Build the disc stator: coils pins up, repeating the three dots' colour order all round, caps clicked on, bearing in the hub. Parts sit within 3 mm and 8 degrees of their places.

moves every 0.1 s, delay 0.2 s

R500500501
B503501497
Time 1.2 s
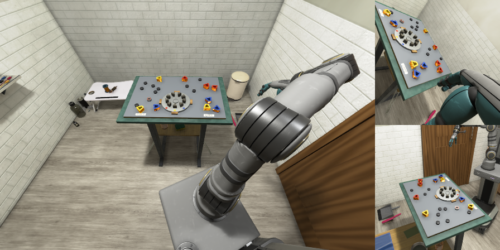C552 R583595350500600500460500592081t513490603i518589604m503590605e534547280

B512504489
B524508478
B537512467
B547515457
B556517449
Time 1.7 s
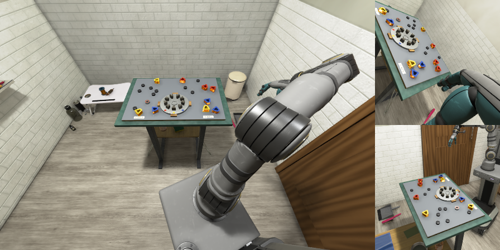C552 R582596358500600500462500592081t513490603i518589604m503590605e532548289

B562518444
B565519441
B566519439
B564519441
B560517445
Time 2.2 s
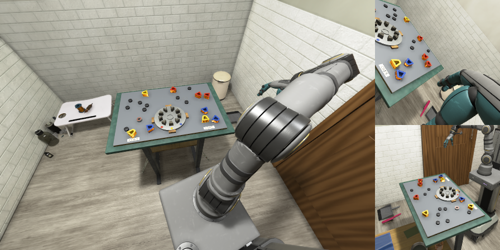C552 R583594358500600500463500593081t513490603i518589604m503590605e532546289

B553516452
R501500500 B544513460
B532510470
B520507480
hold
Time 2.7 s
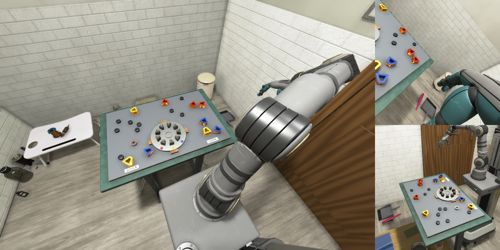C553 R583596353500600500462500592081t513490603i518589604m503590605e534548284

hold
hold
hold
hold
R490505508500498501500t500503501i500497501m500497500
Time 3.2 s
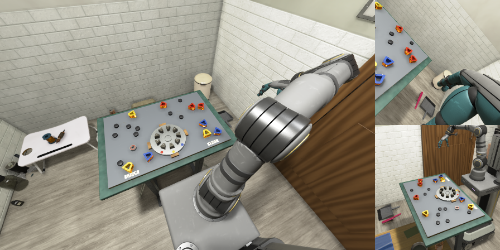C552 R586594360500600500458500591081t513490603i518589604m503590605e539546289

R480511516499497502500t500509501i500491501m500491500
R465520528498494503500t500512501i500489501m500488500
R453526537498493504500t500512500i500488500m500488500
R445531543497491504500t500511500i500490500m500489500
R441533546497491505500t500507500i500496500m500497500
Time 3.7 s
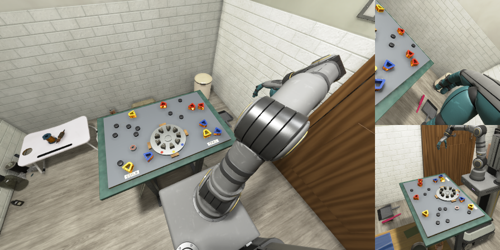C552 R578599366497600498454500589063t513501605i518577606m503578605e538546291

R440534546497490505500t500502500m500499500
R439534547497490505500t500504500i500498500m500498500
R439534546497490505500t501514498i500491499m500494499
R439534547497490505500t500501500i500499500m500499500
R439534547497491505500i500501500m500499500
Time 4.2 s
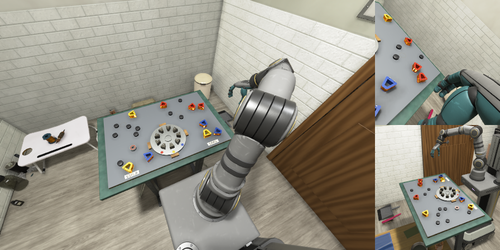C552 R556611383492599493443501582046t513512604i518569605m503571605e539548299

R439534547497491505500
R438534547497491505500
R439535547497490505500
R439535546497490505500t500499500
R440537546497491505500
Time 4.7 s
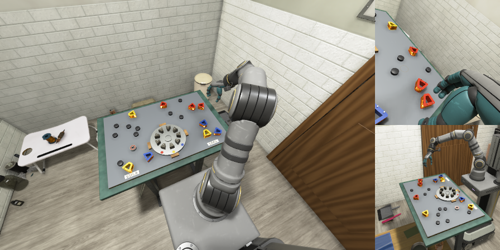C552 R533624400487598487434501575048t513509605i518570605m503570605e540556315

R444543543497491504500
R449549539497492503500
R461552530498494503500
R474550520
R487537511500498501500
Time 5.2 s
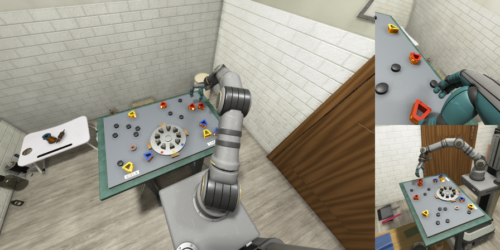C552 R512640415484597481425501566049t513509605i518570605m503570605e537573333

hold
hold
R499503500
hold
hold
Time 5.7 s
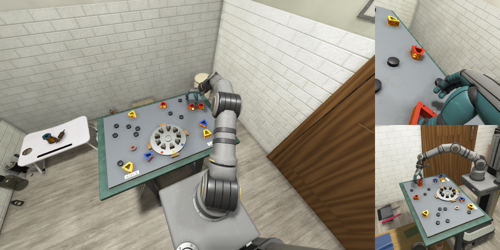C552 R508649417483597480424500565049t513509605i518570605m503570605e536580337

R504507497
R507515494500501500500
R508521494
R506522496t500502500i500497500m500497500
R503517498t500505500i500495500m500495500
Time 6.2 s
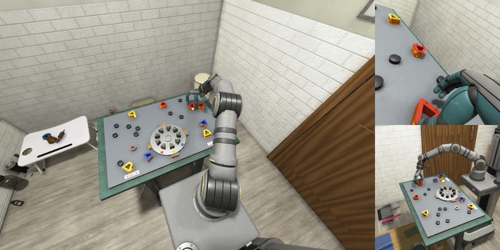C552 R510653416483597480424500565049t513509605i518570605m503570605e537580337

R501511499m500495500
Rt500504500i500495500m500495500
Rt500504500i500495500m500495500
R500501500t500504500i500495500m500495500
R500500500t500501500i500499500m499500500
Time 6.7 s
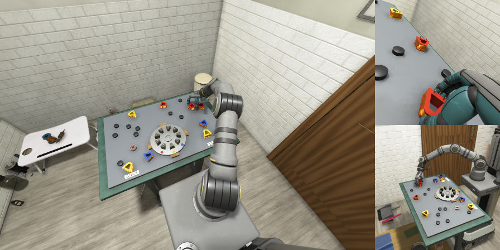C552 R510657416483597480425500566037t513513605i518563606m504563605e538581338

R500495500t500506499i500497499m500500499
R500488500t501511498i500494499m500498499
R497472497t501513498i500492499m501496499
R492458491t501511498
R479456477500501500500t501512498i499490498m500494499
R466463462500502500500
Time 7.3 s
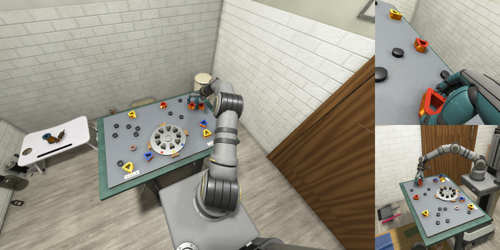C552 R510653415483597480425500566035t513515604i518562606m504563605e537578336

R455476449m500495499
R449487442500502500500
R447495439500502500500
R446498438499503500500
R446500437499503500500
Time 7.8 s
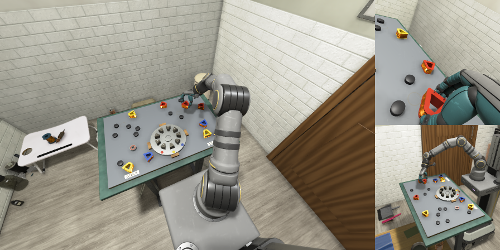C552 R497642400483597481426500568034t513515605i517562605m504562605e532560322

R446500437499503500500
R446501438
R449503440500503500500
R458508451
R470513464
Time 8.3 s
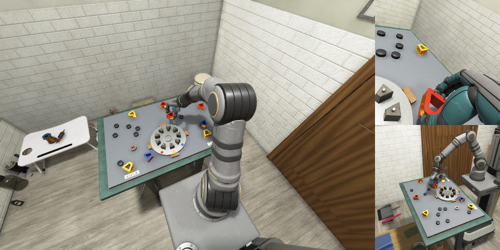C552 R476642377482597482429500570034t513515605i517562605m504562605e527551308

R483513479
R492508490499500500500
hold
hold
hold
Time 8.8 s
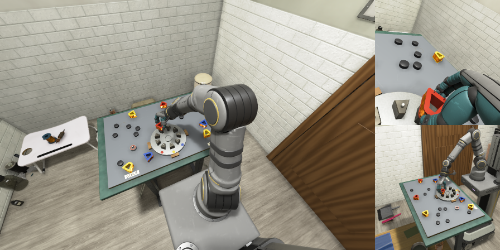C552 R467645365482597482430500572034t513515605i517562605m504562605e526550305

hold
hold
hold
Rt500513497i500492498
R500500501
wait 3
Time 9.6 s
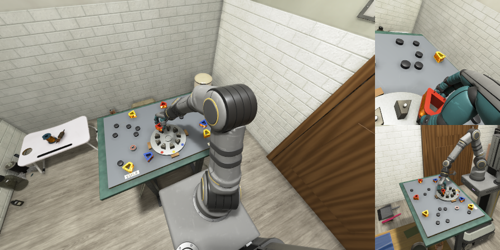C552 R467645365482597482430500571034t512515604i517562605m504562605e525550306

R501500501
R501503501
R501505501
R501507500
R501507500
R500507500
R500507500
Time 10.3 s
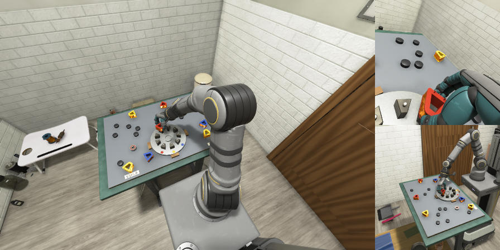C552 R467647365482597482430500571034t512515604i517562605m504562605e526550307

R500507500
R500508501
R500508501
R500507501
R500507501
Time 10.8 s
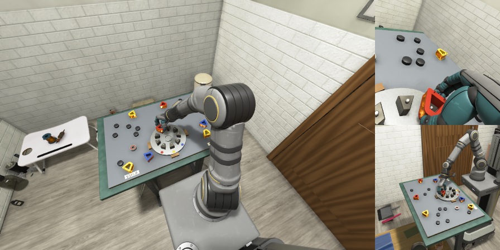C552 R467650365482597482430500571034t512514604i517561605m504562605e526551309

R500507501
R500507501
R501507501
R501506501t500507500i500496500m500498500
R501505501t500501500i500500501m500500501
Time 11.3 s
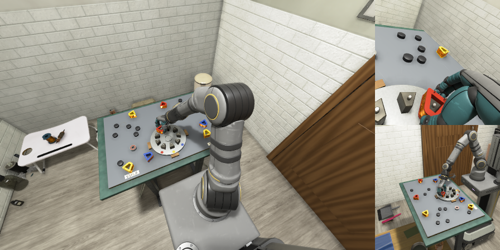C552 R467652365482597482430500571035t512514604i517561605m504562605e527553312

Rt500499500i500501500m500501500
Rt500499499i500501499m500502499
Rt500498499i500502499m500502499
Rt500497500i500503500m500503500
Rt500495500i500506500m500506500
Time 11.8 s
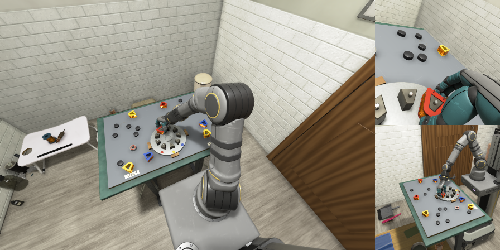C552 R467654365482597482430500571038t513512604i518563605m504563605e527553313

Rt500497500
Rt500499500i500504500
R500494500
R500483500
R499472508502498499500
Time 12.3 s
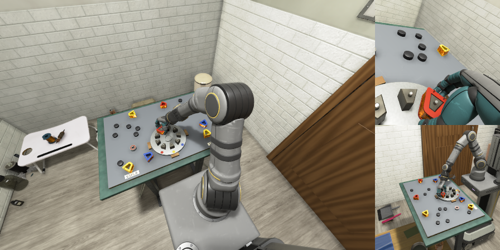C552 R467654365482597482430500571048t513508604i518569605m504569605e527553312

R498464522505493496500
R496466539508487493500
R495475554511481490500
R496486564514478488500
R496494569516476488500
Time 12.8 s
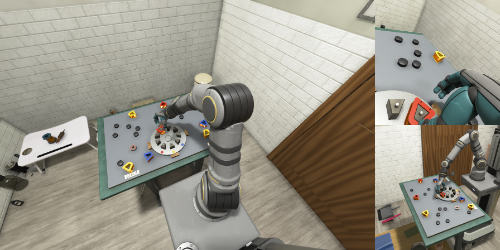C552 R466644372486598485425499566049t513508604i518570605m504570605e524552310

R496498570518476489500
R495499571519476491500
R496502570519476492500
R496506570519476493500
R497513561518478495500
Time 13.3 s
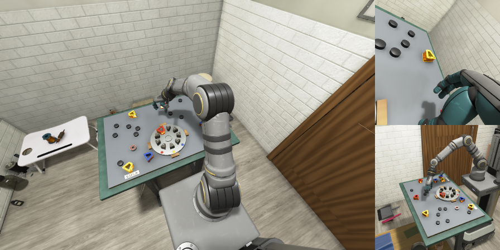C552 R464642398502600505408500539049t513508604i518570605m504570605e519564325

R498521548514483497500
R499522531510489498500
R500516517
hold
hold
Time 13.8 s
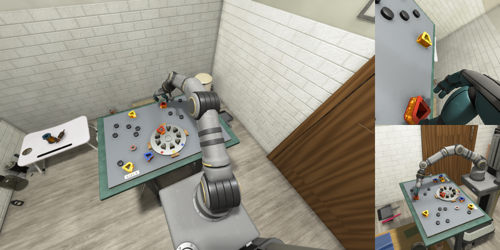C552 R463647418504597524401500516049t513508604i518570605m504570605e517580336

hold
hold
R500509500
R500517500
R500524500
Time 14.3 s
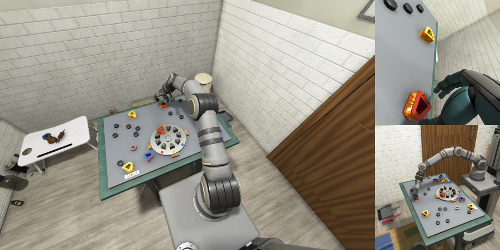C552 R463649419504597526401500515049t513508604i518570605m504570605e517580337

R500523500t500504500i500497500m500498500
R500517500t500506500i500495500m500495500
R500511500i500495500
Rt500505500i500495500m500495500
Ri500495500m500496500
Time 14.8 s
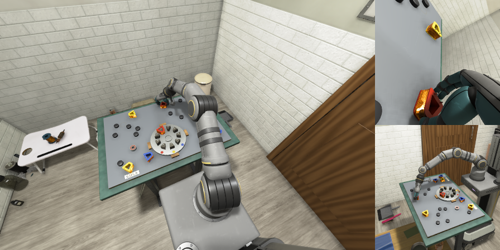C552 R463657419504597526401500515040t513513604i518565605m504566605e517584339

Rt500499500m500496500
Rt500502500i500499500m499500500
R501495500t501508500i500498500m500499500
R501488499500499501500t501513498i500495499
R501472496500497501500t501513498i500494499m500497499
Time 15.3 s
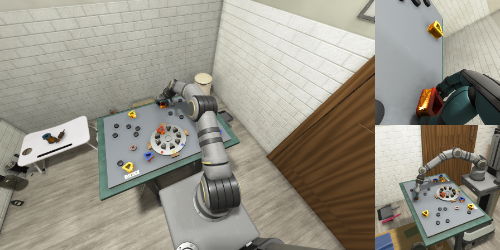C552 R463657419504597526401500515036t512514604i518563605m503563605e517584339

R502458488500494500500t501513498i500491499m500495499
R505456470500484500500t501511498
R507462449500474500500e520459477
R510476433500465500500t500512498i499491498
R511487423500460500500
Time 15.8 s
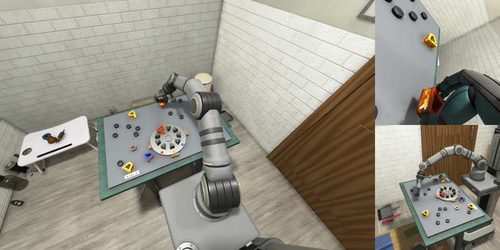C552 R464644410499597526400500499035t513516604i518563606m503563605e521575334

R511494419500457500500
R511498418499456500500
R511499417499456500500
R511500418499456500500
R511500418499456500500
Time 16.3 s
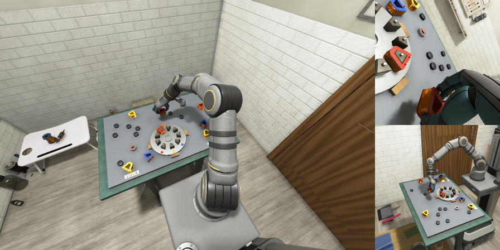C552 R467641383488596524412500452035t512515604i517562605m503563605e529563325

R511500418499455500500
R511501418499456500500
R511503421499457500500
R509508435499465500500
R507513452499474500500
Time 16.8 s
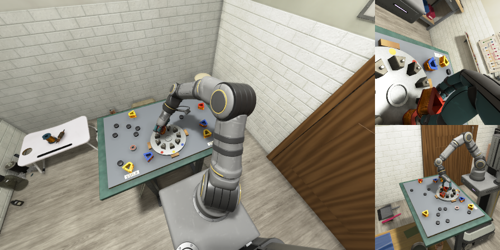C552 R471642353477596513451500413035t512515604i517562605m503563605e531556316

R504513472499484500500
hold
hold
R501501498
hold
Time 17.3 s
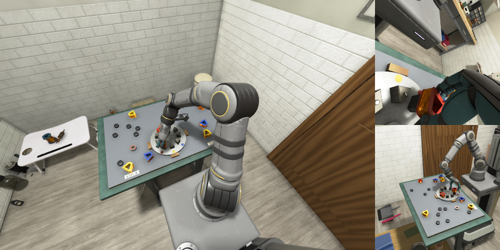C552 R473645340474596507473500404035t512515604i517562605m503563605e531554315

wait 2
R501502500
R501504500500501499500
R501506500
R501507500
R501507500
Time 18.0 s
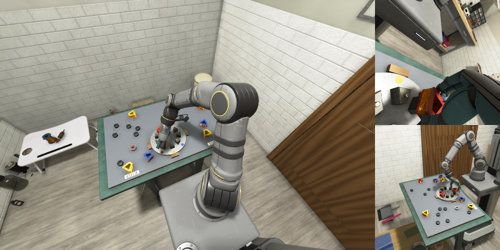C552 R473646340475597507473500404035t512515604i517562605m503563605e531555315

R501507500
R501507500
R500507500
R500507501
R500507501
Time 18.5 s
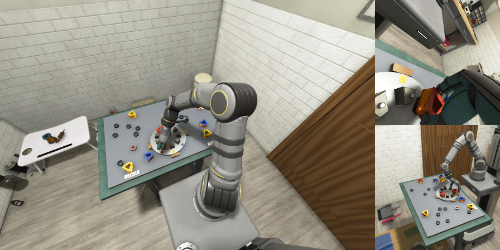C552 R474649340475597507472500404035t512515604i517562605m503563605e531556317

R500506501
R500506500
R501506500
R501507500
R501506500t501507499i500496499m500498499
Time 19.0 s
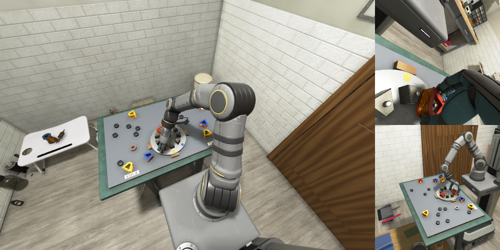C552 R474652340475597507472500404035t512515604i517562605m503563605e531557318

R500505500t500501500i500499500m500499500
Rt500499500i500501500m500501500
Rt500499500i500501500m500502500
Rt500498500i500502500m500503500
Rt500498500i500503500m500503500
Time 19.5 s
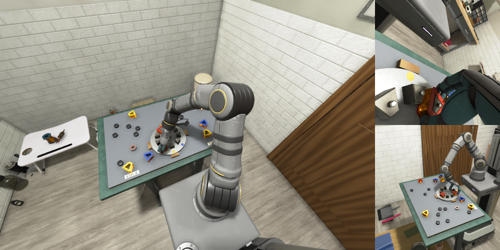C552 R474654340475597507472500404038t512513604i517564605m503564605e531558319

Rt500495500i500506500m500505500
Ri500505500
hold
R501495501t501499500
R501485501
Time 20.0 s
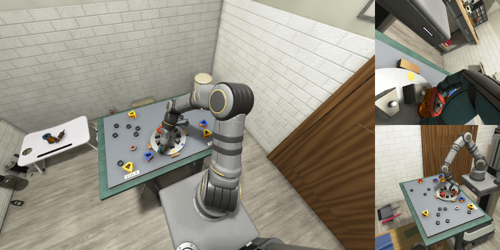C552 R474654340475597507472500404048t512509604i517570605m503570605e531558319

R496474498500504499500
R488465492499512496500
R477465485496521492500
R469474479494529489500
R463486476492534488500
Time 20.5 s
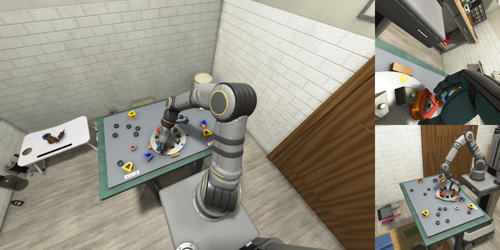C552 R472647339478597508467500406049t513509604i517570605m503570605e530553313

R460498475491537488500
R463509477490534489500
R471519481492528492500
R481522487494519495500
R490517493
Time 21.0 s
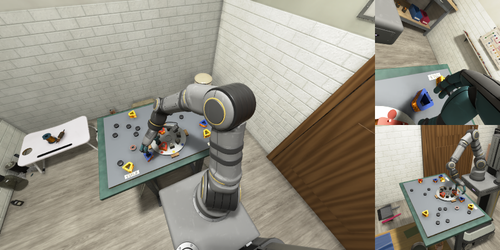C552 R459643330496600504431500428049t513509604i517570605m503570605e524551308

R495509497498505499500
hold
R500501500
hold
hold
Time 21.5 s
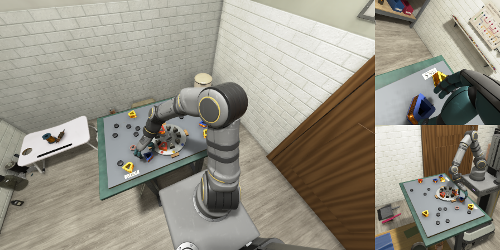C552 R456649327500600500422500438049t513509604i517570605m503570605e523552310

R501509501500501500500
R501517501
R500523501
R500523501t500503500i500497500m500497500
R500517500t500506500i500495500m500495500
R500511500i500495500m500495500
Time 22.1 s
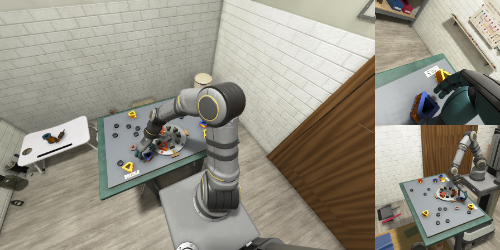C552 R456653328500600500421500438049t513509604i517570605m503570605e523555314

Rt500505500i500495500m500495500
Rt500504500i500495500m500495500
Rt500501500i500495500m500495500
Rt500502500i500499500m500499500
R501497501t500508499i500497499m500499499
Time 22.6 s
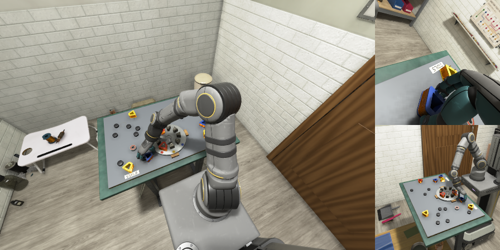C552 R456657327500600500421500438037t513514605i517563605m503563605e522556316

R501491501t501514498i500494499m500498499
R501479501
R502466503t501513498i500491499m500495499
R508459515500502500500
R515459528500503500500i500491498
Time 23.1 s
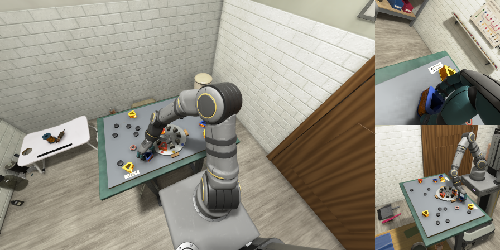C552 R456654328500600500421500438035t513516605i518563605m503563605e523554313

R523470543500505500500
R526484550500505500500
R523499544500504500500
R517510533500503500500
R510511519
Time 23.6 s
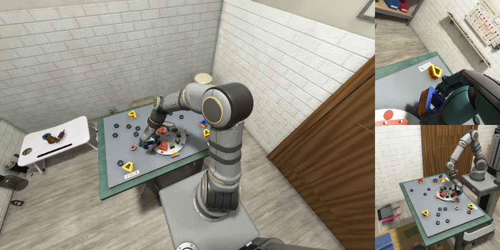C552 R462642340500600500419500442034t513515605i518562605m503563605e526552311

hold
hold
R501501501
hold
hold
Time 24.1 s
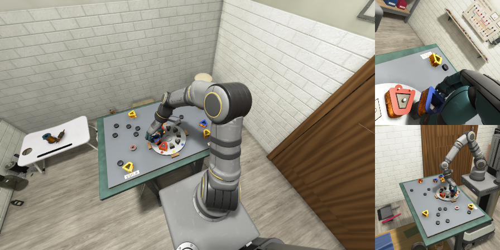C552 R465645346500600500417500444034t513515605i518562605m503563605e527554314

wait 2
R500502501
R500504501
R500506501
R500507501
R501507501
R501507501
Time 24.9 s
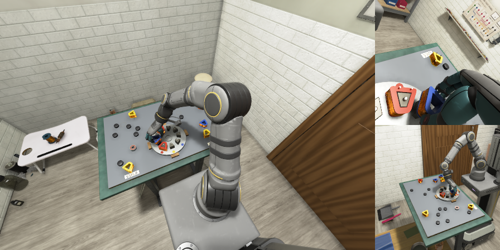C552 R465647346500600500417500444034t513515605i518562605m503563605e527555315

R501507500
R500507500
R500507500
R500507500
R500507500
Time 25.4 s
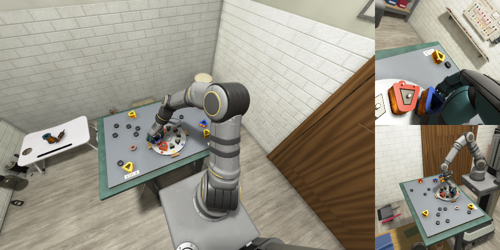C552 R465649346500600500417500444034t513515605i518562605m503563605e527556317

R500507500
R500506500
R501506500
R501506500t500509498i499494499m500497499
Rt500503500i500498500m500499500
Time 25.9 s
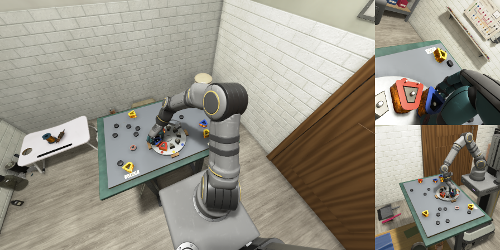C552 R465652346500600500417500444034t513515605i518562605m503563605e527557319

R500503501t500499500i500501500m500501500
Rt500499500i500501500m500502500
Rt500498500i500502500m500502500
Rt500498500i500503500m500503500
Rt500495500i500506500m500505500
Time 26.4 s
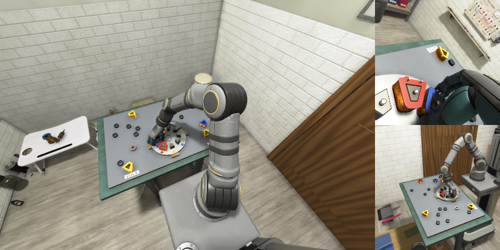C552 R465654346500600500418500443038t513513605i518564605m503564605e527558319

hold
Rt500497500
R500497500
R500487500
R498475497500499500500
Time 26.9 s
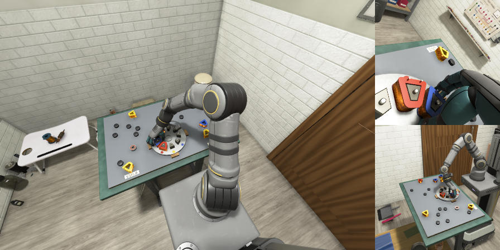C552 R465654346500600500417500444048t513509605i518570605m503569605e527558319

R489466487500494500500
R477465475500488500500
R464473462500482500500
R456483454500477500500
R451491449499475500500
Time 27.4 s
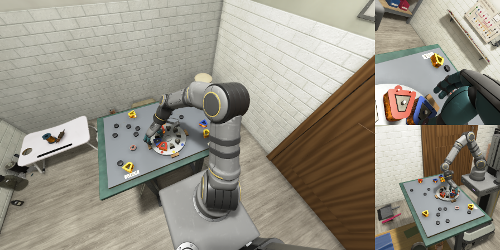C552 R460643341500600501423500436049t513508605i518570605m503569605e525554314

R450497447499474500500
R449502447499474500500
R453509449500476500500
R461518458500480500500
R473523470500486501500
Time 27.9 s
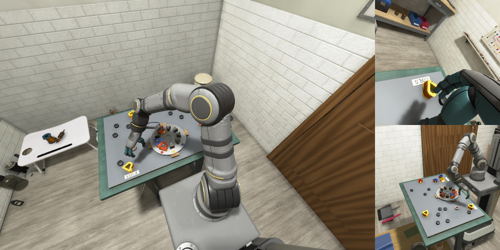C552 R443642323501600500445500416049t513508605i518570605m503569605e515557316

R484519483
R493512492
hold
hold
hold
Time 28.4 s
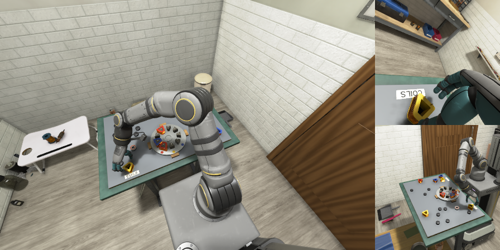C552 R435648313500600500458500409049t513508605i518570605m503569605e508562320

hold
R501508501500499500500
R501517501
R501523501
R501523501t500503500i500497500m500497500
R501517501t500505500i500495500m500495500
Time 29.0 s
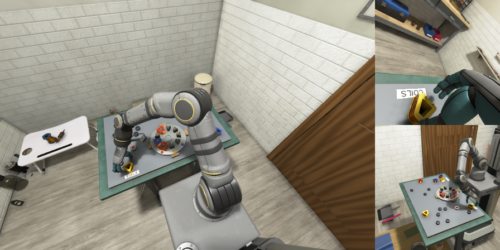C552 R435651313500600500459500409049t513508605i518570605m503569605e507564321

R501511500i500495500m500495500
Rt500505500i500495500m500495500
Rt500504500i500495500m500495500
Rt500504500i500495500m500495500
R501499500t500502500i500499500m500499500
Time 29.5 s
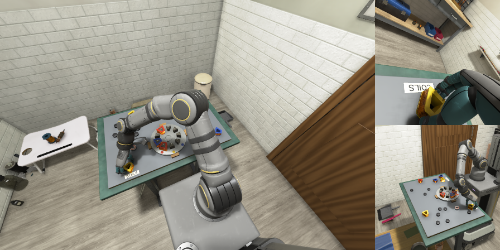C552 R435657313500600500459500409038t513513605i518564605m503564605e506566323

R501496501t500507499i500497499m500499499
R501490501t501512498i500494499m501497499
R501476502500501500500t501513498i500493499
R504463505500504500500t501513498i500491499m500494499
R512457517500515500500e521473479
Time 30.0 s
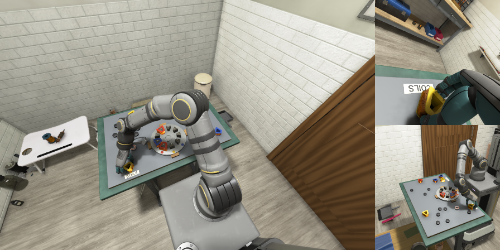C552 R435655313500600500459500409035t513515605i518562605m504563605e506565322

R521460530500526500500e529470475
R529472543500536500500t501513497
R534484550500541500500
R536493553500544500500
R537497554500545500500
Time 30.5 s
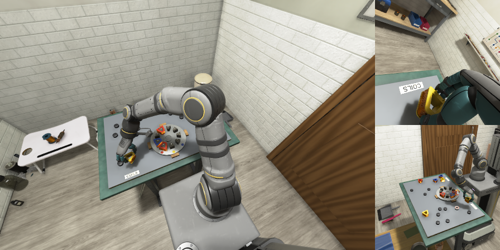C552 R442642324500600500433500426034t513515604i518562606m503562606e516555314

R537499554500546500500
R537499554500546500500
R537500554500546500500
R536502551500543500500
R529508542500535500500
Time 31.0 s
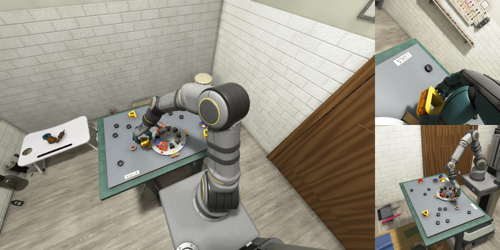C552 R455641344500600500403500476034t513515604i518562606m503562606e524550307

R521513530500525500500
R512512518500515500500
hold
hold
R501501501
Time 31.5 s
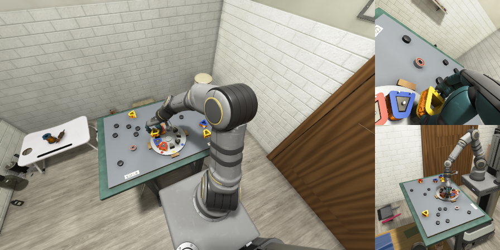C552 R462645356500600500400500509034t513515604i518562606m503562606e526550307

hold
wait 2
R500502501500499500500
R500504501
R500506501
R500507501500499500500
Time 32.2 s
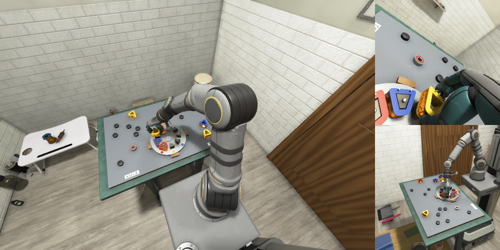C552 R462646356500600500400500510034t513515604i518562606m503562606e526551308

R500507501
R501507501
R501507501
R501507500
R500507500
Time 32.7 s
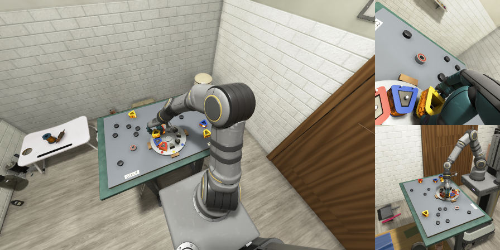C552 R462649356500600500400500509034t513515604i518562606m503562606e527552310

R500507500
R500507500
R500507500
R500507501
R500506501
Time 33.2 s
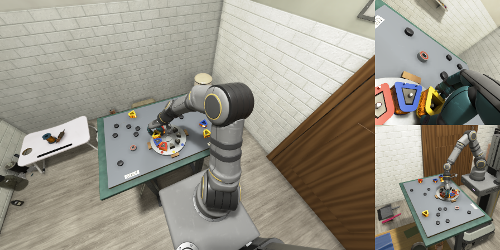C552 R462651356500600500400500509034t513514604i518561606m503562606e527553312

R500506501t500511499i499493499m501496499
R500505500t500504500i500497500m500498500
Rt500499500i500501500m500501500
R501502501i500502500
R501501501t500499500i500502500m500502500
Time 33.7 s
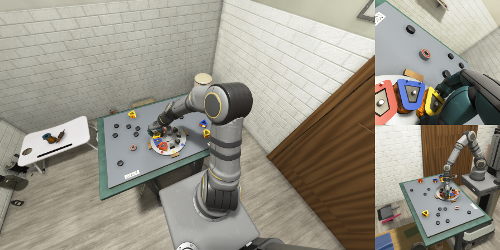C552 R462654356500600500400500509036t513513605i518562606m503562606e527554314

Rt500498500i500503500m500503500
Rt500495500i500506500m500506500
Ri500507500m500506500
Rt500498500
R500498500i500502500
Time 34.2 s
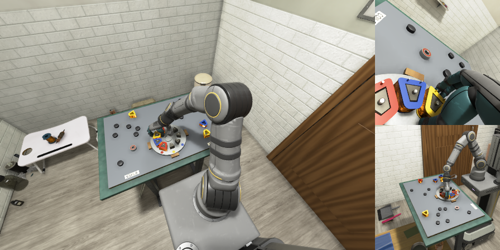C552 R462654356500600500400500509047t513509605i518568606m503568606e527554314

R500488500
R502475500i500500499
R517466502499501500500
R536463504497503500500
R555471507495505501500
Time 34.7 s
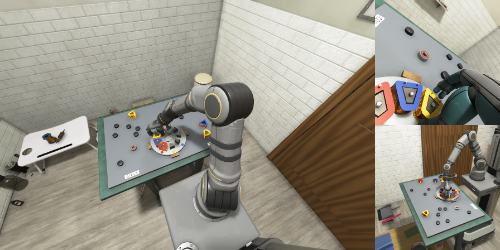C552 R463649356500600500400500509049t513508605i518570605m503570606e527552310

R568482508494506501500
R575492509493507501500
R578497509493507501500
R579499509492507501500
R579499509492507501500
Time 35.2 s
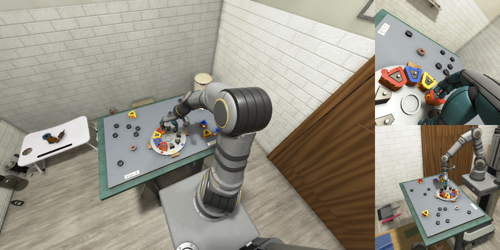C552 R487641359499600493401500516049t513508605i518570605m503570606e532548301

R579500509493507501500
R579500509493507501500
R579501509493507501500
R580501509493507502500
R580503509493507502500
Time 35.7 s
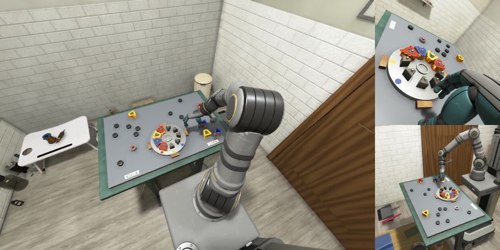C552 R516641363496599484403500525049t513508605i518570605m503570606e539550304

R577507509493506502500
R565516507494505501500
R549524505495504501500
R530522503
hold
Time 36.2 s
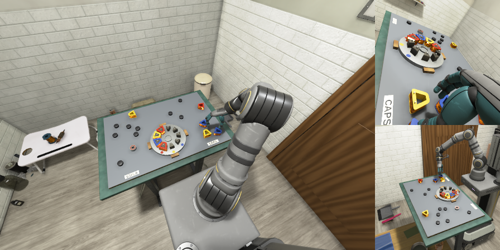C552 R542645366491597477405500533049t513508605i518570605m503570606e549556311

hold
hold
hold
hold
R500510500
R500518500
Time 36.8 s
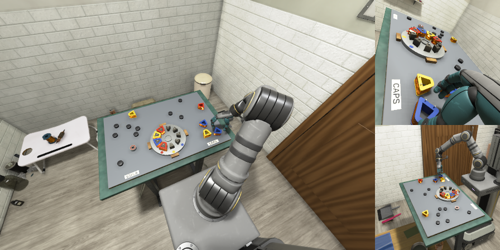C552 R546648366491597475406500534049t513508605i518570605m503570606e552558313

R500524500
R500524500t500503500i500496500m500497499
R499518500t500505500i500494500m500494499
R499512500t500505500m500495500
Rt500505500i500495500m500495500
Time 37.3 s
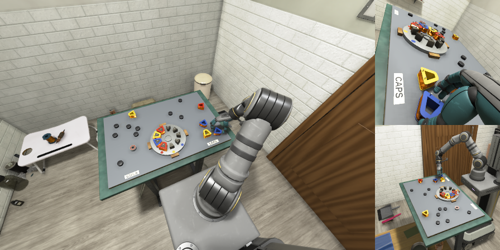C552 R546656366491597475406500534044t513511605i518567605m503567605e554561316

Rt500504500i500495500m500495500
Rt500501500m500495500
R500499500t500502500i499500500m501500500
R500495500t500507499i500498500m500500499
R500488500t500513498i500495499m500498499
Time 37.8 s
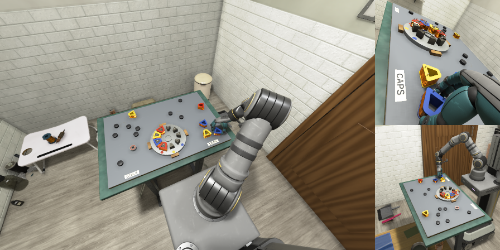C552 R546657366491597475406500534037t513513605i518562605m503562605e554562317

R498471500500497499500t501513498i500493499m500496499
R494457499500492499500t501512498i500491499m500494499
R485455497500479500500t501512498
R477464494500467500500
R470478492500457500500
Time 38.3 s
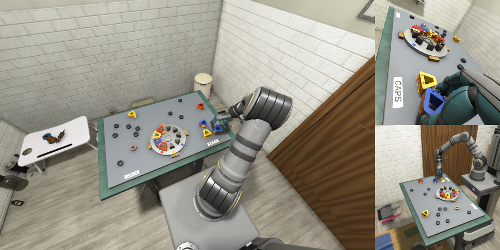C552 R544646366494597475403500523034t513515604i518562606m503562605e551558313

R467489491500452500500
R466495490499450500500
R466498490499450500500
R466499490499450500500
R466500490500449500500
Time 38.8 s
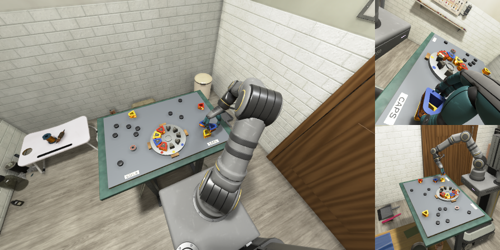C552 R534642362508597476405500469034t513515604i518562606m503562605e545559317

R466500489500449500500
R466500489500449500500
R466500489500450500500
R466499489499450500500
R467499489499450500500
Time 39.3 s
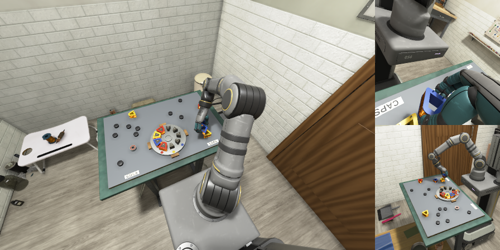C552 R520642358522597488450501413034t513515604i518562606m503562605e538560321

R467499489500450499500
R467500488500450500500
R467500488500450500500
R468500489500450500500
R468499489500450500500
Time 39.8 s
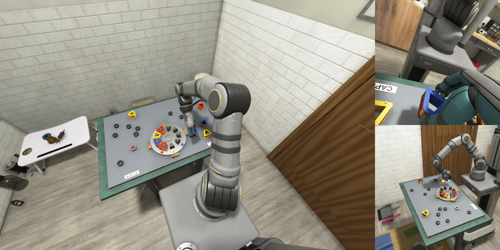C552 R509642354526597502506500400034t513515604i518562606m503562605e529559321

R468499489500450500500
R468499489500449500500
R469500488500450500500
R470502489500451499500
R476507491500460500500
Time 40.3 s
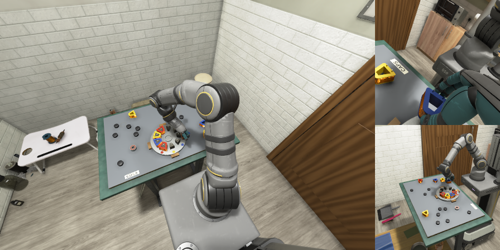C552 R497642350519597517566500425034t513515604i518562606m503562605e521557318

R482513494500470500500
R490512497500482500500
hold
hold
hold
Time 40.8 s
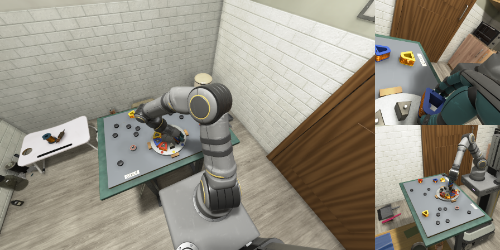C552 R490645348512596524590500456034t513515604i518562606m503562605e518557317

R500500500
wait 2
R501502500
R501504500
R501506500
R501507500
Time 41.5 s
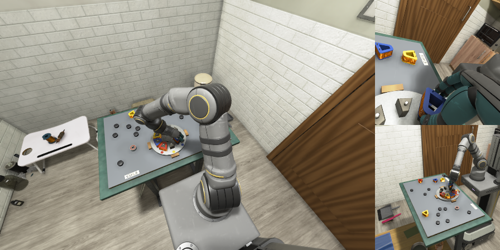C552 R490646348511596524590500457034t513515604i518562606m503562605e517557317

R501507500
R501507500
R500507500
R500507500
R500507500
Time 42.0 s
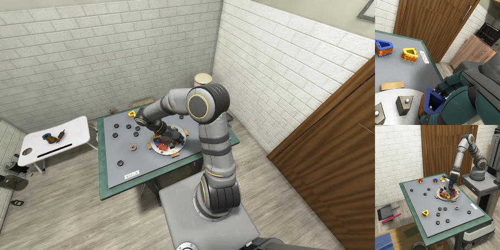C552 R490649348512596524590500457034t513515604i518562606m503562605e517558318

R500507501
R500507501
R500507501
R500507500
R500507500
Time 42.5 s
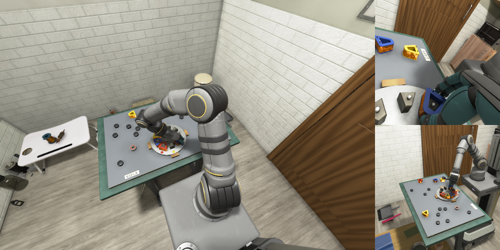C552 R490652348512596524590500457034t513515604i518562606m503562605e516560320

R500506500t501506499i500496499m500498499
Rt500501500i500500501m500499500
R500503501t500499500i500501500m500501500
Rt500498500i500501500m500502500
Rt500498500i500502499m500502500
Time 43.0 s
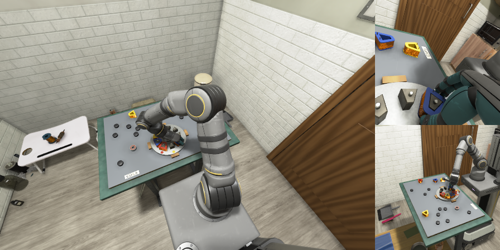C552 R490654348512596524590500457037t513514605i518563606m503563605e516560321

Rt500497500i500503500m500503500
Rt500495500i500507500m500505500
R501499500t500496500i500505500
R501499500499500500500t500498500
hold
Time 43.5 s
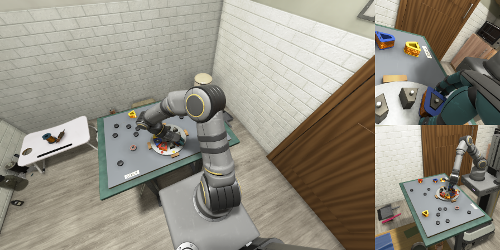C552 R490654348512596524590500457047t513509605i518570606m503569605e516561321

hold
hold
R500489500
R502477501500501500500
R514467506500507500500
R528464511500515500500
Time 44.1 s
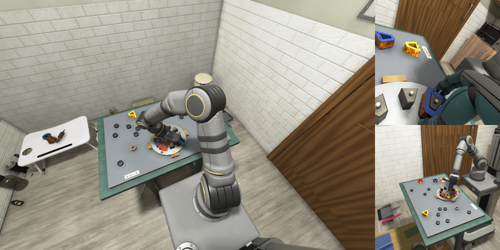C552 R490653348512597523590500457049t513509605i518570606m503570605e516560320

R545471517500523500500
R556481521500529500500
R563490524500532500500
R566497525500534500500
R567502526500534500500
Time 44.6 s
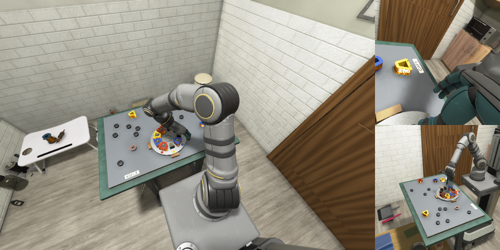C552 R503642353516597520578500437049t513509605i518570606m503570605e524555315

R564509524500533500500
R552517520500527499500
R538523514500520499500
R523520509
hold
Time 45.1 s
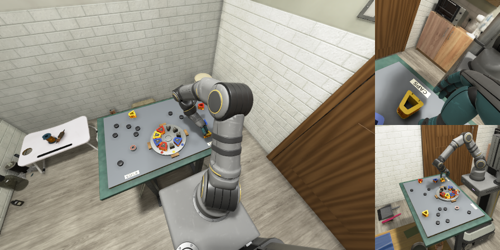C552 R526645362523597511546500411049t513509605i518570606m503570605e532559321

R505505502501502500500
hold
hold
R500500500500500500500
R500502500
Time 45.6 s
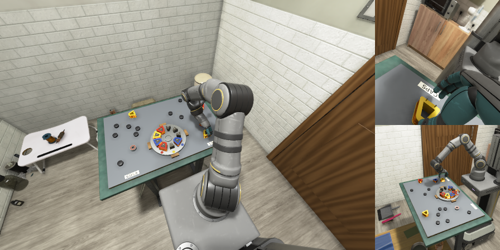C552 R530649363524597510539500408049t513509605i518570606m503570605e533561323

R500509500
R500517500
R500522500
R500522500t500504500i499498500m500497500
R499517500t500506500i499495500m500495500
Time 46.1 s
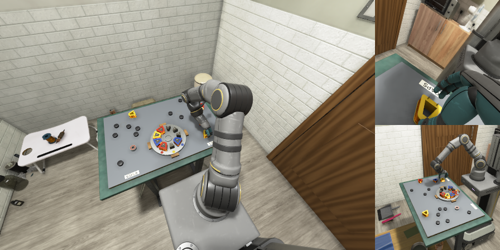C552 R530653363524597510539500408048t513509605i518570606m503570605e533562325

R500511500m500495500
Rt500505500i500495500m500495500
R500503500t500504500i500495500m500495500
R500501500t500499500i500494500m500499500
R500500500t500501500i500499500
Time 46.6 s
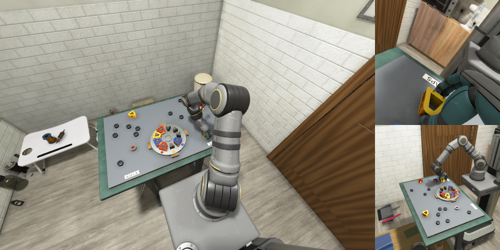C552 R530657363524597510539500408037t513514605i517564606m503564605e533564326

R500496500t500507499i500497499m500498499
R499489500t501513498i500495499m500496499
R497474499t501514498i500493499
R491460496m500496499
R475456489i500491499m500494499
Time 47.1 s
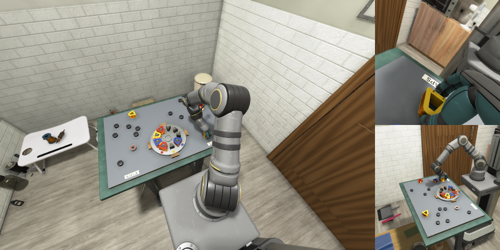C552 R530655363524597510539500408035t513516605i518563605m503563605e533563325

R457462481
R441475474500499500500i500491498
R433486470
R430494468
R429498467e479505504
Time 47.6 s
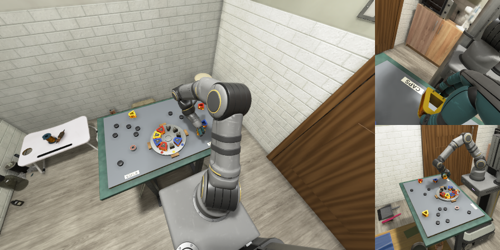C552 R515642356524596511540500408034t513515605i518562605m503562605e528557319

R429500467499499500500
R431502468
R443508474
R459513481
R476512489
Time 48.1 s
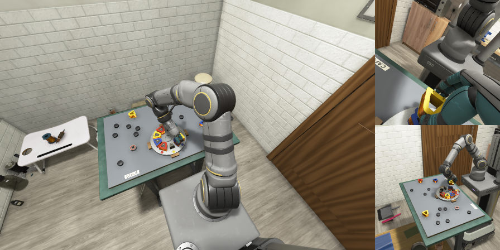C552 R489642344524596511541500409034t513515605i518562605m503562605e519560321

hold
hold
hold
R500500500
hold
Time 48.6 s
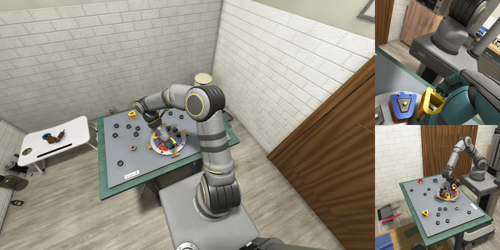C552 R483645341524597510541500409034t513515605i518562605m503562605e516562323

hold
R501502500500499501500
R501504500
R501506500500498501500
R501507500
R500507500
R500507500
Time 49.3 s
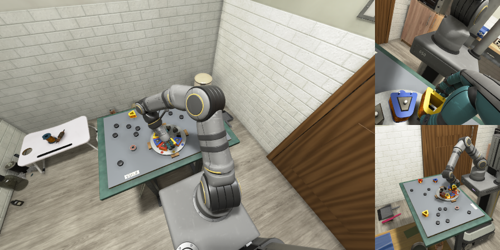C552 R483647341523597511542500409034t513515605i518562605m503562605e516563323

R500507500
R501507500
R501507501
R500507501
R500507501
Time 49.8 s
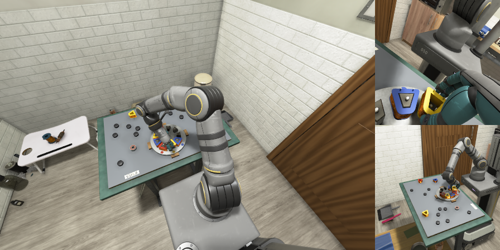C552 R483650341523597511543500410034t513515605i518562605m503562605e515564324

R500507500
R500507500
R500507500
R500506500t500509498i500495499m501497499
R500505500t500502500i500499500m500499500
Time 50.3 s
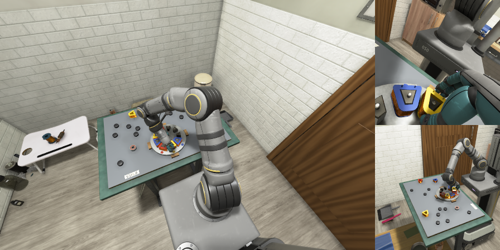C552 R483652341523597511543500410034t513515605i518562605m503562605e515565325

Rt500499500i500501500m500501500
Rt500499500i500501500m500501500
Rt500498500i500502500m500502500
R501500501t500498500i500503500m500503500
Rt500494500i500506500m500506500
Rt500496500
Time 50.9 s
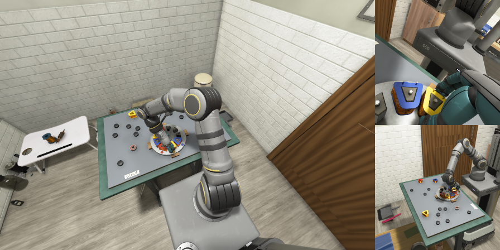C552 R483654341523597511543500410040t513512605i518565605m503565606e514566326

hold
R500496500
R500484500
R496472504500503501500
R483464516498511505500
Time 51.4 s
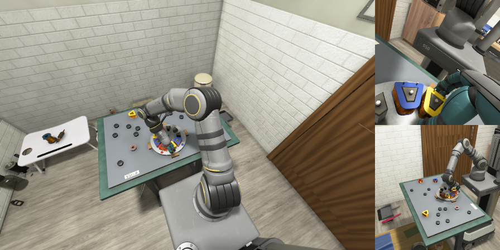C552 R483653341523597511543500410049t513509605i518570605m503570606e515565326

R469465530497521510500
R455475542496529515500t499500500
R448485549496535518500
R444493552498537519500
R443497553500539520500
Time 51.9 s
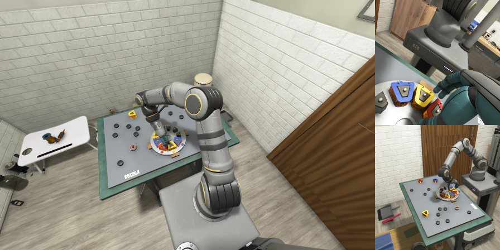C552 R473642349515599504523501403049t513508605i518570605m503570606e514569329

R442499553502539521500
R442500553504539521500
R441501553506539520500
R441500553508539520500
R440500552510539519500
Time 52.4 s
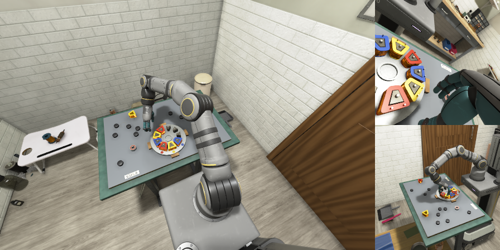C552 R451641368491600503474500403049t512508605i518570605m503570606e510582336

R440501551512539518500
R439504550513539517500
R442510547514537515500
R453519539512531511500
R466524528509522508500
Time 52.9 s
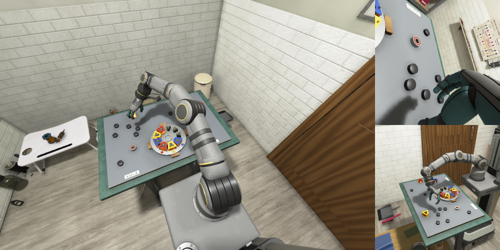C552 R428642387475594524431501428049t512508605i518570605m503570606e504589337

R480520517506513505500
hold
hold
R499502501
hold
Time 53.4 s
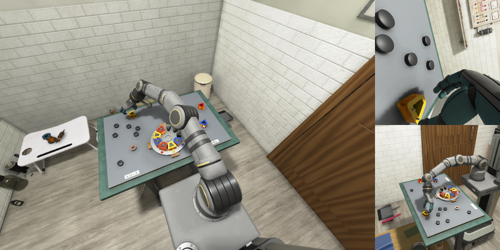C552 R417648396475589539416500446049t512508605i518570605m503570606e501594337

hold
R500509500500501500500
R501517500
R501523500
R501522500t500502500i500497500m500497500
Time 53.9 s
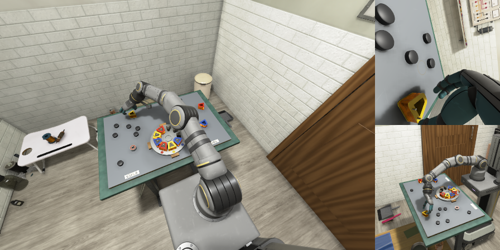C552 R416651396475588540415500447049t512508605i518570605m503570606e501595337

R501517500t500504500i500495500m500495500
R500511500i500495500m500495500
Rt500504500i500495500m500494500
Rt500504500i500495500m500494500
Rt500504500i500495500m500494500
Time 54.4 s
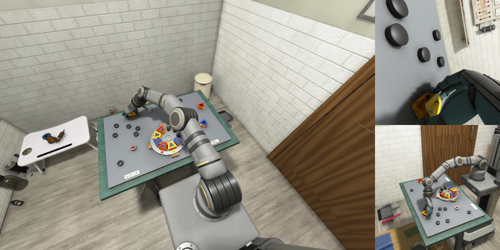C552 R416657396475588540415500447040t512512605i518565605m503564606e501598337

R501499500t500500499i500499500m500494500
R501495500t501504499i500498499m500499499
R502488500t501510499i499495499m500499499
R504473498t501515498i499493499m500498499
R510459496500499500500t500513498m500496499
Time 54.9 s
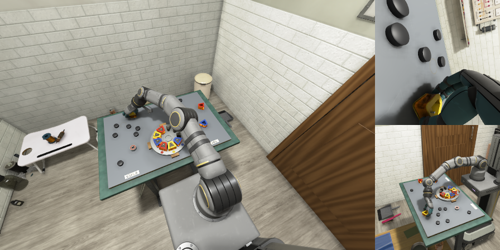C552 R416656396475588540415500447035t513514604i518562605m503561606e501597337

R526455489500496500500t500513498i500491498m500494498
R544461480500493500500i500490498
R560474473500490500500
R569486468500489500500
R573495466500488500500
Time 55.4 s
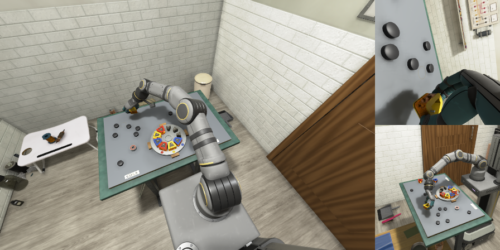C552 R429642391472588538419500442034t513514605i518561605m503560605e512582336

R574499466500488499500
R574500465500488499500
R574500465499488499500
R574500466499487500500
R574500466499487500500
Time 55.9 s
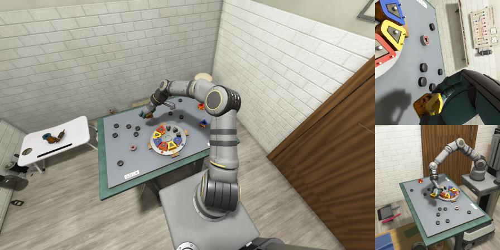C552 R453641380468588535427501432034t513514605i518561605m503560605e534568330

R574501467499487500500
R571503468499488500500
R558509473499491500500
R542514481500493500500
R524513489
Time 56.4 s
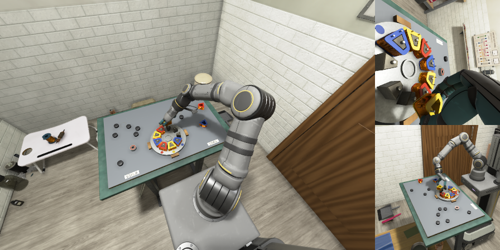C552 R480642368463588529438500421034t513514605i518561605m503560605e550562320

R512509494
hold
R502501499
hold
hold
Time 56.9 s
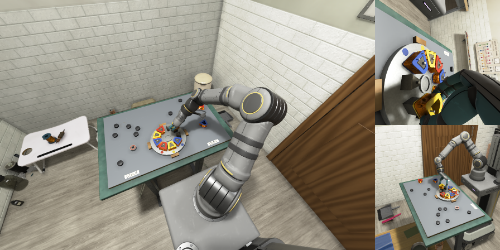C552 R486646365462588528441500419034t513514605i518561605m503560605e553562318

R500501501
R500503501499499500500
R499506501t499513498m501495499
R499507500
R500507500
R500507500
R500507500
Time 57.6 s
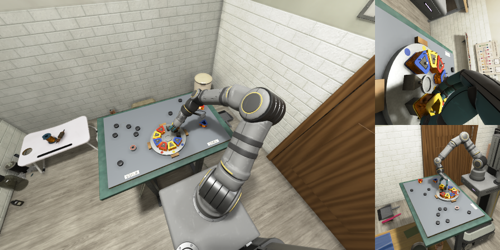C552 R486647365462588527442500419034t511514605i518561605m504560605e553564320

R500507500
R500507500
R500507500
R500507500t502513498i500492499
R500507500
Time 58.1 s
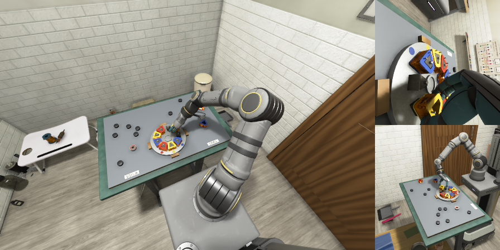C552 R486650365462588527442500419034t511514605i518561605m504560605e553565321

R500507500
R500507500
R500506500t501512498i499493498m500496499
R500505500t500505499i500497499m500498499
R500504500t500499500i500501500m500501500
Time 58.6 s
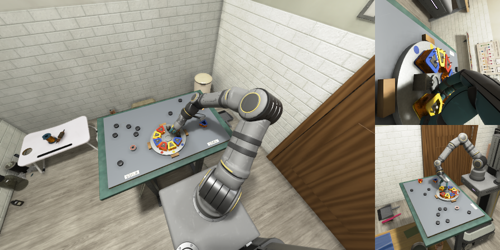C552 R486653365462588527442500419034t512514605i518561606m504560605e553566322

Rt500499500i500501500
Rt500499500i500502500m500502500
Rt500498500i500503500m500503500
Rt500496500i500505500m500505500
Rt501494500i500507500m500508500
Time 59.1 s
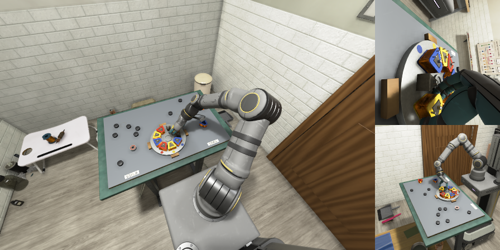C552 R486654365462588527442500419039t512511605i518563605m504563605e553567323

Rt501497500m500506500
R500499501t501500500
R501488501
R501475502
R510465513499507498500
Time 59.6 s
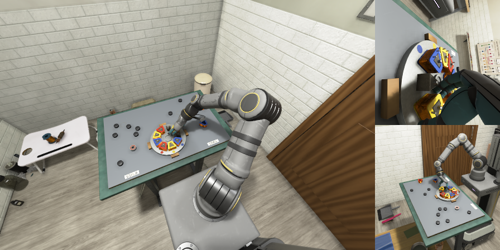C552 R486654365462588527442500419049t513508605i518570605m504570605e553567323

R521463528498515497500
R534471545496524496500
R542481556495530495500
R547490562494533495500
R548496565493534495500
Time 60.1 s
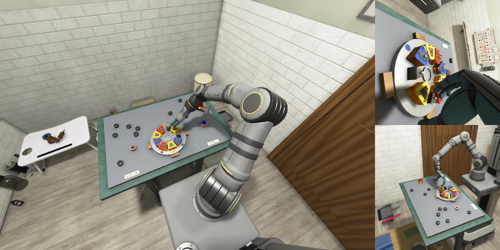C552 R494642376471590531427500431049t513508605i518570605m504570605e553563318

R549498566493534496500
R550500566493535497500
R550502566493535497500
R549506565493535498500
R542514555493529498500
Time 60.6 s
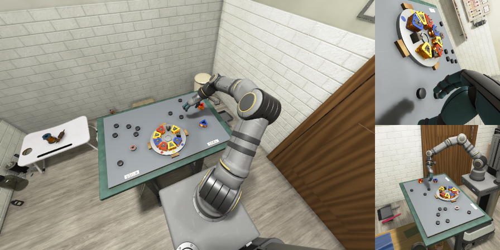C552 R512641401489595531405499469049t513508605i518570605m504570605e553569325

R532524543495523499500
R520523527497514499500
R510517514499508499500
R504508506
hold
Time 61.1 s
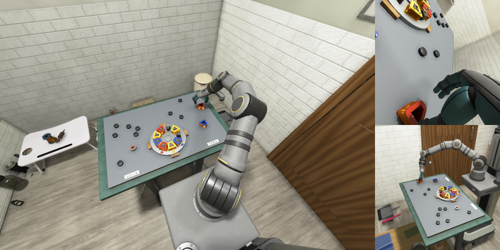C552 R524648416499597526400500497049t513508605i518570605m504570605e552580333

hold
hold
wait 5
R500508500
R500517500
R500523500
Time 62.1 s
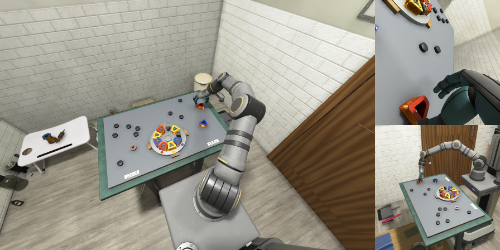C552 R524649417500597526400500499049t513508605i518570605m504570605e552580333

R500523500500501500500t500503500i500497500m500497500
R500517500t500505500i500495500m500495500
R500511500t500505500m500495500
Rt500505500i500495500m500495500
Rt500504500i500495500m500494500
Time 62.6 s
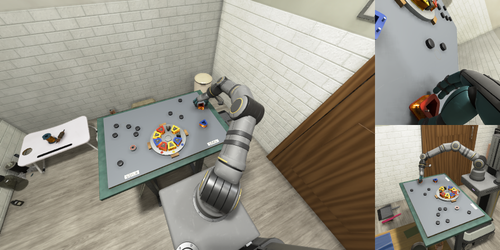C552 R524656417500597526400500499043t513511605i518567605m504567606e553583334

Rt500504500i500495500m500495500
R499499500t500501500i500499500m500499500
R499495500t500506499i499497499m500499499
R499487499t501511498i499495499m500498499
R497471496500499500500t501513498i499493499m500496499
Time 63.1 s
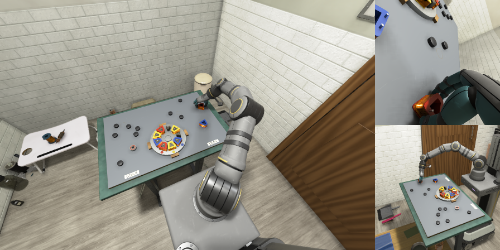C552 R524657417500597526400500499035t513514605i518562605m504562605e553583335

R494457489m500496499
R484455473500497500500t500512498i500491499m500494499
R474463455500495500500i500491498
R465477440500493500500i500491498
R461488432500492500500
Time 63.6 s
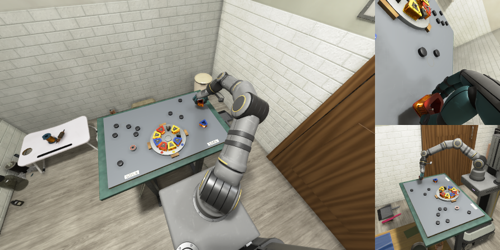C552 R521644411499597526400500497034t513515605i518562606m503562606e552573328

R459496428499491500500
R458499427499491500500
R458501426499491500500
R458501427499491500500
R458501427499491500500
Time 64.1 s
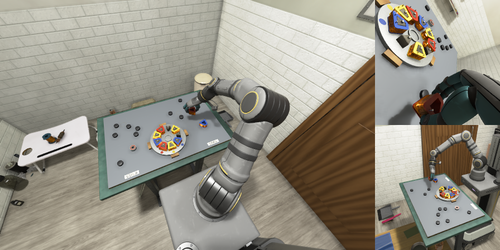C552 R506641385497596526401500486034t513515605i518561605m503561606e550557312

R460503430499492500500
R468510442499493500500
R477515457
R487514475
hold
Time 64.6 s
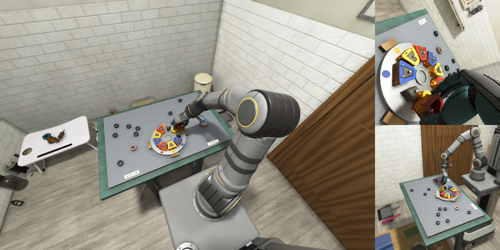C552 R493643361494596526403500477034t513515605i518561605m503561606e542549300

R497503495
hold
hold
hold
R500500501500499500500
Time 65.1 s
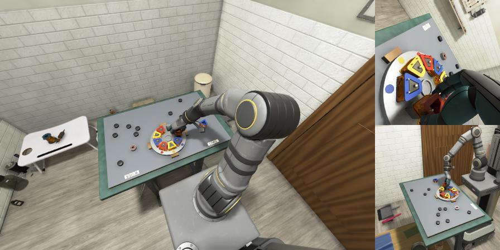C552 R491645357494597525403500476034t513515605i518561605m503561606e541549299

R500502501
R500505500500498500500
R500507500500498500500
R500508500500498500500
R501507500
R501507500
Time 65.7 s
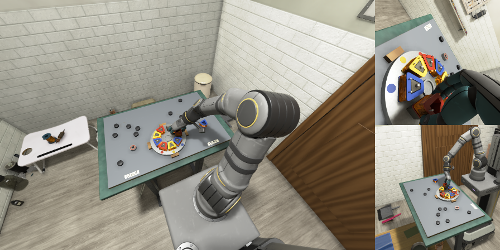C552 R491647357493597525403500474034t513515605i518561605m503561606e543550301

R500507500
R500507500
R500507501
R500507500
R500507500
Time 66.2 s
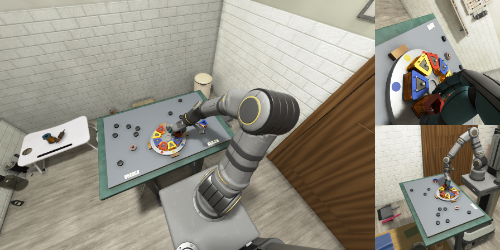C552 R491650357493597525404500473034t513515605i518561605m503561606e545551303

R500507500
R500507500
R500507500
R500506500t500510498i500494499m500496499
R500505501t500503500i500498500m500499500
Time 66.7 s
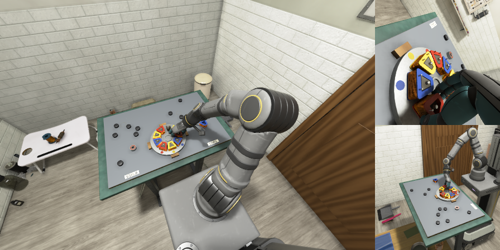C552 R491652357493597525404500474034t513515605i518561605m503561606e546552306

Rt500499500i500501500m500501500
R500502501t500499500i500501500m500502500
Rt500499500i500502500m500502500
Rt500498500i500503500m500503500
Rt500495500i500506500m500507500
Ri500506500
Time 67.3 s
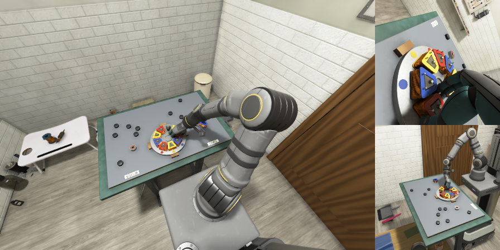C552 R491654357493597525404500473038t513512605i518563605m503563606e547553307

Rt500497500
R500498500t500499500
R500488500
R502477501500502500500
R510467507498510500500
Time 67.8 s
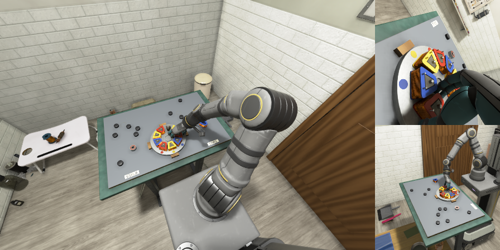C552 R491654357493597525404500473049t512508605i518570605m503570606e547553306

R521464514495519500500
R532471521493530500500
R540481526491537500500
R544491530491541501500
R547496531490542502500
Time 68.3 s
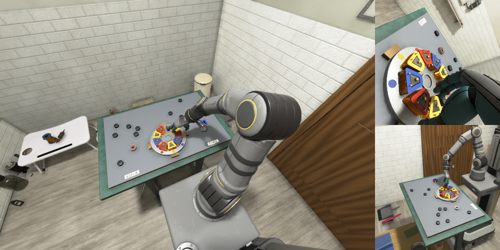C552 R497643361498598521400500493049t512508605i518570605m503570606e540547296

R548498532490543503500
R549500531491543503500
R548503531492544504500
R547508530493542505500
R539517525494535505500
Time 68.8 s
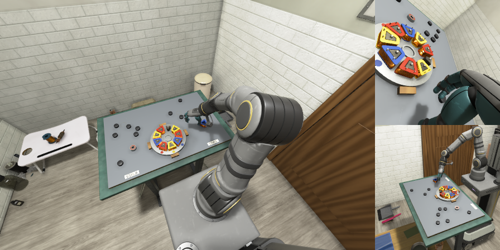C552 R514641372504600508411500546049t512508605i518570605m503570606e541548297

R529524518496526504500
R517521511497516502500
R509514505
hold
hold
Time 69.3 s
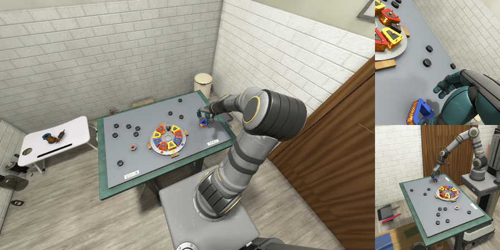C552 R527648380500600500436500576049t512508605i518570605m503570606e547551302

hold
hold
R500509501
R500517501501499500500
R500523501
R500523501t500503500i500497500m500496500
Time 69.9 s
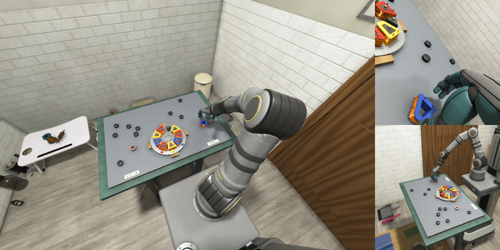C552 R527650380500600500437500578049t512508605i518570605m503570606e548552303

R499517501t500505500i500495500m500494500
R499511501i500495500m500494499
Rt500505500i500495500m500494499
R500502500t500504500i500495500m500494500
R500501500t500501500i500495500
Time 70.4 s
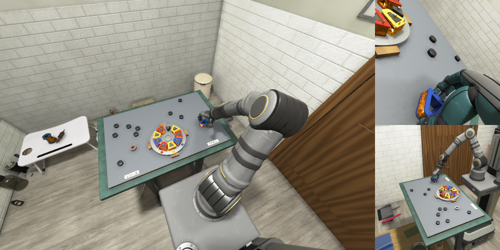C552 R527657380500600500436500577039t513513605i518564605m503563605e553555306

R500500500i500499500m501500500
R500496500t500506499i500498499m500499499
R499489500t501512498i500495499m500498499
R496473500500501500500t501514498i499493499m500496499
R490460498500504500500t501512498
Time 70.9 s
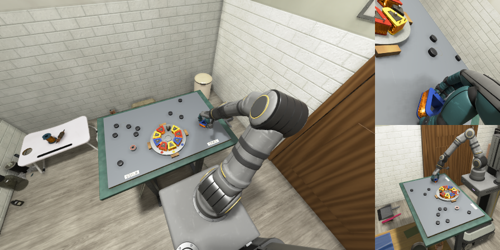C552 R527656380500600500436500577036t513513605i518562605m503562605e552555306

R472457495500510500500t501513498i499491498m500494498
R453463491500516500500i500491498
R440475488499520500500
R435487487499522500500
R441494488500521500500
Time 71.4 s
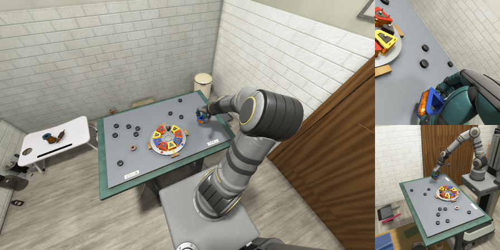C552 R518644378500600500444500583034t513514604i518561605m503561605e537547296

R449497490501517501500
R457498492501514501500
R461498493500512502500
R462499494500512501500
R459499493500514501500
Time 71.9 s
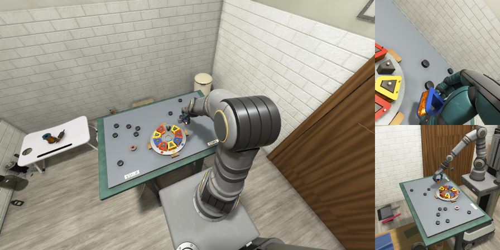C552 R499642374501600500465501594034t513514604i518561605m503561605e528545292

R454500492501516500500e482502504
R452501492501517500500e479503507
R456506494502515500500
R465511495502512501500
R477511497502508501500
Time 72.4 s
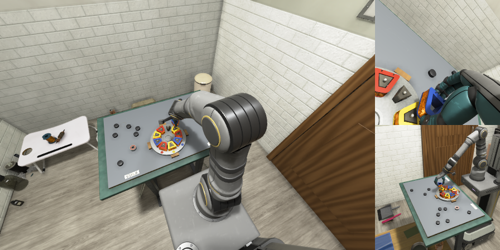C552 R483642370501600499483501599034t513514604i518561605m503561605e521546293

hold
hold
hold
hold
R500500500
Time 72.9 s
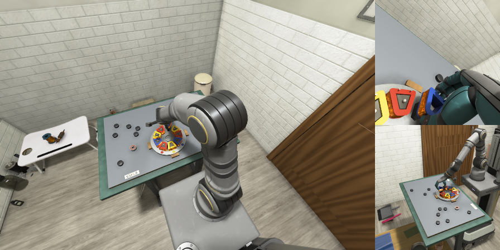C552 R476645369500600501492499600034t513514604i518561605m503561605e517547296

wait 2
R501502500499499500500
R501504500
R501506500499498500500t500513498
R501507501
R501507501
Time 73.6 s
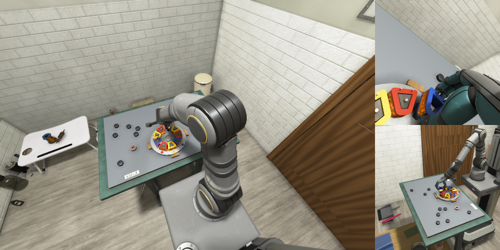C552 R476647369500600500491500600034t513514604i518561605m503561605e517548296

R501507501
R501507500
R501508500
R500508500
R500507500
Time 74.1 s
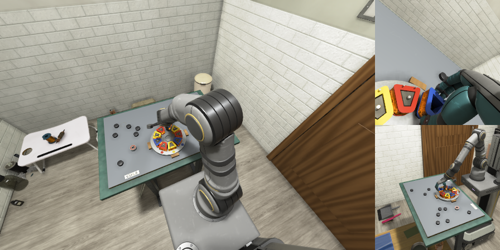C552 R476649369500600500490500600034t512514604i518561605m503561605e516548298

R500507500
R501507500
R501507500
R500507500
R500507500t500510498i500494499m500496499
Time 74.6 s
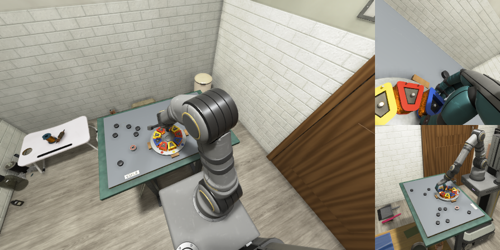C552 R476652369500600500490500600034t512514604i518561605m503561605e514549299

Rt500503500i500498500m500499500
R501504500t500499500i500501500m500501500
Rt500499500i500501500m500501500
Rt500498500i500502500m500502500
Rt500498500i500502500m500502500
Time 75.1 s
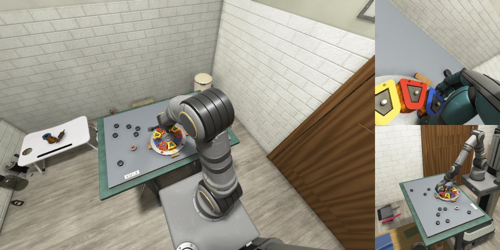C552 R476654369500600500490500600038t512513605i518563605m503563605e513550300

Rt500495500i500506500m500506500
Rt500496500i500506500
Rt500498500
hold
hold
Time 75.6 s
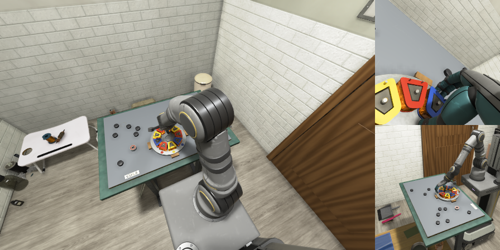C552 R476654369500600500490500600048t512509605i518570605m503569605e513550300

hold
hold
R501500501
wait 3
R500486501
R496473501t500504500i500497500m500497500
R480463504500502500500t500506500i500495500m500495500
R461463505500504500500i500495500
R441473507500506500500t500505500i500495500m500495500
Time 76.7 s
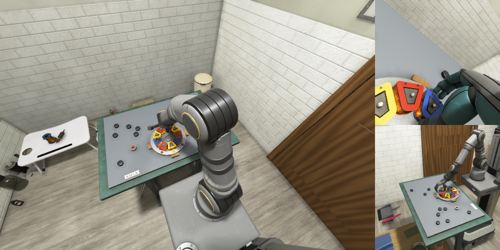C552 R474647370500600500491500600041t512512605i518566605m503566605e516548298

R429484507499506500500t500502500i500498500m500499500
R422493508499507500500t501506499i500496499m500498499
R420497509500507500500t501500500i500499500m500499500
R420499509500508500500t500504500i500496500m500498500
R420501509500507500500t500499500i500500501m500499500
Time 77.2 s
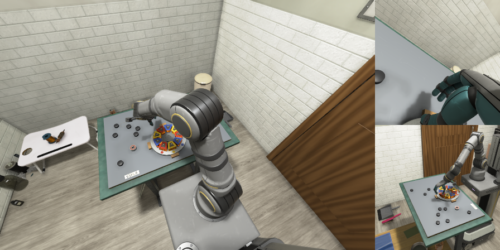C552 R450642372500600499499501600032t513517604i518562605m503563605e506554304

R421507509500507501500
R425515509501507501500i500501500
R441526506
R460532504501504501500
R478527503
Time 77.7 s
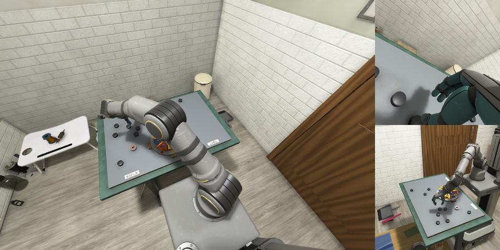C552 R421645375501600499508501600032t513517604i518562606m503562605e486572312

hold
hold
R500502501
hold
hold
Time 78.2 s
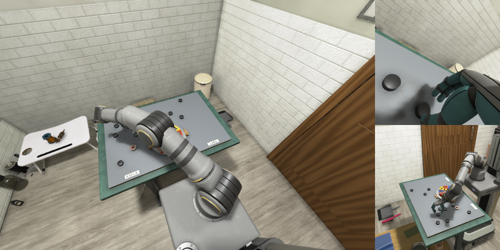C552 R416652375500600500510500599032t513517604i518562605m503562605e481580313

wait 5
R501506501
R501513501
R501518500
R501518500t500502500i500497500m500498500
R501513500t500504500i500494500m500496500
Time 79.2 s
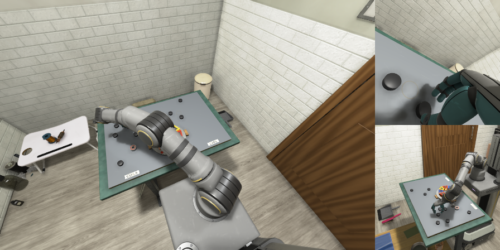C552 R416654375500600500510500599032t513517604i518562605m503562605e481581313

R502507500t500504500
Rt500504501i500494500m500496501
Rt500503501i500494500m500496501
Rt500499500i500499500m500495500
R501498500m500494499
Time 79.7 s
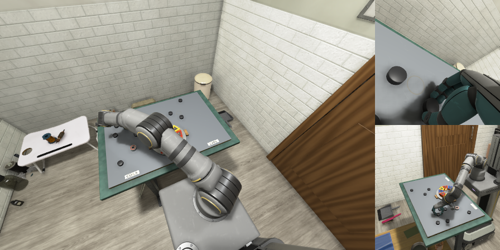C552 R416658375500600500510500599023t513520605i518556606m503557605e480582314

R501490500t500505499i500496499m500499499
R502479500t500511498i500493498m500499499
R509463499500505500500
R519453497500511500500t501510498m501498499e515474496
R537456493500521500500t501510498i499494499m501497499
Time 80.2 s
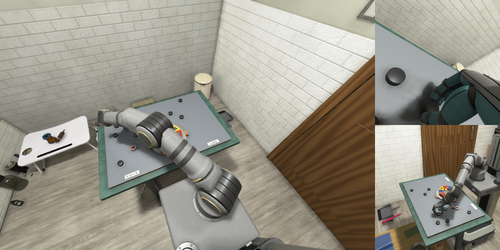C552 R416655375500600500510500599021t513520605i518553605m503555605e481580313

R553466490500530500500
R565480486500538499500t501511498i499493498m500496499
R572489485500542499500t502512497i499492497
R576496484500544499500t502513497
R577499484499545500500
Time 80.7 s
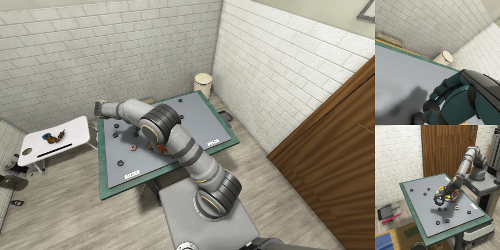C552 R432642372500600500540500591020t512521605i518553606m503555605e489568310

R577502485499545500500
R573505485499543499500
R558512488500534499500
R542517491500525499500
R524516495
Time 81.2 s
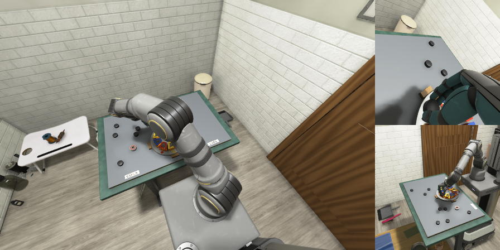C552 R459642367499600500583501556020t513521605i518553605m503555605e496560307

hold
hold
hold
hold
hold
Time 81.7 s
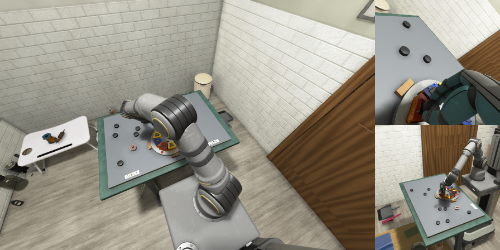C552 R467647365500600500591500542020t513521605i518553605m503555605e497560308

hold
hold
hold
R500500500
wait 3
R501500502
R501501502
R501503502
R501504501
R501505501
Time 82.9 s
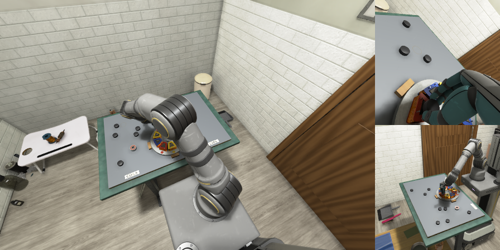C552 R467647366500600500591500542020t513521605i518553605m503555605e496561308

R501504500
hold
hold
hold
Rt500509498i500494498
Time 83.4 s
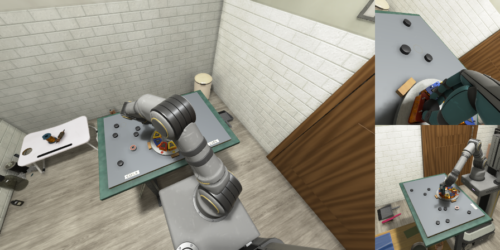C552 R467649365500600500591500542020t513521605i518553605m503555605e496561309

Rt500503500i500498500m500499500
Rt500499500i500501500m500501500
Rt500499500i500501500m500501500
R500500501t500498500i500502500m500502500
Rt500498500i500502500m500503500
Rt500495500i500507500m500506500
Rt500497500
hold
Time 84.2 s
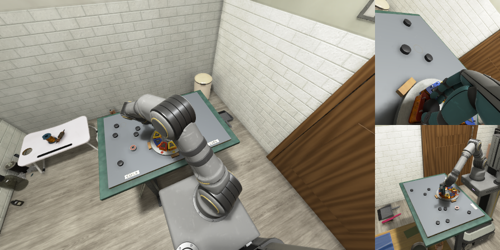C552 R467649366500600500591500542028t513518605i518558606m503559606e496561309

hold
Rt500501500
hold
R501499500
R501497500
R501495500
R499492500
R497490498
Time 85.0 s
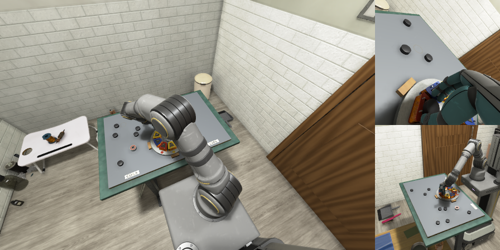C552 R467648366500600500591500542033t513517605i518562606m503563606e496561308

R491490495
R486493492
R485498492
R488502494
R493505497
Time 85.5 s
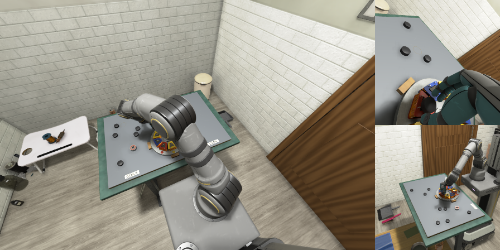C552 R464645364500600500591500542033t513517605i518562606m503563606e495561307

R497507498
R499508499
R500508500m500499500
R500509500
hold
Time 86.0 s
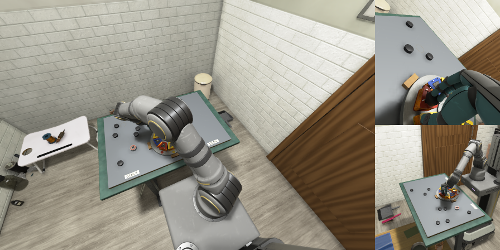C552 R462646363500600501591499542033t513517605i518562606m503563605e494562308

hold
Ri499500500
Rm501500501
hold
R499506500
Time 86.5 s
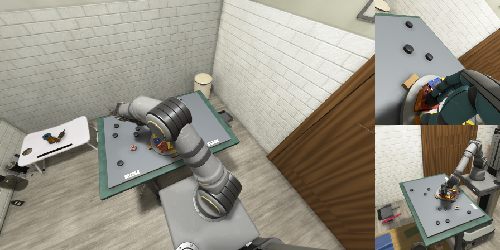C552 R462647363501600501591499542033t513517605i518562605m503562605e493562308

R499500500
R497493500
R487484504498497501500
R474476509499494501500
R455477515499489501500
R439486520500486500500m499500500
R430501523500484500500i501500500
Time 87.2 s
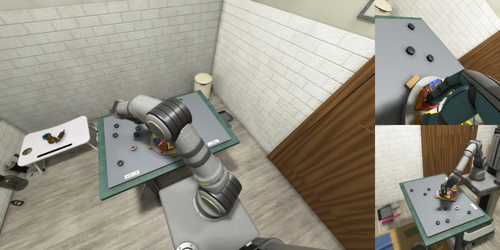C552 R458642364500600500590500545032t513517605i517562605m504562606e492564308

R429516523500483500500
R444531518500486501500
R462539512
R481532507501495501500
R492520504
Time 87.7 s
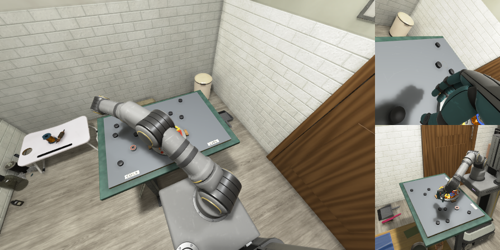C552 R434645371501600499579500561032t513517605i518562605m503562606e479584313

hold
hold
hold
hold
R501508500
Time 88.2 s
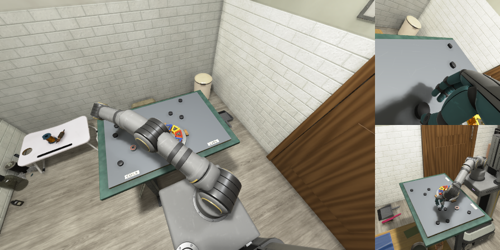C552 R430652372500600500578500563032t513517605i518562605m503562606e477589313

R501515500
R501520500
R501519500t500504500i500497500m500496500
R501513500t500507500i500495500m500494500
Ri500495500m500494500
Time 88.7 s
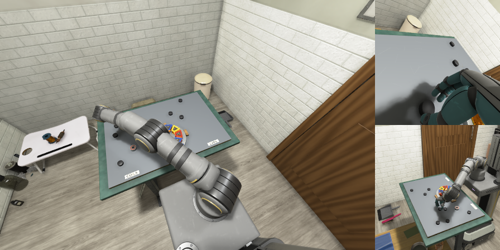C552 R430657372500600500578500563031t513518605i518561605m503561606e477590314

Rt500506500i500495500m500494500
R501501500t500500499i500495500m500499499
Rt500504499i499498500m500498499
R501499500t500509498i499497499m500497499
R501489500t501514497i499495498m501496499
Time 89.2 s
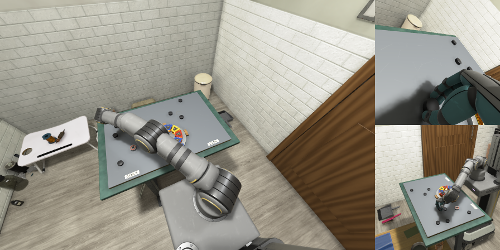C552 R430658372500600500578500563022t513521605i518556606m503556605e476591314

R503477500500501500500
R512460500500505500500i500493498m500494498
R525450499500512500500m500494498e517466500
R545456497500521500500e525458502
R562468495500530500500
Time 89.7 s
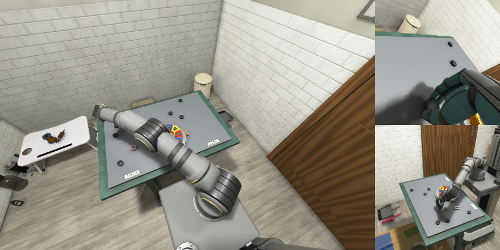C552 R433650372500600500580500560020t513523605i518556605m503556606e478585313

R574482494500536500500
R580492494499539500500
R583498494499540500500
R581504494499539499500
R566512494499533499500
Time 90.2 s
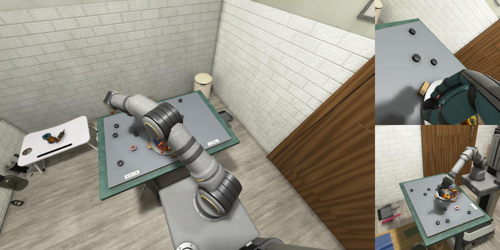C552 R458642371499600500598501522020t513523605i518556605m503556606e490570314

R548518496499524499500
R528516498
R514511499500507500500
hold
hold
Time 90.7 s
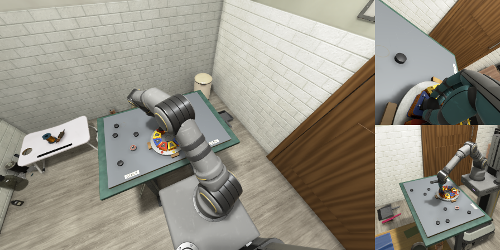C552 R476646369500600500600500491020t513523605i518556605m503556606e496566316

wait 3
R501499501
hold
R501501501
R501503501
R501504501
R501504501
R501503500
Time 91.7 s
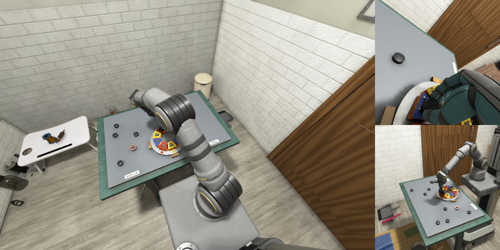C552 R476647369500600500600500490020t513523605i518556605m503556606e496566316

hold
R500501500
hold
hold
Rt500506498i500496499m500497499
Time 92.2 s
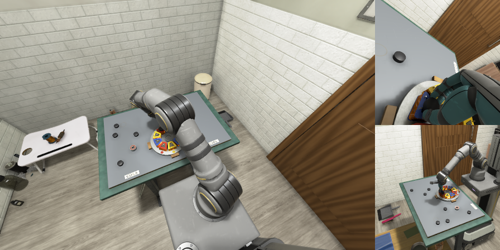C552 R476648369500600500600500490020t513523605i518556605m503556606e496567316

Rt500499500i500499500m500499500
Ri500501500m500501500
Rt500499500i500502500m500502500
Rt500498500i500503500m500502500
Rt500497500i500503500m500503500
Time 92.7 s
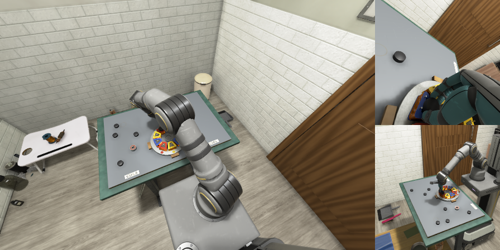C552 R476648369500600500600500490023t513521605i518557605m503557606e496567316

Rt500495500i500505500m500505500
Ri500503500m500503500
Rt500498500
hold
R501498501
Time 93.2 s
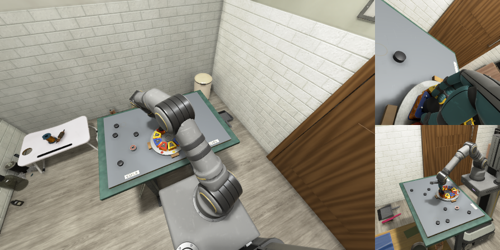C552 R476648369500600500600500490033t513516605i518562605m503562606e496567316

R501496501
R500493501
R498491500
R493490500
R487492501
R484496501
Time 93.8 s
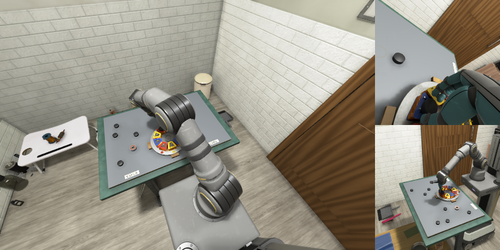C552 R476646369500600500600500490033t513516605i518562605m503562606e496566316

R486500501
R490504501
R495506501
R498507501
R500508500500500500500
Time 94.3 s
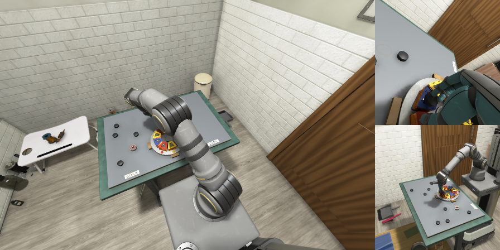C552 R471646370500600500600500490033t513516605i518562605m503562606e494569317

R500508500m501500500
Rm501500500
Ri499500500
hold
hold
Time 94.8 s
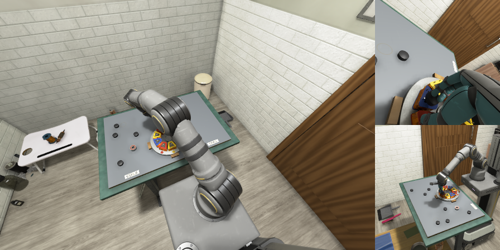C552 R471647370501600500599499490032t513516605i518562605m504561604e493570317

hold
R499509500i499501501m500501501
R499510500
hold
R499510500m500502502
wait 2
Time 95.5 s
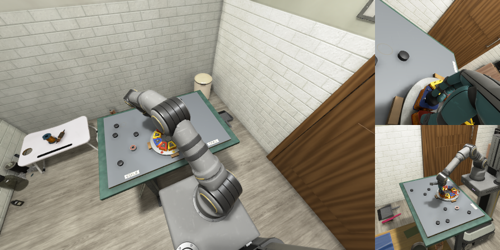C552 R471647370502600501599499490033t513516605i518562605m503561605e492570317

R500502500
R500493502
R502483513499497502500m500502501
R505476529500494501500
R509476549500489501500i500499500m500500499
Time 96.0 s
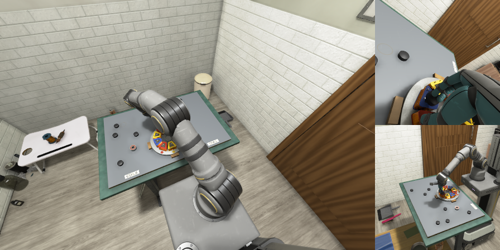C552 R470646370501600500600499490034t513516605i517563606m503562606e493570317

R512486566500485500500m500499499
R514501576500483500500
R514515575500483500500
R511530560501486500500i501500500
R508538541
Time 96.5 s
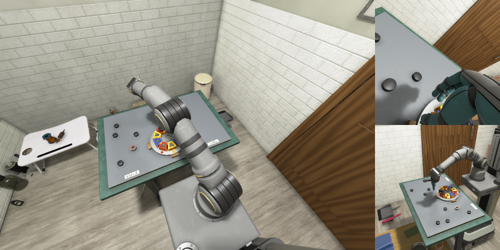C552 R473641390500600499600500506033t513516605i517562606m503562605e493580326

R505533523501495500500
hold
hold
hold
hold
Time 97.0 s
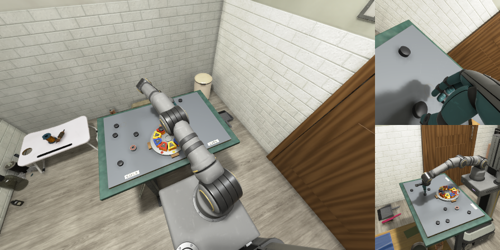C552 R476651403501600500599499516033t513516605i518562606m503562605e493593331

hold
R501508500
R501515499500500501500
R501520499
R500519500t500504499i500495499m500497500
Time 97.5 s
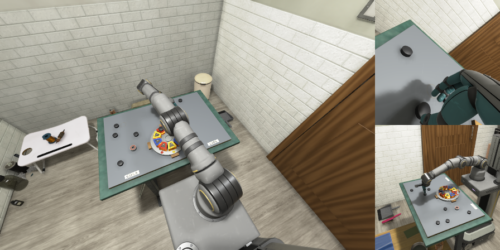C552 R476653403500600500599500516033t513516605i518562606m503562605e493593332

R500513500t500506499i500493499m500495500
Rt500506500i500494500m500495500
R501503499i500496500m500495500
Rt500498500i500501500m500495500
Rm500495500
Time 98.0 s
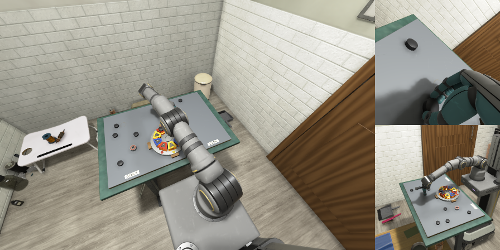C552 R476658403500600500599500516023t513521605i518556606m504557605e492595332

R500499500t500505499i500497500m500500499
R500489500t501511498i499494499m500501499
R501477499500501500500t500510499
R503460491500506500500t500506499i500496499m500499500
R506451480500514500500t500506499i500495499m500497500
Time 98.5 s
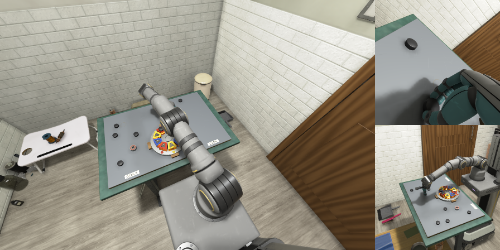C552 R476656403500600500599500516021t513522604i518555606m503557605e492593332

R510456464500526500500t501507498i500494498m500497499
R514468451500537500500e512460487
R517482442499544500500t501509498
R518492437499548500500t501510497i499494498
R518498435499549499500t501511497i499493498m500497499
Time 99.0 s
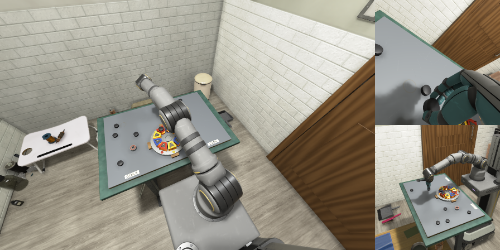C552 R479642390499600501599501484021t513522604i518555605m503556605e495580327

R518503437499547499500
R515511448499539499500
R511517462499529500500
R507517477499518500500
hold
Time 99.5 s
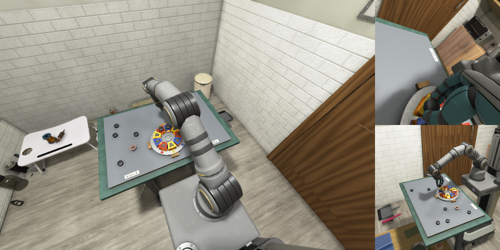C552 R485644369500600501576501435021t513522604i517555605m503556605e501568322

hold
hold
hold
hold
hold
R501500501
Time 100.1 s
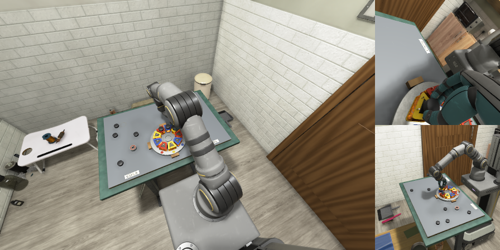C552 R486647366500600500570500428021t513522604i517555605m503556605e501568321

hold
R501502501
R501504501
R500505501
R500505501
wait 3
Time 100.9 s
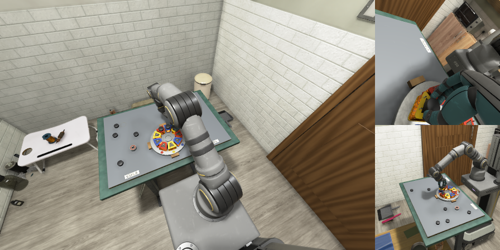C552 R486649367500600500570500428020t513523604i517555605m503556605e501568322

hold
Rt500505499i500496499m500498499
Rt500499500i500499500m500499500
Ri500501500m500501500
Rt500498500i500502500m500502500
Rt500498500i500502500m500502500
R501499500t500497500i500503500m500503500
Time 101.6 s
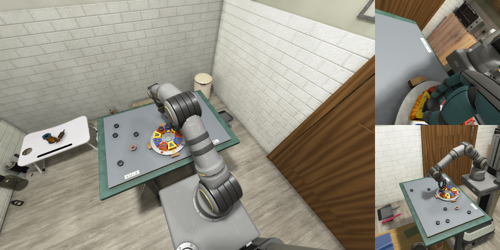C552 R486649367500600500570500429023t512521604i518557605m503557605e501568322

Ri500503500m500503500
Rt500498500i500503500
hold
Rt501499500
R500499500t501499500
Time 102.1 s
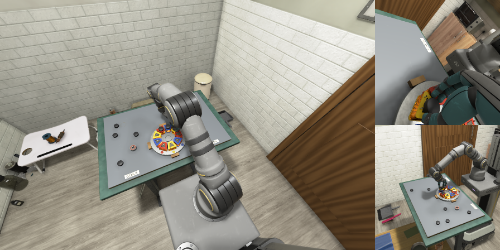C552 R486648367500600500570500428031t512518604i518561605m503561605e501568322

R500497500m501501500
R500493501
R499490502
R495489505
R490492509
R488496511
R489500510
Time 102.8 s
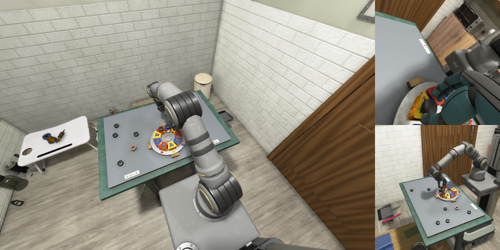C552 R486646367500600500570500429032t513517604i518561605m504562605e501568322

R492504507
R496507504
R498510502
R500510501
R500511501
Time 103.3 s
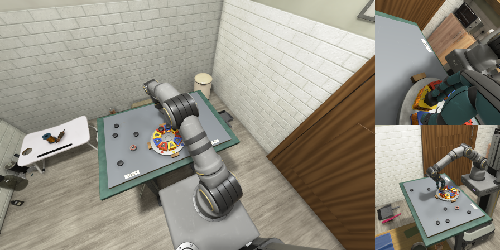C552 R482646370500600500570500428032t513517604i518562605m504562605e499572324

R500511501i500501500
hold
Rm499501502
Ri500502501
hold
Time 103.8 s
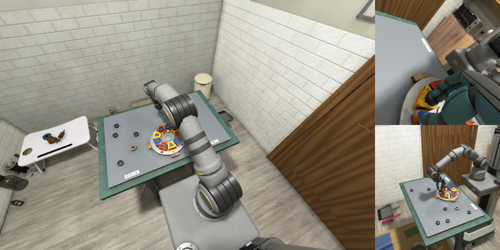C552 R482647371501600500570499428031t513517604i518561604m504561604e498573325

hold
R499501501
R497493501500498501500i501503502m500502502
R487483500500492501500
R475476497500483501500
R457476494501471501500i500499500m500499500
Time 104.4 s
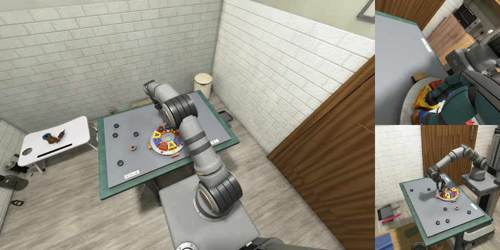C552 R481646371501600499571499430034t513517604i518564606m503563606e498573324

R443483492500461501500i500498499m500499499
R433491490500454501500
R428496489500451500500
R427499488500450500500
R426501489501450500500
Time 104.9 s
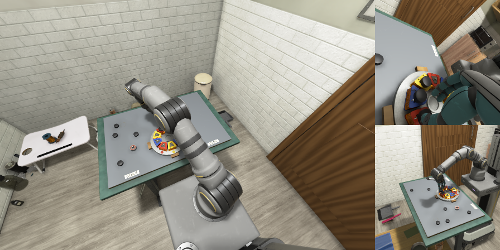C552 R464639368500600499593500464032t513517604i518562605m503562605e489575319

R428510489501451500500
R432519490501454501500
R447531492500464500500
R464538495500476501500
R481532497500487501500
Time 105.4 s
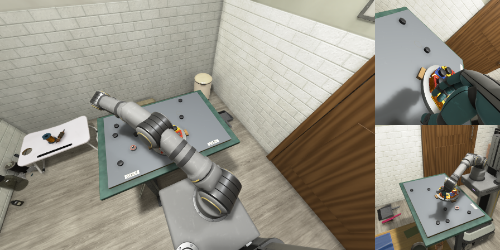C552 R437642363500600500597500526032t513517604i518562605m503562605e477586312

hold
R498508500
hold
hold
R501500501500500500500
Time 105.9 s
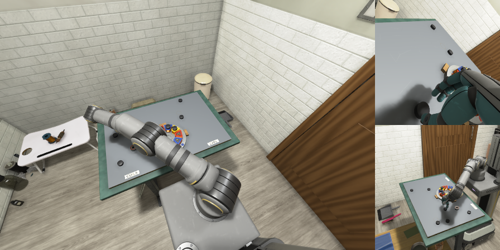C552 R430652362500600500591500541032t513517604i518562605m503562605e475590311

hold
hold
R501507500
R502514500
R502519500
R501519500t500502500i500497500m500497500
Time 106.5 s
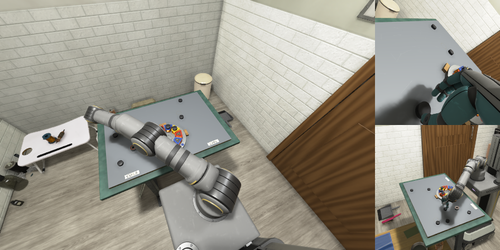C552 R430653362500600500591500541032t513517604i518562605m503562605e475591311

R501514500t500504500i500495500m500495500
Ri500495500m500495500
R501503500t500503500i500495500m500495500
Rt500503500i500495500m500495500
Rt500498500i500494500m500495500
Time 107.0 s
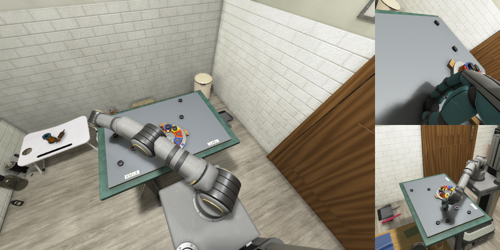C552 R431658362500600500591500541023t513520604i518556606m503556606e474593311

R501498500t500501500i499498500m500499500
R501488500t500507499i499497499m500499499
R503476500t501513498i499496498
R512460498500505500500i500495498m500498499e511473501
R524451496500511500500t501512497i500492497m500495498
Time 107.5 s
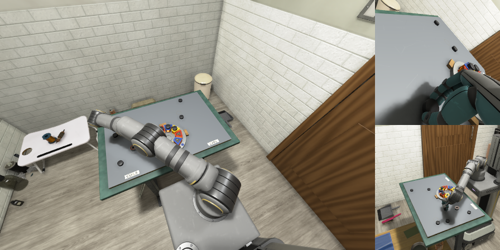C552 R431656362500600500591500541021t513521604i517555606m503555605e475592311

R543456493500520500500
R560468490500527500500
R572484487500532499500i499492498
R575496486499534499500
R563509488499529499500
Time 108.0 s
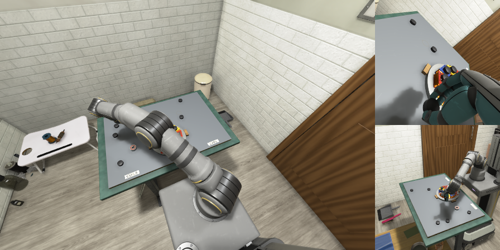C552 R446642360499600500598501518020t513521604i518554605m503555605e484574311

R547517491499522499500
R528516495
hold
R506504499500503500500
hold
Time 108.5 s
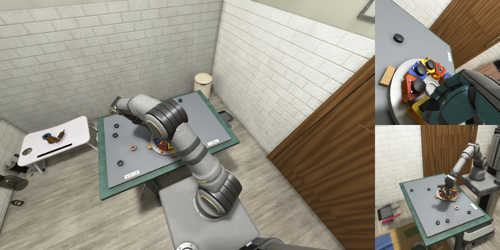C552 R462646356500600500600500491020t513522604i517554605m503555605e491567311

hold
R501500501
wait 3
R501500501
Rt500511497m501496499
hold
hold
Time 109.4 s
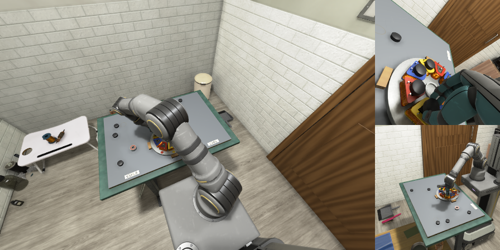C552 R463647356500600500599500490020t513521604i517554605m503555605e492567312

hold
hold
R501500501
R501502501
R501504501
R501505501
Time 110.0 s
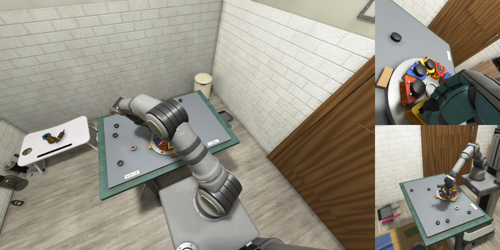C552 R463647357500600500599500490020t512521604i517554605m503555605e492567312

R501504500
hold
hold
hold
hold
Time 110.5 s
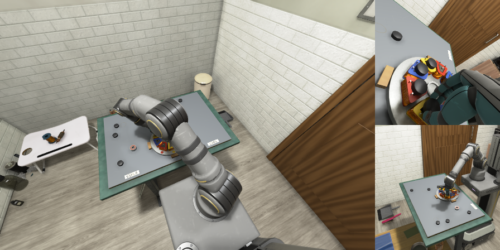C552 R463648357500600500599500490020t512521604i517554605m503555605e491567312

Rt500506499i500496499m500498499
Rt500501500i500499500m500499500
Rt500499500i500501500m500501500
Rt500499500i500502500m500502500
Rt500498500i500502500m500503500
Rt500497500i500503500m500503500
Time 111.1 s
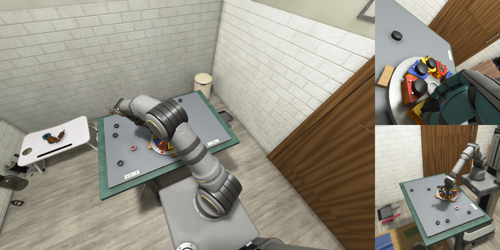C552 R463648357500600500599500490024t512520604i518556605m503556606e491567312

Rt501496500i500505500m500505500
Rt501498500i500505500
hold
hold
R501498501
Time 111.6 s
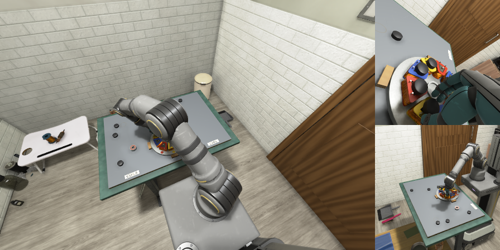C552 R463648357500600500599500490033t512516604i518562606m503562606e491567312

R501496501
R500493501
R498490500
R493490500
R487492501
R484496501
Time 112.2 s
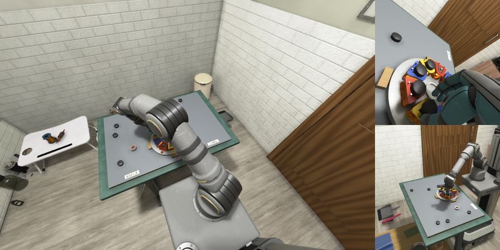C552 R463646357500600500599500490033t513516604i518562606m503562606e491567312

R485500501
R489504501
R494507501
R498510500
R500510500
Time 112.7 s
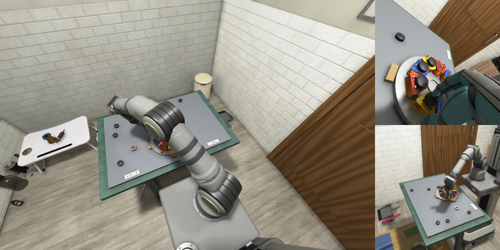C552 R458646357500600500599500490033t513516604i518562606m503562606e489570312

R500511500
hold
hold
hold
R499501501
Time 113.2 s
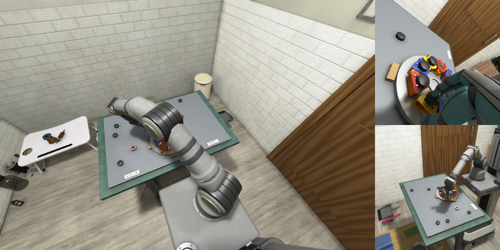C552 R457647357501600500599499490032t513516604i518561605m503562605e488571313

R498492499499499502500
R492483493499495502500
R484476484500490502500
R471476470500481501500
R460483459500475500500
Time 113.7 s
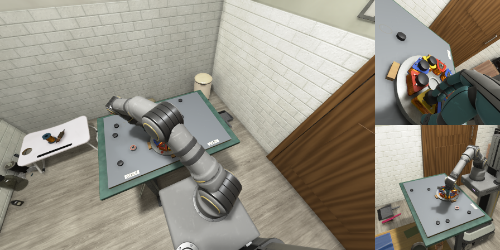C552 R456643355500600500600500494033t513516604i518562605m503562606e489569311

R452491450500470500500e488496476
R448496446500467500500e486500476
R447499445500466500500
R447502445500466500500
R449511447500468501500
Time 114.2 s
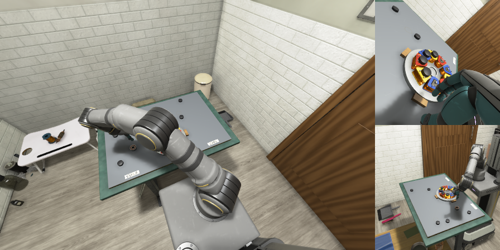C552 R437639336500600500594500534033t513516604i518562606m503562606e485567302

R453521451500471501500
R465531463500478501500
R477536476500485500500
R489529488
R496518495
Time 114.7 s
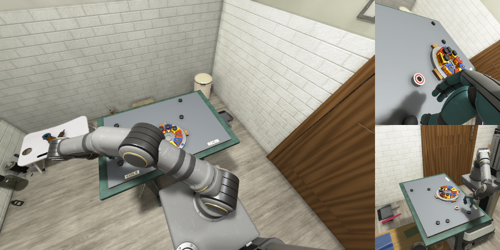C552 R423647321500600500579500561033t513516604i518562606m503562606e477573294

hold
hold
hold
R500500501
hold
hold
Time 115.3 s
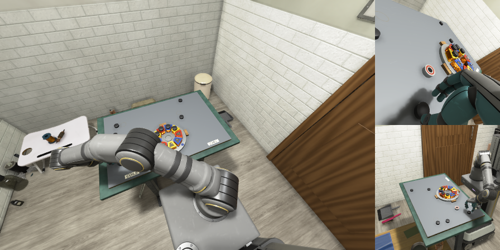C552 R422652319500600500577500563033t513516604i518562606m503562606e476575294

R501507501
R501515501
R501520501
R501519501t500504500i500496500m500496500
R501514500t500506500i500494500m500494500
Ri500494500m500494500
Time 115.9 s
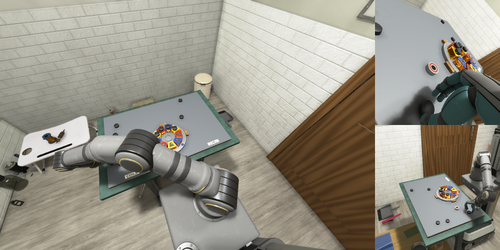C552 R422656319500600500577500563032t513517604i518561606m503561606e474577294

Rt500505500i500494500m500494500
Rt500499500i500494500m500499500
R501500500t500503499i500498499m500499499
R501498500t501508498i500497498m500498498
R501490500t501511497i500496498m500497498
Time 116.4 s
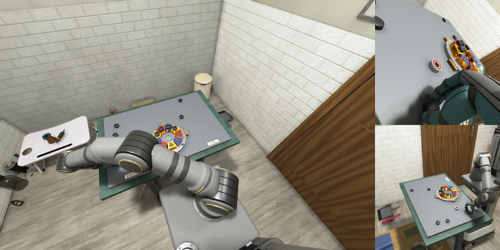C552 R422658319500600500577500563022t513520604i518555605m503556605e474578294

R502479501t501508498i500497499m500498499
R508463505m500497500
R516453510500501501500i500496499
R531456520500502500500t500506499
R545466528499503500500
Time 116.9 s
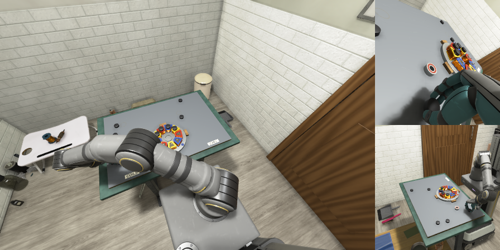C552 R423650320500600500577500563021t513522604i518555605m503556606e477573294

R556480535499503500500e540463510
R562489539500504500500t500508498m501496498e541467510
R565496540t500509498i499495499
R566499540500504499500t500510498i499494499
R565502539500504499500
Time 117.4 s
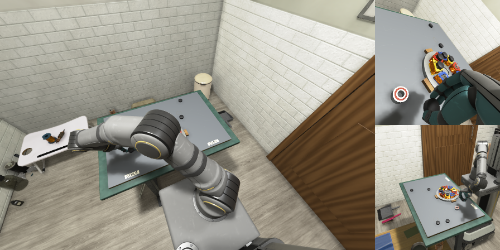C552 R442641332499600500580501560021t513522604i518555605m503556605e491559297

R562505538t501510498
R550512530500503500500
R536517521
R520516512
R510510506
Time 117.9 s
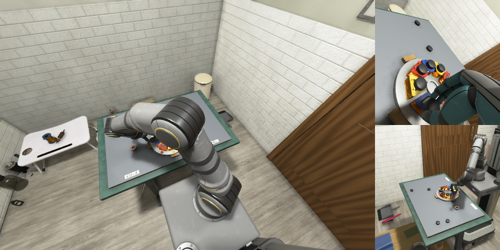C552 R463644345500600500582500557020t513522604i518554605m504556605e501554298

hold
hold
hold
hold
hold
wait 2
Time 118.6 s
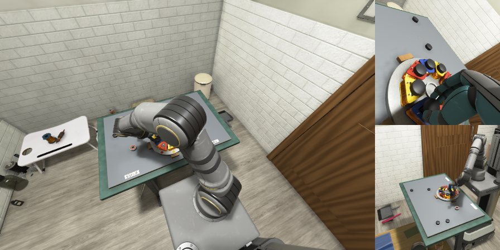C552 R465647347500600500582500557020t513522604i518554605m504556605e501554299

R500499500
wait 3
R500500501
R500501502
R500503502
R501504501
R501505501
R501504500
R501503500
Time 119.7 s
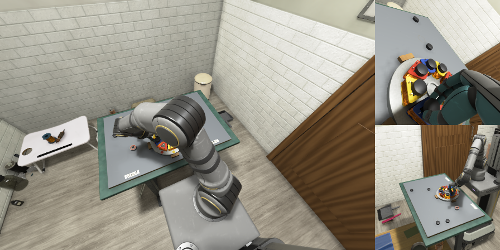C552 R465648347500600500582500557020t513522604i518554605m504556605e500554299

hold
hold
hold
Rt500508498i500496498m500497499
Rt500503500i500498500m500499500
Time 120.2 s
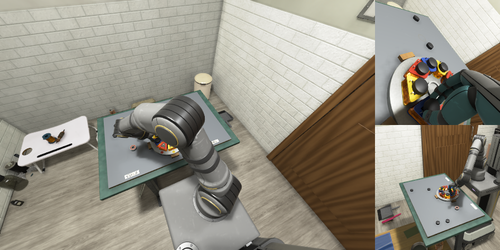C552 R465648347500600500582500557020t513522604i518555605m504556605e500554300

Rt500499500i500501500m500501500
Rt500499500i500501500m500501500
Rt500498500i500502500m500502500
Rt500498500i500502500m500503500
Rt500496500i500506500m500504500
hold
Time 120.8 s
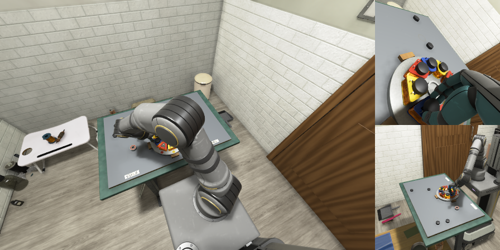C552 R465648347500600500582500557025t513520605i518557605m503558605e500554300

hold
Ri500501500
hold
R500497501
R500495501
R499491500
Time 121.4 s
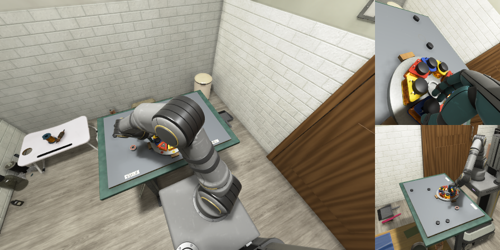C552 R465648347500600500582500557033t513517605i518562605m503562605e500554300

R498489498
R493490494
R488493490
R487498490
R489502492
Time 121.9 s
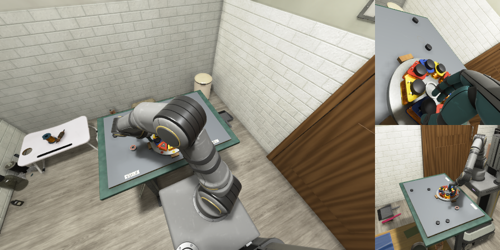C552 R463645345500600500583500557033t513517605i518562605m503562605e501554298

R494506496
R498509498
R499510500
R500511500
R500511500
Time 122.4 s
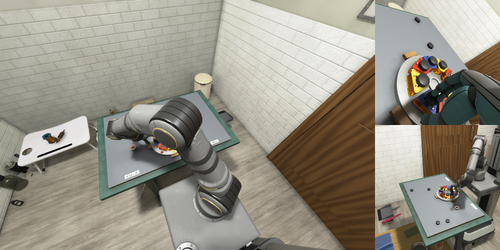C552 R461646343500600500583500556033t513517605i518562605m504562605e499555299

Rm500501501
hold
hold
R500501500
R498493501498499501500i499500501
R491484505498494501500
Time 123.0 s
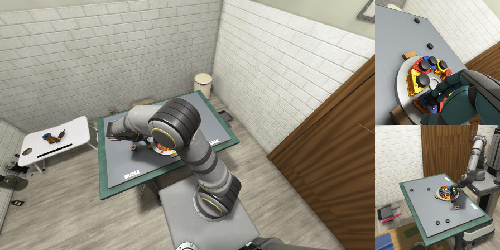C552 R460647344501600502582498556033t513516605i518562605m504561605e498555299

R481476511499488501500m500501501
R466476519499478501500m500499500
R452483526500469500500m500499500
R442491532500463500500i501500499
R437496534500460500500
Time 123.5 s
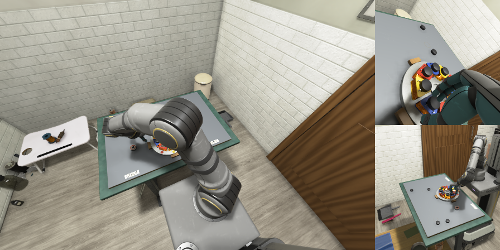C552 R454641346500600500574500567033t513516605i517562606m504562606e498555299

R436498535500458501500
R435499536500458501500
R435499536501457501500
R435500536501457501500
R435500536501457501500
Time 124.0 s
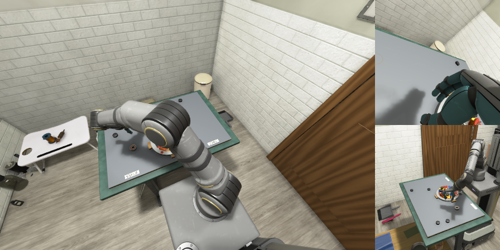C552 R431639358500600499532501595033t513516605i518562605m504562606e491563305

R435503536501458501500
R438512535501460501500
R444523532501464501500
R459533525501473501500
R474536516501482501500
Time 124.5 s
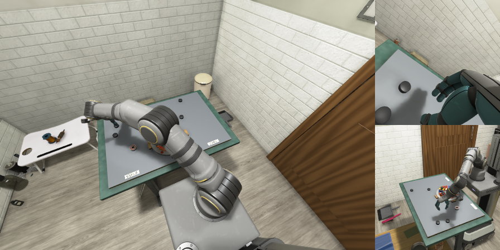C552 R406641371501600499478501598033t513516605i518562605m504562606e482579314

R488529509
hold
R499508502500498501500
R500502501
hold
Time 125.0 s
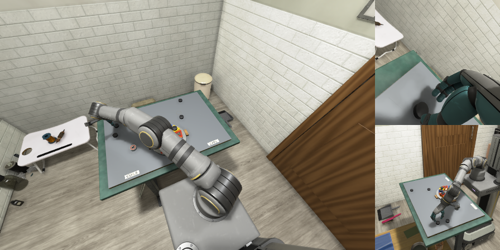C552 R397651376500600500459500591033t513516605i518562605m504562606e479590317

hold
R501507500
R501515500
R501520500
R501519500t500503500i500498500m500496499
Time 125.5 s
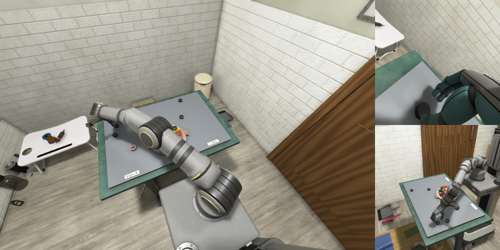C552 R397653376500600500459500591033t513516605i518562605m504562606e479591317

R501513501t500505500i500496500m500494499
R502507501t500505500
Rt500505500i500496500m500495500
Rt500499500i500496500m500501500
Rt500499500m500501500
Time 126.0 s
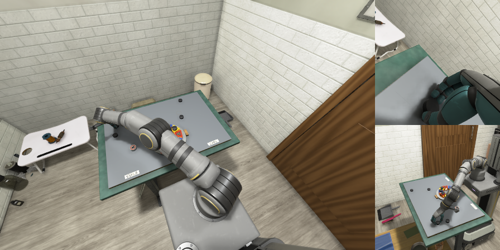C552 R397658376500600500459500591024t513521605i518558605m504557605e478593317

R501498500i500496500
R501490500i500496500
R502478500t500502500i500501500
R508463498500496500500t500507499i499499500m500499500
R518452496500490500500e528454505
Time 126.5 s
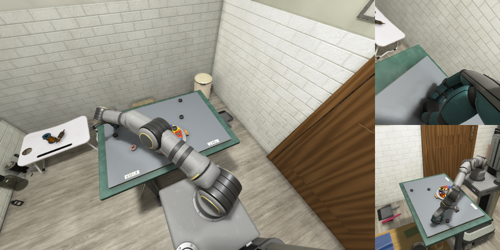C552 R398656376500600500459500591024t513519605i518554605m503557605e479592317

R535455490499480500500i500496499m500498500
R551465485499470500500t501505499i500495498m500497499
R564479479500463500500t501506498i500494498
R571490476500459500500t501508498m500497499
R573496475500457500500t501509498m500497499
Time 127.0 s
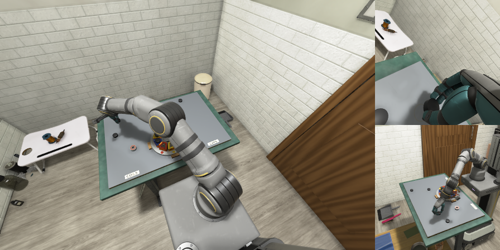C552 R410643373500600499437500578021t513522604i518554605m503557605e495571320

R574499475500457500500t501510498i500494499
R573500476500456500500m500496499
R573499476500456501500t500510498i499493498e595516522
R573498476499456501500e595529520
R573496477499456501500e591538515
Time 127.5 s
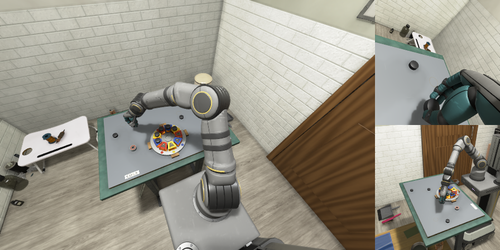C552 R437643364501600500406501533020t513522604i518554605m503556605e526564326

R573494478500456502500
R573495478500455502500
R573496478500455502500
R573498478499456501500
R573501478499456500500
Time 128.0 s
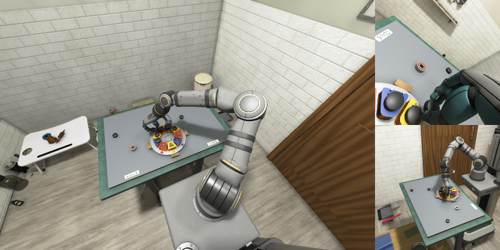C552 R464642355500600501403500478020t512522605i517554605m503556605e557577329

R569504479499459500500
R556511482499466500500
R539517487499476500500
R522516493498486500500
hold
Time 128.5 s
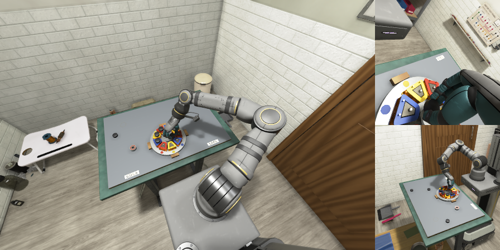C552 R488644348500600501424500435020t512522605i517554605m503556605e570587325

hold
hold
hold
hold
R501500500
R502500499
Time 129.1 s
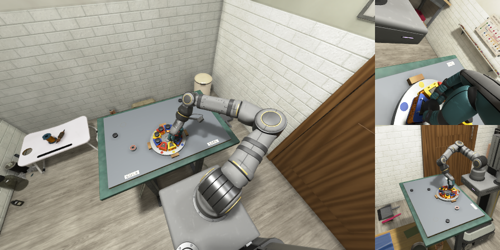C552 R490647347500600499428499430020t512522605i517554605m503556605e571589325

R502500499501500500500
R501502499
R500504500
R500505500
R500505500
hold
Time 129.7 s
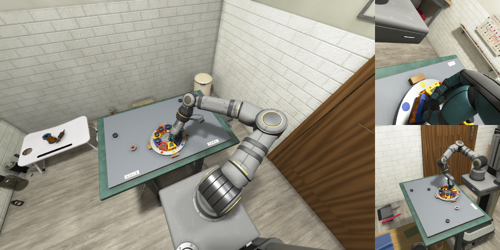C552 R491648347500600500428500430020t512522605i517554605m503556605e572589325

hold
hold
hold
hold
Rt500506499i500497500m500498500
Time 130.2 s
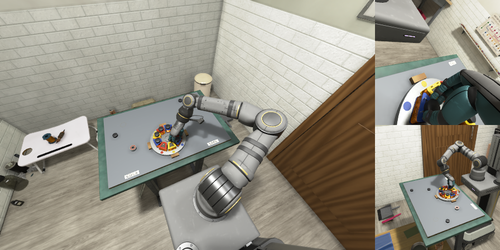C552 R491649347500600500428500430020t512522605i517554605m503556605e572589325

Rt501500500i500500501m500499500
Rt500499500i500501500m500501500
Rt500498500i500501499m500502500
Rt500498500i500502499m500503500
Rt500497500i500503500m500503500
Rt500496500i500506500m500504500
Rt500497500
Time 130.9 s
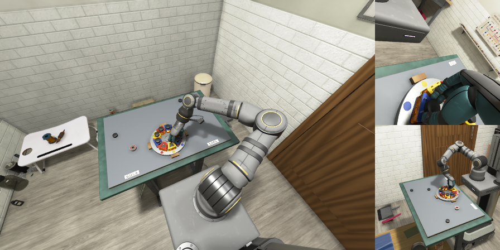C552 R491649347500600500428500430026t512519605i517557605m503559605e572589325

Rt500499500
hold
R500498500
R500496500
R500493501
R501490502
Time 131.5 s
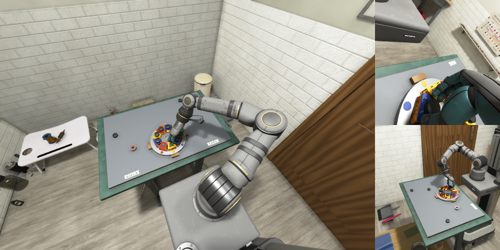C552 R491648347500600500428500430033t512516605i518561605m503562605e572589325

R504489506
R509491511
R511495514
R510500513
R507505509
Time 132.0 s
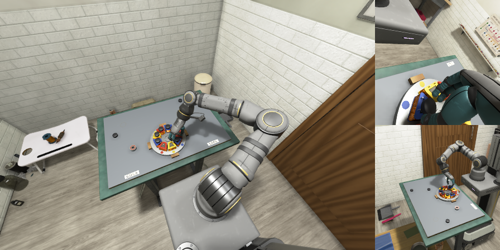C552 R493645350500600500428500430033t512516605i518562605m503562605e572588324

R504508505
R502510503
R500510501e500507503
R500511501i500501501
R500511502500500499500m501500501
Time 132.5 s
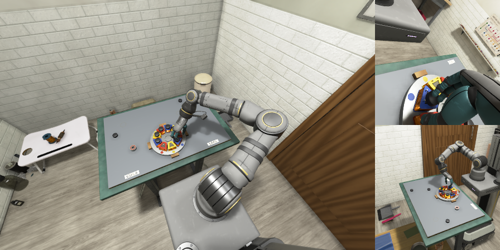C552 R494647352499600500428499430032t512516605i518561605m503562604e572589325

Rm501501501
R501510502
hold
Ri500502501
Rm501501502
R501505501
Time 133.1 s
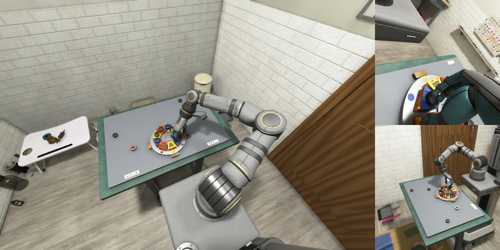C552 R494647352498600499428498430032t512516605i518561605m503562605e572591326

R501497501i500503502
R501488508501503498500m500502502
R500479518501507498500m500501501
R499476536501514499500i500500499
R499480553501522499500i500498499m500499499
R499488568500528500500
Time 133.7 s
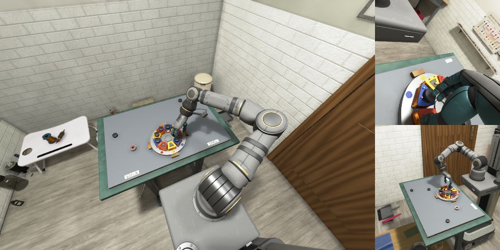C552 R494642356500600500425500434034t512516605i518564606m504563606e571588325

R500494577500531500500e480504518
R500503579500532500500e478510521
R500515577501532500500
R500527565501527500500
R500537546501520500500
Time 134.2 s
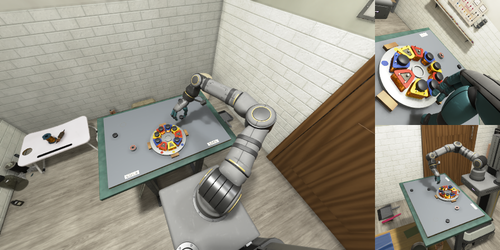C552 R494640382500600499406500467033t512516605i518562606m504562606e563590332

R500536528
R500526514
hold
hold
hold
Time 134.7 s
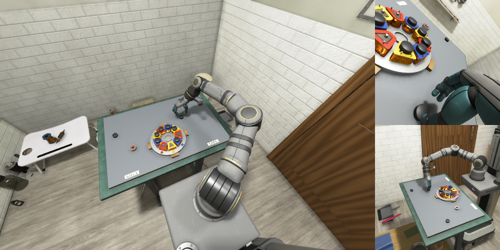C552 R493651394500600499401500483033t512516605i518562606m504562606e559595336

hold
hold
R500508500
R500515500500501500500
R500520500
R500519500t500504500i500496500m500497500
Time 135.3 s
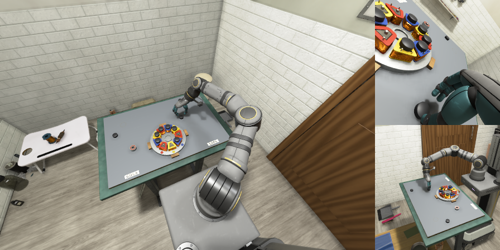C552 R493653395500600500401500484033t512516605i518562606m504562606e559596336

R500514500t500506500i500494500m500494500
Ri500494500
R500503501t500505500i500493500m500494500
Rt500501500i500498500m500494500
Rt501504499i500497499m500499499
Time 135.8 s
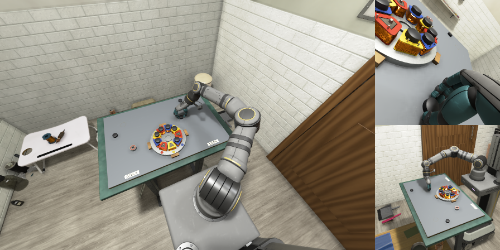C552 R493658395500600500401500484023t512521605i518557606m504557606e559598336

R500499500t501509497i499495498m500499498
R500491500t501514496i499493498m500498498
R499480499t501512497
R499465494500499500500m500496499
R499455485e508478489
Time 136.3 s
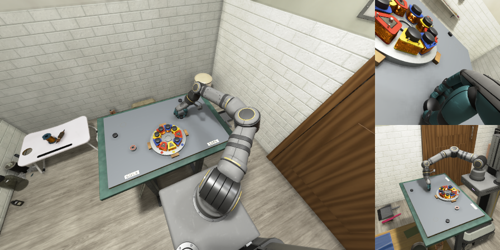C552 R493658395500600500401500484021t513523604i517555605m504556605e559597336

R498456468500498500500t500510498e517474481
R496465451500497500500e525474473
R495478438500496500500
R495490431500495500500
R495499429499495500500
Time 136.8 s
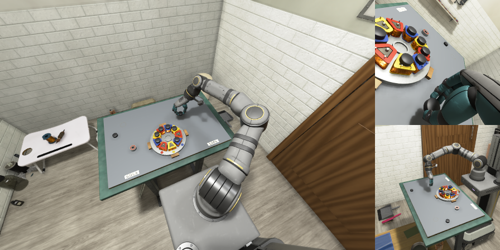C552 R493643385500600500402500482021t512522604i517555605m503556605e566588329

R495505431499495500500
R496513445499496500500
R497518461499497500500
R498516478
hold
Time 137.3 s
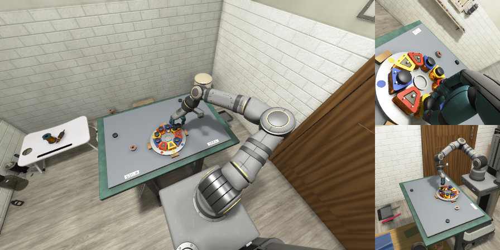C552 R491643361500600501403500477021t512522604i517555605m503556605e574582319

hold
hold
hold
hold
hold
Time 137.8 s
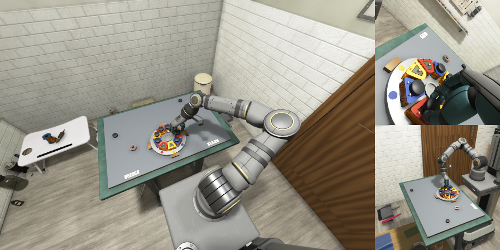C552 R491647357500600500403500476021t512522604i517555605m503556605e574583318

R501500500
R501501500
R501503500
R500505500
R500506500
R500505500
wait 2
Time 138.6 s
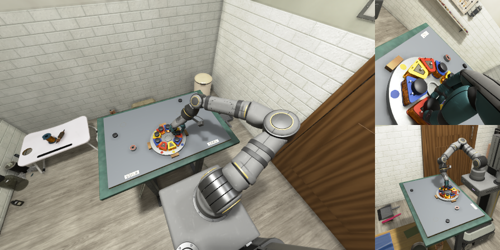C552 R491648357500600500403500476021t512522604i517555605m503556605e575583318

hold
Rt500508498i500495498m500497499
Rt500503500i500498500m500499500
Rt500499500i500501500m500501500
Rt500499500i500501500
Rt500498500i500502500m500502500
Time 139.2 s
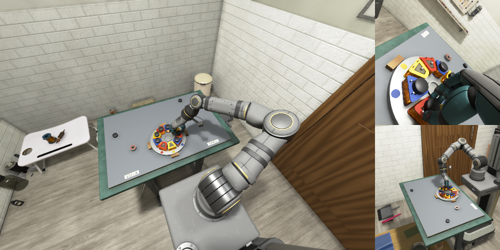C552 R491649357500600500403500476024t512520605i518557606m503558605e575583318

Rt500498500i500503500m500503500
Rt500495500i500506500m500505500
Rt501497500m500503500
Ri500503500
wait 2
R500497500
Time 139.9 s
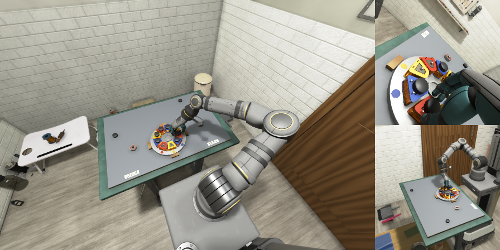C552 R491649357500600500403500476032t513517605i518562606m503562605e575583318

R500494501
R501490501
R504489502
R509490504
R514493505e507504494
R515498506
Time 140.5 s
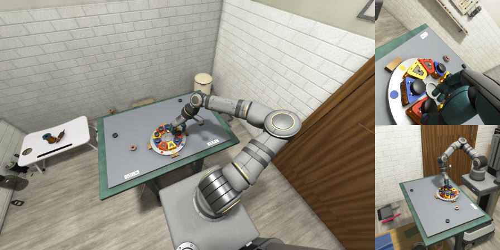C552 R493646358500600500403500476032t513517605i518562606m503562605e575582317

R512502505
R508506503
R504509502
R502510501
R501512501
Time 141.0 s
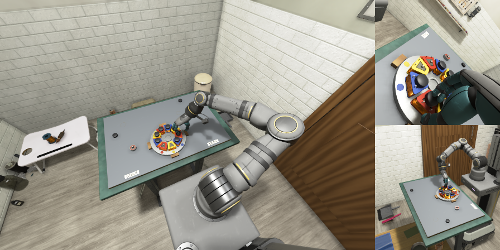C552 R496646359500600500403500476033t513517605i518562606m503562605e577584316

Ri500499500
hold
R501511501m500501501
hold
Rm500502502
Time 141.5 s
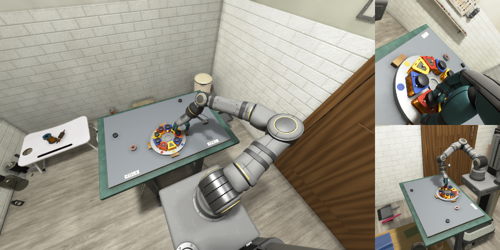C552 R496647359498600500403498476032t513517605i518562605m503561604e577585317

hold
hold
R502512501i500501501m500503502
R502513501
Rm501504503
R501513501
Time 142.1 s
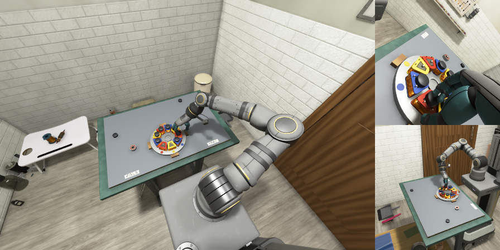C552 R496647359497600500403497476032t513517605i518562605m503561605e577585317

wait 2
R501503500
R501493502m500505503
R500484511500503497500
R499477523500508498500m500504502
R496477542500514498500m500500499
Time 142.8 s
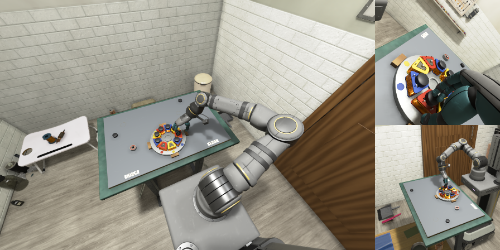C552 R496646360498600500403498476033t513517605i518563606m504563606e577585316

R495483557500519499500m500497498
R494491569501523499500
R494496574501525500500
R494498576501526500500e471506530
R494499577501526500500
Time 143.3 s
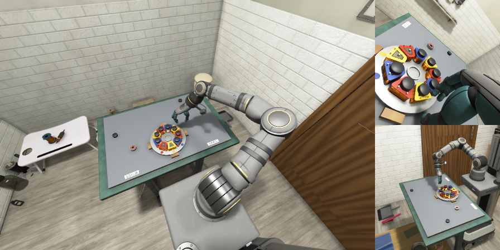C552 R495640377500600499400500496033t513517605i518563606m504563606e569582323

R494500578501527500500
R493500578501527500500
R493501578501527500500
R493503577501526500500
R494512573501525500500
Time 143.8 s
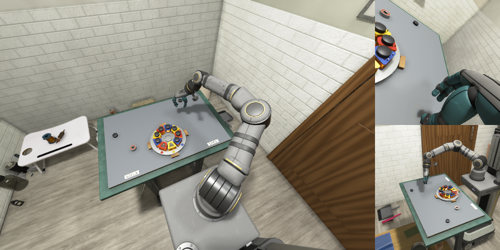C552 R492639405500600499404500529033t513517605i518563606m504563606e555586335

R495522567501523500500
R496533550501518500500
R497538533501512499500
R499531517
hold
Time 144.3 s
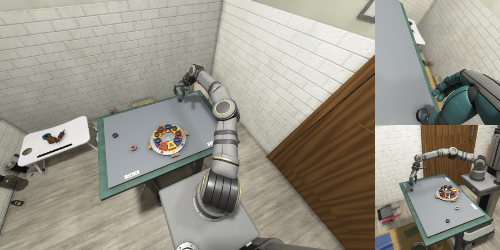C552 R490645430499600499417500555033t513517605i518563606m504563606e535598344

hold
hold
hold
hold
R500508500
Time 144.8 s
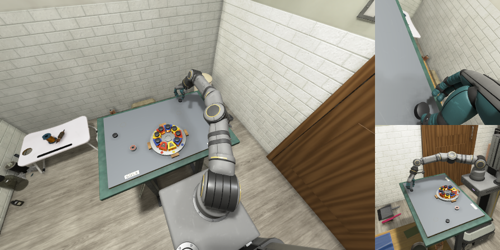C552 R489652433500600500419500558033t513517605i518563606m504563606e533601344

R500515500
R500520500
R500519500t500503500i500495500m500496500
R500514500t500506500i500493500m500494500
R501508501i500493500m500494500
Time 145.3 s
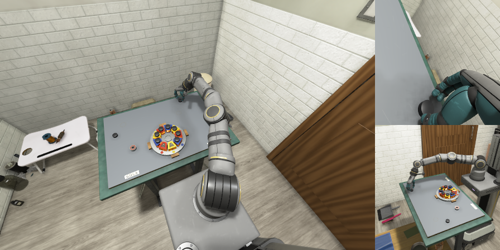C552 R489656433500600500419500558032t513517605i518561606m504562606e533603345

Rt500505500i500493500m500494500
Rt500500499i500498500m500494500
Rt500503499i500496499m500499499
R500499500t500508498i500495498m500499499
R500489500t501513497i500493497m500499498
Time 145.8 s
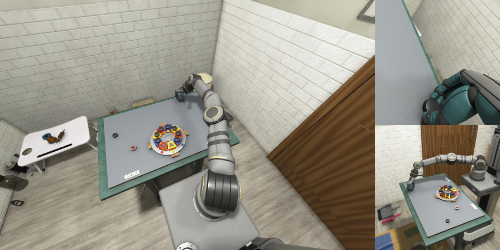C552 R490658433500600500419500558022t513520605i518555606m504555606e533604345

R500477498t501513497i499493498m500497499
R499461490500497501500
R498451478500494501500i499492498e529465489
R497455459500488501500e544458483
R495467441500484500500e553458476
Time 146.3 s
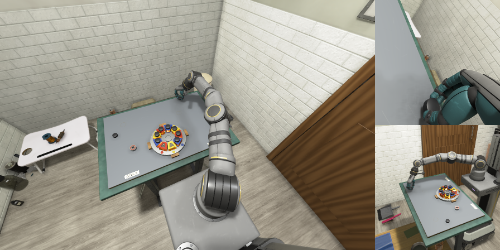C552 R489650431500600500418500557021t513522604i518555606m504556605e536599344

R495482428500481499500
R494492421500479500500
R494498418499478500500
R493500417499478500500
R493501418499477500500
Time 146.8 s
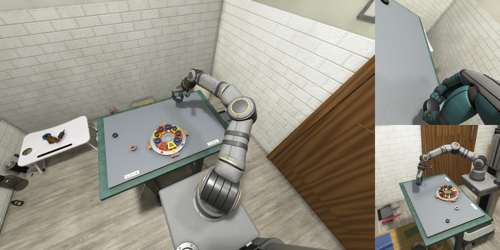C552 R488641407500600501407500537021t513522604i518555606m504556605e555584334

R493501418499477500500e531488471
R493501418499477500500e528491472
R493500418499478500500e526493473
R493500419499478500500
R493500419499478500500
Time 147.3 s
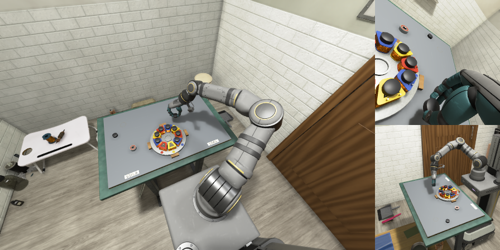C552 R485641376500600501400500509021t513522604i518555606m504556605e566578323

R493502420499478500500
R494505423499478500500
R495512438499482500500
R496517455499487500500
R498516474
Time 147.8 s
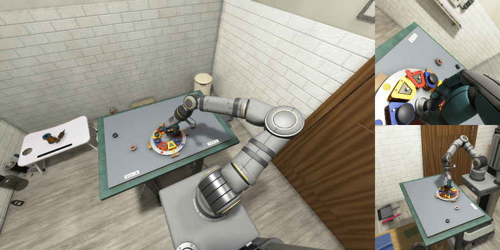C552 R483643347500600501402500482021t513522604i518555606m504556605e573577315

hold
hold
hold
hold
hold
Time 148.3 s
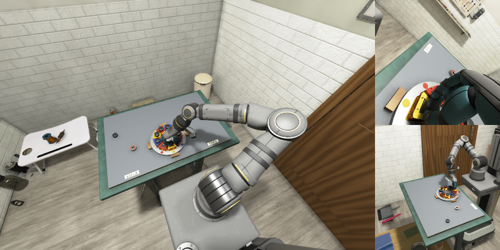C552 R483647341500600500403500476021t513522604i518555606m504556605e574577315

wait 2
R500501501
R500503500
R500505500
R499506500
hold
R500503501
hold
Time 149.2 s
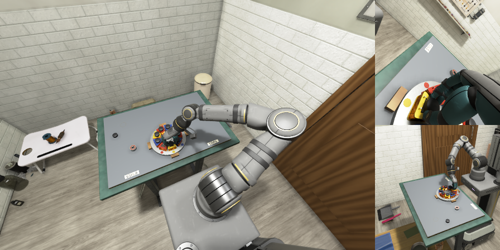C552 R483648341500600500403500476021t513522604i518555606m504556605e573578315

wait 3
Rt501508498i500494498m500497499
Rt500503500i500498500m500499500
Rt500499500i500501500m500501500
R500500500t500499500i500501500m500502500
Rt500498500i500502500m500502500
Rt500498500i500502500m500503500
Rt500495500i500506500m500505500
Rt500497500
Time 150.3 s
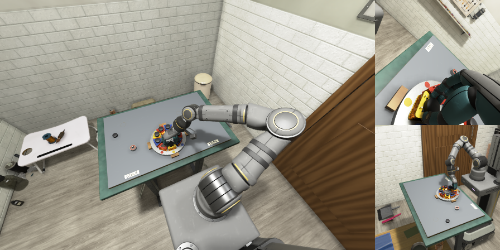C552 R483649341500600500403500476025t512520604i518557606m503558606e574578315

hold
hold
hold
R500497501
R500495501
R501491501
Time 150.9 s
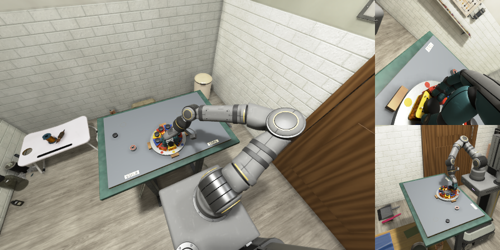C552 R483649341500600500403500476033t512516604i518563606m503562606e574578315

R504489501
R510490503
R515493505
R515498506
R512502505
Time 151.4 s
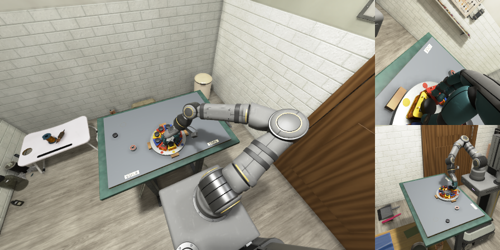C552 R485645341500600500403500476033t512516604i518563606m503562606e575578313

R508506503
R504509502
R502511501
R501513501500500500500i500499500
Rm500499500
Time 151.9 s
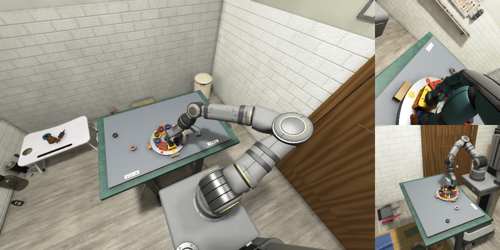C552 R488646342500600500403500476034t512516604i518563606m503563605e577579312

Ri499499500
hold
hold
R501502501
R500493502m500501501
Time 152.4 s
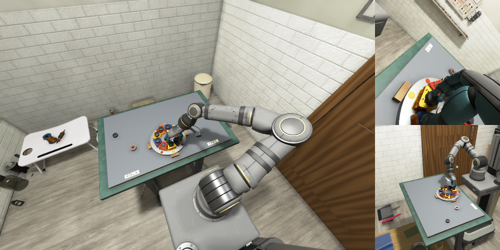C552 R488647343497600499403497476033t512516604i518562605m503561605e577580313

R490484503501502497500
R477477506501505498500
R457477509500508499500
R441483512500512500500
R430491514500514500500i501500500
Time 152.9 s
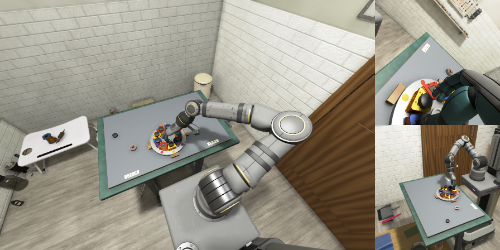C552 R483642344500600500402500479033t512516604i517562605m503563605e573576314

R424496515500515500500
R422498516501516501500e432479527
R421498516501516501500
R421498516501516501500
R421498516501516501500
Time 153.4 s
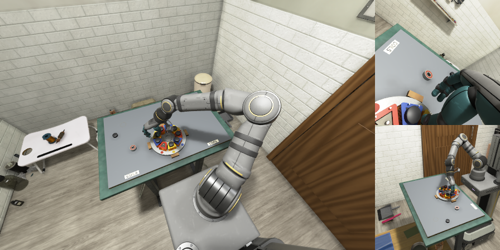C552 R456640349501600500400501498033t512516604i518562605m503563605e550567324

R421499516501516501500
R421499516501516501500
R421499516501516501500
R422501516501516501500
R425510515501515501500
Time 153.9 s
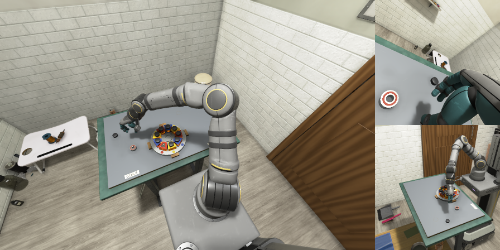C552 R427639354500600499402501518033t512516604i518562605m503563605e522566328

R431521514501514501500
R448532511501511500500
R466538507
R483531504501504500500
R493520502
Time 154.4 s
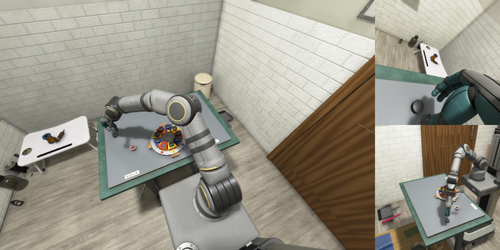C552 R403646358500600499406500534033t512516604i518562605m503563605e499576327

hold
hold
hold
hold
R501508501
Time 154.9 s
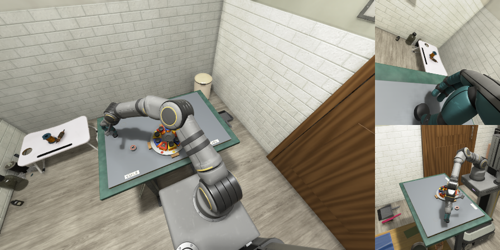C552 R401652359500600500406500535033t512516604i518562605m503563605e496578327

R502515501
R502520501
R501519501t500503500i500497500m500497500
R501514501t500505500i500495500m500495500
Ri500495500m500494500
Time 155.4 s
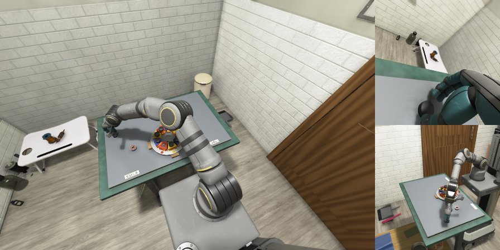C552 R401656359500600500406500535032t512517604i518561605m503562606e495580327

Rt500504500i500495500m500494500
R501500501t500504500i500495500m500494500
Rt501500500i500499500m500499500
R501498501t501505499i499498499m500499499
R501490500t501509497i499496498m500498498
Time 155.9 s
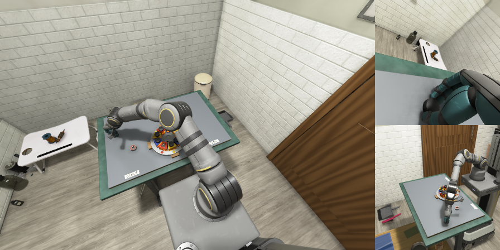C552 R401658359500600500406500535022t512520605i518555606m503555606e495581327

R502479500t500512497i499493498m500497498e507492500
R509463498500504500500e513478494
R518453496500510500500m500496499
R534455490500520500500
R551466486500530500500i500493498
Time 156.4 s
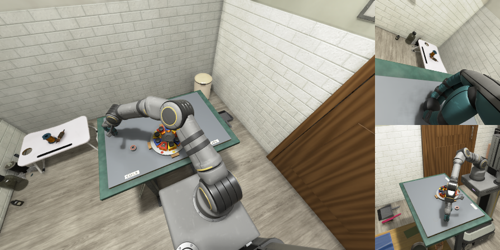C552 R404648359500600500408500540021t512522604i517555605m503555605e498576326

R564480482500537500500
R571490482500542500500
R574495482500544501500
R575497482499545501500
R575498482499545501500
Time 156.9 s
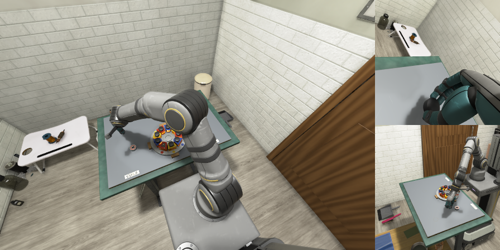C552 R427642352500600500437500578020t512522604i518555605m503555605e504555306

R575499481500545500500
R575499481500545499500
R575500480500544499500
R574502481500544499500
R570506481500542499500
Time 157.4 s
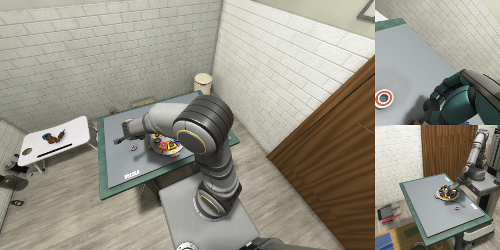C552 R452641346499600500484500599020t512522604i518555605m503555605e514547290

R556513485500534499500
R540518489500524499500
R523516494
hold
hold
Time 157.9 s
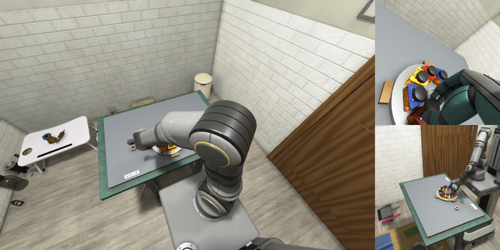C552 R472646341499600500525500597020t512522604i518555605m503555605e518546287

hold
R501501501
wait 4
R500502500
R500503500
R500505500
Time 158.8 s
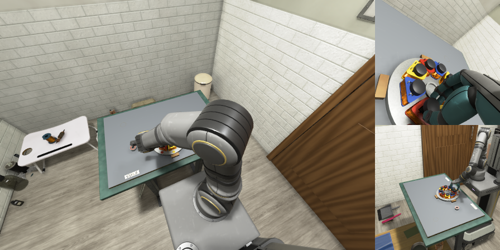C552 R473647341500600500527500596020t512522604i518555605m503555605e518546287

R500506501
hold
hold
hold
hold
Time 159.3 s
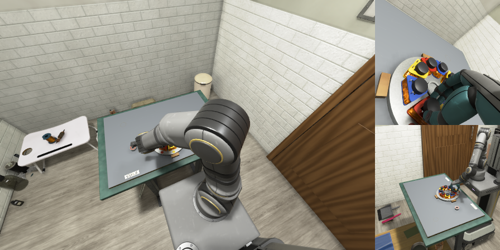C552 R473649341500600500527500596020t512522604i518555605m503555605e517546288

Rt500505499i500497499m500498499
Rt501500500i500499500m500499500
Rt500499500i500501500m500501500
Rt500499500i500502500m500502500
Rt500498500i500502500m500503500
Rt500497500i500503500m500503500
Rt500496500i500504500m500504500
Rt500498500m500504500
Ri500503500
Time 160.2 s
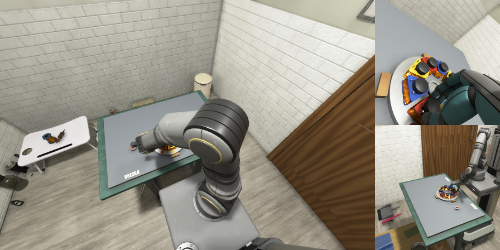C552 R473649341500600500526500596028t512518604i518558605m503559605e517546288

Rm501501500
R501498500t501500500
R501495500
R500492500
R500489498
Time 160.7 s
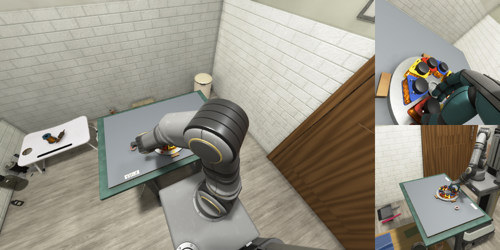C552 R473649341500600500526500596032t513517604i518562605m504562605e517546288

R499490494
R497492488
R496496485
R497500486
R498504491
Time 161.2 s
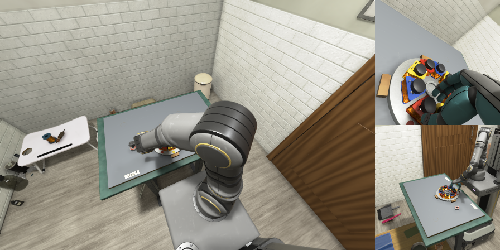C552 R472645338500600500526500596032t513517604i518562605m504562605e519545285

R499508495
R499510498499500500500
R500511500
R500512500
hold
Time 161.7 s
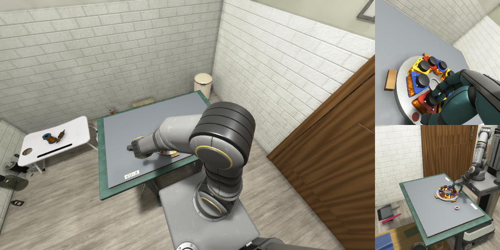C552 R471646336500600501527499596032t513517604i518562605m504562605e518545286

hold
hold
Ri500500501
Rm500501502
Ri500501502
R500506499
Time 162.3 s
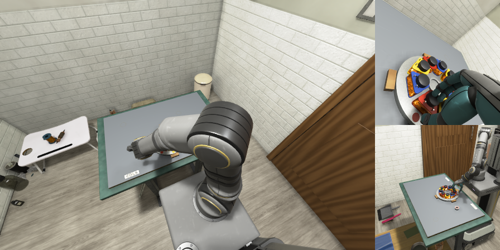C552 R471647336500600502527498596032t513517604i518562605m503562604e518546286

R500498499
R494489500t500497500i500504501m500504501
R484481502498498500500i500504500m500504501
R468476505499496500500m500503500
R451480508499494500500i500500499m500500499
R437488510499492500500
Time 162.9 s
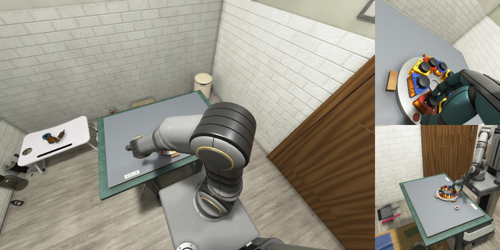C552 R469643335500600501526499597038t513515604i518565606m503565606e519545285

R429494511499491500500
R427504510500491501500
R430515510500491501500e452525529
R441527508500493501500
R458535507500495501500
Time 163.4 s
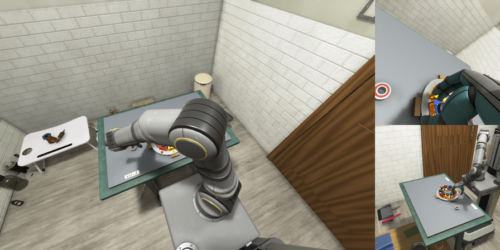C552 R446640338501600500516500599038t513514604i518565605m503565605e504551293

R475534504
hold
hold
hold
hold
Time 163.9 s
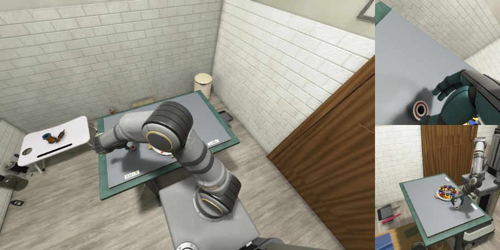C552 R432651340500600500511500599038t513514604i518565605m503565605e494558299

R501501501
hold
R501504501500499500500
R502511501
R502517501
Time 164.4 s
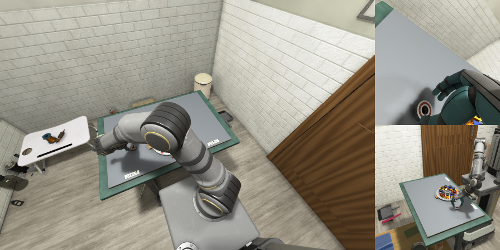C552 R432652340500600500510500599038t513514604i518565605m503565605e493558299

R501520500
R501517500t500505500i500495500m500495500
hold
Ri500495500m500495500
Rt500504500i500495500m500495500
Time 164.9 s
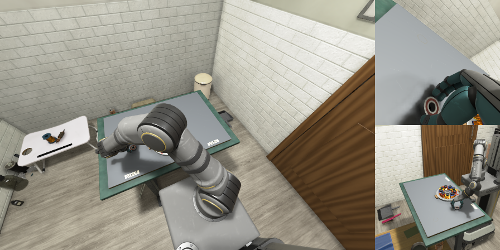C552 R432658340500600500510500600030t513518604i518560605m503561605e491560300

Rt500501500i500495500m500495500
R501500501t500502500i500498500m500499500
Rt501509498i500496499m500499499
Rt501515497i500493498m500498499
R501494501t501515496m500496498
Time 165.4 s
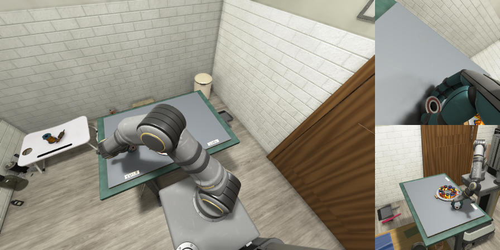C552 R432658340500600500510500600027t513518604i518558606m503558605e491561300

R501484501t501515496i499490497m500494498
R506470502
R514456504
R529453509
R547461515
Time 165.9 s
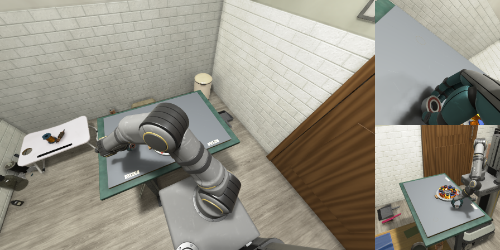C552 R433652340500600500510500600025t513520604i517557605m503558605e495557298

R561475520500499500500
R570487523
R574495523
R575499523
R571506522
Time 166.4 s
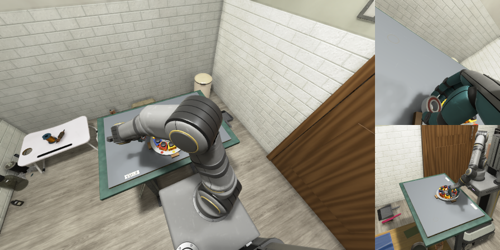C552 R454642347499600500509500600025t513520604i517557605m503558605e511548293

R563515520500499499500
R547522515
R529525509
R514524504500500500500
R506520502
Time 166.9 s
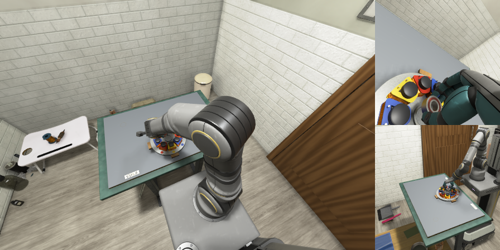C552 R475647355500600500508500600025t513520604i517557605m503558605e519546290

R502515500
R501509500
hold
hold
hold
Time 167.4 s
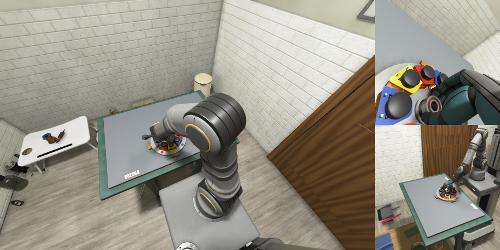C552 R477652355500600500508500600025t513520604i517557605m503558605e516547293

hold
Rt500515497
R500501501
R500503501
R500504501
R501504500
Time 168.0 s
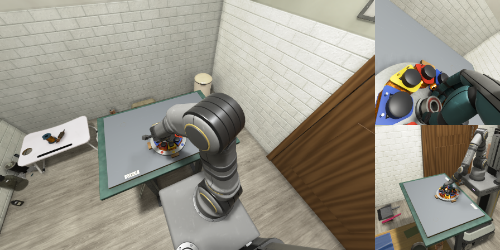C552 R477653355500600500508500600025t512520604i517557605m503558605e516547293

R501504500
R501504500
hold
hold
hold
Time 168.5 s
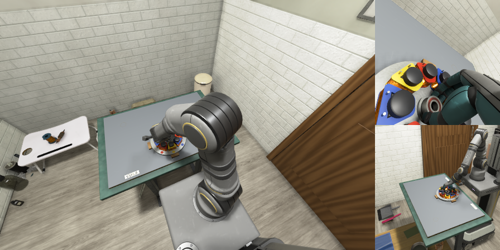C552 R477654355500600500508500600025t512520605i517557605m503558605e515547294

hold
R500500501
hold
hold
hold
hold
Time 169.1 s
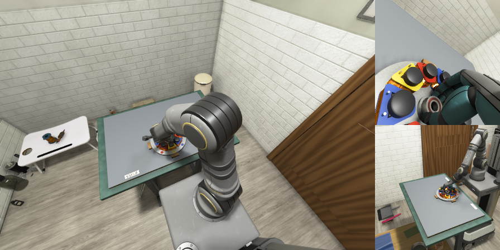C552 R477654355500600500508500600025t512520605i517557605m503558605e515547294

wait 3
Rt501511497i500494498m501496499
R501501501t500503500i500498500m500499500
R501502501t500499500i500501500m500501500
Rt500499500i500501500m500502500
R501502500t500499500i500502500m500502500
Rt500499500i500502500m500503500
Rt500499500i500502500
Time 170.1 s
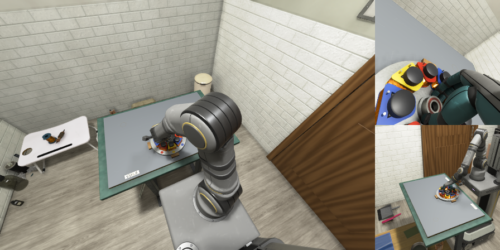C552 R477654355500600500508500600029t512517605i518559605m503559605e515548294

Rt500498500
R500500501m499503501
R500495501
R500490501m499503501
R502487501m500503501
R503487501t501505500i500497501m501498501
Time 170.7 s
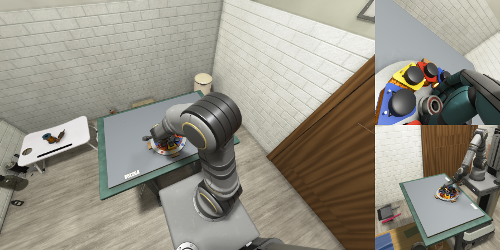C552 R477654355500600500508500600033t512515605i518561605m502561605e515547294

R503490501t501506500i500496500m501495500
R502493501t500506500i500495500m501494500
Rt500506500i500496500m500494500
Rt500503499i500497499m500499499
Rt500503499i500497499m500499499
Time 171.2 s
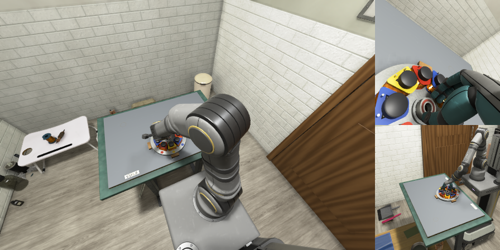C552 R477650355500600500508500600023t513521605i518556605m503558606e518546291

Rt500504500i500497500m500496500
Rt500501500i500499500m500498500
Rm500499500
Rt500501500m500499500
Rt500502500i500499500
Rt500501500m500498500
Rt500502500m500499500
hold
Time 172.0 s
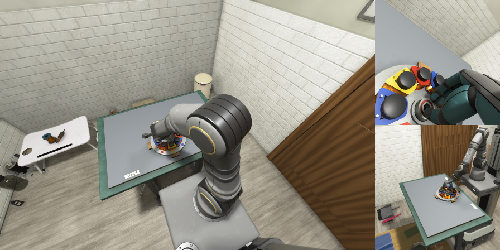C552 R477650355500600500508500600012t513527604i518552605m503553605e518546291

hold
R501502501t500501500m500499500
R501504501t500499500
R501507500
R500508500
R500509500
R500509501
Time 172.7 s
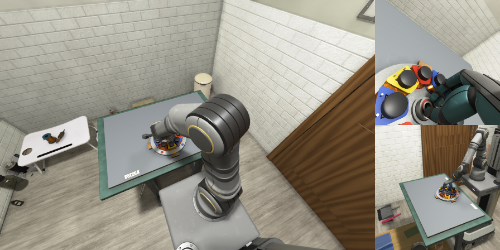C552 R477651355500600500508500600012t513527604i518551605m503552605e517547292

R501511501
R501511501i500500501
R501510500
Rt500501500i500501500
R501510500i500501500
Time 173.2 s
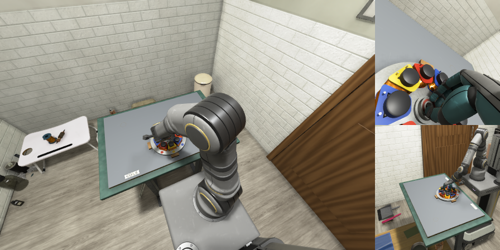C552 R477653355499600501508499600009t513528604i517550605m503551605e516547293

Rm500500501
Rm500500501
hold
hold
R500496500i500503501m500502501
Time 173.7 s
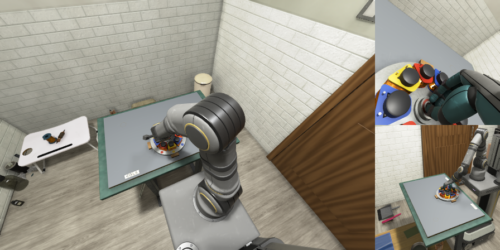C552 R477653356499600501508499600005t513531603i517548604m503549604e516547294

R500482500t499496501i500504501m500503501
R500460501t499489501i500509501m500509501
R501438501t500482501i500516501m500516501
R501425500t500479501i500519501m500515501
R500422499i500514500m500514500
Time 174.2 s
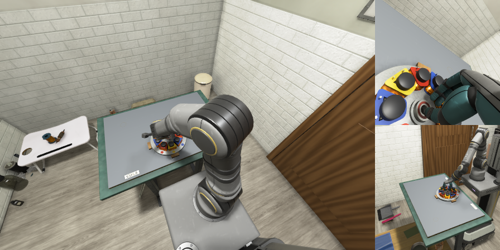C552 R478644355500600501508499600023t513522604i517558605m503558605e521545288

R500428499
R500439499
R500458499
hold
hold
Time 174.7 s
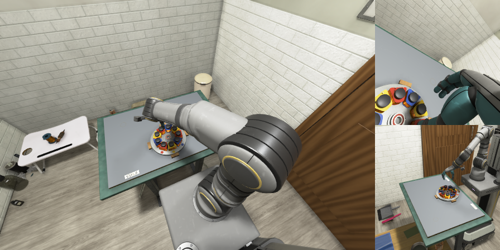C552 R477619355500600500508500600053t513506605i517572605m503572605e531544277

hold
R501499501
hold
hold
hold
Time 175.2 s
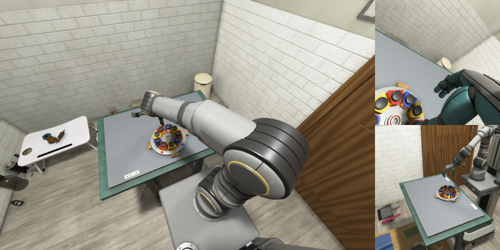C552 R477616355500600500508500600053t513506605i517572605m503572605e532545276

hold
hold
hold
hold
hold
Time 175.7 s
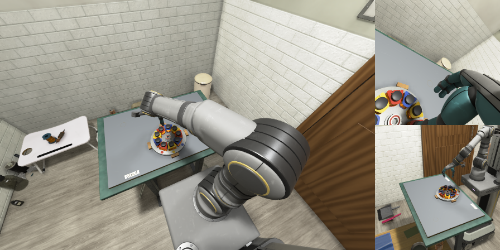C552 R478616355500600500508500600053t513506605i517572605m503572605e532545276

done
